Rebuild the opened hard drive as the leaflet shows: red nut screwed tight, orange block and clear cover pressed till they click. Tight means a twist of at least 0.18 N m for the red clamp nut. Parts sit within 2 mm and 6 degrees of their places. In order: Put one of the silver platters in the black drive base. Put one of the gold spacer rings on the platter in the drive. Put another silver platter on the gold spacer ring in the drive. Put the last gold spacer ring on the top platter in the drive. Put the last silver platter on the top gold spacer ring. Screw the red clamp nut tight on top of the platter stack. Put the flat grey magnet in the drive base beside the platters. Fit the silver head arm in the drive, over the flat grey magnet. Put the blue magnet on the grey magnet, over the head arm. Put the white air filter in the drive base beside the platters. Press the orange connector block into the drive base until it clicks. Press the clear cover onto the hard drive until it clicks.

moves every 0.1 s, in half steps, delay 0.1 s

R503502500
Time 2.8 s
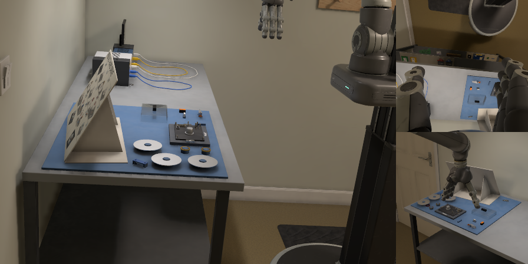C521 R580584797500600500514500401152t500408676i530590678m500590678r470590678e656481739

B503500500
B512500500
B524500500
R498502499 B536500500
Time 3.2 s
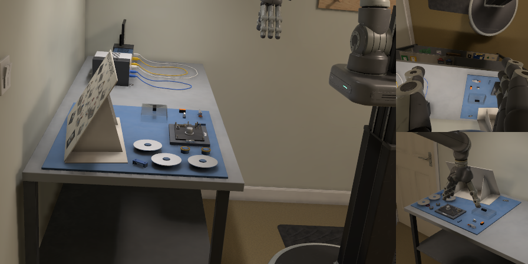C521 R577584796500600500514500401152t500408676i530590678m500590678r470590678e654481739

B547500500
B554500500
B559500500
B562500500
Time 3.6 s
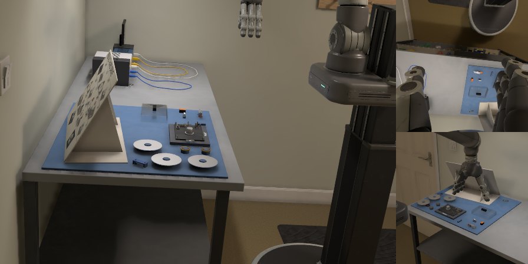C521 R555584793500600500514500401152t500408676i530590678m500590678r470590678e634481736

B563500500
B561500500
B557500500
B549500500
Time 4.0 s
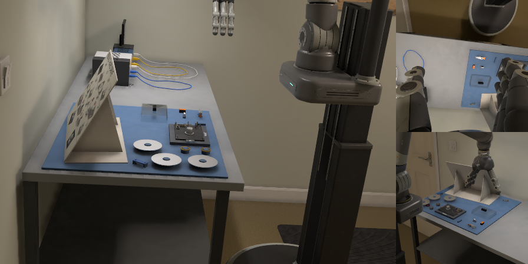C521 R527584789500600500514500401152t500408676i530590678m500590678r470590678e607481732

B540500500
B530500500
B519500501
hold
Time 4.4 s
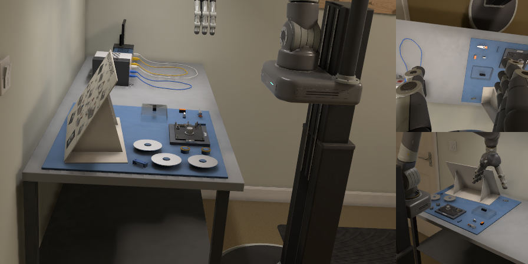C521 R512585787500600500514500401152t500408676i530590678m500590678r470590678e588481730

hold
hold
hold
hold
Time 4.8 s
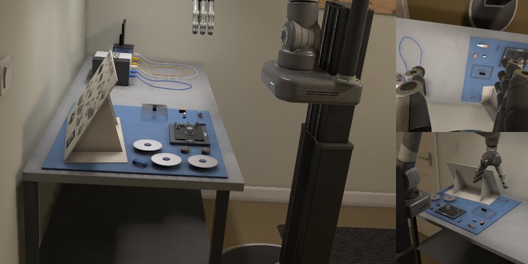C521 R511585787500600500514500401152t500408676i530590678m500590678r470590678e585481732

hold
hold
hold
R488500482500512500500
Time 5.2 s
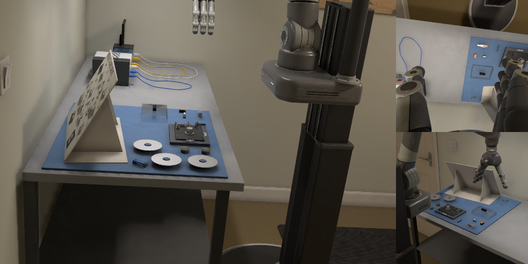C521 R511585787500600500514500401152t500408676i530590678m500590678r470590678e586481731

R475498462500528500500
R460498439500544500500
R452496423499556502500
R447496417500560503500
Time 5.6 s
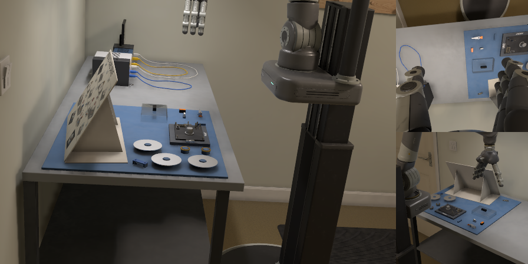C521 R506584779500600500493500400152t500408676i530590678m500590678r470590678e584481729

R446498414500562500500
R446498414500562500500
R445498416499562502500
R446496414499562502500
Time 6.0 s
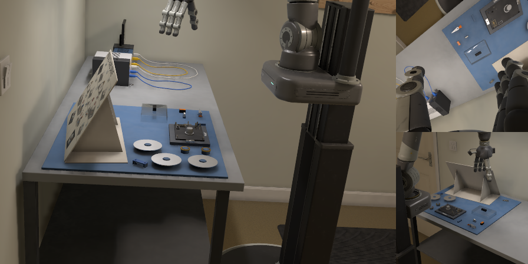C521 R494584760500600501448501414152t500408676i530590678m500590678r470590678e580481726

R446496414500564503500
R445498416500564503500
R445498416499562502500
R445498416499562502500
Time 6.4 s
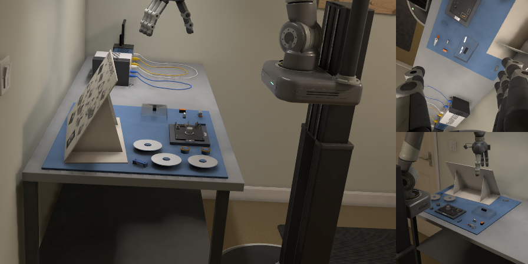C521 R480583739499600502411500454152t500408676i530590678m500590678r470590678e574482725

R445498416500562503500e456514503
R446496414500562503500
R446496414500562500500
R445498416500562500500
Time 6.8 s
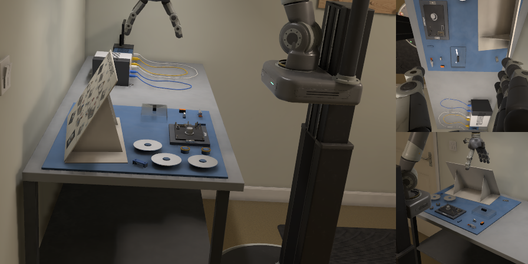C521 R468582720500600503400500501152t500408676i530590678m500590678r470590678e564485725

R445500416500564503500
R445498416500564503500
R446496414502562501500
R445498416502562501500
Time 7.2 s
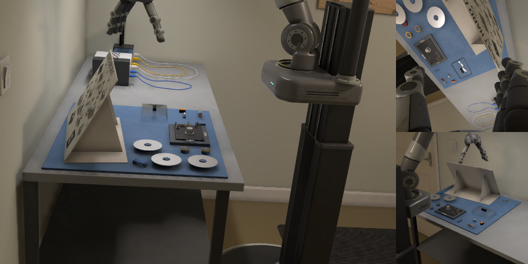C521 R457582703501600503410500543152t500408676i530590678m500590678r470590678e550491720

R443498415500562500500
R446496414500562500500
R445498416502562501500
R447498417500560503500
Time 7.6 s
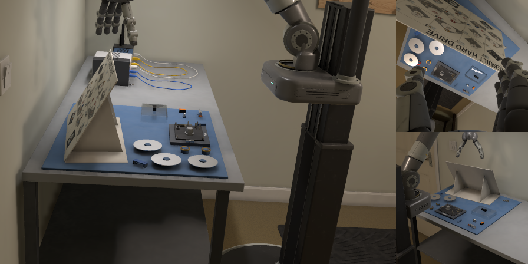C521 R444581684504600503441500581152t500408676i530590678m500590678r470590678e536500710

R450498422499556502500
R463498441500542500500
R475500462500528500500
R487500483499514502500
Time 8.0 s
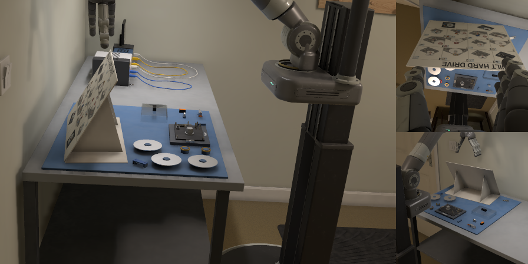C521 R433581666505600502481499598152t500408676i530590678m500590678r470590678e524512698

hold
hold
hold
hold
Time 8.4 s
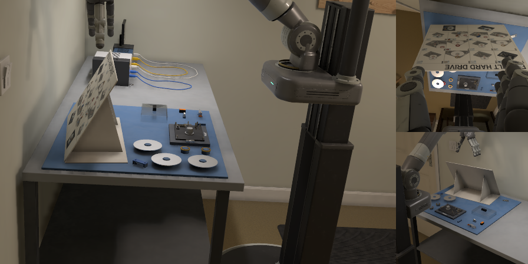C521 R432581665504600502485499599152t500408676i530590678m500590678r470590678e522514696

R500500500i500506497r500506497
Ri500517492r500517492
Ri500524487r500524487
Ri500526483r500526483
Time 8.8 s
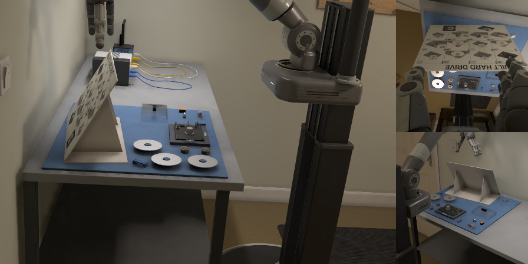C521 R432581665504600502485499599152t500408676i530602673m500590678r470602673e522514696

Ri500518486r500518486
Ri500511491r500511491
hold
hold
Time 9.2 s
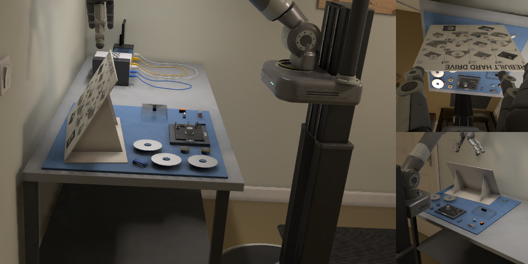C521 R432581665504600502485499599152t500407676i530623658m500590678r470623658e522514696

R514508501t500504500m500496500e509488514
R529518501500498500500t500512500m500488500e521472522
R548526502500494500500t500511500m500489500
R563536501499492502500t500510499m500490499
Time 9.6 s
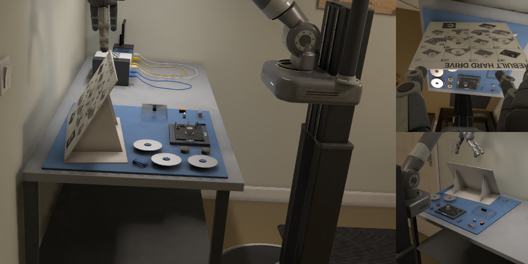C521 R436584665504600502483499599142t500415677i530625656m500581679r470625656e525511699

R572544500499492502500t500508499m500490499
R575544502500492500500t500507500m500489500
R574544504500492500500t500507500m500488500
R573544501499492502500t500507500m500488500
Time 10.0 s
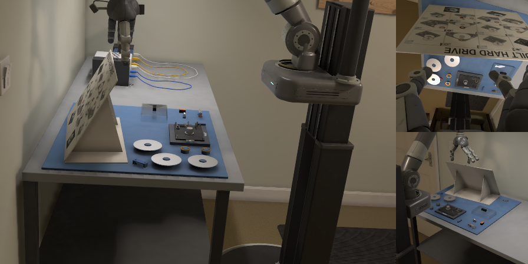C521 R452594666503600502477499597120t500425676i530625656m500568678r470625656e535500704

R574544500499492502500t500507500m500488500
R575546502500492500500t500508499m500488500e538476513
R575546502500492500500t500508499m500489500e533480512
R574546504500494500500t500509500m500495500
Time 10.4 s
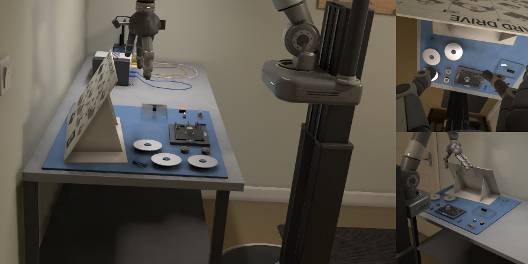C521 R469604666502600501471499596096t500434676i530625656m500553678r470625656e545493706

R573546501500492500500t500509500m500496500
R567550499500492500500t500510500
R542564493498492499500t500510500
R514576488497490500500t500501500i500499501m500494500r500499501
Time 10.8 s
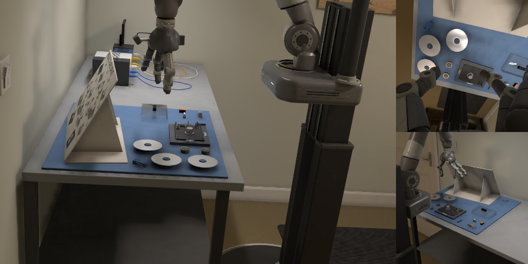C521 R484615666501600501465499594081t500444676i530625656m500548678r470625656e552489707

R489580485499490502500t500511499i500495504m500478496r500495504
R476578482500492500500t500502500i500499500m500497500r500499500
R471578479500492500500t500513499i500497503m500488498r500496503
R467578481499492502500t500500501i500503498m500512502r500503498e437550489
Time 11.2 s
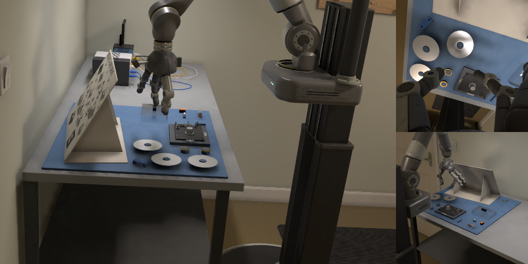C521 R481633662501600501459500591063t500450676i530622659m500537677r470622659e541496704

R471574482498494503500t500499500e444548489
R476566485498494503500e453544486
R483548490e469534488
R489530492500498503500e481522492
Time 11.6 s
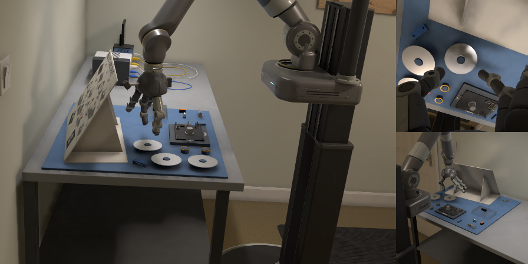C521 R475649658501600500454501589071t500451676i530624657m500546678r470625657e528507701

R494514498t500499500e492510497
Re498502499
hold
hold
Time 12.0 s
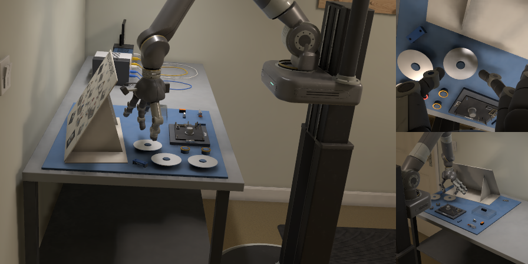C521 R474652658500600500453500588073t500451676i530624657m500547678r470625657e525510700

R502516501
R502530501
R501534498
R501530498
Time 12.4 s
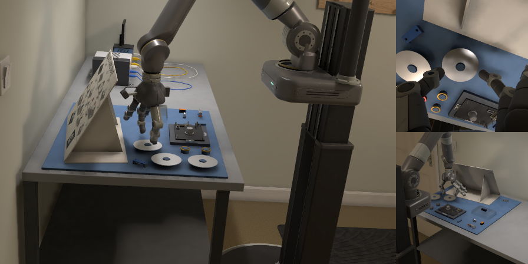C521 R474656658500600500454500589073t500451676i530624657m500547678r470625657e524512700

R502524501
R499520502t500504495m500496494
R500514500t500505494m500495493
R500508500t500505493m500495493
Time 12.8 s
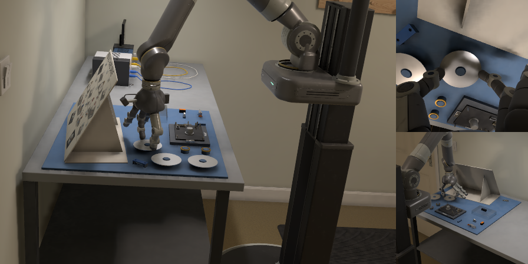C521 R474661658500600500454500589070t500452675i530624657m500545677r470625657e521515698

Rt500503499m500498501
Rt500504502i500499501m500493501r500498501
Rt500505503i500494505m500489501r500493506
Rt500506501i500490508r500490508
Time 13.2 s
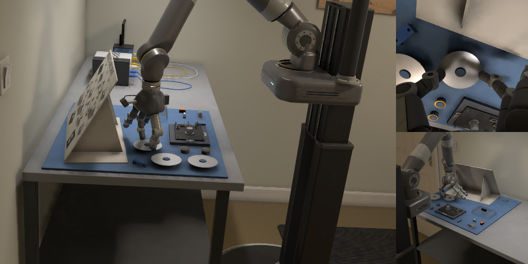C521 R474662658500600500454500589068t500453672i530624658m500544674r470622660e521516698

Rt500507499m500490498r500492506
Ri500492506r500495504
R500500500i500492505r500498501
R500492500i500492505
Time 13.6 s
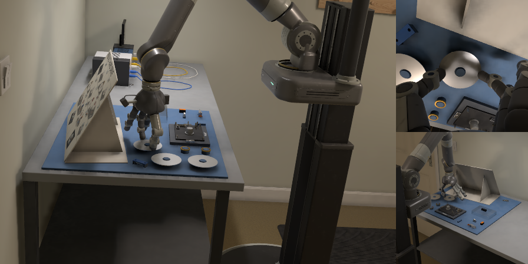C521 R474662658500600500453500589067t500454673i530613667m500544674r470609670e521515698

R500480500500498500500i500492505r500499501
R503458502i500492505r500495503
R509444509500492500500i500492504
R527456527500472500500r500497501
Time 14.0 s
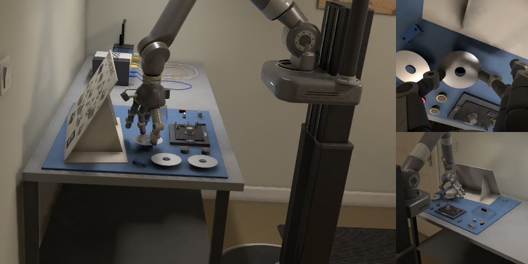C521 R475656658499600500452500588067t500454673i530603673m500544674r470606671e523512699

R547480544500454497500i500496502r500497501
R555494554500444497500i500496502r500496502
R555498554500442500500r500494503e522478548
R556500553500444500500e523480546
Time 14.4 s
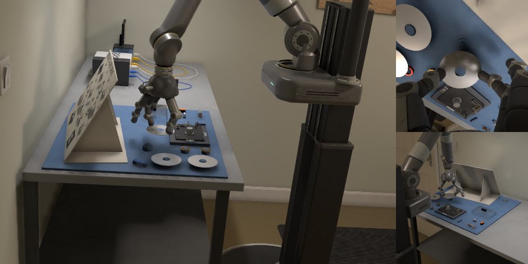C521 R485651668500600500424500565067t500454673i530597676m500544674r470601674e530505707

R556500553501444498500e526480543
R556500553501442498500i500499500m500491498r500497501
R556500553500444500500
R554500551500446500500
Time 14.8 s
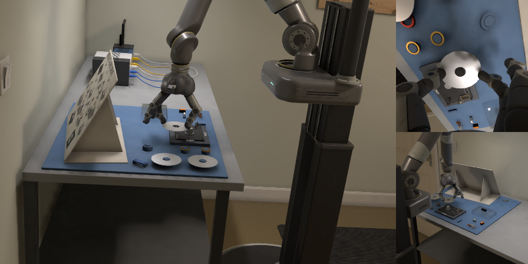C521 R496651678500600500405500530067t500454673i530595676m500544674r470597675e536500716

R548502547501452498500
R532512531500466497500
R515520516501482498500
R505514506501494498500
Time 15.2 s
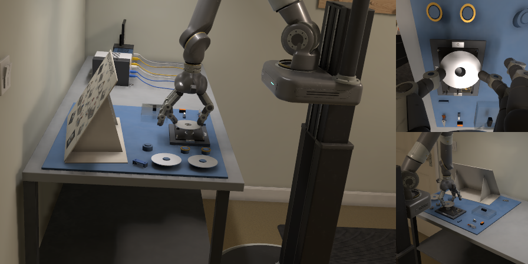C521 R506653688500600499400500493067t500454673i530594676m500544674r470595676e541497723

R503504500
hold
hold
R500500500
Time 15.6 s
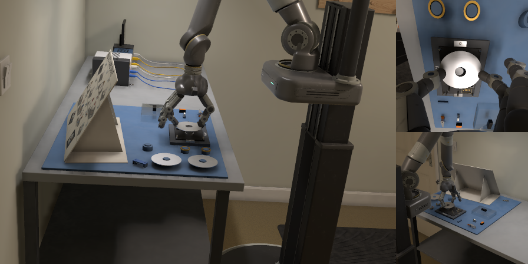C521 R507654688500600500400500492067t500454672i530594676m500545674r470595676e540498723

R503502502
R506504505
R506508505
R503510502
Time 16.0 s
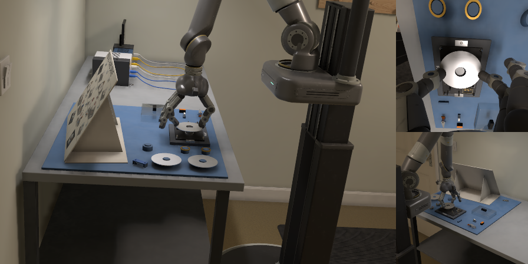C521 R508655689500600500400500492067t500454672i530594676m500545674r470595676e540498722

R500510500
R500510500
R500510500
R500510500
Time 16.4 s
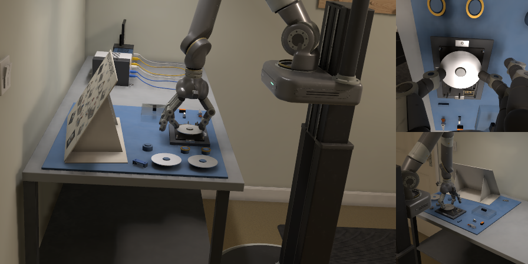C521 R508657689500600500400500492067t500454672i530594676m500545674r470595676e538499722

R500512500
R500512500
hold
R500502500
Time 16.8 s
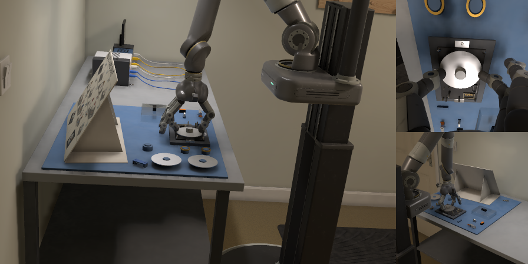C521 R508660689500600500400500492067t500454672i530594676m500545674r470595676e536501720

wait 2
Rt500504499m500493499
Rt500501500m500498500
Rt500499502m500501502
Rt500497504m500503504
Rt500496504m500504504
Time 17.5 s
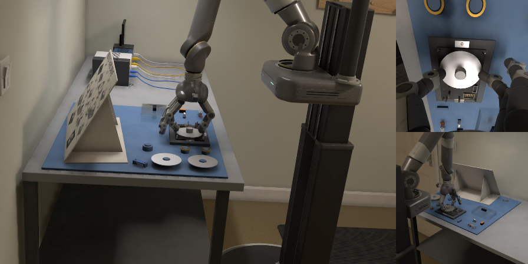C521 R508660689500600500400500492067t500454672i530594676m500545674r470595676e536501720

Rt500496502
Rt500496501m500502501
Rt500496501m500501500
R502500501t500496501
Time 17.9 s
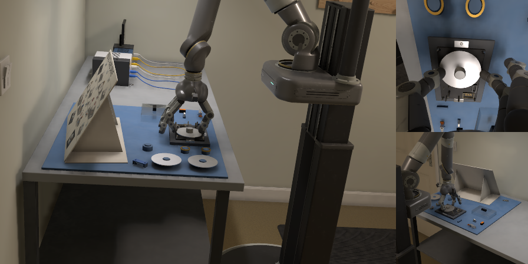C521 R508659689500600500400500492073t500453676i530594676m500549678r470595676e536501720

R502486501t500488500i500530481r500529481
R505472496t500492500
R512462479t500494500e529478504
R519466460500498500500t500497500e524480490
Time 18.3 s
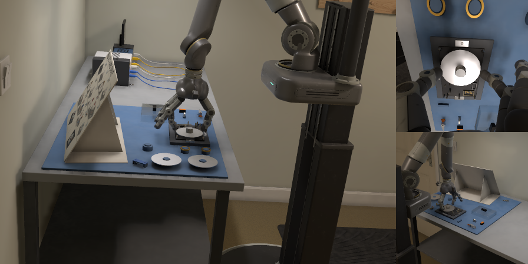C521 R508656689500600500400500492082t500444676i530617663m500550678r470617663e539499721

R528488441500496500500t500500499r500503498e506490467
R535506431500494500500t500506499i500501499e489500450
R537514428t500510499e484506444
R537514428500496500500t500512494e485508445
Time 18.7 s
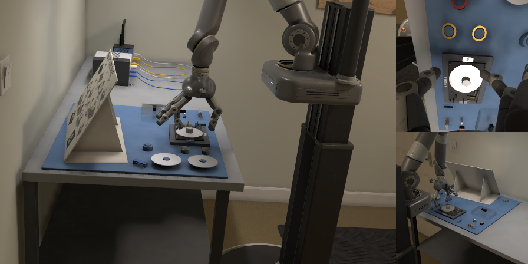C521 R514653677500600500401500490083t500443676i530624657m500550678r470625656e541496715

R534514433500496500500t500512490e489510447
R528512444500496500500t500512485e491508454
R518510461t500512487e492506467
R510508480t500509491e494506481
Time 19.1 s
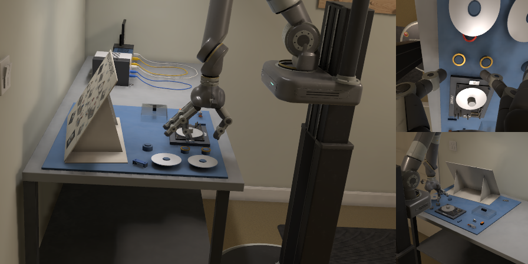C521 R521655664500600501401500487070t500457669i530624657m500550678r470625657e538498703

R505506494e496504492
Re498500499
hold
Rt500501500
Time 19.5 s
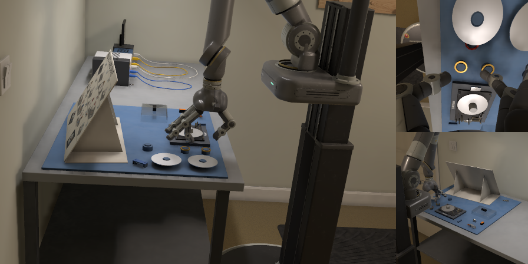C521 R523657659500600501401500487059t500468657i530625657m500550678r470625657e537499700

Rt500501502m500498500
Rt500502506i500496503m500477496r500497502
R500506500t500508503i500493506m500461490r500493506
R501524498t500493503i500501499m500499494r500501499
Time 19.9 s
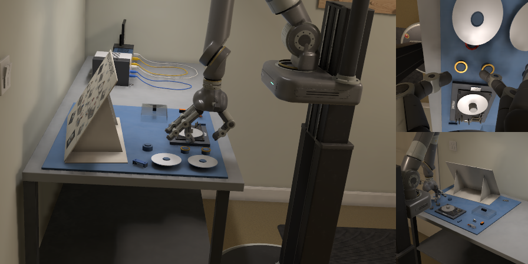C521 R523657660500600500401500487056t500468658i530624657m500548678r470625657e537499700

R501534498t500500497m500505486
R502532501m500508489
R502526501i500502498m500497491
R502524501t500494503i500501500m500501500r500500499
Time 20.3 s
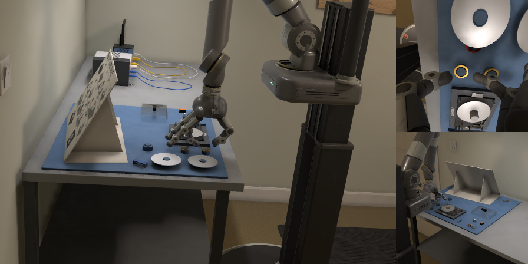C521 R523663659500600500401500486039t500470658i530624658m500532663r470624658e534502695

R500518500t500507498i500494505m500486495r500495504
Rt500502500i500501500m500497499r500501499
R500500500
Rt500501500m500499501
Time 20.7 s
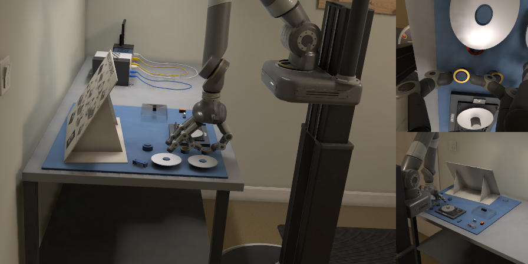C521 R523667659500600500401500487028t500472658i530622659m500523659r470622659e532505691

Rt500509500m500496501
hold
Rt500504500m500495500
Rt500499499i500499501m500497499r500499501
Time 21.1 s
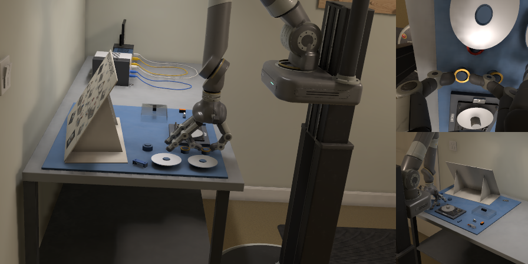C521 R523667659500600500401500486025t500476659i530625657m500524660r470625657e532505691

Rt500500498i500494505m500495498r500494505
Ri500493506r500493506
Rt500503498i500492506m500495498r500492506
Ri500492506r500492506
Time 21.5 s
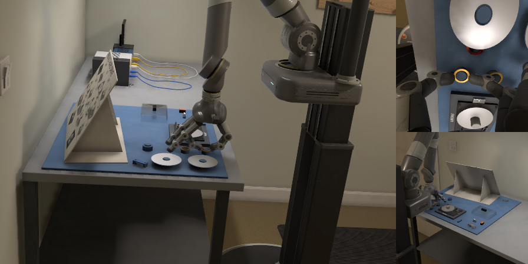C521 R523667659500600500401500486025t500474658i530620661m500522660r470620661e532505691

Ri500492506r500492506
Ri500492505r500493505
Ri500494504r500493505
R500490500
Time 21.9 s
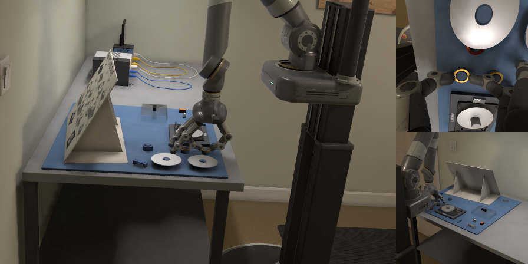C521 R523667659500600500401500486024t500474658i530612667m500522660r470612667e532505691

R500476500i500497502
R499454502
R497434508498500499500
R484440535498502499500
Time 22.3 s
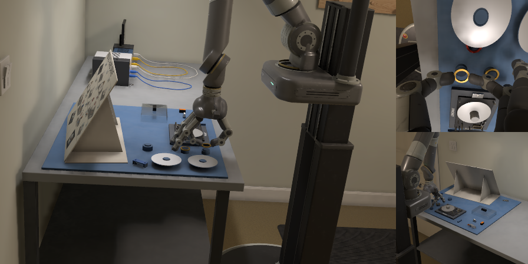C521 R523663659500600500401500486024t500474658i530606671m500522660r470606671e535501696

R466460567
R456484584500504500500
R454500590501506498500e501504570
R457508587501506498500
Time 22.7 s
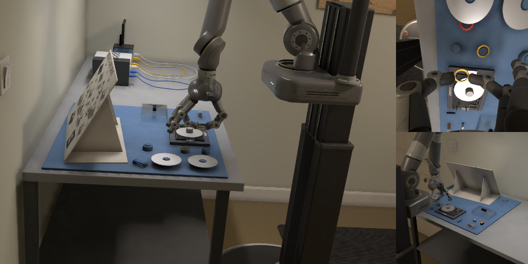C521 R517652672500600500401500488024t500474658i530606671m500522660r470606671e542495711

R460514579500506500500
R475524551
R489532522
R496522505
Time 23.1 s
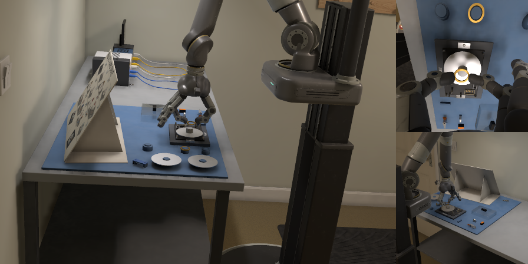C521 R509655689500600499400500492024t500474658i530606671m500522660r470606671e539498722

hold
hold
hold
hold
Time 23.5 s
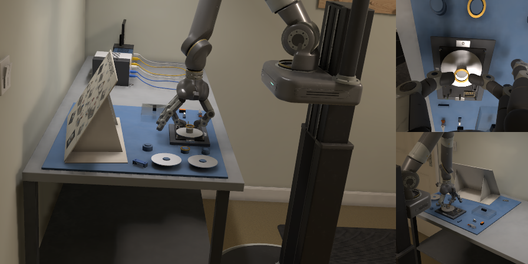C521 R509658689500600500400500492024t500474658i530606671m500522660r470606671e537500721

R498502499
R500506500
R500510500
R500512500
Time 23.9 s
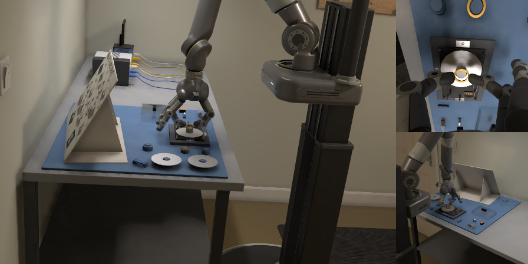C521 R508659689500600500400500492024t500474658i530606671m500522660r470606671e537500721

R500512500500502500500
R500512500
R500510500t500502499
R500510500
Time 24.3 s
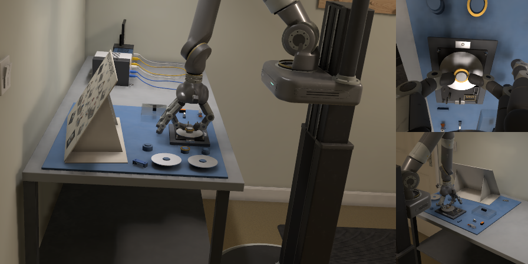C521 R508661689500600500400500493024t500475658i530606671m500522660r470606671e534502720

R500510500
hold
hold
hold
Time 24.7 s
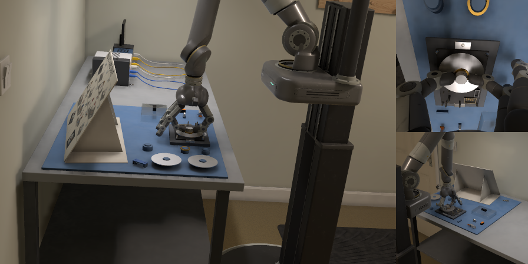C521 R508663689500600500400500493024t500474658i530606671m500522660r470606671e533503719

Rm500497499
Rt500501500m500499500
Rt500499500m500501500
Rt500497500m500503500
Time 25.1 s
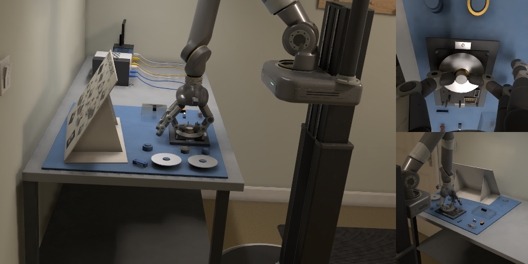C521 R508663689500600500400500493024t500474658i530606671m500522660r470606671e533503718

Rt500496500m500504500
Rt500497500i500505497r500505497
Rt500499500m500502500
Rr500504497
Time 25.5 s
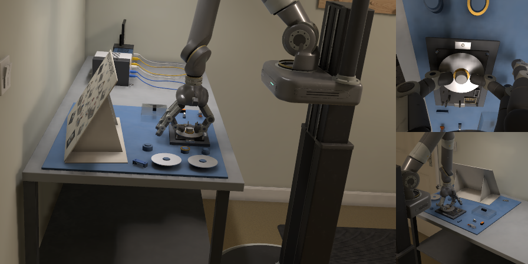C521 R508663689500600500400500493031t500471658i530608670m500525660r470609669e533503718

R500496500i500504497r500504497
R501478498
R504462491500496500500t500496500i500508494m500505500r500507495
R508460461500480500500t500490504i500509493m500513508r500509493
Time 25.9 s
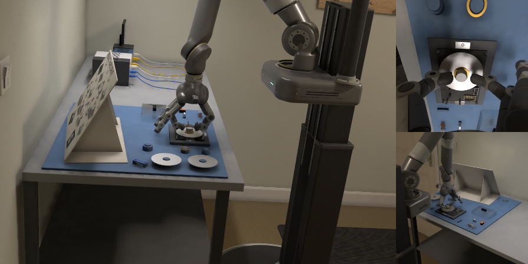C521 R508660689500600500400500492032t500471658i530613666m500526660r470613666e535502719

R514470429500464500500t500486513i500509493m500519518r500509493
R517482409500458500500t500483517i500506495m500515515r500506495e492500470
R520490401500454500500i500504497m500508509r500504497e482510467
R520494401500454500500i500503498
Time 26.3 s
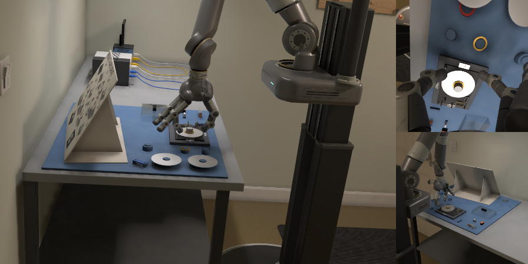C521 R512654672500600500406500466068t500455672i530622659m500546677r470623659e538499716

R520494401500454500500m500501501
R520494401498452499500r500501499
R520492401498454499500t500501499
R519492405500456500500
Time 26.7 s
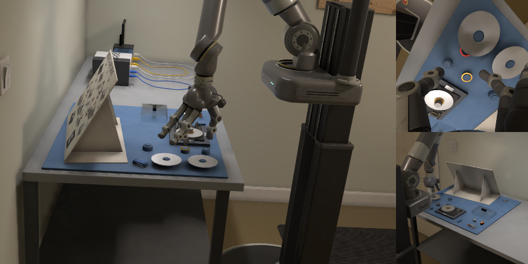C521 R516653650500600500425500434074t500450676i530623658m500547678r470624657e533502706

R518494414500458500500
R514500436498470499500e481522472
R507504463497482500500e487516483
R502502484e493508493
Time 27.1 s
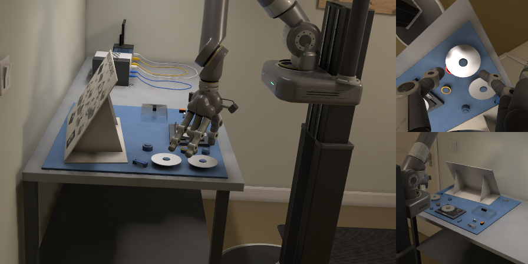C521 R520652633500600500445500416074t500450676i530623658m500548678r470624657e529506697

R501500496e498502499
R500500500500500500500i500502498
hold
hold
R502516501
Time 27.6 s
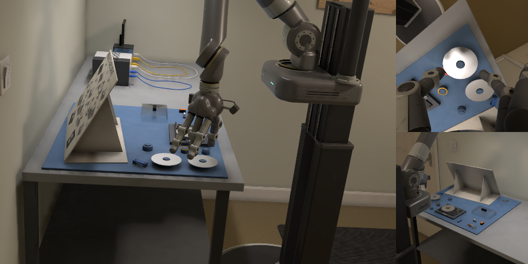C521 R520652632500600500447500415074t500450676i530623658m500548678r470624657e528507695

R502530501
R500532500
R502528501
R502524501
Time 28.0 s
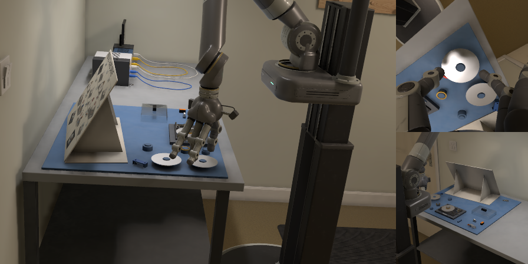C521 R520657632500600500447500415074t500450676i530623659m500548678r470624657e526510693

R500520500t500504495i500502498m500496495
R500514500t500505494m500495494
R500508500t500505493m500495493
Rt500505493m500500501
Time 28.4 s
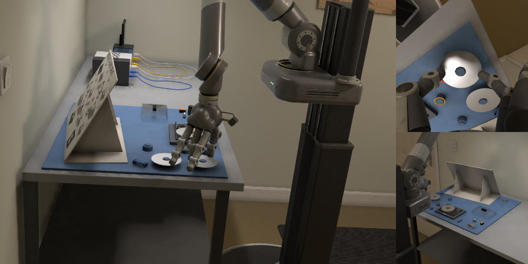C521 R520662632500600500447500415067t500454673i530622659m500544674r470625657e524513690

Rt500503501i500502498m500495501r500499501
Rt500504502i500498502m500489500r500494505
Ri500493505m500488498r500493506
Rt500505500i500491507m500489497r500492506
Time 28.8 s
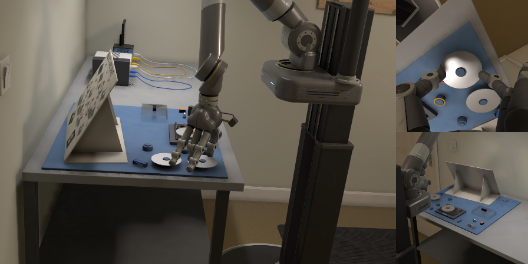C521 R520662632500600500447500415067t500455670i530621660m500545674r470623659e524513690

Rt500506499i500492506r500492506
Rt500507499i500497502r500492506
R500492500i500499501m500491498r500492505
R500478503r500492505
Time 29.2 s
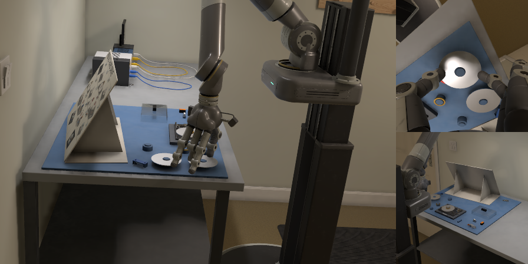C521 R520662632500600500447500415067t500453671i530608670m500544673r470613666e524513690

R500456507500498500500i500501499r500492505
R495444516500490500500r500492505
R489458549500472500500i500499500r500493504e517474562
R484482580500454500500i500496502e508484577
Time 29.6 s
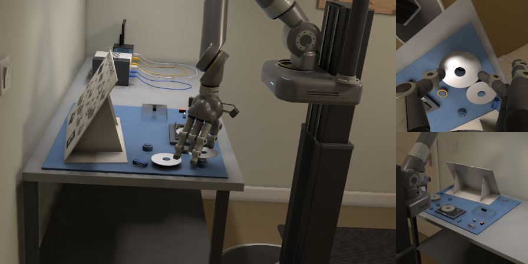C521 R520654634500600500450500413067t500453671i530608670m500543673r470603673e528507695

R481496598501444498500i500495503
R481500598501442498500i500494503r500498501
R481500595500444500500
R481500595500444500500
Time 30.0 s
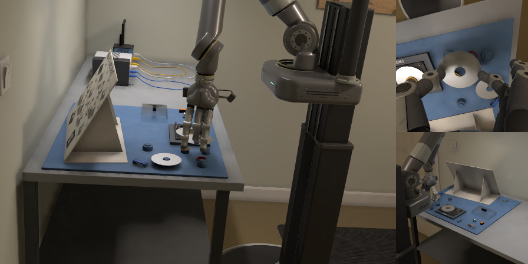C521 R516651654500600500488500401067t500454671i530603673m500544673r470599675e531504713

R481500598502444501500i500496502r500499500
R482502596502444501500e523500574
R483500591501444498500
R483502584501450498500i500497501r500498501
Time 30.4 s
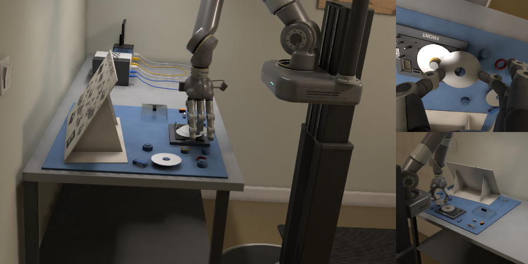C521 R512651672500600499526499403067t500454671i530599675m500544673r470597676e536503730

R488512558502466501500
R494520528502482501500
R497514508
R497504500
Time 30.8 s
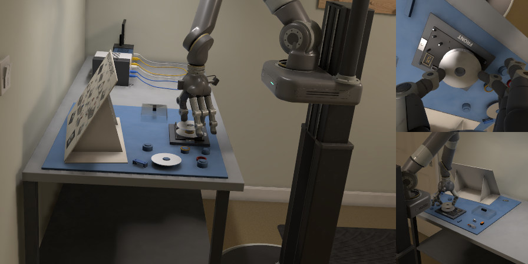C521 R510653688500600499555499417067t500454671i530595676m500544673r470595676e538505739

hold
hold
R500500500
R500504500
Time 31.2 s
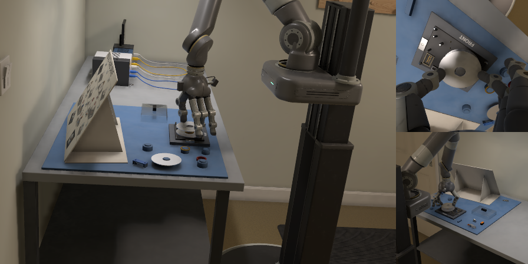C521 R509654689500600500556500417067t500454671i530595676m500544673r470595676e538505739

R501508498
R501512498
R500512500
R500510500
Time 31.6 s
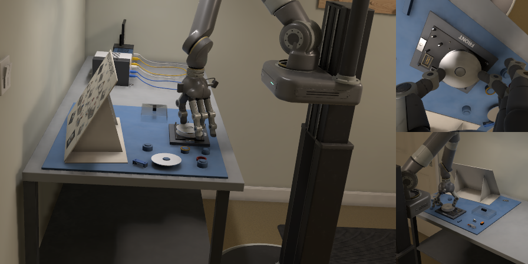C521 R509656688500600500556500417067t500454671i530595676m500544673r470595677e536506738

R500510500
R500510500
hold
hold
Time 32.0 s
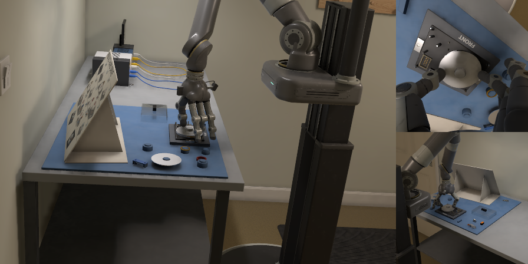C521 R509659688500600500556500417067t500454671i530595676m500544673r470595677e534508738

hold
hold
Rt500503499m500496499
Rt500500501m500500501
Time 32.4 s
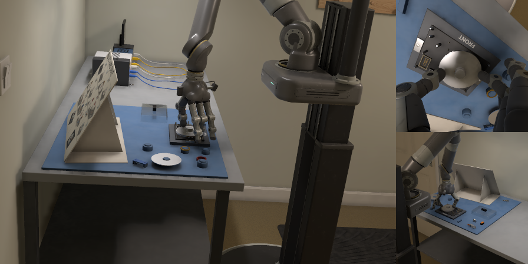C521 R509659688500600500556500417067t500454671i530595676m500544673r470595677e534508738

Rt500498503m500502503
Rt500496505m500503505
Rt500496504m500504504
Rt500496502m500503502
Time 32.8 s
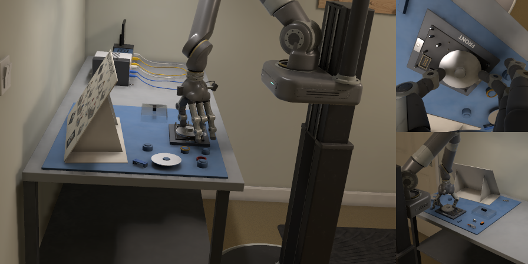C521 R509658688500600500556500417069t500453674i530595676m500546676r470595677e535507738

Rt500496502
Rt500495501
R499492502t500487501i500530481r500530480
R500474500t500492500
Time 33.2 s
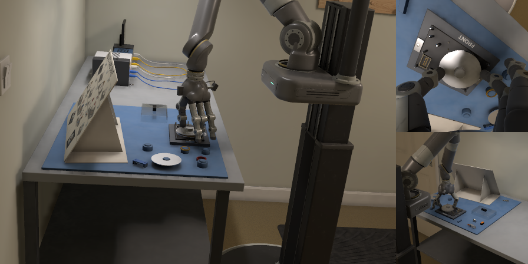C521 R509658688500600500556500417075t500451676i530595676m500549678r470595677e535507737

R499466484500486500500t500494500
R497472460500464500500
R492488443500450500500t500500499
R493504435500444500500t500506499e464526481
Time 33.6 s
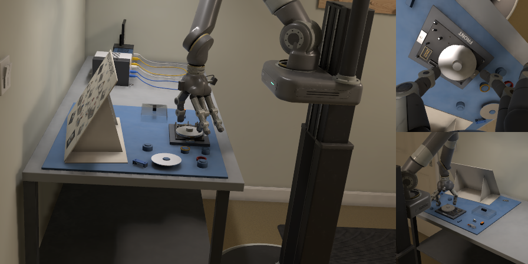C521 R509652684500600500567500426084t500442676i530623659m500549678r470624657e537505737

R495512435500442500500t500510499
R494512436500442500500t500512494
R494512436500444500500t500512490
R495512439500446500500t500512485
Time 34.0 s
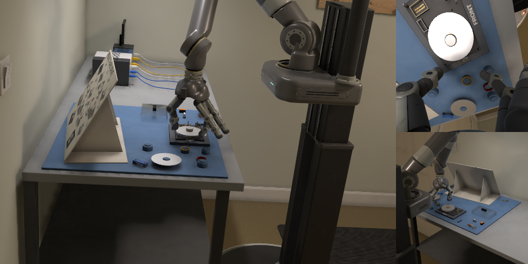C521 R507654670500600500592500462075t500450674i530623658m500549678r470625657e529510731

R495512452500458500500t500512487
R496510468500472500500t500509491
R498508482497484500500
hold
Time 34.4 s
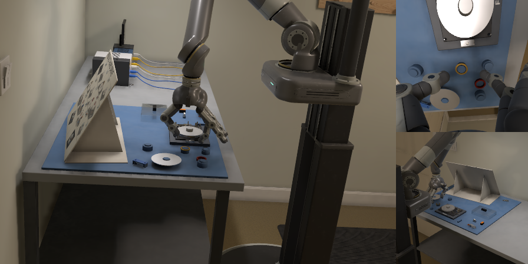C521 R506657659500600501600500494060t500465660i530623658m500549678r470625657e522516724

hold
Rt500501501
Rt500501502m500498500
Rt500502506i500499501m500477496r500496504
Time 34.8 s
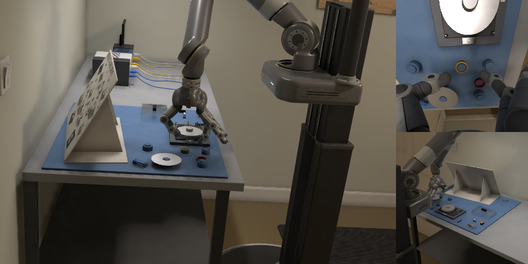C521 R506657658500600500600500497058t500468657i530623658m500549678r470625657e522516724

R500502500t500509502i500495504m500459489r500493506
R502516501t500494502i500502498m500498492r500501500
R503532500t500500497m500506486
R501534498m500510489e479526492
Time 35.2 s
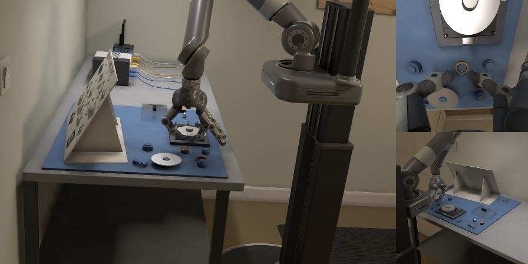C521 R506659658500600500600500496026t500472661i530620661m500521671r470620661e521517724

R500528500t500502498m500498493
R502524501t500496501i500499501m500496497r500499501
R500522500t500509497i500493506m500483494r500494505
R500512500t500501500i500500499m500498500r500501500
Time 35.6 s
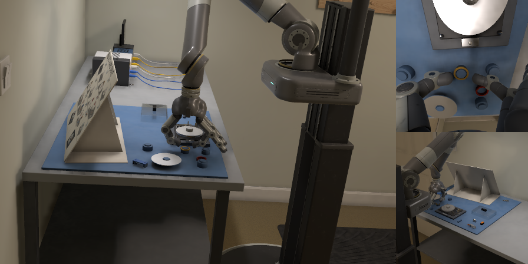C521 R507665658500600500600500496036t500470658i530624657m500529660r470624657e517522722

Ri500502498
Rt500498501m500506502
R500500500t500502501m500496501
Rt500505500m500495500
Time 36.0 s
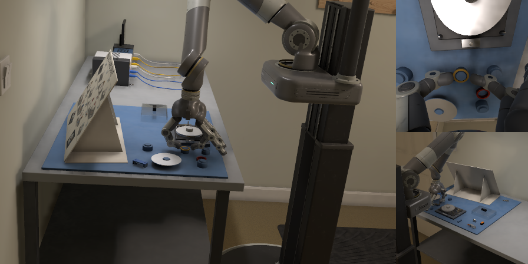C521 R507667658500600499600500496030t500472657i530624658m500526660r470624657e517523722

Rt500506500m500495500
Rm500495500
Rt500500499i500499501m500498499r500499501
Rt500501498i500494505m500496498r500494505
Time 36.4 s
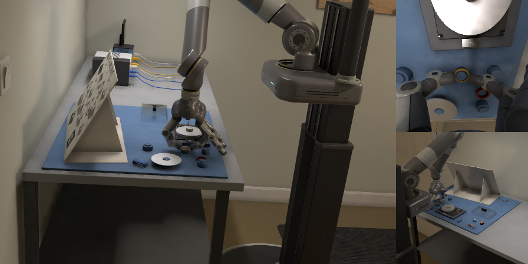C521 R506667658500600499600500496024t500475659i530625657m500522660r470625657e517523722

Ri500493506r500493506
Rt500503499i500492506m500496499r500492506
Ri500492506r500492506
Ri500492506r500492506
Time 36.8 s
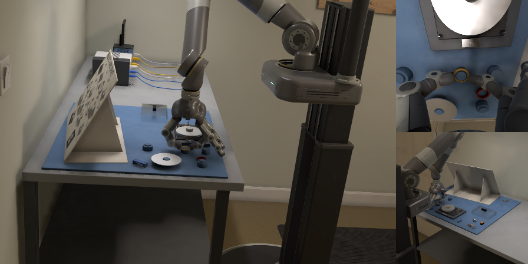C521 R506667658500600499600500496024t500474658i530618662m500521660r470618663e517523722

Ri500492505r500492505
R500498500i500493505r500494504
R500488500
R502474501i500497502r500497502
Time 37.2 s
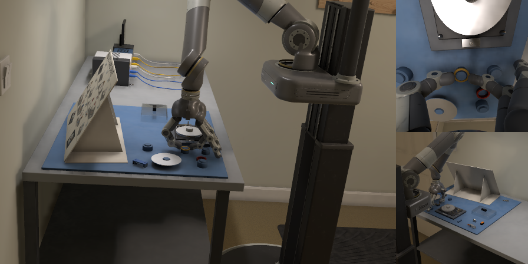C521 R506667658500600499600500496024t500474658i530608669m500522660r470608669e517522722

R500448503500502500500
R499430512500508500500
R502442541500530500500e547456541
R506466574501552498500e550462551
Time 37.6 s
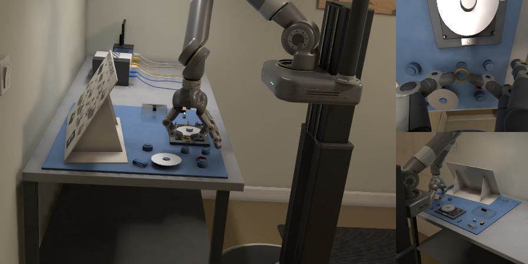C521 R506656659500600500600500494024t500475658i530605671m500522660r470606671e523515725

R505486588501562498500e546468548
R506500591500564500500e543476543
R507510586500562500500
R506514576501554498500
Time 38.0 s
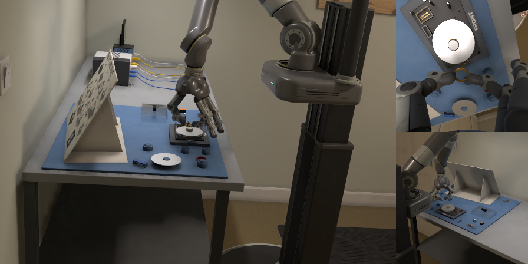C521 R508652674500600500590500457024t500475658i530605671m500522660r470606671e534507735

R504524550500534500500
R501532523500516500500
R500522507
hold
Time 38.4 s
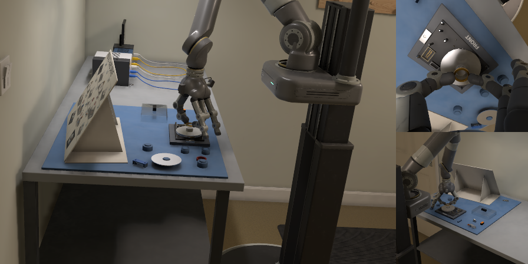C521 R509657689500600499570500428024t500475658i530605671m500522660r470606671e536507739

hold
hold
R500502500
R500506500
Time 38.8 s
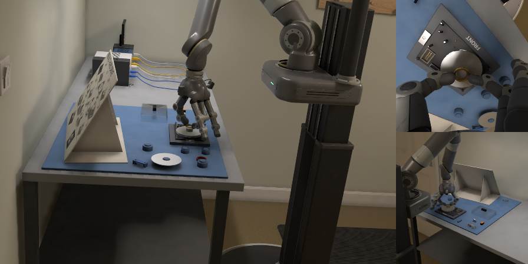C521 R509658689500600500570500428024t500475658i530605671m500522660r470606671e535508739

R500508500
R500510500
R500512500
R500512500
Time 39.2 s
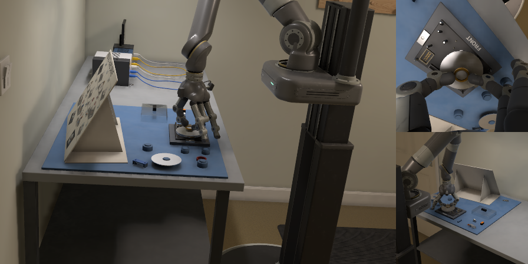C521 R509660689500600500570500428024t500475658i530605671m500522660r470606671e534509739

R500510500
R500506500
hold
hold
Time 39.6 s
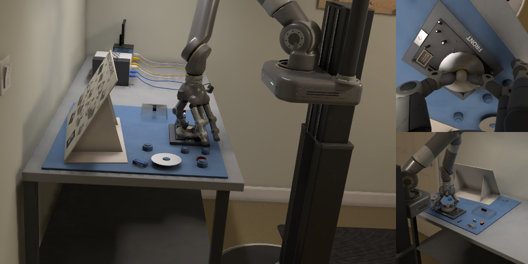C521 R509662689500600500570500428024t500475658i530605671m500522660r470606671e532510738

Rt500501499m500497499
R500502500t500501500m500499500
Rt500499500m500501500
Rt500497500m500503500
Rt500496500m500504500
Rt500496500m500504500
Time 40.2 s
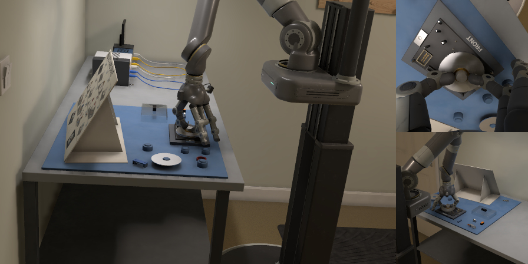C521 R509662689500600500570500428025t500474658i530605671m500522660r470606671e532510738

Rt500497500
Rt500497500m500503500
R500496500
R500482500t500499501m500502501
R500464500t500501500i500507495r500507495
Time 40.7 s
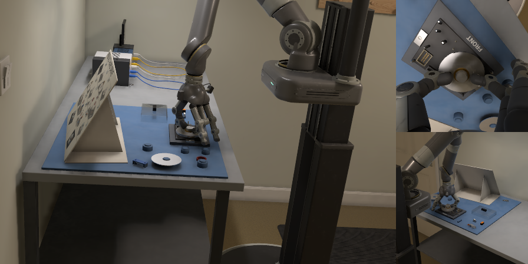C521 R509662689500600500570500428034t500470658i530605671m500527660r470606671e532510738

R500448500t500502500i500513491m500499500r500513491
R500444500i500514490r500514490e542470513
R500456500i500511492r500511492e533478512
R500472500i500507494r500507494e523486506
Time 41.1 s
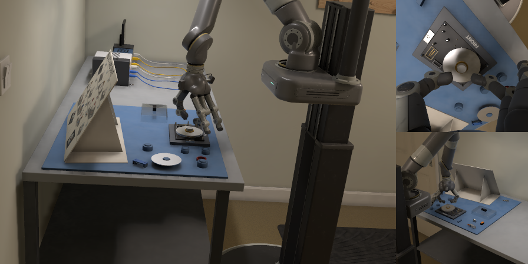C521 R509651689500600500570500428033t500471658i530616664m500527660r470617663e540504740

R498486499i500504496e509494504
Ri500503498r500502498
hold
R500502500r500501499
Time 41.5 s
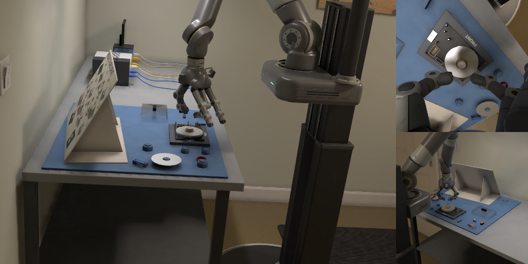C521 R509647689500600500570500428032t500471658i530624657m500527660r470623658e543502741

Rt500499501m500501501
Rt500490510i500493505m500510509r500494505
Rt500469519i500482513m500532518r500483513
Rt500450518i500473517m500548517r500472518
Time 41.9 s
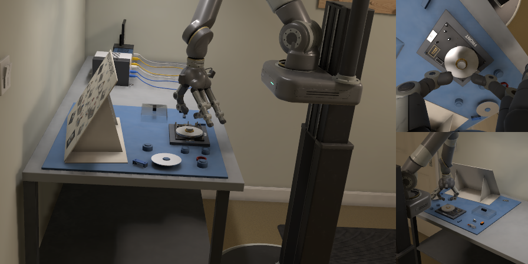C521 R509648689500600500570500428038t500469661i530623659m500530663r470623658e543502741

Rt500450508i500474515m500550507r500473516
Rt500469501r500482509
Rt500482497m500515498
Rm500505499
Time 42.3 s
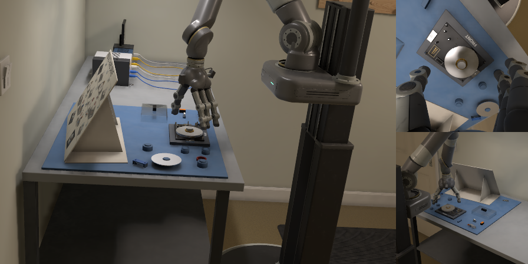C521 R509648689500600500570500428148t500415678i530594677m500586679r470594677e543502741

hold
R500500497t500505499i500493500m500494500r500494500
R499500492t500512499i500487500m500488500r500488500
R495500484i500489500m500489500r500488500
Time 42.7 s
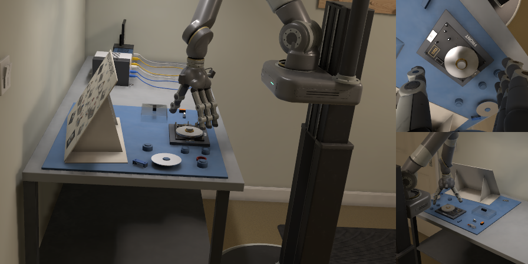C521 R509648689500600500570500428152t500409677i530589678m500589679r470589678e543502741

R493502473t500508498i500489499m500490499r500489499
R491502464t500507499i500489499m500490499r500489499
R488502455500498500500t500507500i500489500m500489500r500488500
R485502449t500507500i500487500m500488500r500487500
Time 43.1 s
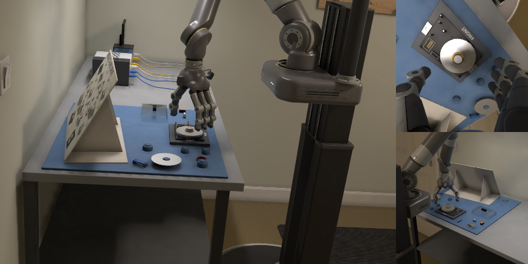C521 R507648683500600500570500428128t500422676i530572678m500573678r470572678e539503738

R486504448500498500500t500507500i500487500m500488500r500487500
R485502445t500508500i500488500m500489500r500488500
R485502445500498500500t500509500i500488500m500488500r500488500
R484502447t500510500i500495500m500490500r500494500e472520474
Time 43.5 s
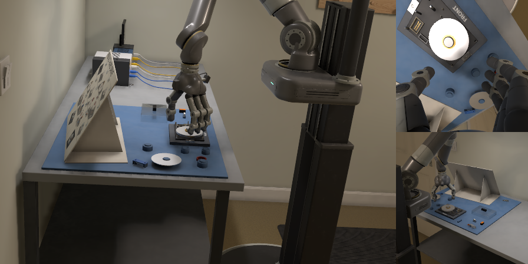C521 R504649673500600500571500429108t500429676i530558678m500560678r470558678e533506731

R486504448500498500500t500511500i500495500m500495500r500495500e473520476
R486504448t500511500m500497500r500498500e475518470
R487502446499498502500t500511500e476518468
R485502445499498502500t500504500i500497500m500496500r500496500
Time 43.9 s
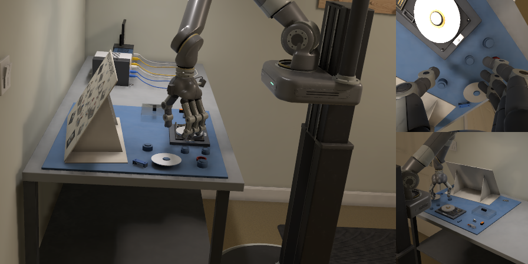C521 R500649659501600500572500430085t500441676i530550678m500550678r470549678e526511724

R484502447t500500499i500499500m500499500r500499500
R484502447500498500500t500503500i500498500m500498500r500498500
R487504446t500515499i500493500m500494500r500494500
R486504448499498502500t500503500i500501500m500501500r500501500
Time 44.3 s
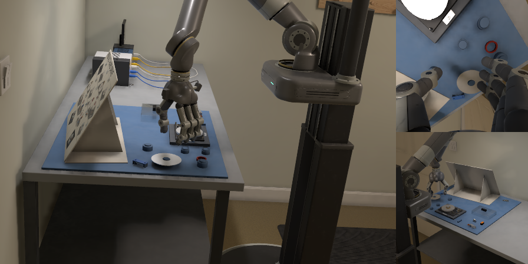C521 R497650647500600501573500431078t500446676i530548678m500548678r470547678e521515716

R486502448
R488502452500498500500
R489502460
R492502470t500499500
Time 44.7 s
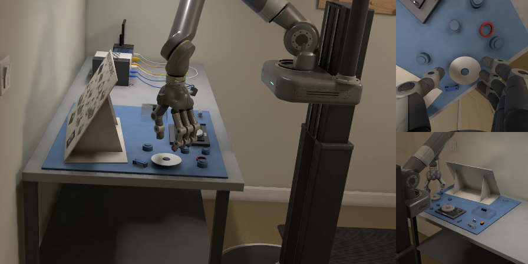C521 R494651636500600500574500432074t500450676i530548678m500548678r470547678e518519708

R492500480
R497500488499498502500
R499500494
hold
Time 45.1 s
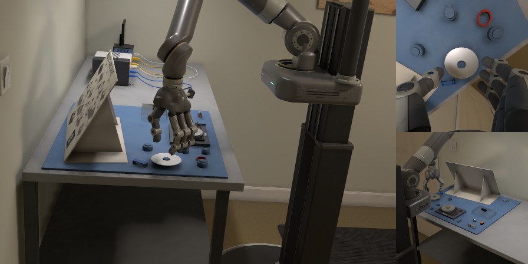C521 R492651631500600501574500433075t500450676i530548678m500548678r470548678e516521704

hold
R500518500
R500534500e484526498
R500536500e484526498
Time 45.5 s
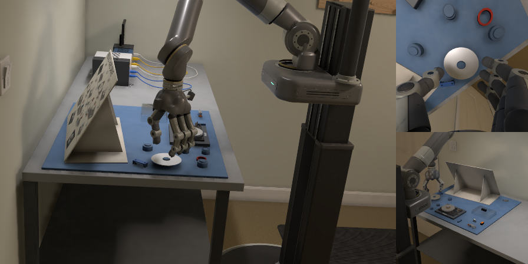C521 R492653630500600500574500433075t500450676i530548678m500548678r470548678e516522704

R500528500e489518495
R502524501e493514493
R500522500
R500512500
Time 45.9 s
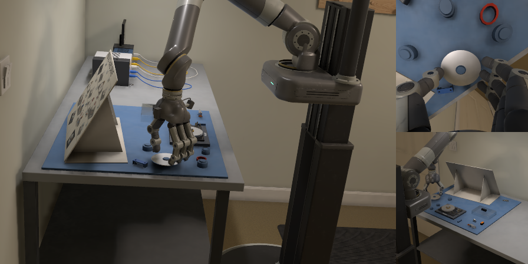C521 R492660630500600500574500433075t500450676i530548678m500548678r470548678e513527703

R500502500
hold
Rt500504500i500496500m500496500r500496500
Rt500506500i500494500m500494500r500495500
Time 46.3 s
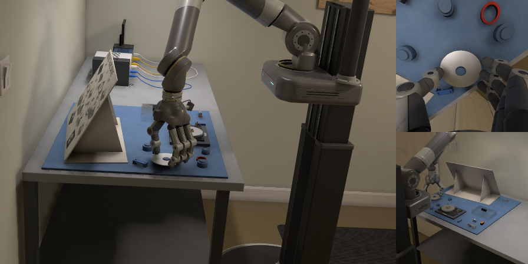C521 R492661630500600500574500433075t500450676i530548678m500548678r470548678e513528702

Rt500504500i500498500m500498500r500498500
Rt500507500i500497500m500496500r500497500
Rt500506499i500497500m500496500r500497500
Rt500506499
R500502500r500498500
hold
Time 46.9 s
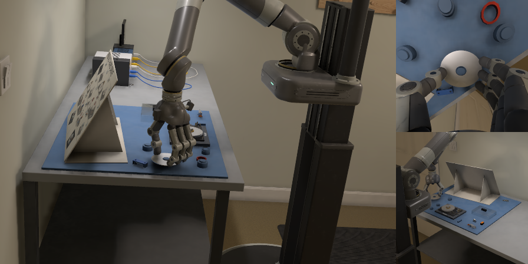C521 R492661630500600500574500433066t500456676i530543678m500545678r470543678e513527702

hold
R500490500
R502476501
R503456510m500496499
R506444522
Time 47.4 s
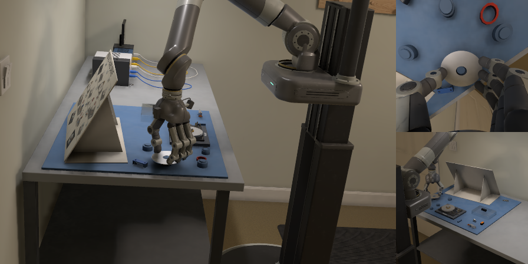C521 R492659630500600500574500433066t500456675i530542678m500545679r470541678e514526703

R516458553500502500500
R522484585501504498500
R527498599500504497500e528470570
R527498599e531472569
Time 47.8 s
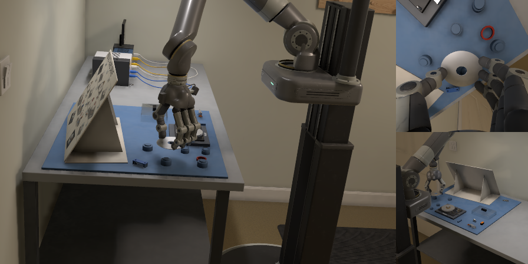C521 R496650642500600500573501432066t500456675i530542678m500546678r470541678e520516712

R527498599500502500500e536470563
R528500597500504500500e539470558
R527500599501504498500e543472556
R527500599501504498500e546474553
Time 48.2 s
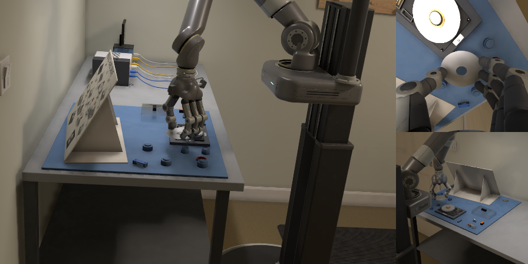C521 R502650664500600499572500430066t500456675i530542678m500546678r470541678e528509727

R527500596e547476551
R524502586503502500500e543480543
R517512559503502500500e521494525
R508520530500502500500e500504510
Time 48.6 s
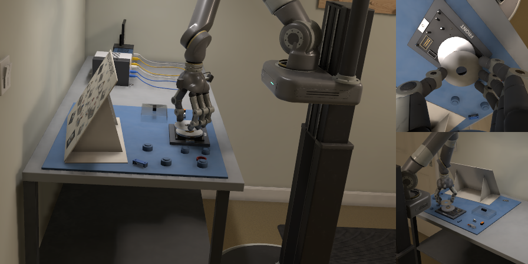C521 R507650683500600500570500429066t500456675i530542678m500546678r470541678e539504738

R502514511
R500504503
hold
hold
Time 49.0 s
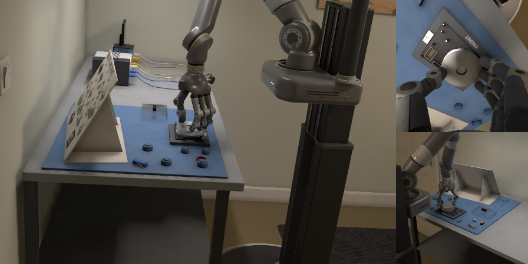C521 R509653689500600499570500428066t500456675i530542678m500546678r470541678e539505740

hold
R500504500
R500510500
R498512499
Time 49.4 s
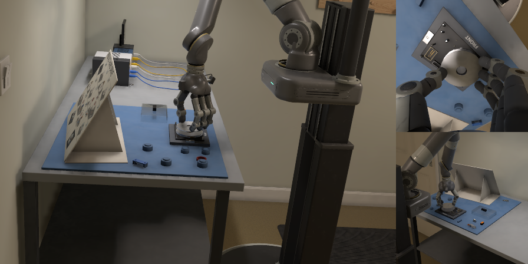C521 R509653689500600500570500428066t500456675i530542678m500546678r470541678e539505740

R498512499
R500510500
hold
hold
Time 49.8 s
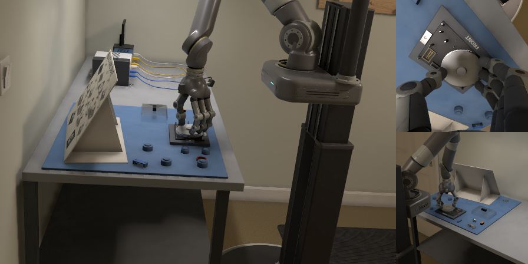C521 R509656689500600500570500428066t500456675i530542678m500546678r470541678e536506739

R500500500
hold
hold
Rt500501500i500501500m500497500r500501500
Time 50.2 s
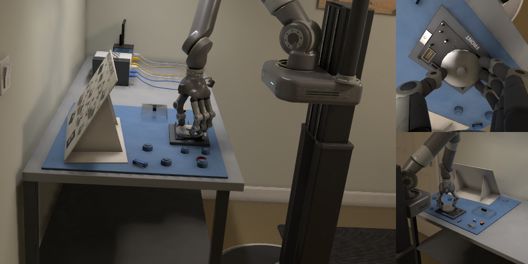C521 R509656689500600500570500428066t500456675i530542678m500546678r470541678e536506739

Rt500497500i500503500m500499500r500504500
Rt500494500i500505500m500502500r500506500
Ri500505500
hold
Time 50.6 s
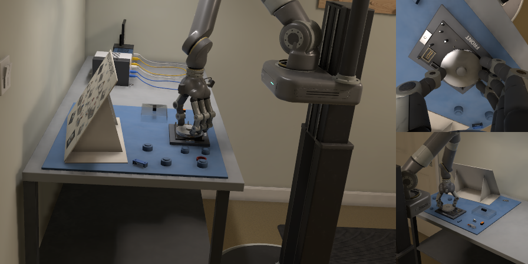C521 R509656689500600500570500428069t500453675i530545678m500546678r470546678e536506739

hold
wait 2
R500490500
R501478498500498500500t500503500i500497500m500497500r500497500
R505474486500490500500t500512500i500488500m500488500r500488500
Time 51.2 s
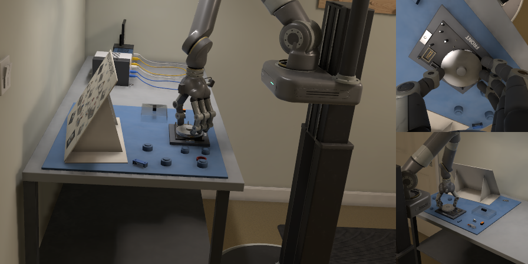C521 R509655689500600500570500428073t500451675i530547678m500547678r470547678e537506739

R509476470500478500500i500488500m500488500r500488500
R511486454501466498500t500512500i500488500m500488500r500488500
R514496443501460498500t500512500i500488500m500488500r500488500
R515502439500458500500t500511500i500488500m500488500r500488500
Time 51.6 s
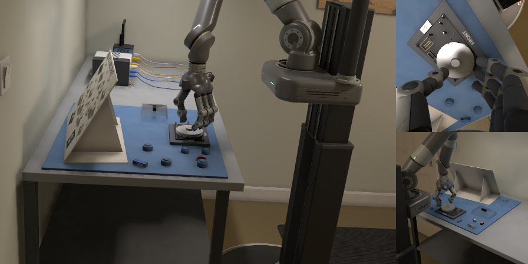C521 R511651683500600500580500440050t500462676i530535678m500536678r470535678e538504737

R516502437499456502500t500511500i500488500m500488500r500488500e473516473
R517502438500456500500t500506500i500495500m500494500r500495500
R516502440500456500500t500504500i500496500m500496500r500496500
R516502437498456499500t500500501i500499500m500499500r500499500
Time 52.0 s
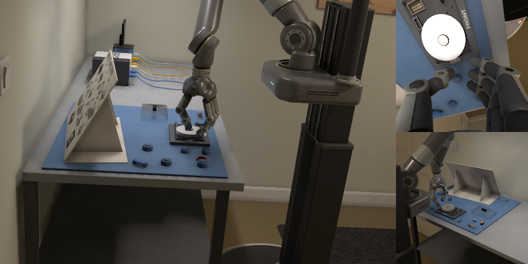C521 R514651669500600501596500470025t500474676i530522678m500522678r470522678e532507730

R517500438498456499500t500505499i500496499m500496499r500496499
R516500440500458500500t500502500i500499500m500499500r500499500
R515502442500458500500t500505498i500497499m500497499r500497499
R513502445500460500500t500512496i500494498m500494498r500494498
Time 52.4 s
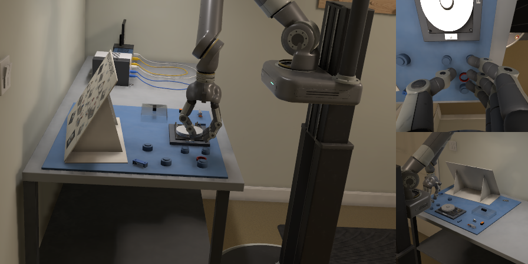C521 R518651655500600500600500504020t500477675i530520678m500520678r470520678e527510722

R512502452500466500500t500501500i500499500m500499500r500499500
R511508468497478500500i500502501m500503501r500502501e484516481
R503512485497490500500t500495502m500504501e487516493
R501510496500496500500
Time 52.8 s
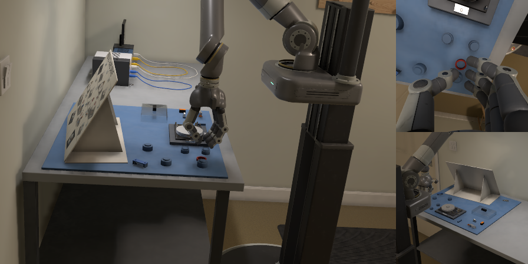C521 R520652645500600500596500529014t500481674i530518677m500518678r470518677e522513715

hold
hold
Rr500501500
hold
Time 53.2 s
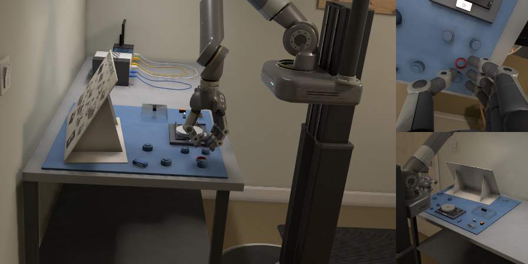C521 R520654644500600500595500531018t500478675i530519678m500520678r470519678e521515714

hold
R500516500
R502534501
R500536500
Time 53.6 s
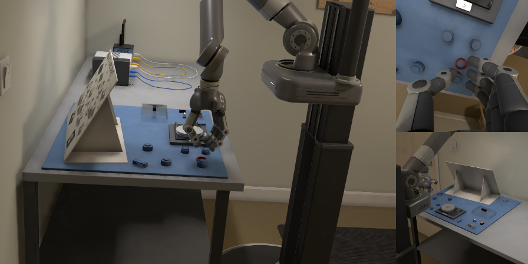C521 R520655644500600500595500531018t500478675i530519678m500520678r470520678e521515713

R501530498
R503524500
R502522501
R500512500
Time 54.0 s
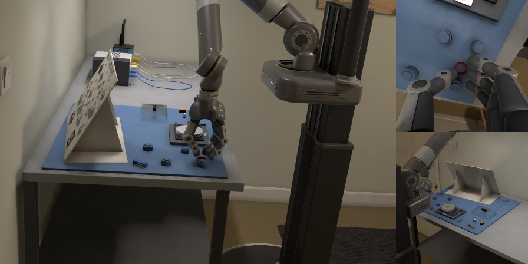C521 R521662644500600500595500531018t500478675i530519678m500520678r470520678e518520710

hold
hold
Rt500504500i500496500m500495500r500495500
hold
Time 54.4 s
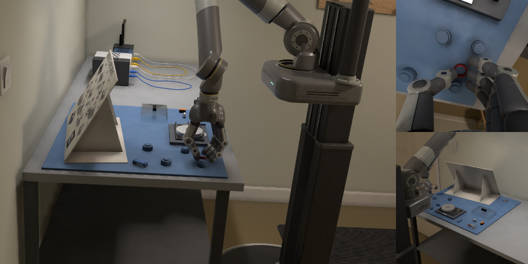C521 R521664644500600500595500531018t500478675i530519678m500520678r470520678e517521709

Ri500495500m500495500
Rt500504500i500495500m500495500r500495500
Rt500501500i500495500m500495500r500495500
Rt500499500i500495500m500499500r500495500
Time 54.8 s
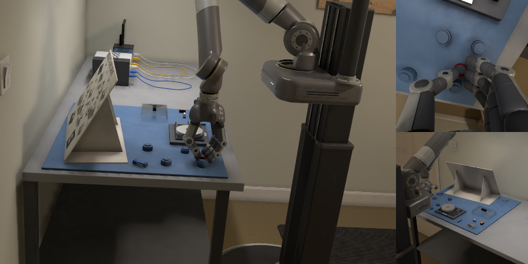C521 R521664644500600500595500531011t500481675i530515678m500516678r470515678e517520709

Ri500495500m500500499r500495500
Ri500495500r500495500
Rt500503499i500500499m500497499r500500499
Rt500506498i500500499m500495499r500500499
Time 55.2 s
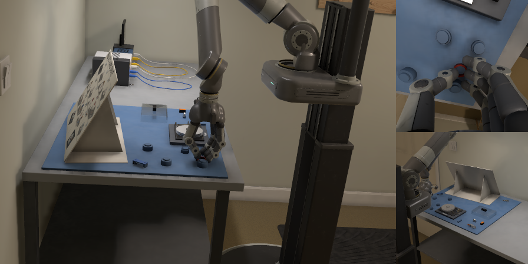C521 R521664644500600500595500531011t500481676i530508678m500515678r470509678e517520709

Rt500507498i500500499r500499499
hold
Rt500507497m500494498r500498499
hold
hold
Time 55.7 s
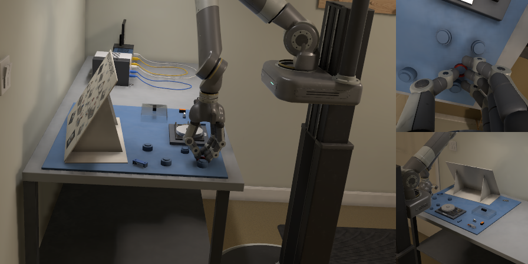C521 R521664644500600500595500531010t500482675i530508677m500515679r470509677e517520709

R500490500
R499476502
R500454503e520474524
R499436509500504500500
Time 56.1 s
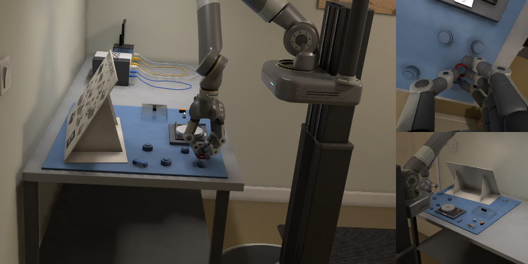C521 R520661644500600500595500531010t500483675i530508677m500516679r470508677e518519710

R491444540500520500500
R483462572498536499500
R476482591498544499500
R473494599500548500500e538478567
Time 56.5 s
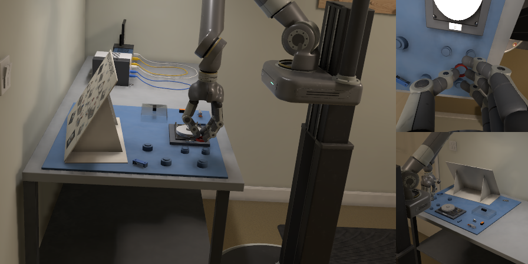C521 R518649655500600500599500512010t500483675i530508677m500516679r470508677e527509721

R476500598501548498500e539484563
R477500597501548498500e541484557
R477500597500548500500e540486551
R477502590502544501500e536488543
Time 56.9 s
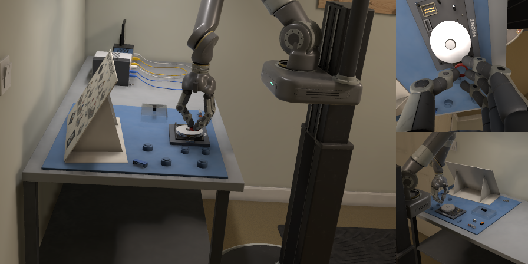C521 R513649675500600500598500479010t500483675i530508677m500516679r470508677e536505736

R484512560502528501500e515500523
R493520530503514500500
R497514510501506498500
R499504502500502500500
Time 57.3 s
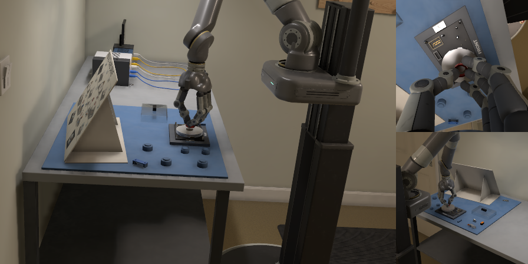C521 R510652689500600500590500456010t500483675i530508677m500516679r470508677e540505742

R500500500
hold
hold
R500504500
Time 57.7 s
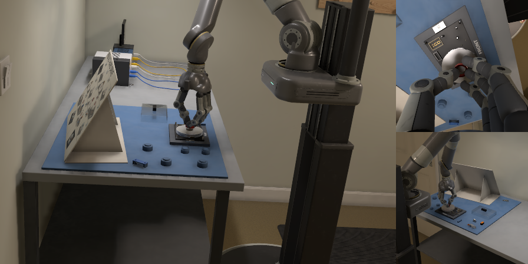C521 R509652689500600500590500456010t500483675i530508677m500516679r470508677e540505742

R500506500
R498508499
R500510500
R500506500
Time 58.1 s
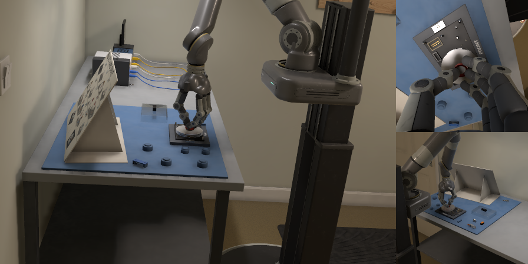C521 R509653689500600500590500456010t500483675i530508677m500516679r470508677e539506742

Ri500499500
hold
hold
R500502500500520500500t500508498m500492498r500499500
R498504499500544500500t500508497i500499499
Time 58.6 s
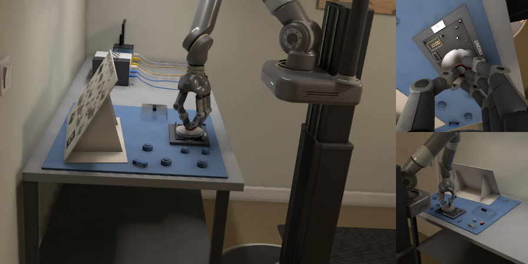C521 R509654689500600500589500454010t500482675i530507677m500516679r470508677e538506742

R498504499500568500500
R498506499500586500500t500508497
R498506499502598501500e501480454
R498506499502604501500
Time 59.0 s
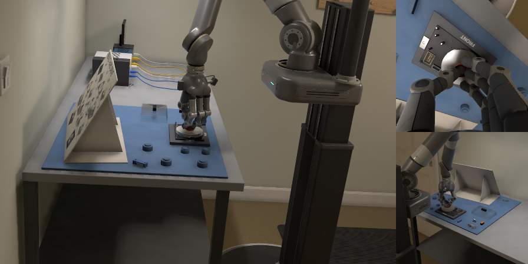C521 R509654689500600500551500414010t500483675i530506676m500516679r470507677e538504738

R497506500500604500500
R497504500500604500500
R497504500500608500500
R497506500500610500500
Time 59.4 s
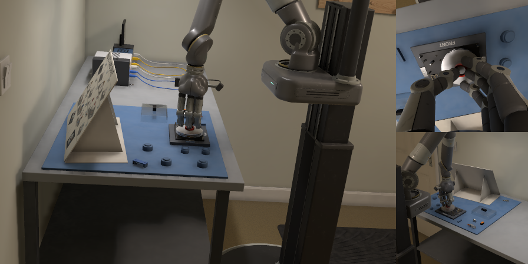C521 R509654688500600500474500403010t500483675i530506676m500516679r470507677e540500730

R499506502500610500500
R499506502501610498500
R499506502501610498500
R500506503500608500500
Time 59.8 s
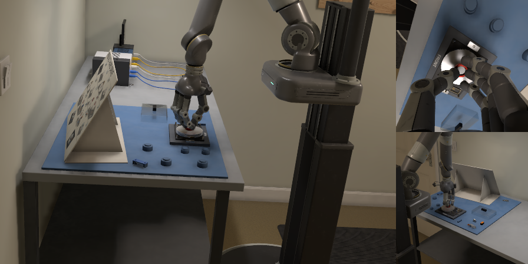C521 R508654689500600500416500446010t500483675i530506676m500516679r470507677e541497722

R500506503500610500500e502494467
R500506503501610498500
R500506503501610498500
R502506501500610500500
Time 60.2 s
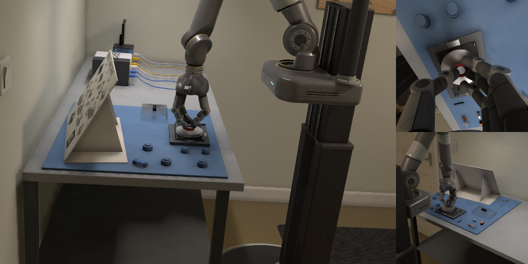C521 R508654689500600500404500526010t500483675i530506676m500516679r470507677e542495714

R503506502500610500500
R502506501500610500500
R503506500501610498500e499500470
R503506500501610498500
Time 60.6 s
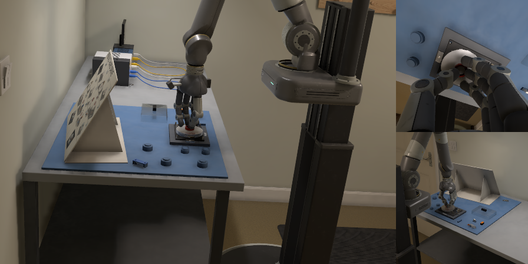C521 R508654690500600500465500594010t500483675i530506676m500516679r470507677e544494705

R503506500498610499500
R503506500500610500500
R503506500500610500500
R502506497500610500500
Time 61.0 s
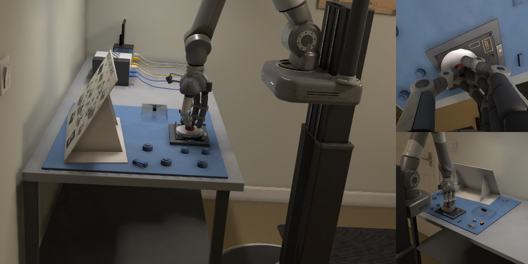C521 R509654690500600500547500589010t500483675i530506676m500516679r470507677e545493699

R501506498500604500500
R501506498500598500500
R501502498500580500500t500506498i500502501m500494498r500502500e507504460
R501500498500558500500t500501499i500507502m500498499r500507501e509504460
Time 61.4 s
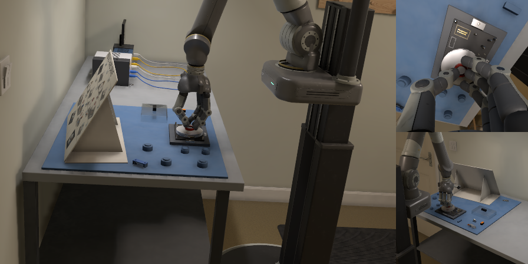C521 R509654689500600500592500538010t500483675i530506676m500516679r470507677e547493691

R501500498500534500500t500497500i500511502m500502499r500511501
Ri500510501m500503499r500510501
R500500500499502502500t500497501r500506501
hold
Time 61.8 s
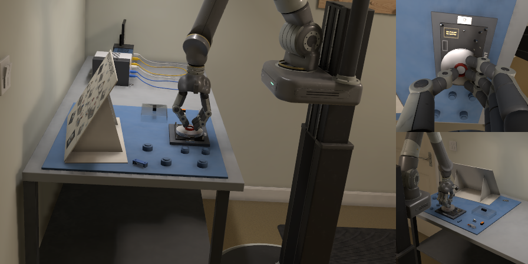C521 R509654689500600500599500511014t500481675i530517678m500518678r470517678e548494685

R500500500500500500500
hold
R500500500500498500500
R500498500500484500500
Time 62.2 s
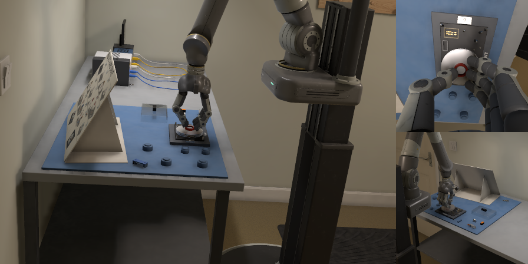C521 R509654689500600500599500511016t500479676i530518678m500519678r470518678e548494686

R502498501500464500500
R500498503500438500500
R498500503500416500500
R498500503500402500500
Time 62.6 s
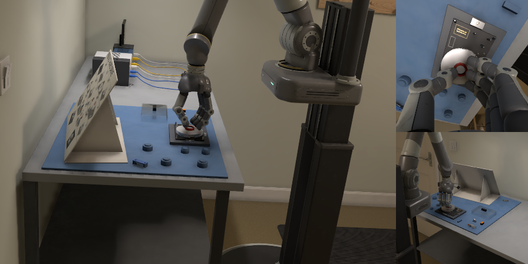C521 R510654689500600500593500538016t500479676i530518678m500519678r470518678e548493688

R498500503500396500500
R497500500500392500500
R497500500500392500500
R497500500500392500500
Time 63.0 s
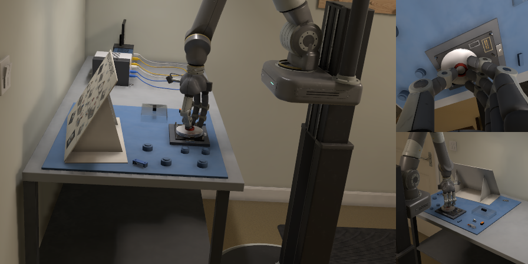C521 R509654690500600500527500596016t500479676i530518678m500519678r470518678e546493695

R497500500498392499500
R497500500498392499500
R496500499500392500500e492502541
R497500498500392500500
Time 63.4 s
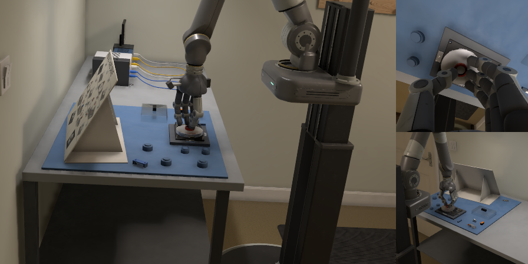C521 R508654690500600500446500584016t500479676i530518678m500519678r470518678e545493702

R500500497500392500500
R500500497498392499500
R500500497498392499500
R500500497500392500500
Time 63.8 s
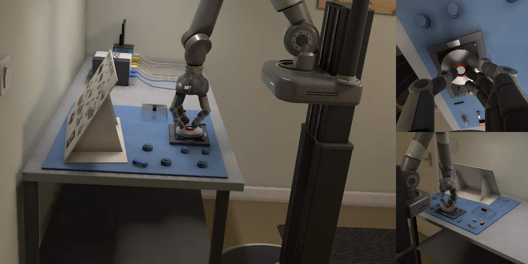C521 R508654689500600500401500516016t500479676i530518678m500519678r470518678e543494710

R502500497500392500500
R502500497500392500500
R503500500500392500500
R503500500500392500500e491512543
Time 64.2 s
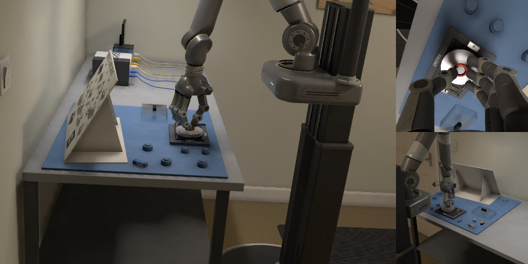C521 R508654688500600500423500437016t500479676i530518678m500519678r470518678e542496717

R501500498500392500500
R503500500500394500500
R503500500500394500500
R503500500500394500500
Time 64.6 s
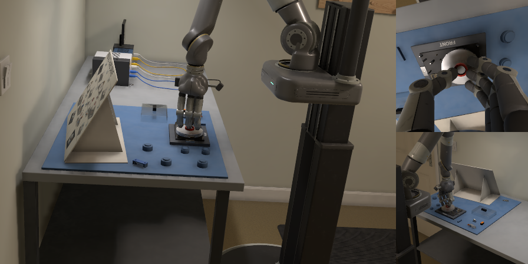C521 R509653688500600500495500400016t500479676i530518678m500519678r470518678e540498725

R502500501501394498500
R502502501501398498500
R502502501500404500500t500502500i500499500m500499500r500498500
R503502502500420500500t500506500i500495500m500496500r500495500
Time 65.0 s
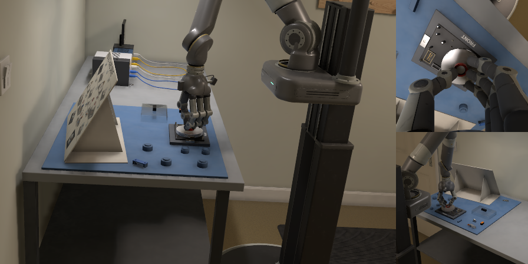C521 R509654688500600500569500427016t500479676i530518678m500519678r470518678e539501732

R502502501500440500500r500495500e496512522
R499502502500466500500t500506500i500495500m500495500r500495500
Rt500500499i500495500m500499500r500495500
R500502500500498500500i500495500m500500499r500495500
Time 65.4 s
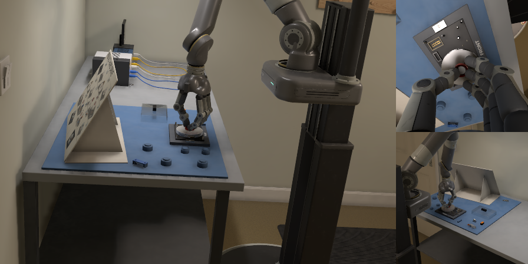C521 R509654689500600500591500458010t500484677i530513678m500517679r470513678e539503736

Ri500495500r500495500
R500502500t500502500i500500499m500498500r500499500
R500502500500516500500t500506498i500500499m500496499r500499499
R501504498500536500500t500509497i500498499m500494499r500498498
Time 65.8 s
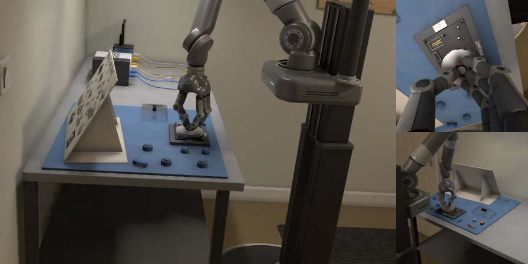C521 R509654689500600500590500457010t500483676i530509677m500517678r470509678e538503736

R500504497500560500500t500511496i500497499m500494498r500497498
R500504497498582499500
R498504499500596500500
R500504497500604500500t500510496m500493498
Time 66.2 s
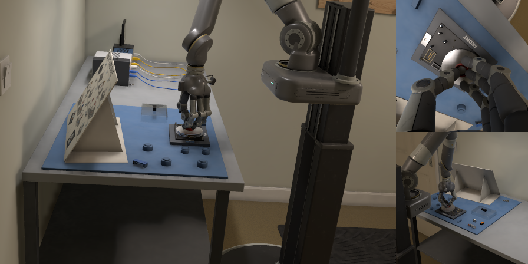C521 R509654689500600500558500419010t500484676i530507676m500517678r470506676e539502733

R500504497500606500500
R498504499500606500500e500492473
R497504498500606500500
R497504498500608500500
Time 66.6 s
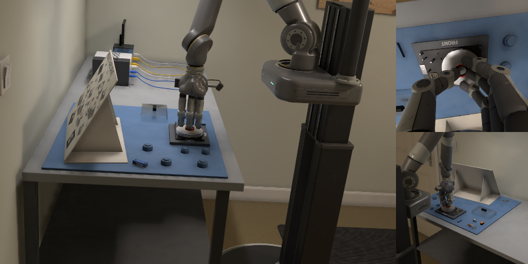C521 R509654689500600500482500402010t500484676i530507676m500518678r470506676e540499726

R497504498500610500500
R497504500500612500500
R497504500500612500500
R497504500500612500500
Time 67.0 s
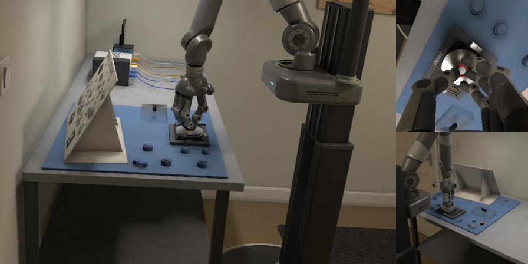C521 R508654689500600500415500448010t500484676i530507676m500518678r470506676e541497719

R497504500500610500500
R499504502502610501500e503496465
R499504502502612501500
R499504502500612500500
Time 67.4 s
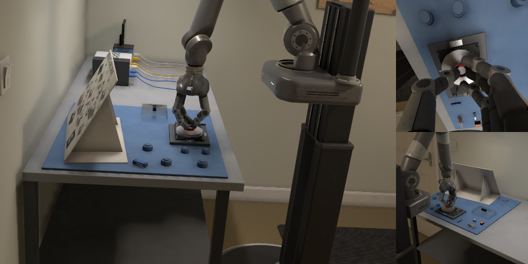C521 R508654689500600500404500529010t500484676i530507676m500518678r470506676e542495711

R500504503500610500500
R500504503500610500500
R500504503500612500500
R500504503500612500500
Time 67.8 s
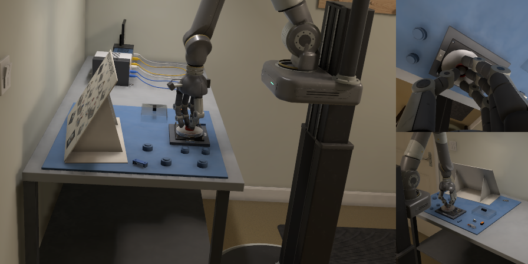C521 R509654689500600500458500591010t500484676i530507676m500518678r470506676e544494704

R502504501500610500500
R502504501501610498500
R502504501501612498500
R504504501500612500500e504502471
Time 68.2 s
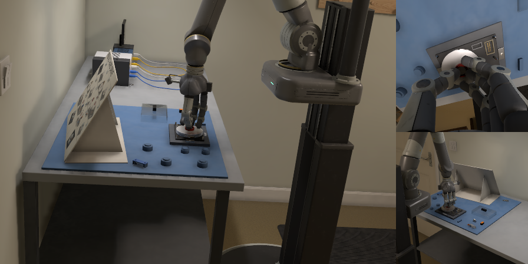C521 R509654689500600500540500592010t500484676i530507676m500518678r470506676e545493695

R504504501500608500500
R503504500500602500500
R503504500500588500500t500508497i500501500m500494498r500501500
R503500500500566500500t500503498i500505501m500496499r500506501
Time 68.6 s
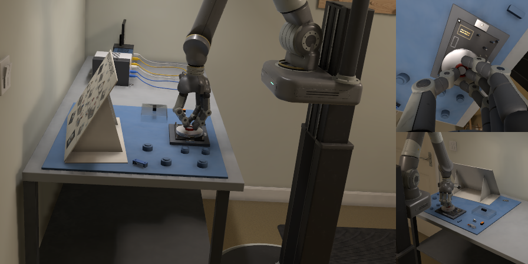C521 R509654689500600500593500536010t500484676i530507676m500518678r470506676e547494688

R503498500500542500500t500497500i500510502m500500499r500511502
Rt500495500i500510502m500501500r500511502
R503500500500504500500i500507501
R500500500
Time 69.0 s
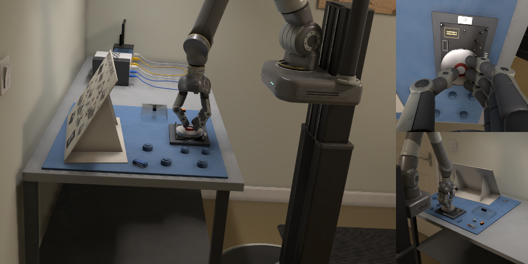C521 R509654689500600500599500511012t500482676i530515678m500517678r470515678e548494685

hold
R500498500500490500500
R500498503500470500500
R500498503500446500500
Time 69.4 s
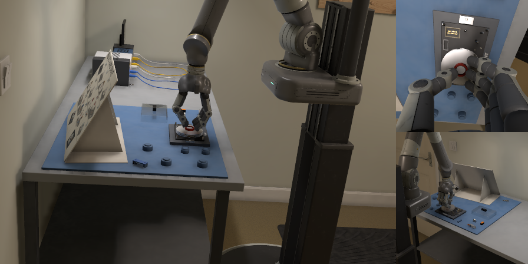C521 R510654689500600500598500517015t500479676i530518678m500518678r470518678e548494685

R499500502500422500500
R498500503500406500500
R498500503500396500500
R499500502500392500500
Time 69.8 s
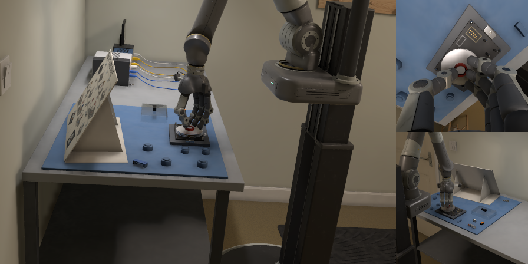C521 R509654690500600500576500565015t500479676i530518678m500518678r470518678e547493690

R497500500500392500500
R496500499500394500500e491500540
R496500499500392500500
R497500500500392500500
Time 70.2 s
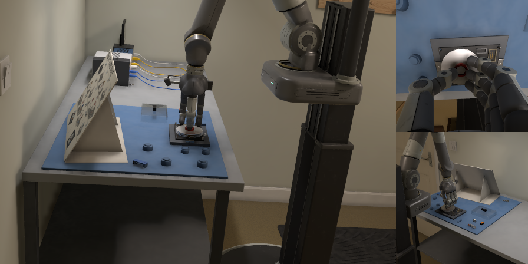C521 R509654690500600500492500600016t500479676i530518678m500518678r470518678e545493698

R498500499498394499500
R498500499498392499500
R498500499500392500500
R500500497500392500500
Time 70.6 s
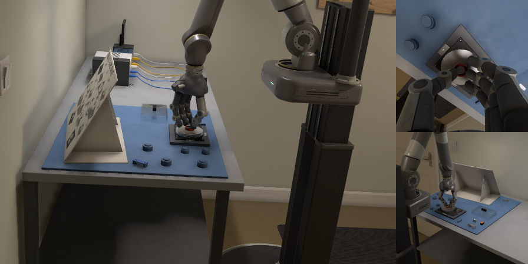C521 R508654690500600500420500560016t500479676i530518678m500518678r470518678e544494705

R500500497500392500500
R500500497500392500500
R500500497500392500500e492510541
R501500498500392500500
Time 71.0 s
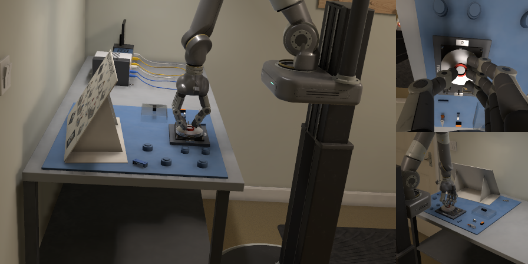C521 R508654689500600500402500480016t500479676i530518678m500518678r470518678e542495712

R501500498498392499500
R502500497498394499500
R501500498500392500500
R504500501500392500500
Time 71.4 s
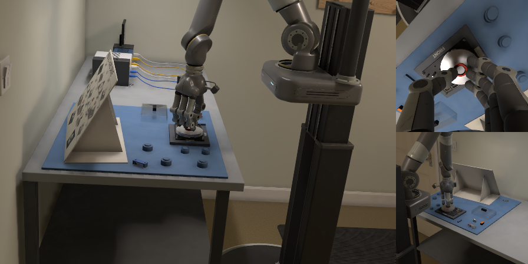C521 R508654688500600500449500414016t500479676i530518678m500518678r470518678e541497721

R503500500500392500500
R503500500500394500500
R503500500500396500500
R504500501500398500500
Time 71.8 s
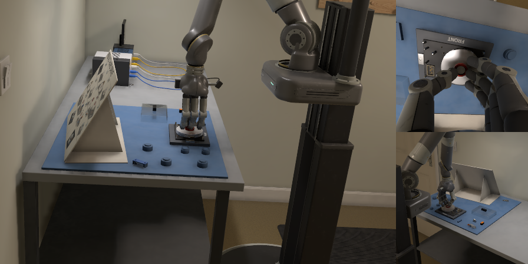C521 R509654688500600500530500405016t500479676i530518678m500518678r470518678e540499728

R503500502500402500500
R500502503500414500500t500505500i500494500m500495500r500494500e494514528
R500504503500434500500
R499504502500456500500t500505500i500494500m500494500r500494500
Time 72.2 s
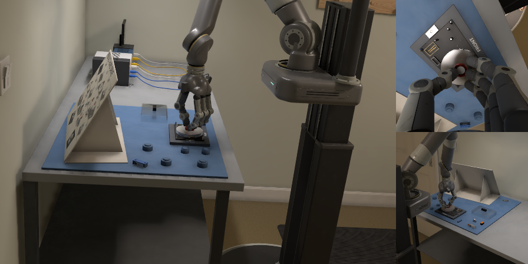C521 R509654689500600500584500446012t500481676i530516679m500516678r470516679e539502734

Rt500505500i500494499m500499499r500494499
Rt500500499i500494500r500494500
R500502500500500500500t500503499i500499500m500496499r500499500
Rt500506498i500499499m500494499r500499499
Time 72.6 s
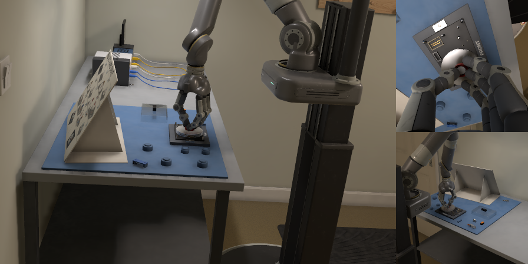C521 R509654689500600500591500459010t500483676i530509678m500517679r470509678e539503736

R500502500t500510496i500498498m500492498r500498498
R500504500500512500500
R500504500500530500500
R500506500500552500500
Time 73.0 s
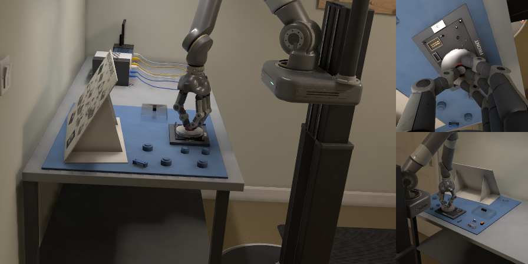C521 R509654689500600500589500454010t500483676i530507677m500516679r470507677e539503736

R500506497500578500500t500510496
R500506497502596501500e497492473
R498506499502602501500
R498506499500606500500
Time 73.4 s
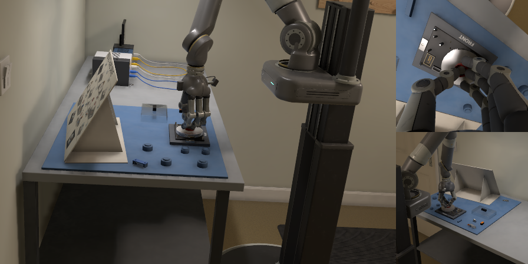C521 R509654689500600500546500411010t500483676i530507677m500516679r470507677e539501732

R498506499500610500500
R498506499500610500500
R497506500500612500500
R497506500500612500500
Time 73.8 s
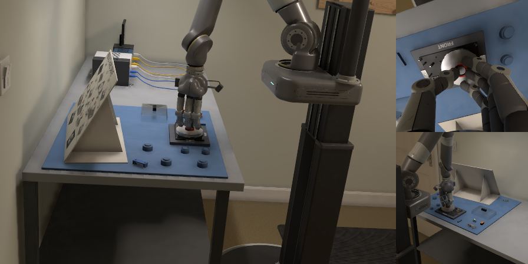C521 R509654689500600500477500403010t500483676i530507677m500517679r470507677e540499725

R497506500500612500500
R499506502500612500500
R499506502500612500500
R499506502501612498500
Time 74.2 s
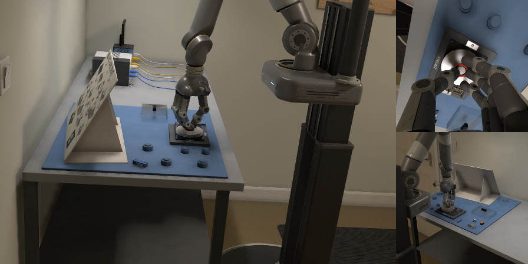C521 R508654689500600500412500453010t500483676i530507677m500517679r470507677e541496716

R499506502501612498500e501498468
R500506503500610500500
R500506503500610500500
R500506503501612498500
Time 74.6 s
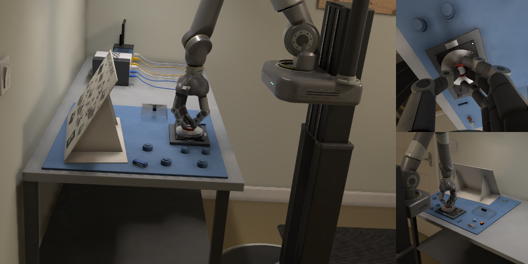C521 R508654689500600500410500544010t500483676i530507677m500517679r470507677e543495709

R502506501501612498500
R502506501500612500500
R502506501500612500500
R502506501500612500500
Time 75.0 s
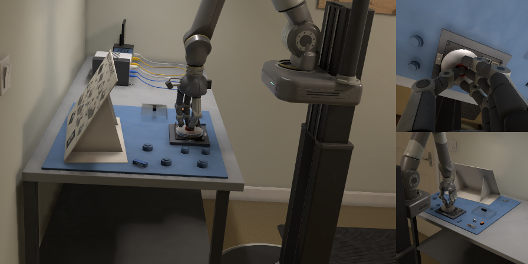C521 R509654690500600500464500593010t500483676i530507677m500517679r470507677e544494701

R503506500500612500500e501502471
R503506500500612500500
R503506500500612500500
R503506500500608500500
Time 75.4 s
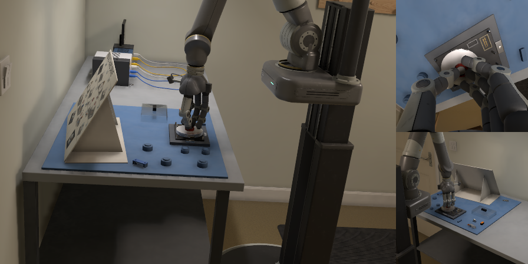C521 R509654690500600500555500584010t500483676i530507677m500517679r470507677e546493694

R501506498500604500500
R501504498500592500500t500509496
R503502500500572500500t500505497i500504500m500495498r500504500
R503500500500548500500t500499499i500509501m500500499r500509501
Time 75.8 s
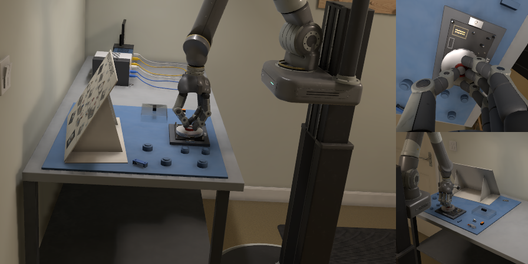C521 R509654689500600500597500526010t500483676i530507676m500517679r470507676e547494686

R502500501500524500500t500496500i500511502m500502500r500511502
hold
R500498500t500497500m500502500
hold
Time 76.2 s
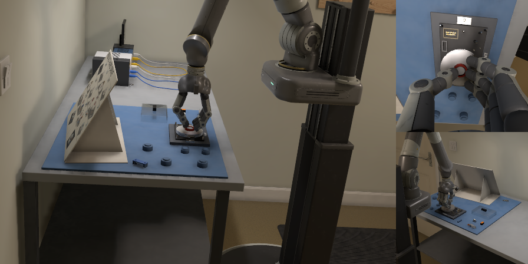C521 R510654689500600500599500511014t500480676i530517678m500518678r470517678e548494684

R500500500500492500500i500501500
R499500502500474500500
R499498502500450500500
R499498502500426500500
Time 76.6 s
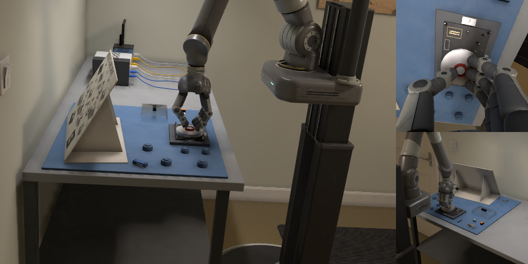C521 R509654689500600500597500525016t500479676i530518678m500518678r470518678e548494685

R499500502500410500500t500501500
R498500503500400500500
R498500503498392499500
R497500500498392499500
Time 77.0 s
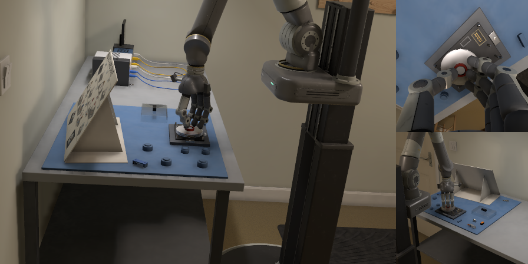C521 R509654690500600501565500576016t500479676i530519678m500518678r470518678e547493690

R497500500500392500500e491500540
R497500500500392500500
R497500500500392500500
R498500499498392499500
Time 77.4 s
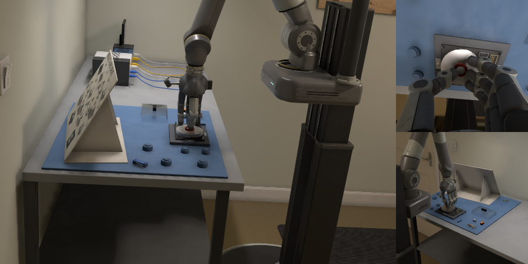C521 R509654690500600501486499599015t500480676i530519678m500519678r470518678e545493699

R497500498498392499500
R497500498500392500500
R500500497500394500500
R501500498498394499500
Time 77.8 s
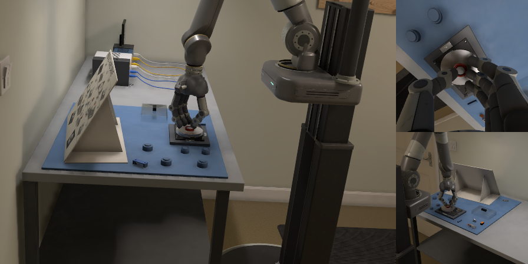C521 R508654689500600501411500546015t500480676i530519678m500519678r470518678e543494706

R501500498498392499500
R500500497500392500500e492508539
R501500496500392500500
R501500498500392500500
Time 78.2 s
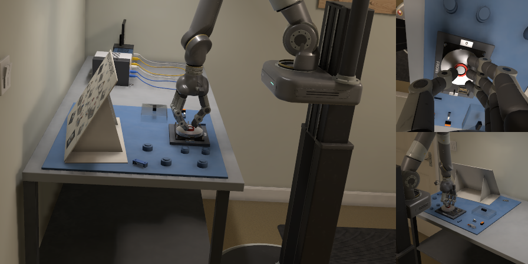C521 R508654689500600500407500464015t500480676i530519678m500519678r470518678e542495713

R503500500500392500500
R503502500500392500500
R503502500500392500500
R503500500500392500500
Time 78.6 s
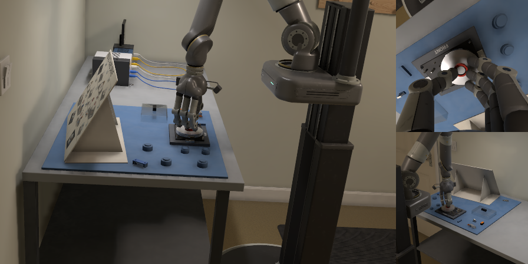C521 R508654688500600500465500406015t500480676i530519678m500519678r470518678e541497721

R503498500500394500500
R503500500500396500500e493516540
R502500501500398500500
R502500501500400500500
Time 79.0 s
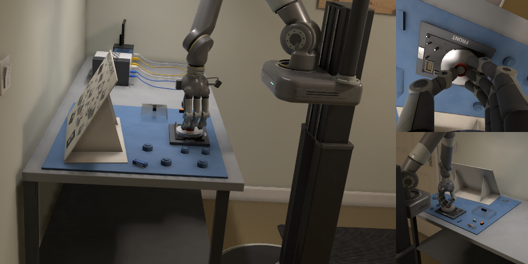C521 R509654688500600500536500407015t500480676i530519678m500519678r470518678e540500729

R502502501500410500500t500504500i500495500m500495500r500494500
R498506503501430498500
R495506504500452500500t500504501i500495500m500495500r500494500
R495504504500478500500t500504501i500494500m500499500r500494500
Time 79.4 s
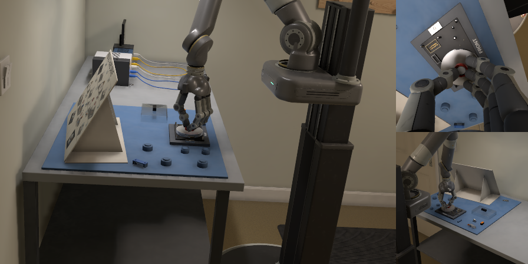C521 R509654689500600500588500453011t500483676i530515678m500517679r470514678e538503735

Rt500505500i500494500r500494500
Rt500500499i500494499
Rt500505498i500498499m500494499r500498499
R500506503500506500500t500512495i500496498m500490497r500496497
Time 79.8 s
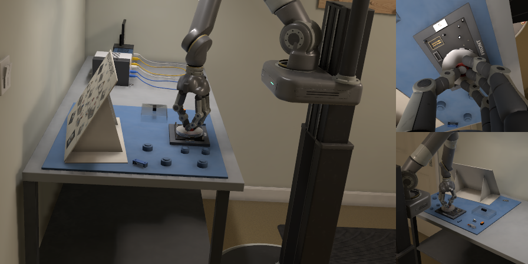C521 R509654689500600500591500458010t500485676i530508678m500518679r470508678e538503736

R500508503500524500500t500519491i500494496m500487495r500493495
R500510503502548501500t500519491i500494497r500493497
R500512503502572501500r500496498e494498478
R503514502500590500500e495494466
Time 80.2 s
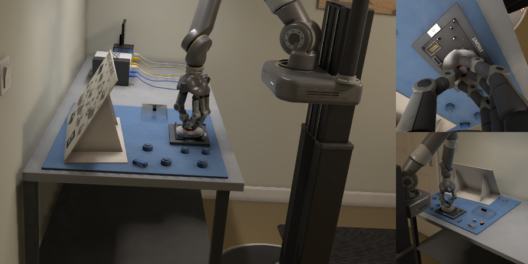C521 R508654689500600500582500443010t500486675i530503675m500520678r470502674e538503734

R503516502500600500500e495486445
R503518500501604498500e494490444
R504520498501606498500e492496450
R504522498501608498500e490500453
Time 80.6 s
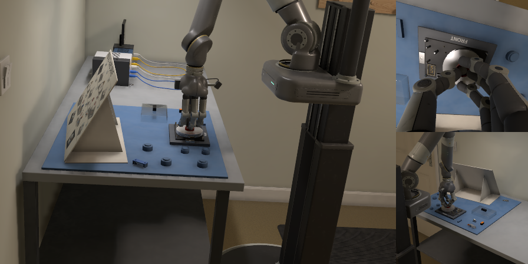C521 R508655690500600499514499401011t500487675i530502674m500521678r470500674e539499727

R502524497501610498500e488502452
R502524497501610498500e486502451
R502524497501610498500e486504451
R501524496501610498500e487506453
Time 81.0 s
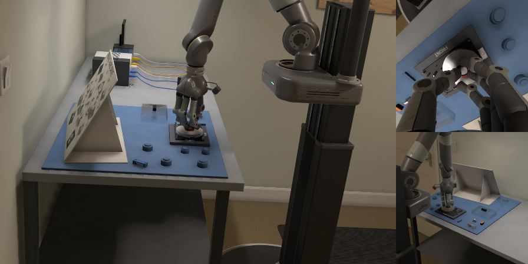C521 R509655690500600500437500422011t500487675i530502674m500521678r470500674e540497718

R501524496500610500500
R500524497500610500500
R498524496500610497500
R498524496500610497500
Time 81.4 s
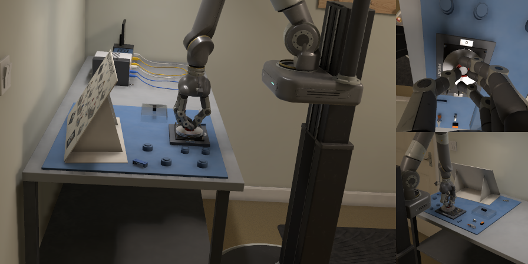C521 R509655689499600500400499494011t500487675i530502674m500521678r470500674e542495710

R497524498501610498500
R497524498501602498500
R498502499500482500500
hold
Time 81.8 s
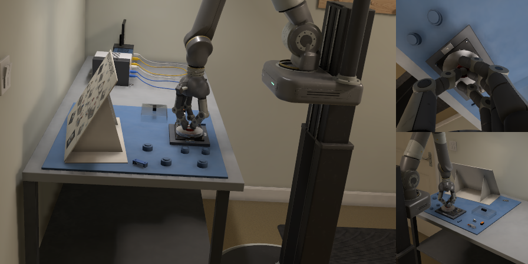C521 R509655689500600500417499556010t500488675i530502674m500521678r470500674e543494702

R498504503
hold
hold
R495510504498520499500
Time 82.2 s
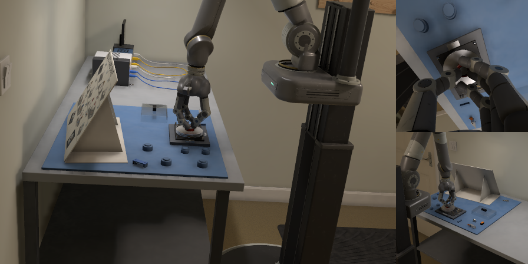C521 R509654689499600500407499536010t500488675i530501674m500521679r470500674e544494704

R492516504500542497500
R492520504500554497500
R495520504501558498500
R498520503500546500500
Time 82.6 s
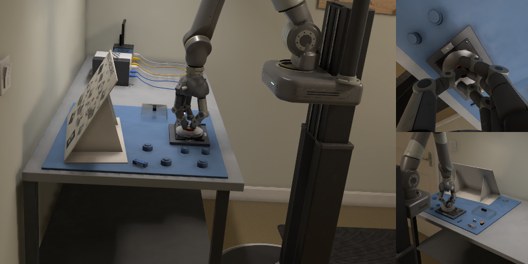C521 R509655689500600500421500562010t500486675i530502674m500520677r470500674e543494703

R496522502500532500500
R497502500500496500500
hold
hold
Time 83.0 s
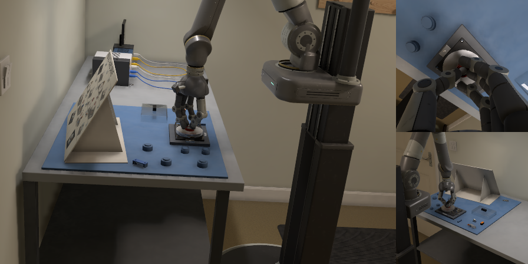C521 R509655689500600500427500569010t500487675i530501674m500520678r470500674e544494701

hold
hold
R496510502500518500500
R495516504500536500500
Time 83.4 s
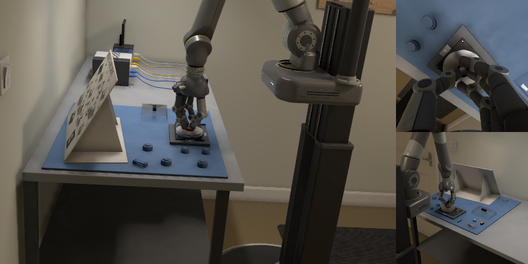C521 R509655689500600500429500570010t500487675i530501674m500520678r470500674e544494701

R495520504500542500500
R498522503500544497500
R499522504500540497500
R499524504500532500500
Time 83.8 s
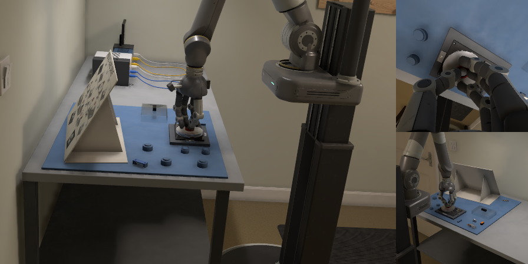C521 R508655688500600500452500588011t500487675i530502674m500521678r470500674e544494698

R499524504500520500500
hold
hold
R501512506t500525486i500496497m500480494r500496498
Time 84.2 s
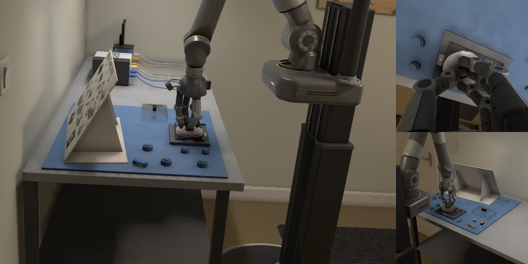C521 R508655688500600500460500592011t500487675i530501674m500521678r470500674e544494696

R501504506t500528484i500494497r500495497
R501502506t500520489i500501500m500483495r500501500
Rt500504497i500513504m500491498r500514504
Rt500493501i500520506m500497500r500521506
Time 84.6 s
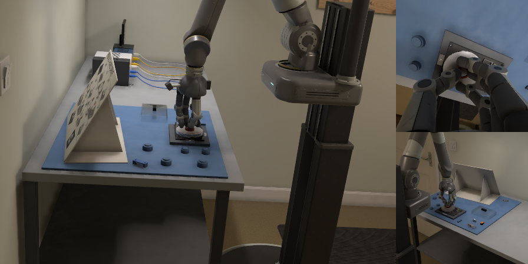C521 R508655688500600500461500592011t500487675i530499673m500521678r470498672e545494696

Rt500492501i500517505m500498500r500518505
Rt500492501
Rt500493501m500501500
hold
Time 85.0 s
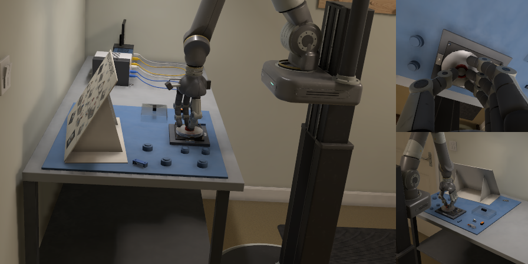C521 R508655689500600500461500592015t500479676i530518678m500518678r470518678e544494697

R502500501t500499500i500501500
R502486501t500501500
R500472500t500502500
R498466499500502500500
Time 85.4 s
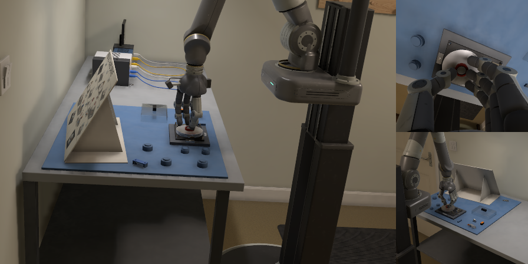C521 R508653689500600500462500592018t500477676i530519678m500519678r470519678e546493697

R498470499
R498484499
R500496500
hold
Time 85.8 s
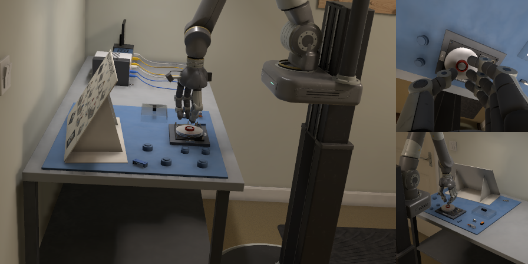C521 R508647689500600500462500593017t500478676i530519678m500519678r470519678e551490698

hold
Rt500497501i500505502m500504501r500506502
Rt500480506i500532506m500521506r500521505
Rt500459507i500568500m500546506r500571499
Rt500443501i500589481m500556500r500582488
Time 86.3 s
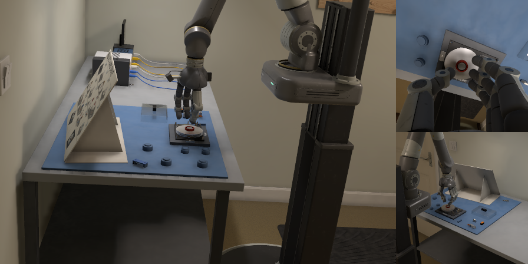C521 R508647689500600500462500593040t500468680i530539684m500532682r470533683e551490698

Rt500449495i500569474m500550494r500567481
Rt500466493i500537479
Rt500482494i500515488r500516490
Rt500491497i500507494r500514489
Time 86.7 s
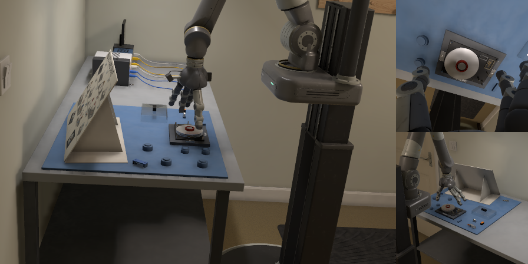C521 R508647689500600500463500593147t500416679i530617663m500587680r470611668e551490698

Ri500504497
R496500505t500506499m500492500
R489500515t500511500m500488500
R480502525499500502500t500510499m500489499
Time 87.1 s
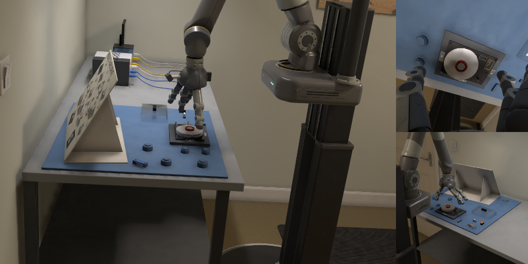C521 R508647690500600500462500593148t500413677i530625657m500585679r470624658e551490698

R467502535499498502500t500509499m500490499
R460502545499498502500t500507499m500489499
R455502549499500504500t500507500m500488500
R452502552499500504500t500507500m500487500
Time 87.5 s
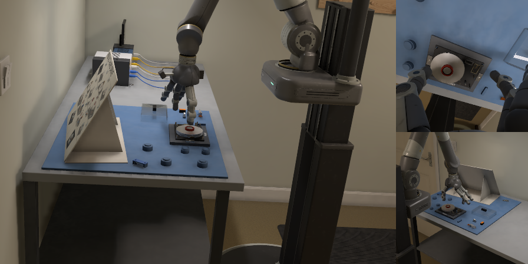C521 R501648697499600499462500592125t500423676i530625657m500572678r470624657e548491703

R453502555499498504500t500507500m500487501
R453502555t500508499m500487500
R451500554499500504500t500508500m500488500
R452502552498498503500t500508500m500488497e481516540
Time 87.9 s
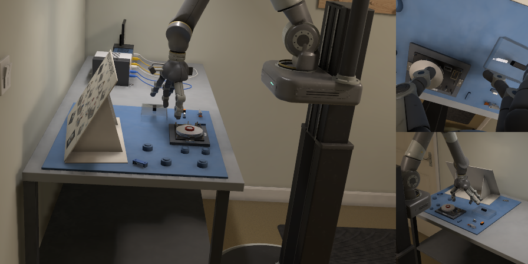C521 R490648709496600498461500592101t500431676i530625657m500556678r470624657e543494710

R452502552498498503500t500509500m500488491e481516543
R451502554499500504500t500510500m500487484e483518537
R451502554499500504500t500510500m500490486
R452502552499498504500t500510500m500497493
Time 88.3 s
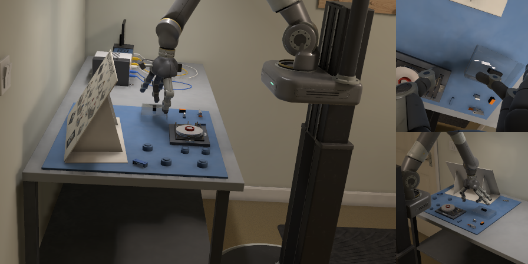C521 R478649722494600497460501592071t500442676i530625657m500536665r470624657e539498718

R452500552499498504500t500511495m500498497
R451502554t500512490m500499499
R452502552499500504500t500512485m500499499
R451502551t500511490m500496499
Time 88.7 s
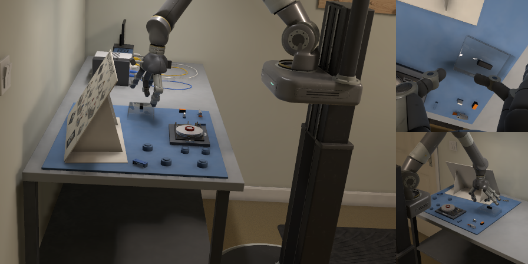C521 R467649734492600496459500591053t500457670i530625657m500534661r470624657e535503726

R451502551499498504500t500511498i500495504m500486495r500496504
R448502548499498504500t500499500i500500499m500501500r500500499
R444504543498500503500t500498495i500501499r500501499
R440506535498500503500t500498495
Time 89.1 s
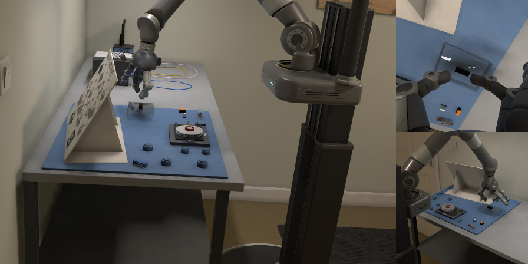C521 R456650745489599495458500591039t500466662i530622658m500528659r470622659e531509733

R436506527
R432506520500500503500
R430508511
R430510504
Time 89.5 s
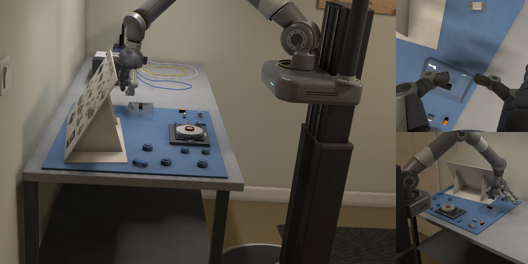C521 R443651750488599494458501591046t500464658i530625657m500533660r470625657e524518736

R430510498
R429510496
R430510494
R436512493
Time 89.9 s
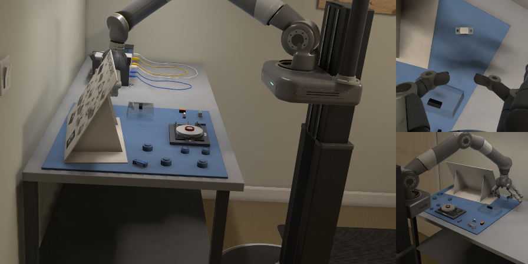C521 R425653751488599494458501591046t500464658i530625657m500533660r470625657e516531735

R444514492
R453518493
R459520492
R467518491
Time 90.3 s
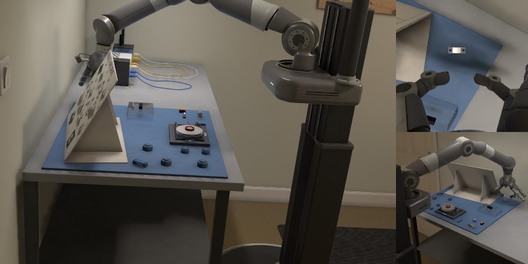C521 R414656749488599494458501591046t500464658i530625657m500533660r470625657e509544733

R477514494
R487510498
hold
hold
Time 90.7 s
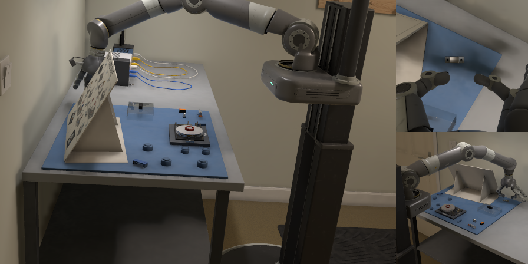C521 R409660748488599494458500591046t500464658i530625657m500533660r470625657e506553731

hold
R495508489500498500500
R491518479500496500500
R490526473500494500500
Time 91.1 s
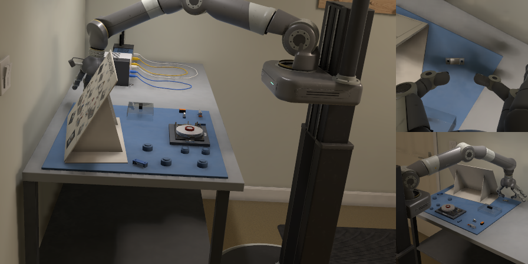C521 R408661746488599494457500590046t500464658i530625657m500533660r470625657e506554731

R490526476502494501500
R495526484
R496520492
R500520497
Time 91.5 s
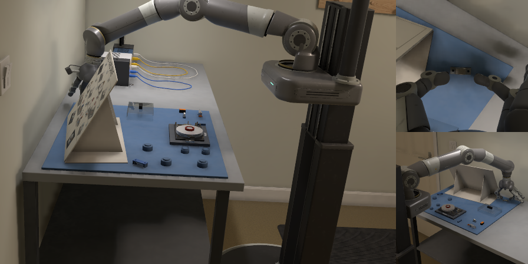C521 R406667742488599494454500589046t500464658i530625657m500533660r470625657e504559729

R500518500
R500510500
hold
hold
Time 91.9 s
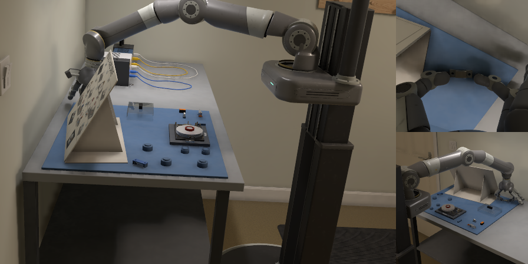C521 R406670742488599494454500589046t500464658i530625657m500533660r470625657e504562728

Rt500503500m500496500
Rt500510500m500490500
Rt500501500i500499501m500497499r500498502
Rt500503499i500493506m500494498r500493506
Rr500493506
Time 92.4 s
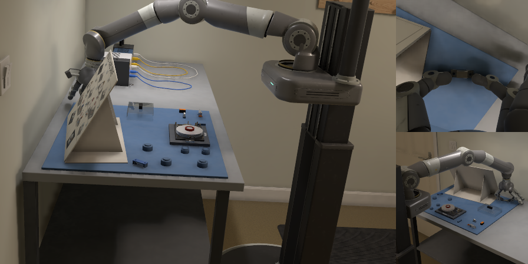C521 R406670742488599494454500589037t500468658i530624657m500529660r470625657e504562728

Rt500503499i500492506r500492506
Ri500492506r500492506
Ri500492506r500492506
Ri500492505r500492505
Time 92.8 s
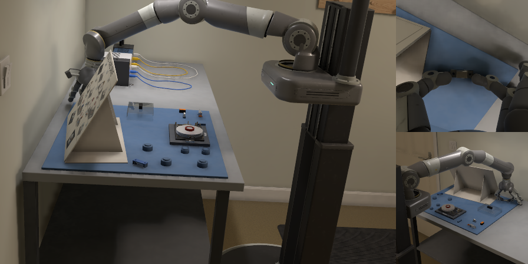C521 R406670742488599494454500589038t500468658i530615664m500529660r470615665e504562728

R500498500i500492505m500495499r500492505
R501490498i500492505
R504476501i500493504r500492505
R513456517
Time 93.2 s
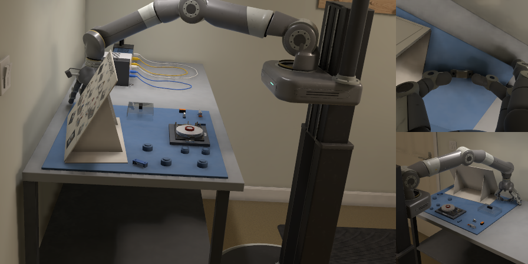C521 R406669742488599494454499589037t500468658i530606670m500529660r470610668e504561728

R527440532e522432528
R550440536498510499500r500497501e532410531
R570448536498522499500
R584462524500532500500r500498501
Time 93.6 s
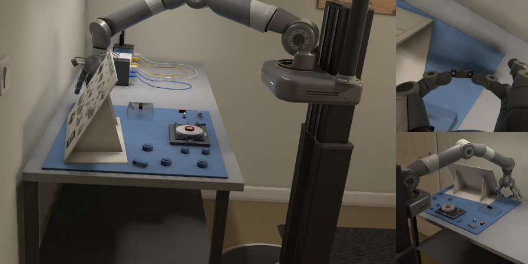C521 R411659746487599494455499589037t500468658i530601673m500529660r470603673e508546733

R593474511500542500500
R601482504498548499500
R604484499500550497500
R604488489500552497500
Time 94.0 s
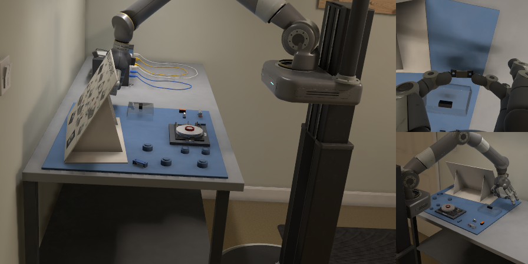C521 R430652751485599498481500598037t500468658i530601673m500529660r470601674e519523732

R604492476500554497500
R600496461500556497500
R594502449500556497500
R591504442500556497500
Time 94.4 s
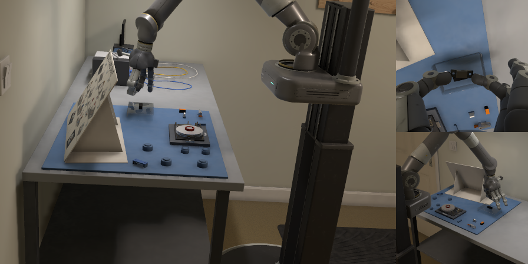C521 R453649748485599503523500597037t500468658i530601673m500529660r470600674e529508721

R591506440501554498500
R589506438501554498500
R588504440500554497500
R588504440500554497500
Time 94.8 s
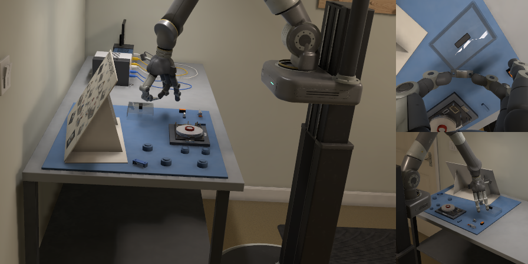C521 R474650735488599509562501579037t500468658i530601673m500529660r470600674e535500705

R588506440500556497500
R588506440501556498500
R588506440501554498500
R580514447501548498500e528496448
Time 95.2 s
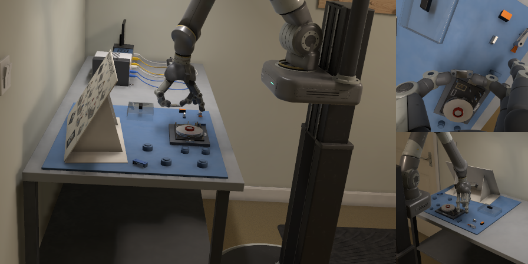C521 R496651720494599513591501540037t500468658i530601673m500529660r470600674e543496689

R570524454500542497500e511504461
R544532470498528499500e492514474
R518538486498514499500e473522493
R507528497e475518504
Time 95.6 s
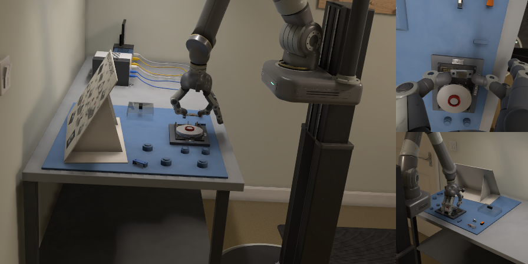C521 R511656710498599514599501510037t500468658i530601673m500529660r470600674e546497679

R500510500e489506505
R500500500e498500503
Re499500502
hold
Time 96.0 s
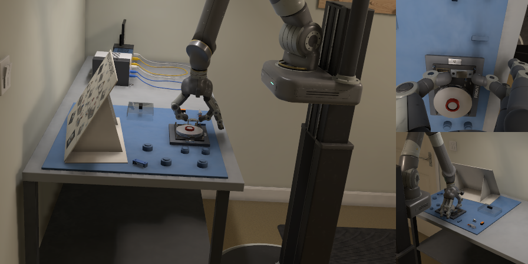C521 R512659709499599514600500508037t500468658i530601673m500529660r470600674e543499680

hold
R500504500
R501508498500502500500
R498510499
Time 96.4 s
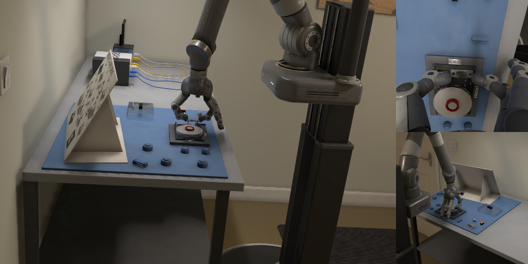C521 R512659710499599513600500508037t500468658i530601673m500529660r470600674e542499680

R498510499
R500512500
R500512500
R500510500
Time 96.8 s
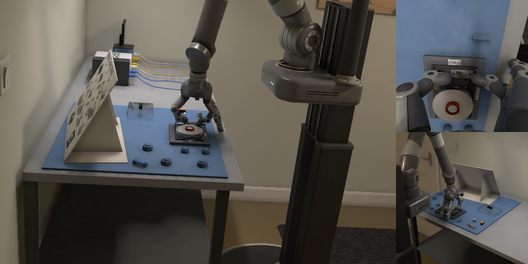C521 R512662709499599513600500507037t500468658i530601673m500529660r470600674e540501680

R500508500
hold
hold
hold
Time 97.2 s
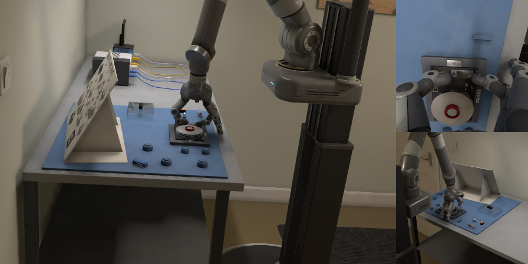C521 R512664709499599513600500507037t500468658i530601673m500529660r470600674e538502681

Rt500501499m500498499
Rt500499500m500501500
Rt500498500m500502500
Rt500496500m500504500
Rt500497500m500503500
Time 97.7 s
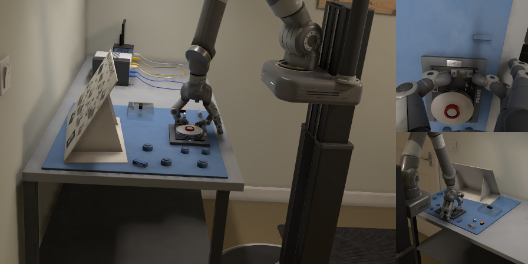C521 R512664709499599513600500507039t500467658i530601673m500530660r470600674e538502681

hold
Rt500498500
hold
R500486500
R500466500
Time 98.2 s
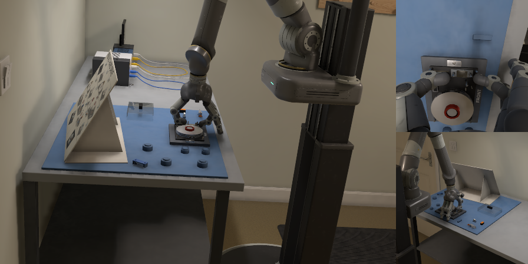C521 R512664709499599513600500507045t500464657i530601673m500532660r470600674e538502681

R502444501496500499500t500501501i500511494r500511494
R502430501490500500500i500516490r500516490
R500442503484500498500t500501500i500516489r500516489
R499466504481500496500i500513490r500513490e522472565
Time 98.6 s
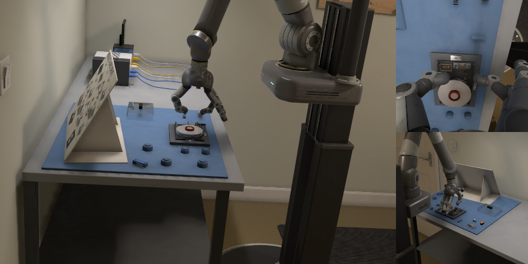C521 R512651709499600508600501508044t500465658i530613667m500532660r470612667e549494682

R498486503487500498500i500509493r500509493e506486549
Rr500506495e503494517
Ri500502498
Ri500501499
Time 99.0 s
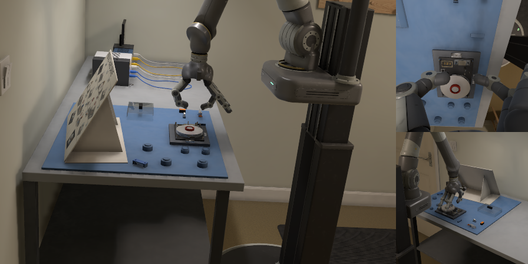C521 R512648710500600500600500507044t500465658i530624658m500532660r470623658e552490691

Rr500501499
Rt500496505i500503497m500505504
Rt500480516m500521514
Rt500460520m500541518
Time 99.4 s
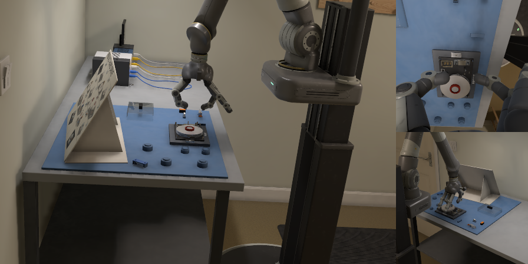C521 R512648710500600500600500507050t500462661i530623659m500536663r470624657e552490691

Rt500453513m500544513
Rt500467504m500534503
Rt500480498m500518499
Rt500490497
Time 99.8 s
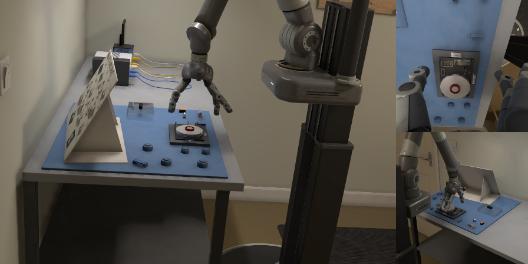C521 R512648710500600500600500507148t500415678i530622659m500586679r470624657e552490691

hold
Rt500500499i500503497m500498500
Rt500509500m500489500
R502500504t500511500m500489500
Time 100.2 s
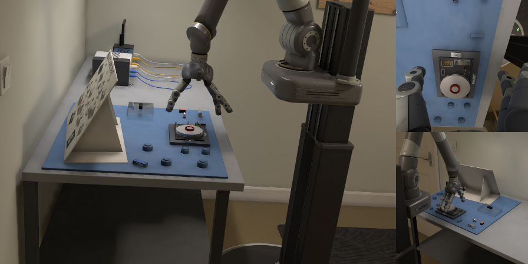C521 R512648710500600500600500507152t500410676i530622660m500588679r470624657e552490691

R501500508500502500500t500511499i500503497m500490499
R500500510t500508499m500490499
R502500511498504499500t500507499m500490499
R502502514t500506500m500489500
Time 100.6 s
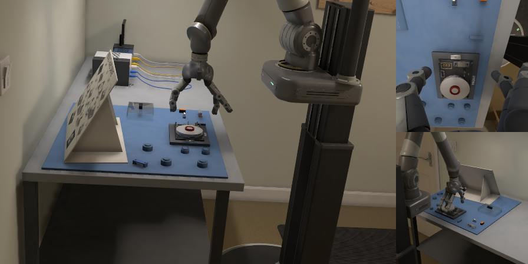C521 R512648711500600500600500506126t500423676i530621660m500573678r470624657e552490692

R503502517500504500500t500506500m500488500
R503500517t500507500m500487500
R503500520501504498500t500508500m500488500
R504502522501506498500t500508500m500488500
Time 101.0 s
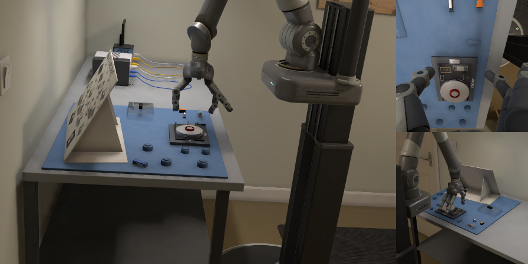C521 R512648715500600500600500503104t500431676i530621660m500558678r470624657e551490694

R502502524500506500500t500509500m500488500
R504502525500504500500t500509500m500488500
R506502526500504500500t500510500m500488500
R504502525501506498500t500510500m500488500
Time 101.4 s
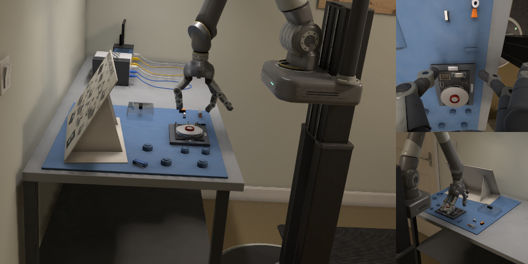C521 R513649720501600500600499499080t500440676i530621660m500544678r470624657e550491696

R503502527501506498500t500510500m500488500
R503502527500506500500t500511500m500488500
R503502527500506500500t500511500m500489500
R504502525500506497500t500512500m500495500
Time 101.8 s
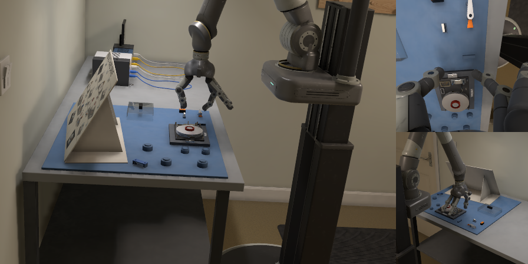C521 R514649726501600500600499495054t500452676i530621660m500529678r470624657e548491699

R504502525500506497500t500512500m500496500
R504502525500504500500t500512500
R503502527500504500500t500513500
R504502525500506500500t500503499m500496499
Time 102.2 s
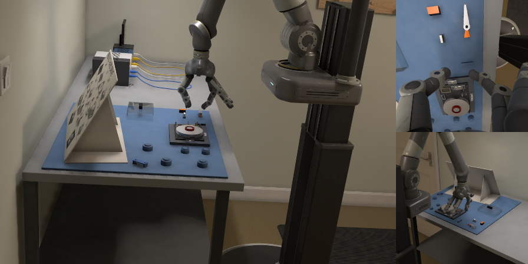C521 R515650732502600499600498491035t500465676i530621660m500524678r470624657e546492702

R504502525501506498500t500510497i500501499m500483494r500496504
R504502525501506498500t500505500i500504496m500501500r500501500
R503502527500506500500t500510498i500502498m500491497r500497502
R504502528500506500500t500501501i500505496m500509503r500501499
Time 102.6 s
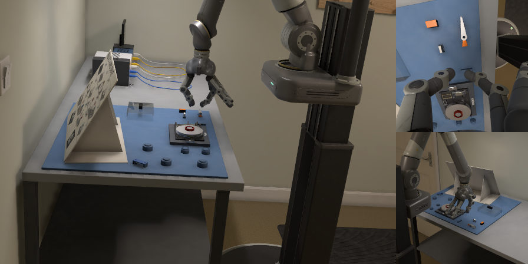C521 R516650738503600500599497486019t500474675i530620661m500517676r470624658e545493704

R506502526501506498500r500503497
R504502525501506498500r500505496
R502502524500504500500i500504496r500505496
R503500527500504500500i500503497r500503497
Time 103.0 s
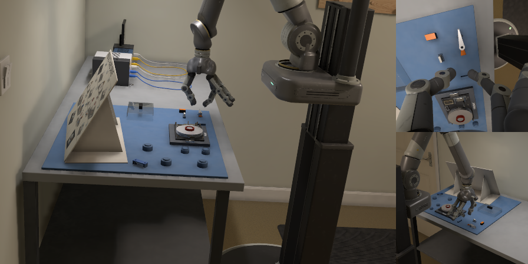C521 R517650743504600500598496482024t500475676i530622659m500522678r470622659e543494707

R504500528498506499500r500501499
R504502525498506499500i500504496
R504504522501504498500r500502498
R503502520501504498500
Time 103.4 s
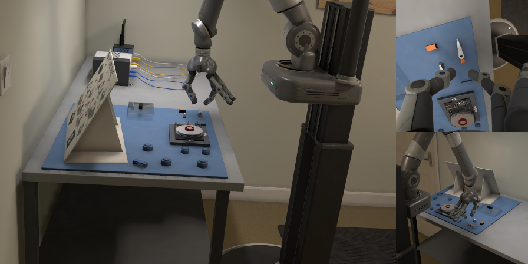C521 R518651749504600499597495478025t500475676i530622659m500523678r470623658e542495710

R502502518500504500500
R503504517500504500500
R503508512
R501510508500502500500r500503497
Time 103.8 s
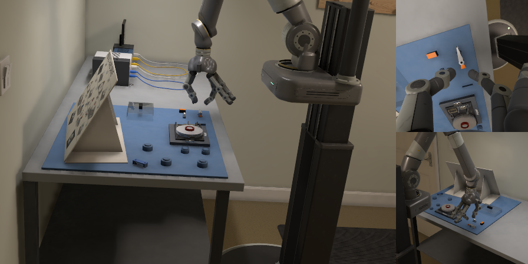C521 R518652753505600499597495475025t500475676i530622659m500523678r470623659e540496712

R499508504
R499508502
R500506500
R500504500
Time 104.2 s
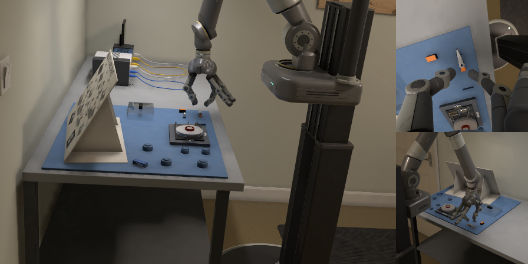C521 R518654754505600498597495474025t500475676i530622659m500523678r470622659e538498714

hold
hold
R502518501
R502534504
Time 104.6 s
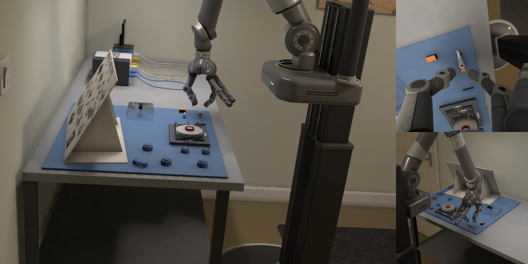C521 R518655754505600499597495474025t500475676i530622659m500523678r470622659e538498714

R500534503
R500528503e486514522
R500524500e489514522
R500520500e488512516
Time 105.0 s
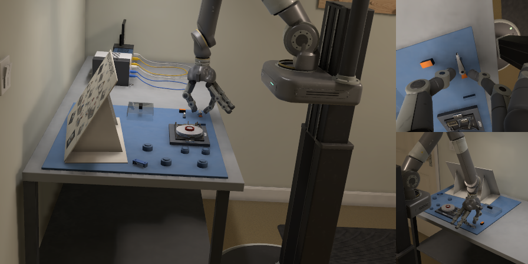C521 R518661755505600499597495474025t500475676i530622659m500523678r470622659e534503719

R500512500e494506508
Re498502503
hold
Rt500504500i500502498m500496500r500502498
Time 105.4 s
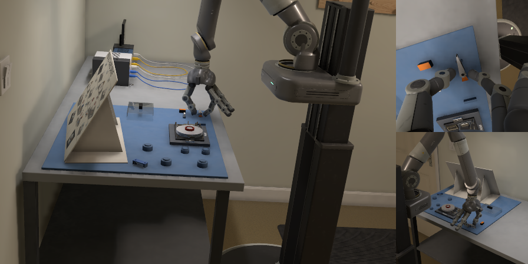C521 R518664755505600498597495474025t500475676i530622659m500523678r470622659e532504721

Rm500495500
Rt500505500m500495500
Rt500505500i500503497m500495500r500503497
Rt500504500m500495500
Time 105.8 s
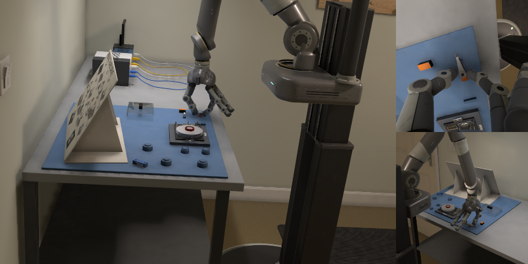C521 R518664755505600498597495474016t500479676i530621660m500519678r470621660e532504721

Rt500505500m500495500
Rt500501500m500498499
Rt500503499i500502498m500494498r500502498
Rt500505498i500498502m500491496r500498502
Ri500494505r500494505
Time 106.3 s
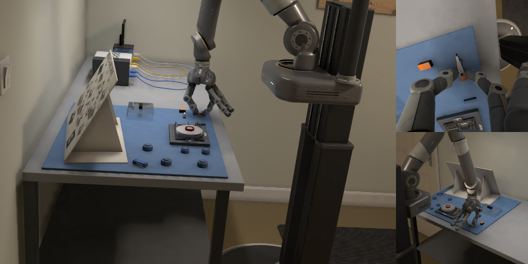C521 R518664755505600498597495474011t500481676i530620661m500516678r470620661e532504721

Rt500506498i500493506m500490497r500492506
Ri500492506m500491497r500492506
Ri500494504r500494504
R500498500i500495503r500495503
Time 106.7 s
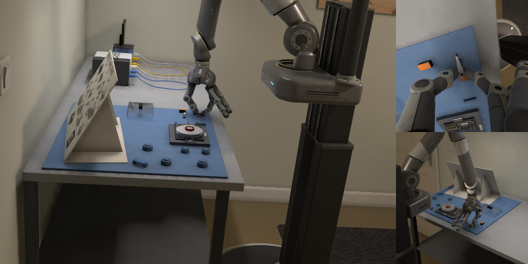C521 R518664755505600498597495474010t500482676i530614666m500515678r470613666e532504721

R500488500i500496502r500496503
R501474498500498500500i500495503r500495503
R501450496500494500500i500494503
R500434493500486500500i500494503r500499500
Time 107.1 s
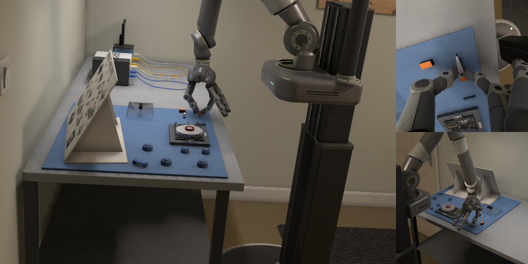C521 R518661755505600499597495475010t500482676i530606671m500515678r470607671e534502719

R496446482500466500500i500495502r500498501
R494470474501446498500i500495502r500497502
R494488471501436498500i500495502r500496502
R492496470500436500500
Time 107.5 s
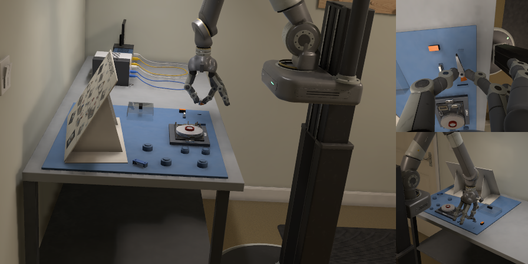C521 R518651752504600500600495494010t500482676i530599674m500515678r470604672e542495712

R494498471500438500500
R494500471500438500500i500498501r500498501
R493502468498438499500e513494507
R495500469498438499500
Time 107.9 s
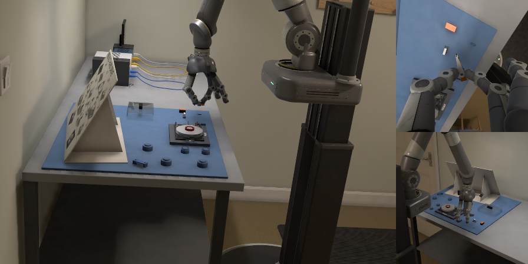C521 R516650745504600503588495548010t500482676i530595676m500515678r470600674e545493711

R497500470500438500500
R498500469500438500500
R498500469500436500500
R497500470500438500500
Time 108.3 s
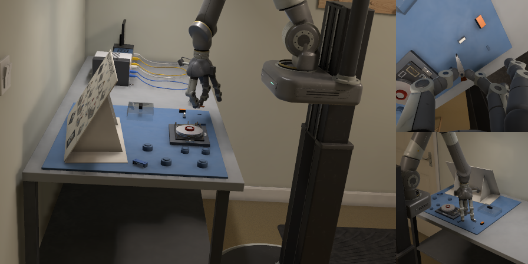C521 R515650738503600505555494584010t500482676i530594676m500515678r470599675e548491711

R499500470499438502500
R501500468497438500500
R499500470500438500500
R498500472500438500500
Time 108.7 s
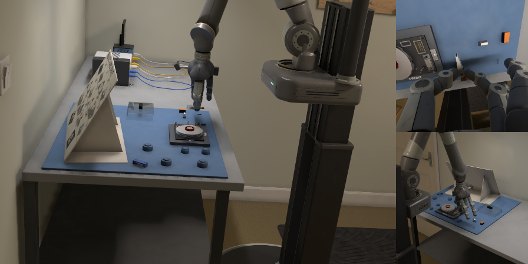C521 R515650731500600505508495600010t500482676i530594676m500515678r470599675e550490712

R499500470500438500500
R502500470500438500500
R501500468498438499500
R499500470498438499500
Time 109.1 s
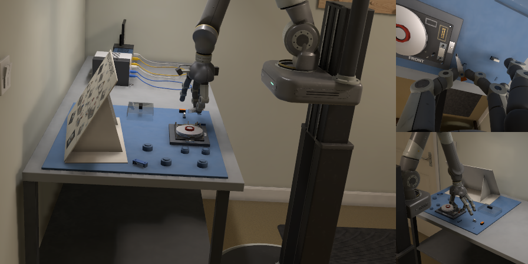C521 R515650724498600505460494591010t500482676i530594676m500515678r470599675e552489712

R498500472500438500500
R499500470500438500500
R501500468500438500500
R499500470499438502500
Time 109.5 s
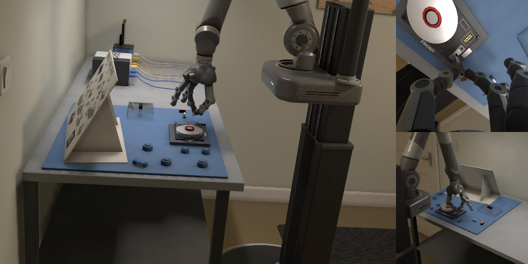C521 R515650717496600504421495561010t500482676i530594676m500515678r470599675e553489712

R498500472497438500500
R500500473498438499500
R501502471500440500500e495502514
R501504471500444500500e492504511
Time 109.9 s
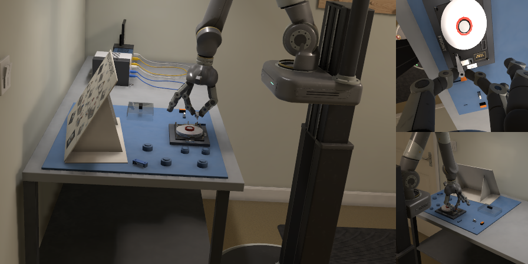C521 R514650711495600501402495517010t500482676i530594676m500515678r470599675e553489715

R500512480500458500500e484510505
R498520489500476500500e477514501
R499514494500490500500
hold
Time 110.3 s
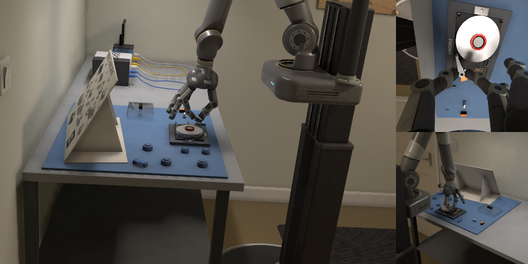C521 R514653706495600499401495484010t500482676i530594676m500515678r470599675e550490716

hold
hold
hold
R499504502500498500500
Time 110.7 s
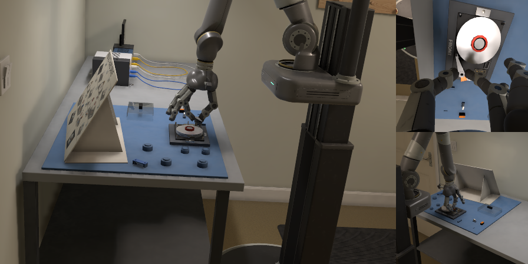C521 R514653706495600499402495483010t500482676i530594676m500515678r470599675e549491716

R500510503
R502512501
R500510500
R500510500
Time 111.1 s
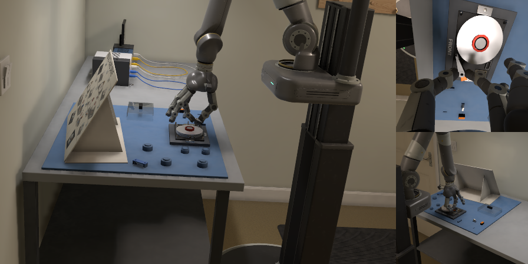C521 R514655706495600499402495482010t500482676i530594676m500515678r470599675e547492715

R500512500
R500512500
R500510500
R500510500
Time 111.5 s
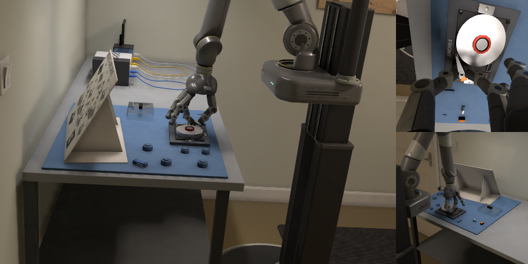C521 R514658706495600499402495482010t500482676i530594676m500515678r470599675e544493714

R500508500
hold
hold
hold
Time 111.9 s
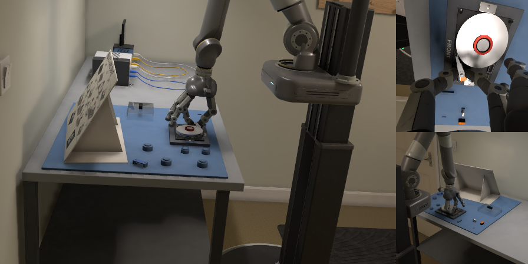C521 R514659706495600499402495482010t500482676i530594676m500515678r470599675e543495713

Rt500504498m500494498r500499500
Rt500501500m500498500
Rt500499500m500501500r500501500
Rt500498500m500502500r500501500
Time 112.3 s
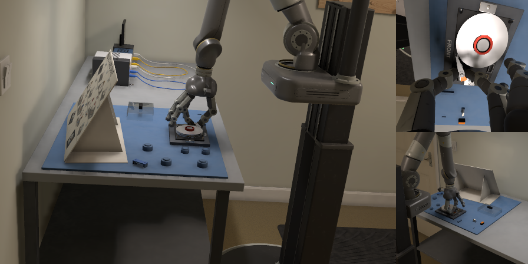C521 R514659706495600499402495482011t500482676i530594676m500516679r470597675e543495713

Rt500496500m500503500
Rt500496500m500504500
Ri500507497r500506497
Ri500518490r500514491
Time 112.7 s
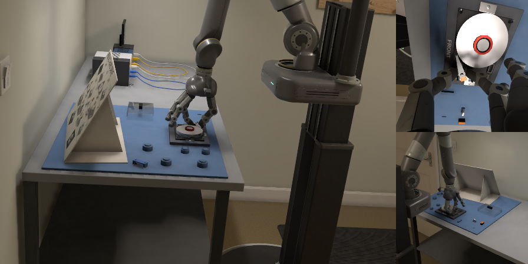C521 R514659706495600499402495482017t500478676i530594676m500519679r470599675e543495713

Ri500520489r500518488
Ri500518488r500517488
R500496500i500513490r500512491
R501476498i500505495r500507494
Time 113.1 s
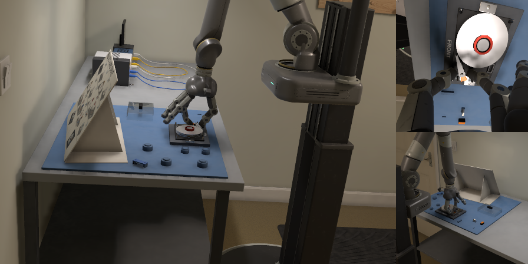C521 R514659706495600499402495482021t500477676i530614666m500521679r470614666e543495713

R497460493500494500500t500496500i500507494m500504500
R485460469500472500500t500495500i500508493m500505500r500502498
R471472444500452497500i500505496r500504496
R465488433500442497500i500503497
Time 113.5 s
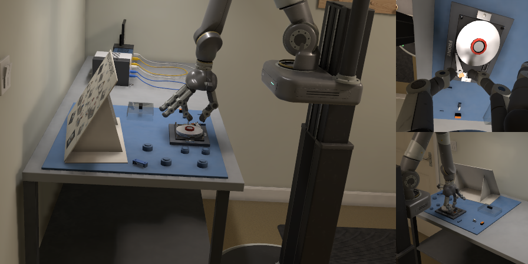C521 R513652703494600499404494473026t500474676i530622660m500523679r470621660e549491716

R463498429501440498500
R463500429501438498500
R463502429500438500500
R464502430500438500500
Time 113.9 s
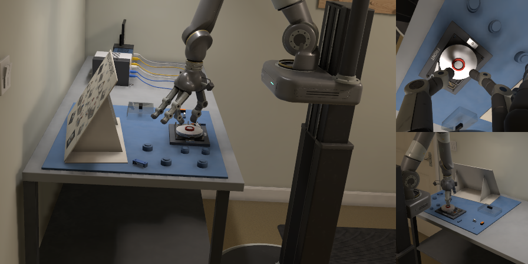C521 R505650687497600498426497432030t500472676i530624657m500526679r470622660e544494715

R464500430500440500500
R463500429500440500500
R464502427500438500500
R464502430500438500500
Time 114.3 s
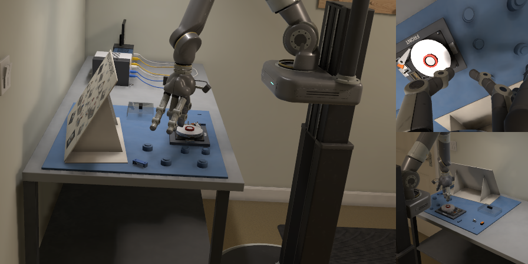C521 R497651671499600498466497406030t500472676i530625657m500526679r470622660e536500713

R464500430500438500500
R463500429500440500500
R463502429502440501500
R464502427502438501500
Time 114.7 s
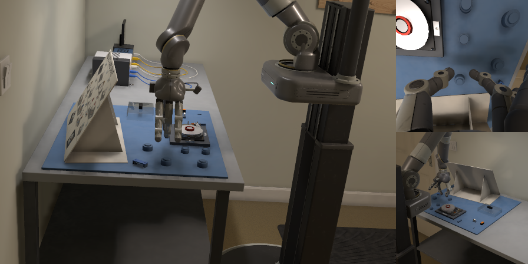C521 R489651656501600498514498401030t500472676i530625657m500526679r470622660e527508710

R466500428502438501500e465544477
R464500430499438502500
R463502431499440502500
R466502431500440503500
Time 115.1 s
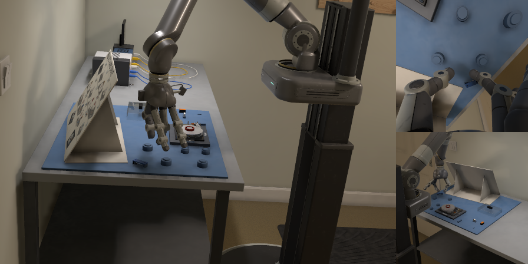C521 R481651639501600499558499419030t500472676i530625657m500526679r470622660e519518704

R469502433500444503500
R476502451500460503500
R486502472499476502500
R493500490499488502500
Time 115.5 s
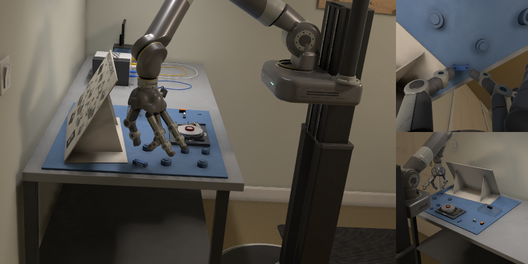C521 R474652626500600500586500448030t500472676i530625657m500526679r470622660e514527696

hold
R500500500500500500500
hold
hold
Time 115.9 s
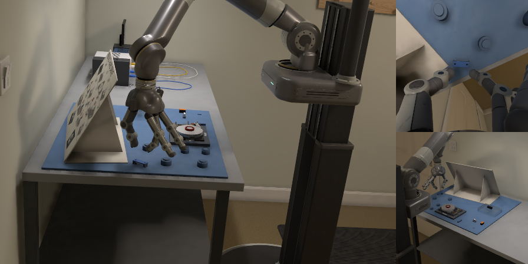C521 R473652624500600500588500453030t500472676i530625657m500526679r470622660e513528695

R502518501
R502534501
R500536500
R498528499
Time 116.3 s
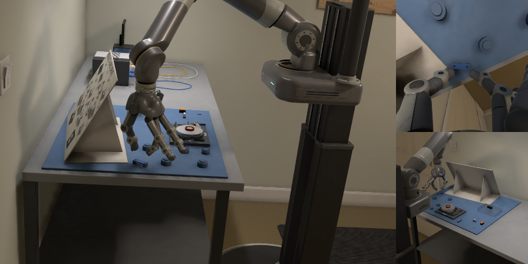C521 R473656624500600500588500453030t500472676i530625657m500526679r470622660e512530695

R500524500
R500522500
hold
hold
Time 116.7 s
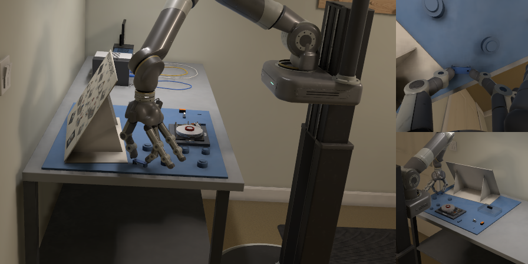C521 R473662624500600500588500453030t500472676i530625657m500526679r470622660e511533693

hold
Rt500505500m500494499r500503497
R500502500m500493499
Rt500506500
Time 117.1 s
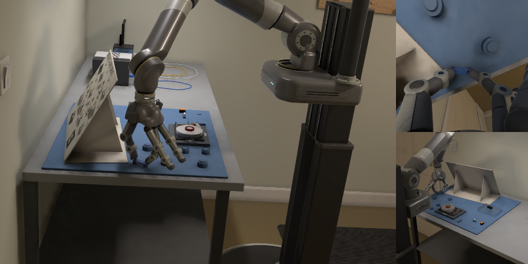C521 R473662624500600500588500453029t500473676i530625657m500525679r470622660e511533693

Rt500506500m500494500
Rt500501500m500499500
Rt500504499i500498502m500494498r500503498
Rt500506497i500493506m500490496r500499501
Rt500507497i500493506m500489496r500494505
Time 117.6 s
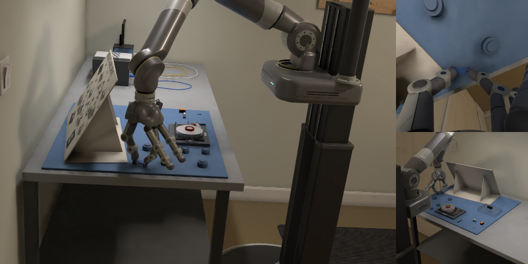C521 R473662624500600500588500453021t500476677i530624657m500521679r470621660e511533693

Ri500492506r500492506
Ri500492506r500491507
Ri500492506r500492505
Ri500492505r500492505
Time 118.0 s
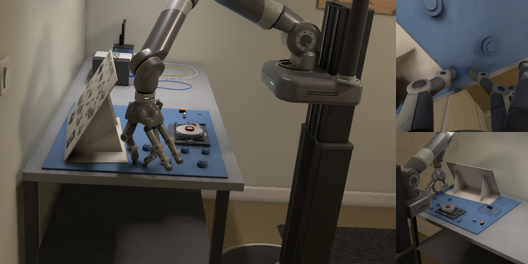C521 R473662624500600500588500453022t500476676i530615665m500521678r470614666e511533693

Ri500492505r500494504
R500500500i500492505r500492504
R500490500i500492505
R500476500
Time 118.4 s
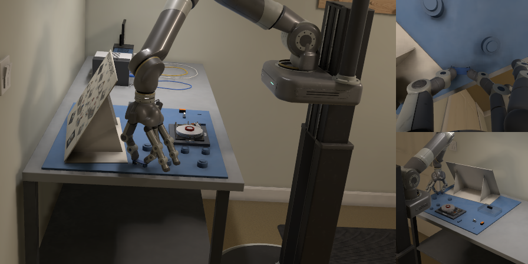C521 R473662624500600500588500453022t500476676i530606671m500521678r470606671e511533693

R500454500i500496502r500494503
R502436504500502500500
R511442525500522500500e521456530
R521460550500542500500i500498501r500497501
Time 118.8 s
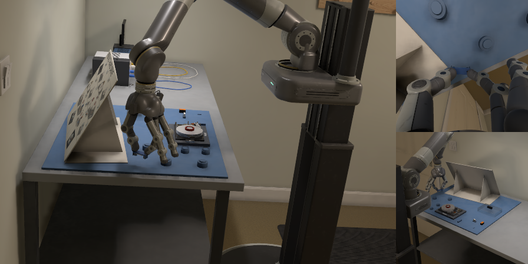C521 R473655624500600500588500453022t500476676i530599675m500521678r470598675e514527695

R526482566500554500500
R530496568501558498500
R531500569501560498500
R531500569500560500500
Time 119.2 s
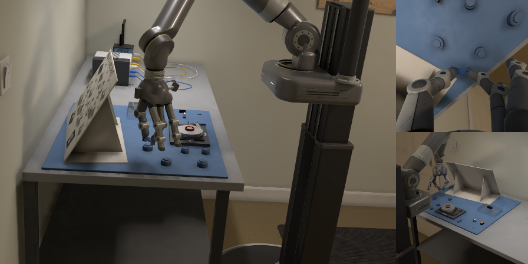C521 R479647637499600500563500423022t500476676i530597676m500521678r470594676e519517703

R530500571498560499500
R530500571500560497500
R530502571501560498500
R530500568500560500500
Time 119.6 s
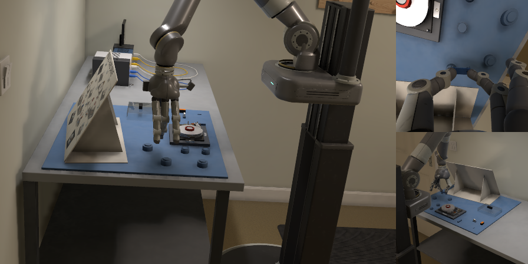C521 R485648653500600500521500402022t500476676i530597676m500521678r470594676e527508710

R531500569501560498500
R530500571501560498500
R530500571501558498500e532474521
R531500569501558498500e532476521
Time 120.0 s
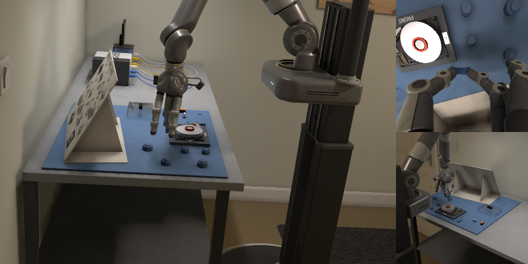C521 R492648667500600500480500402022t500476676i530597676m500521678r470594676e534501713

R531502569501560498500e532478513
R530502568500560500500e532478511
R530500568500560500500e531478512
R530500571501560498500e529480511
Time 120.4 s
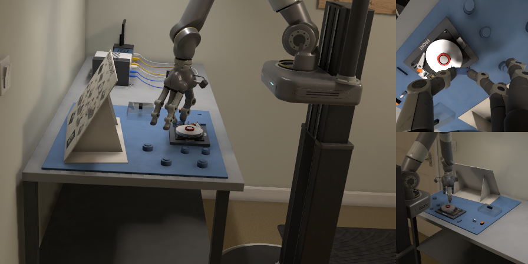C521 R499648684500600500434500425022t500476676i530597676m500521678r470594676e542496717

R530500571501558498500e529484511
R530500568502558501500e529484511
R531500567503558500500e525486510
R527502562501552498500e517490510
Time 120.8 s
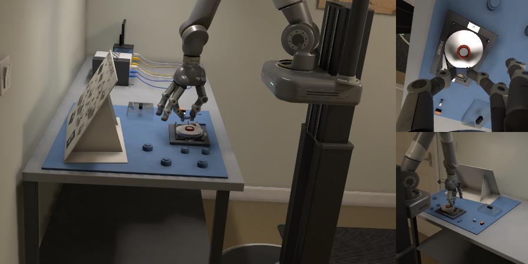C521 R506648700500600500407500463022t500476676i530597676m500521678r470594676e549492720

R517514545500536500500
R510522524500520500500
R504516508
hold
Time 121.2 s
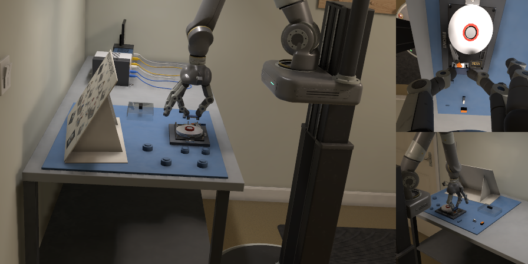C521 R510651710500600500400500492022t500476676i530597676m500521678r470594676e549492722

hold
hold
hold
R500504500
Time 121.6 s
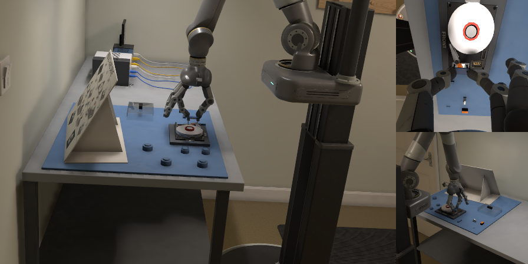C521 R511651710500600500400500492022t500476676i530597676m500521678r470594676e549492721

R501508498500502500500
R501510498
R500510500
R500512500
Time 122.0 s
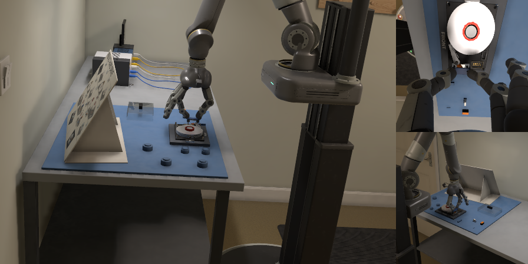C521 R511653710500600500400500493022t500476676i530597676m500521678r470594676e547493721

R500512500
R500510500
R500508500
hold
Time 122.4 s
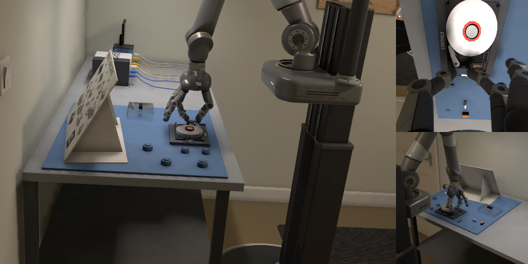C521 R511656710500600500400500493022t500476676i530597676m500521679r470594676e545494720

hold
hold
Rt500506498i500502499m500490496r500503499
Rt500502499i500513492m500495498r500514493
Rt500498500i500517490m500501499r500523486
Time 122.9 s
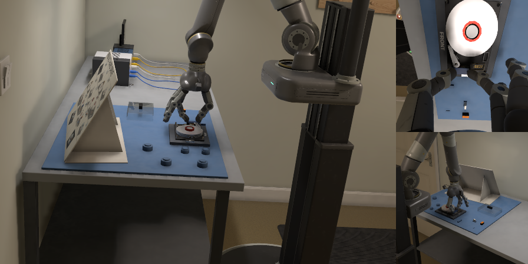C521 R511656710500600500400500493022t500476676i530597676m500521679r470594676e544494720

Rt500496500i500521486m500504500r500522486
Ri500515488m500504500r500516489
Rt500496500i500510491r500510492
Rm500501500r500504496
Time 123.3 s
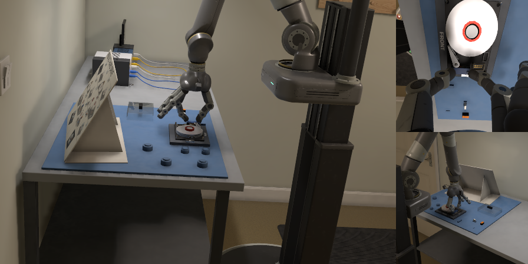C521 R511656710500600500400500493027t500474676i530619662m500524678r470621661e544495720

Rt500499500
R500488503t500505500m500495500
R500468507i500501500
R495466531499500502500t500505500m500495500
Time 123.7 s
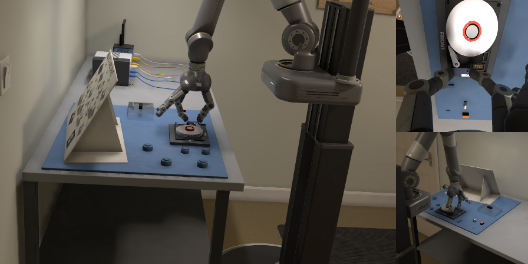C521 R511656710500600500400500493030t500472676i530624657m500525678r470621660e545494721

R486484571500500503500t500501500m500498500
R480500599499500504500t500507498i500497502m500489496r500503497
R479504608t500503500i500499500m500499500r500505496
R481502608500500503500t500506498i500498501m500491497r500503497
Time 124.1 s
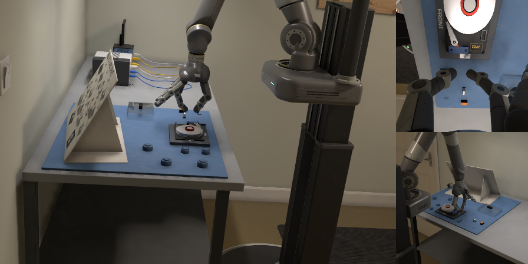C521 R508651724498600500400498493017t500478676i530624658m500518677r470620661e551492729

R479500604501500506500t500499501i500502499m500504502r500505496
R483508581t500499501r500505496
R490520552
R495520524r500503497
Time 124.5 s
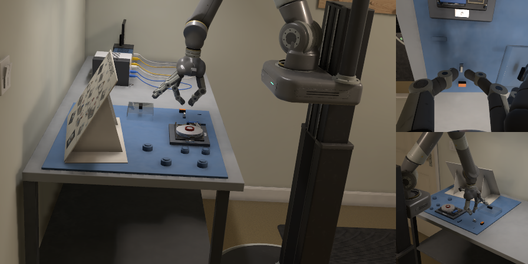C521 R504652746495600499400495493013t500480675i530625657m500516678r470622659e553496742

R498510506502500501500r500501499
hold
hold
hold
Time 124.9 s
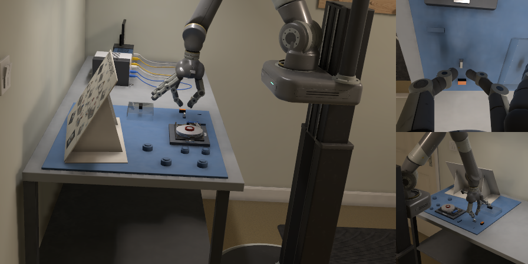C521 R503655749495600500400495493015t500479676i530625657m500518678r470625657e552498745

R500516500500498500500
R500532503
R499534502
R499528502
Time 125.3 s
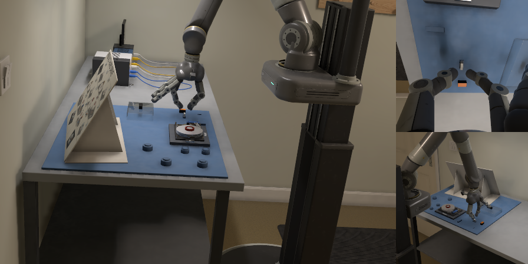C521 R503658749495600499400495492015t500479676i530625657m500518678r470625657e549500745

R501524498
R502522501
hold
hold
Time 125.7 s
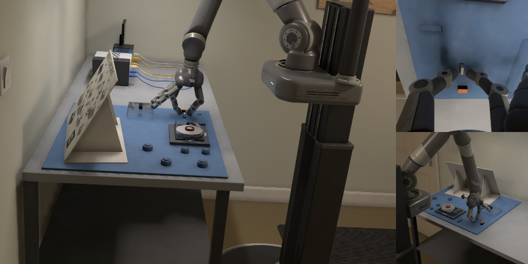C521 R503664749495600500400495492015t500479676i530625657m500518678r470625657e544504746

hold
R501500498t500505500m500495500
hold
Rt500505500m500494500
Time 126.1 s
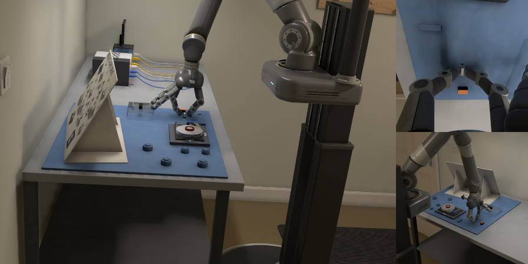C521 R503664749495600500400495492015t500480676i530625657m500518678r470625657e544504746

Rt500505500m500494500
Rt500505500m500494500
Rt500501500m500498500
Rt500503498i500499501m500494497r500497502
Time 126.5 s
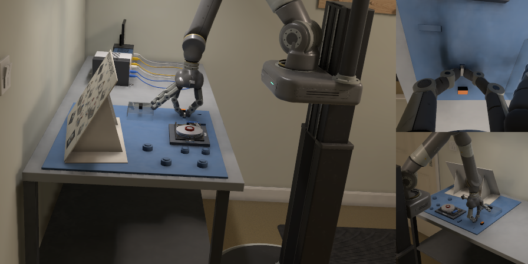C521 R503664749495600500400495492003t500485676i530625657m500512679r470625657e544504746

Ri500495504m500493496r500493506
Rt500505498i500493506m500492497r500493506
Ri500493506r500492506
Ri500492506r500492506
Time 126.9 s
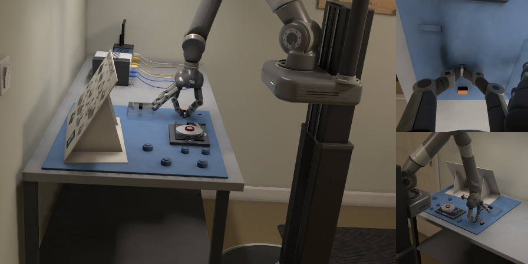C521 R503664749495600500400495492002t500486676i530620661m500511678r470619661e544504746

Ri500494504r500492506
Rr500492505
R500494500i500495503r500495503
R500482500i500494504r500497502
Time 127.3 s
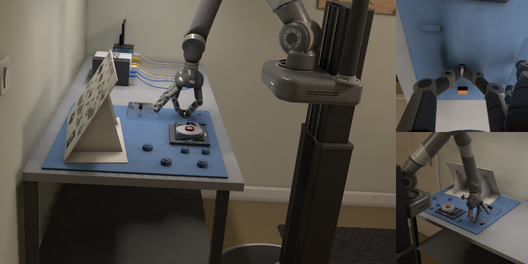C521 R503664749495600500400495492002t500486676i530613667m500511679r470611668e544504746

R500462497i500494504r500498501
R499436494
R497436470e548460481
R493458431
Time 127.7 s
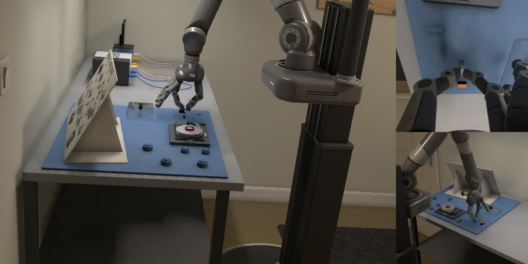C521 R503656749495600500400495492002t500486676i530606671m500511679r470605671e551498744

R490482404
R487496395
R489502393
R490502394500502500500
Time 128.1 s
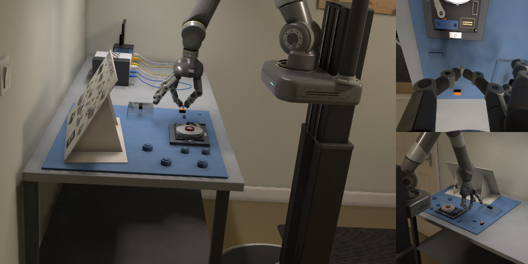C521 R501650730495600500400495492002t500486676i530606671m500511679r470605671e551494733

R491506397
R490512404
R493520428497500500500
R497530463
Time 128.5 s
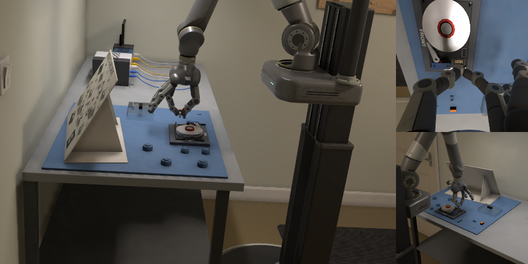C521 R499651707495600500400495493002t500486676i530606671m500511679r470605671e545494719

R498528489
hold
hold
hold
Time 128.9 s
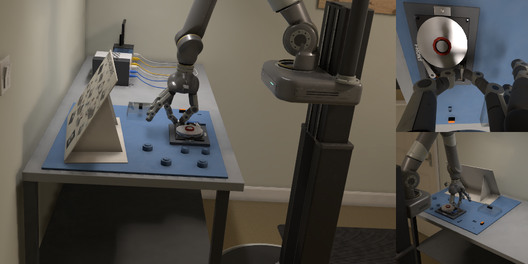C521 R498657702495600500400495493002t500486676i530606671m500511679r470605671e540497716

R500500500
R498504499
R500508497
R501510498
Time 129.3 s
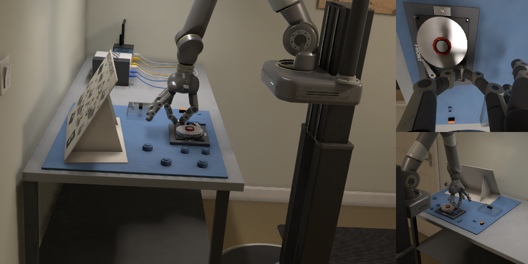C521 R498657702495600499400495493002t500486676i530606671m500511679r470605671e539497716

R500510500
R499510502
R500506500
hold
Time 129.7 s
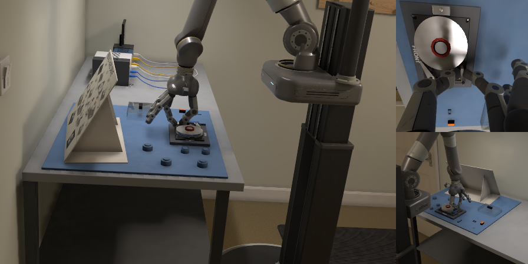C521 R498659702495600499400495493002t500486676i530606671m500511679r470605671e537499715

hold
hold
Rt500502500m500497499
Rt500499500m500501500
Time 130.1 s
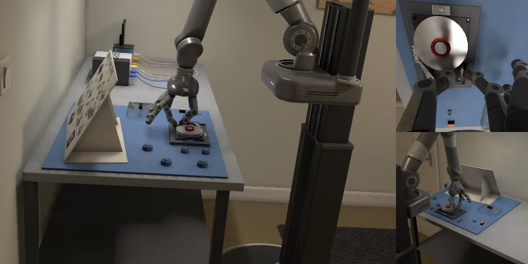C521 R498659702495600499400495493002t500486676i530606671m500511679r470605671e537499715

Rt500498500m500502500
Rt500497500m500502500
Rt500496500m500503500
Rt500495500m500503500
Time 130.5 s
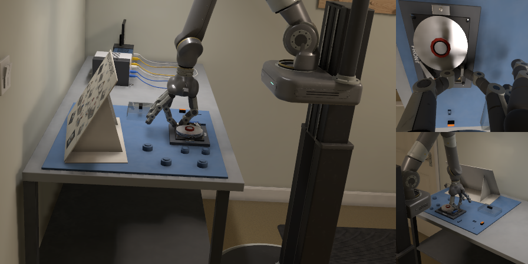C521 R498659702495600499400495493005t500485676i530606671m500513679r470605671e537499715

Rt500495500
Rt500495500
Rt500495501
Rt500495501
R503486500
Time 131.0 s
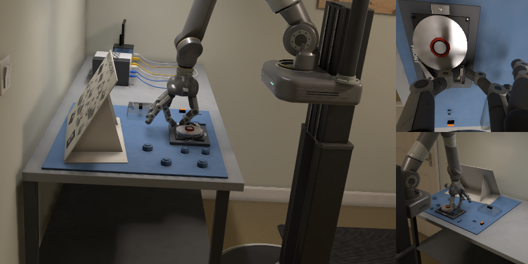C521 R498659702495600499400495493011t500482675i530606671m500516679r470605671e537499715

R503466500t500495502
R502458524
R501466560497500498500t500502500i500509494m500501499r500509494e536482549
R500480589494500495500i500514490r500513491
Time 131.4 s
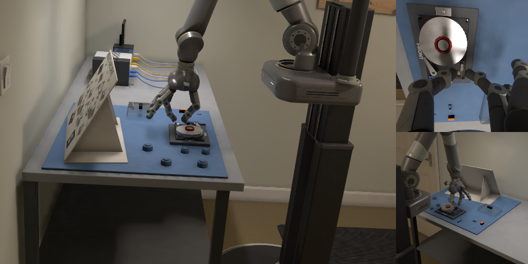C521 R498654702494600499400494493015t500478676i530606671m500516679r470605671e543495717

R499492603492500497500t500504499i500514490r500513491
R501500604492500497500i500510492r500510493
R503502606492500497500r500507494
R503504606495500496500i500503497
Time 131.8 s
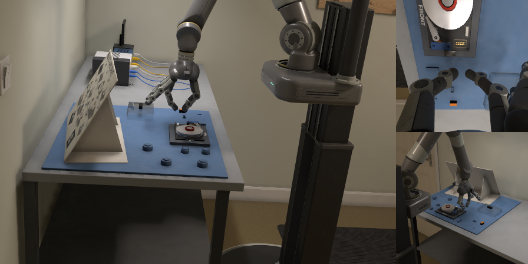C521 R498651725497600494400497493013t500481676i530621660m500517678r470620661e549495735

R501504607495500496500r500502498
R501502604492500497500r500503497
R502502603492500497500i500501499r500503497
R502502586r500505496
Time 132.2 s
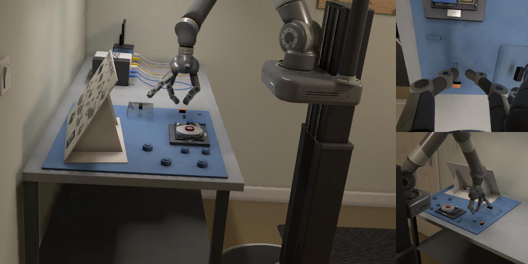C521 R499651749499599489400499493012t500481676i530624657m500517678r470621661e554500751

R502504558498500499500r500505496
R499502532
R498500513e503506512
Re503502507
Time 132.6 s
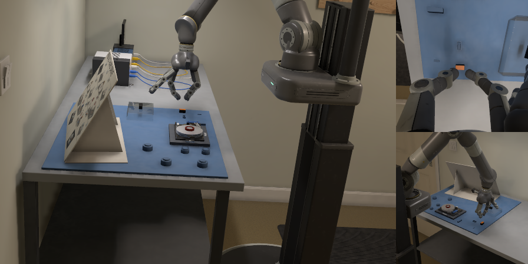C521 R499652763500599486400499493012t500481676i530624657m500517678r470623658e557504759

R501500498500500500500
hold
hold
R500518503
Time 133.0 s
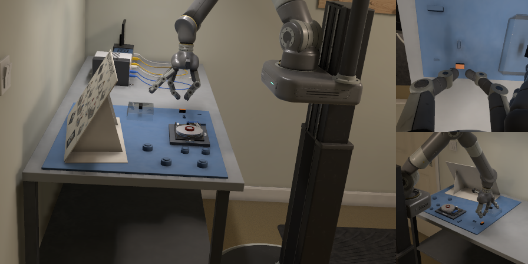C521 R499652763501599486400500493012t500481676i530624657m500517678r470624657e557504761

R500534503500502500500
R500536503
R500530503
R503526500
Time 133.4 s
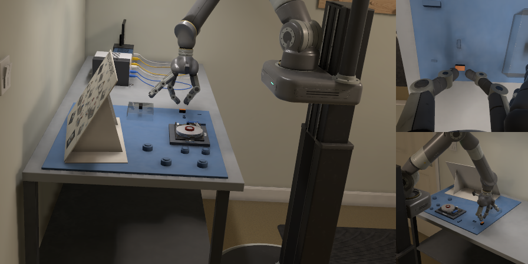C521 R499658764501599486400500493012t500481676i530625657m500517678r470624657e554508763

R501522498
hold
R500502500
R500500500
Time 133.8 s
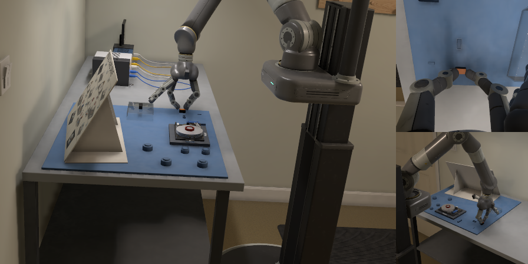C521 R500662764501599486400500494012t500481676i530625657m500517678r470624657e552511764

Rt500505500m500495500
hold
Rm500495500
Rt500505500m500495500
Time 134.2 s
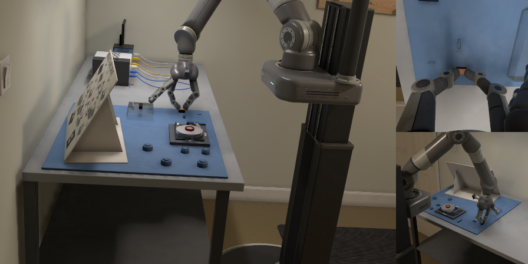C521 R500662764501599486400500493007t500484676i530625657m500514678r470624657e552511764

Rt500505500m500499500
Rt500501500m500498499
Rt500503498i500498502m500493497r500499501
Rt500505497i500493506m500489495r500494505
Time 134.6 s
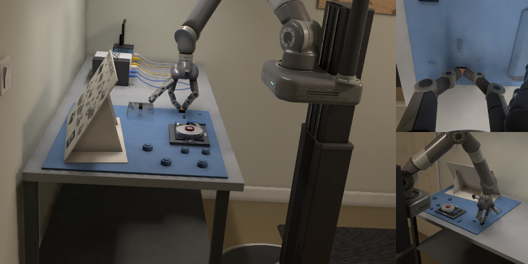C521 R500662764501599486400500493003t500487676i530625657m500513679r470624657e552510764

Rt500506497i500493506m500488495r500492507
Ri500492506r500493506
Ri500492506r500492506
Ri500492506r500491506
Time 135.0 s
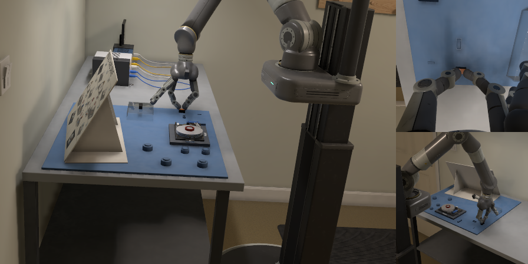C521 R500662764500599486400500493003t500486676i530616664m500513678r470617664e552511764

Ri500492505r500493505
R500494500i500492505r500492505
R500484500i500492505r500493504
R500464500i500492505r500495503
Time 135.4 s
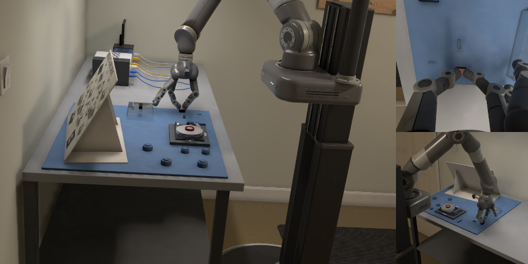C521 R500661764501599486400500493003t500486676i530606670m500512678r470606671e552510764

R501440496i500492504r500495502
R502438474
R502454440i500496502r500496502
R500476411i500497501r500495502
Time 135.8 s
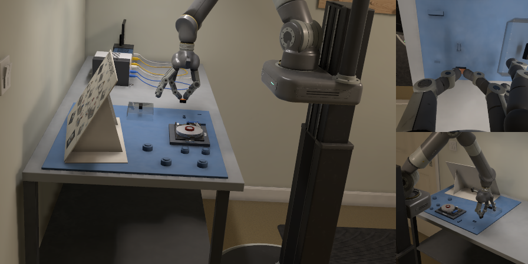C521 R500650760500599486400499494003t500486676i530597675m500512678r470600674e557503759

R499492398
R502500398
R502502398
R502502398498498499500
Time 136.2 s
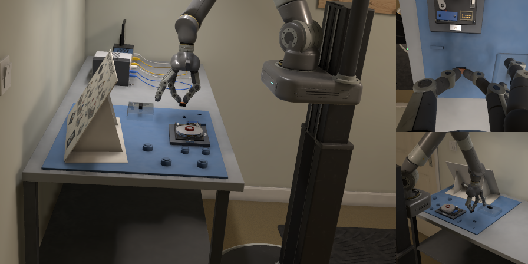C521 R500648737500599486400500494003t500486676i530595676m500512678r470595676e555497748

R501502397
R500506404
R502514412e474504464
R503522435500500500500e470510476
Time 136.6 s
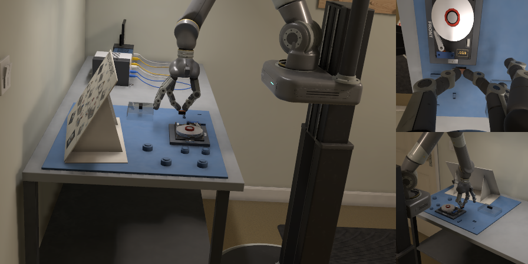C521 R500649715501599486400500493003t500486676i530595676m500512678r470595676e550496737

R501530468
R500528490
hold
hold
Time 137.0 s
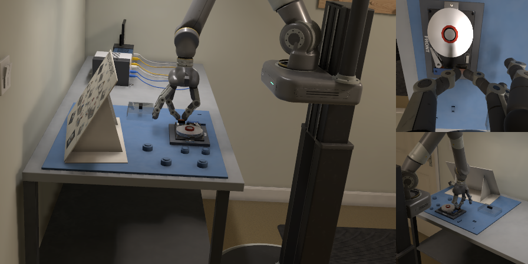C521 R500655708501599486400500493003t500486676i530595676m500512678r470595676e543499734

R500498500
hold
R499502502
R500506500
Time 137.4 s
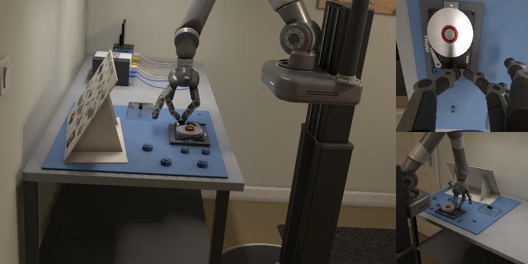C521 R500654709501599486400500493003t500486676i530595676m500512678r470595676e543499734

R501510498
R500510500
R500506500
hold
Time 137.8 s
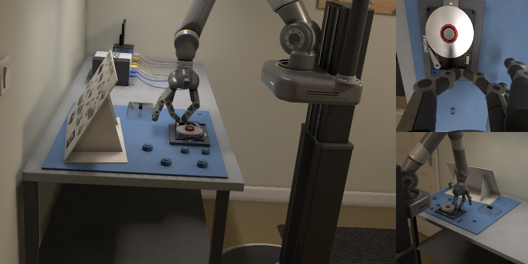C521 R500656708501599486400500493003t500486676i530595676m500512678r470595676e542500734

hold
R500500500
hold
R500504500t500511495i500503499m500482492r500503499
R500508500t500517492m500473486
R500514500t500518491i500501499m500471485r500501500
R500520500i500499500r500498501
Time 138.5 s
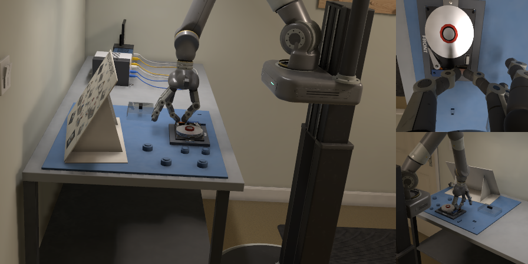C521 R500657708501599486400500493003t500486676i530597675m500512678r470598675e541500734

R500524500i500498501r500497501
R502528501m500471485
R502530501
hold
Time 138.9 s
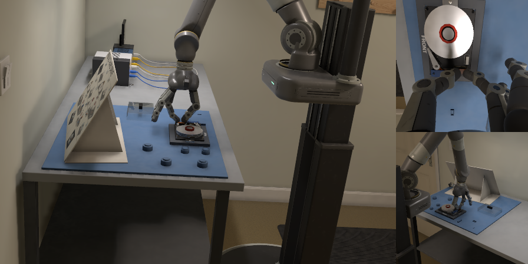C521 R500657708501599486400500493003t500485675i530595676m500512678r470595676e540501734

hold
R502514501t500527487i500501500m500460476r500501500
R502500501t500530484m500457472
R503498500t500523489i500508496m500466481r500508496
R503494500t500509496i500517490m500486493r500517490
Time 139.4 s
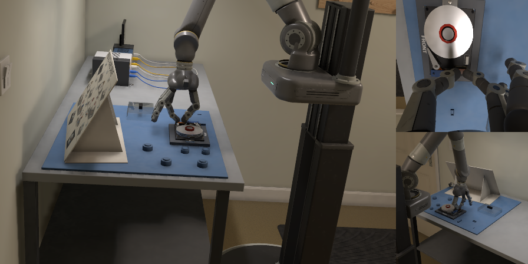C521 R500657708501599486400500493003t500485675i530596676m500512678r470596676e541501734

R502480501t500499500i500526482m500501499r500522486
R496464505t500495501i500521485m500505500
R474464526503500502500t500487501m500514501r500513490
R447478546506500502500t500489501m500511501
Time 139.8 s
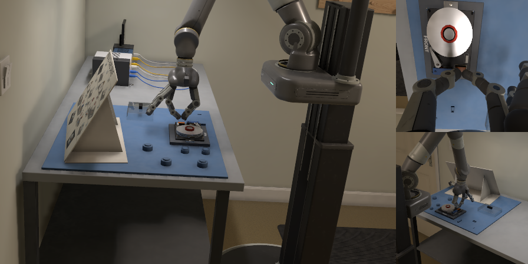C521 R500653709501599486400500493003t500486675i530620661m500512677r470617663e544498734

R432488557506500502500t500493500r500505496
R428494562506500502500
R430496563505500504500
R430496563506500505500
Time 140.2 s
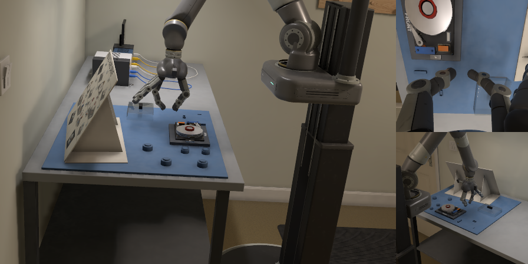C521 R488650719499600490400499493023t500476676i530624657m500522678r470625657e543500736

R430496563508500503500
R428494562508498503500
R432496560508500506500
R439496554506500505500
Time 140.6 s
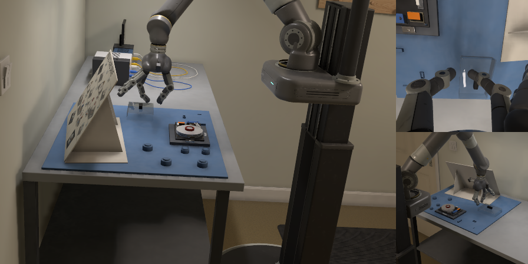C521 R470648735497600495400497492024t500475676i530624657m500522678r470625657e538505740

R453496540505500504500
R468498527505500504500
R486500512e496508505
R496500502
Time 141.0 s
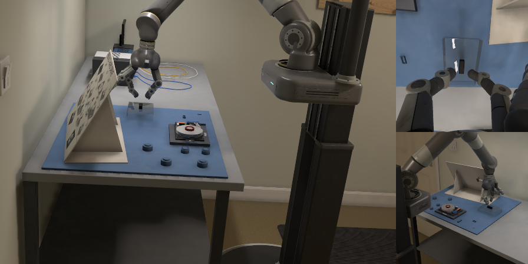C521 R460648745495600499400495492024t500475676i530624657m500522678r470625657e534510742

hold
hold
R503516500
R503532502
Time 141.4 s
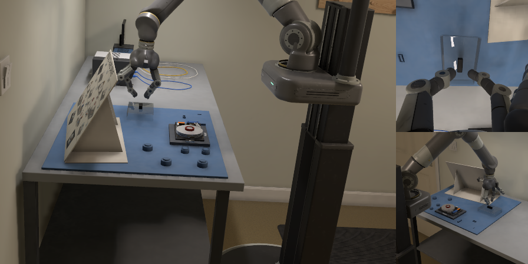C521 R459648745495600500400494492024t500475676i530624657m500522678r470625657e534510742

R503536502
R502530501500502500500
R503524500
R503520500
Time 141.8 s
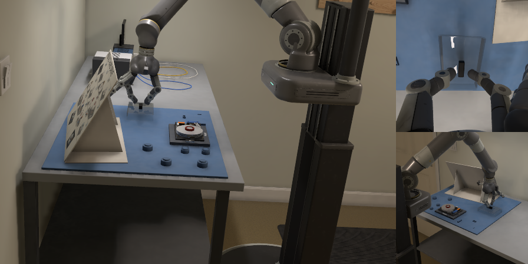C521 R460655745495600500400495492024t500475676i530624657m500522678r470625657e531514743

R502514501
hold
hold
Rt500504500m500496500
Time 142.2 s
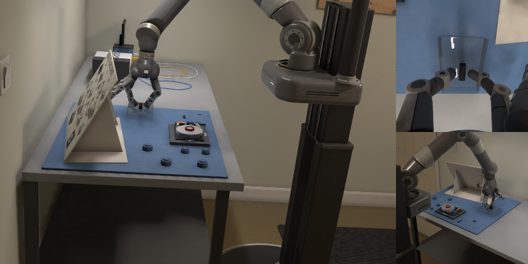C521 R460658745495600500400495493024t500475676i530624657m500522678r470625657e530515743

hold
Rt500504500m500496500
Rt500504500m500499500
Rt500504500m500500499
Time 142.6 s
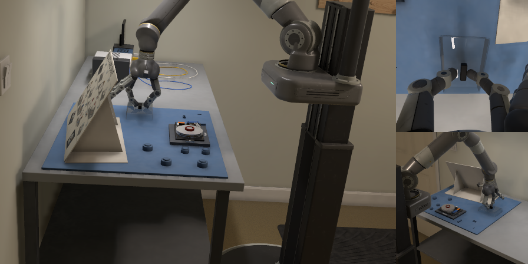C521 R460658745495600500400495493018t500478676i530624657m500520678r470625657e530515743

Rt500504500
Rt500504500
Rt500505500m500500501
hold
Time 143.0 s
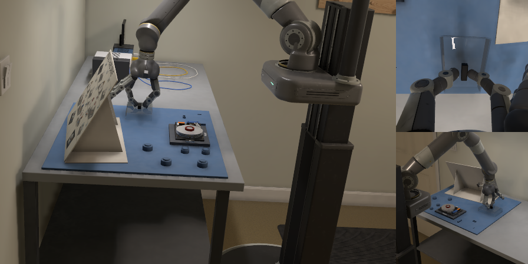C521 R460658745495600500400495493016t500482676i530624657m500522678r470625657e530515743

Rt500505500
Rt500505500m500500499
Rt500505500
Rt500500499m500497499
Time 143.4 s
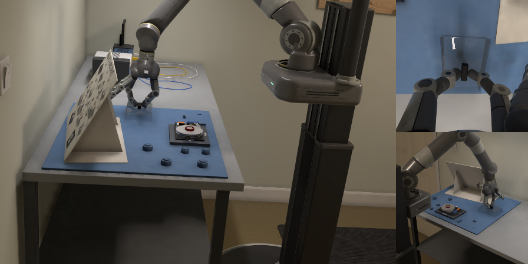C521 R460658745495600500400495493012t500487676i530624657m500523679r470625657e530515743

Rt500502499i500498501m500492498r500499501
Rt500504497i500494505m500487496r500495504
Rt500507497i500493506m500487496r500492507
Ri500492506r500493506
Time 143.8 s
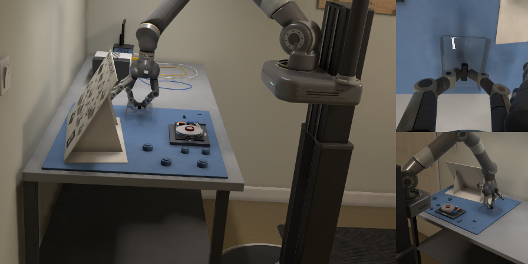C521 R460658745495600500400495493010t500488675i530622659m500521678r470623659e530515743

Ri500492506r500492506
Ri500492506r500491506
Ri500492505r500493505
Ri500492505r500492505
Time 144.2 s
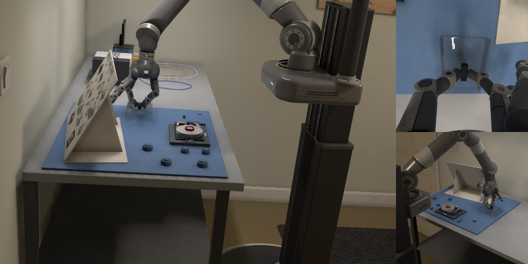C521 R460658745495600500400495493009t500488675i530612667m500520678r470612667e530515743

R498498499i500492505r500492505
R498488499i500492505
R500474500i500493504r500495503
R503450500
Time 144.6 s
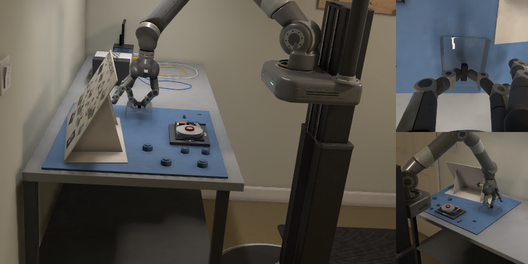C521 R460656745495600500400495493009t500488675i530601674m500520678r470603673e530515743

R509434491
R532444466
R557466442
R569484429
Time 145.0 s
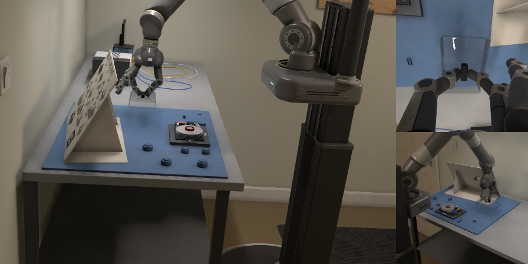C521 R463645742494600500400494493009t500488675i530598675m500520678r470601674e537506740

R573496427
R573502427
R573502427
R573502427e525474466
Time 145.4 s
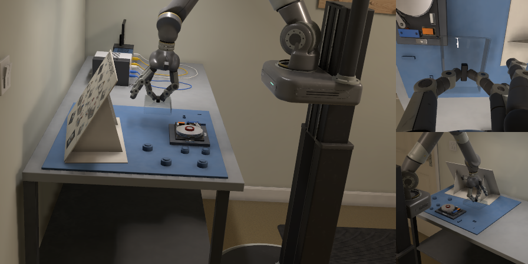C521 R479643726494600500400494493009t500488675i530598675m500520678r470601674e544497731

R573502427
R574500428
R574500425
R572502428
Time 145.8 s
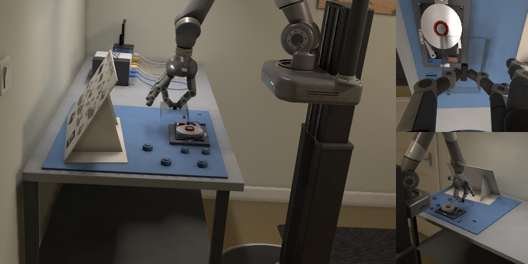C521 R497644707494600500400494493009t500488675i530598675m500520678r470600674e550491721

R564504435
R544514456
R522522476
R509516491
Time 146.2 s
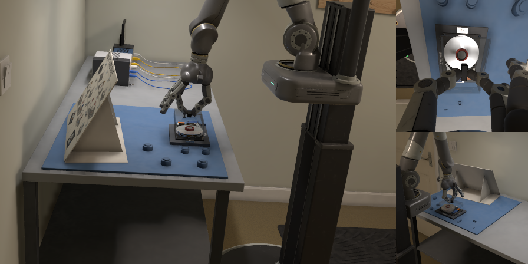C521 R509646695494600500400494493009t500488675i530598675m500520678r470600674e554488712

hold
hold
R500500500
hold
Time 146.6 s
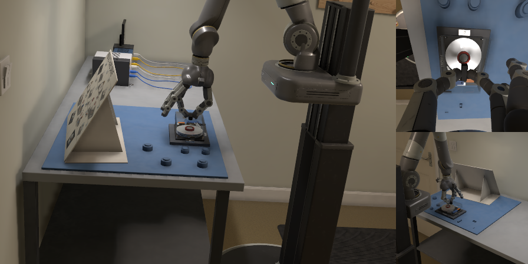C521 R510647695494600500400494493009t500488675i530598675m500520678r470600674e552489711

R500504500
R502508501
R502510501
R500512500
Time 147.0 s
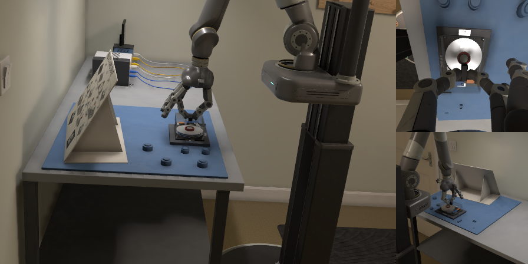C521 R510649695495600500400495493009t500488675i530598675m500520678r470600674e551489711

R500510500
R500510500
R500510500500502500500
R500510500
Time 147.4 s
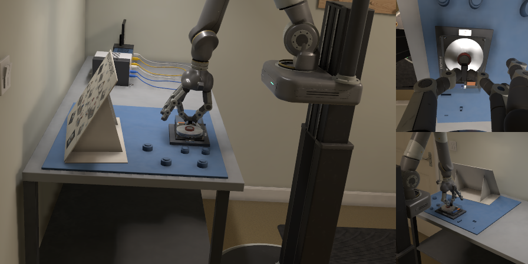C521 R510651695495600500400495493009t500488675i530598675m500520678r470600674e549491710

R500508500
hold
hold
hold
R500506500t500508497m500486495r500501499
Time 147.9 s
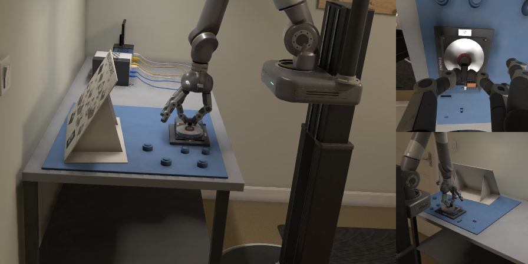C521 R510653695495600500400495493009t500488675i530598675m500520678r470600674e547492709

R500510500t500514494i500501499m500477491
R500516500t500517492i500500499m500472488r500500499
R500522500i500499500m500472487r500498501
R497526500i500497501m500471487r500496502
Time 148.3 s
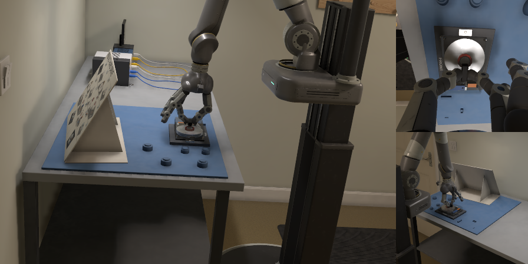C521 R510653695495600500400495493007t500489674i530598675m500520678r470600674e546492709

R497528500r500495502
hold
hold
R497510500t500518492m500465484
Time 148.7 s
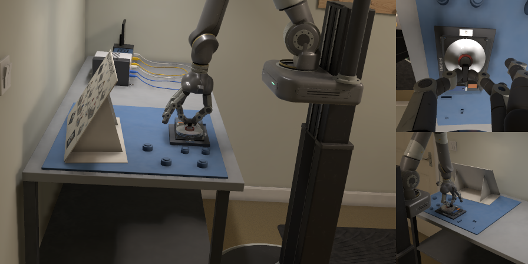C521 R510653695495600500400495493007t500490673i530596676m500521677r470595676e546492709

R497498500t500517492m500468486r500501500
R499496502t500506497m500489496
Rt500500499m500502500r500499500
R500498500t500499499m500503500r500499500
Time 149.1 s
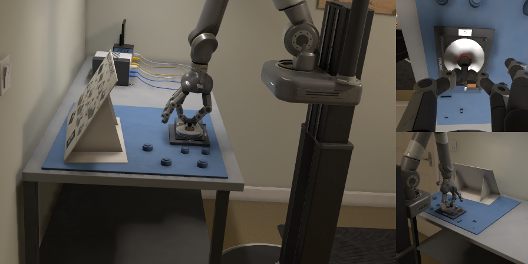C521 R510653695495600500400495493009t500489674i530595676m500521677r470596676e547492709

Rt500498499m500504500
Rt500498499
Rm500501500
Rm500498500
R500496500t500492501i500514493m500497500r500514493
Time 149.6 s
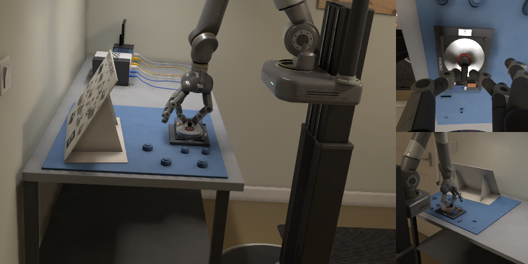C521 R510653695495600500400495493015t500486673i530595676m500525678r470595676e547492709

R500478500t500491502i500520489r500520489
R500456500t500489502i500519488m500502500r500519488
R500428500500500497500t500483502i500515489m500511501r500516489
R500408500499500494500t500484501i500510492m500513500r500511491
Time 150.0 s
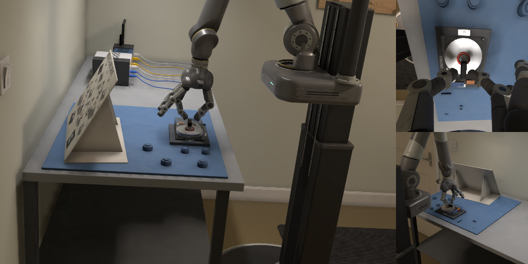C521 R510648695494600500400494494021t500478675i530613666m500523678r470613666e552489711

R500402500500500493500i500507494r500507494
R498406499500500493500
R498426499
R498452499501500496500i500501499r500501499
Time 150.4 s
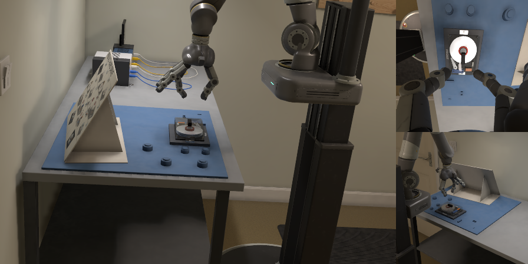C521 R510627695498600500400498494048t500463676i530623658m500535678r470623658e571481711

R500478500
hold
hold
R500500500
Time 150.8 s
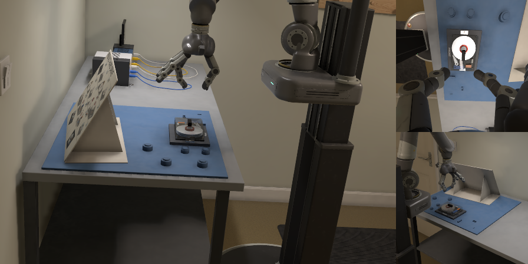C521 R510620695500600500400500494050t500462676i530624657m500536678r470624657e577480710

hold
hold
hold
hold
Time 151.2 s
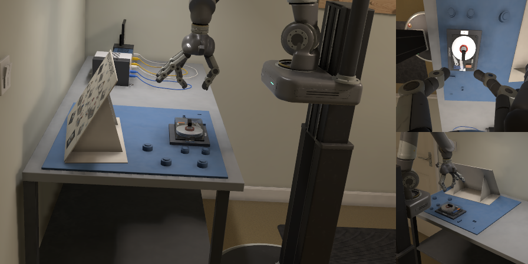C521 R510620695500600500400500494050t500462676i530624657m500536678r470624657e576480710

hold
hold
hold
hold
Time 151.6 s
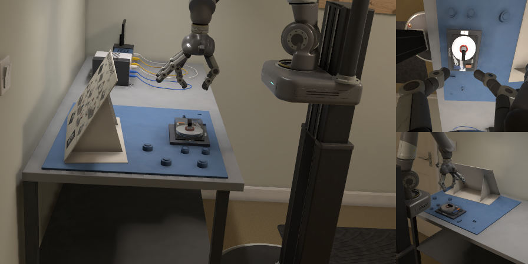C521 R510620695500600500400500494050t500462676i530624657m500536678r470624657e576480710

done
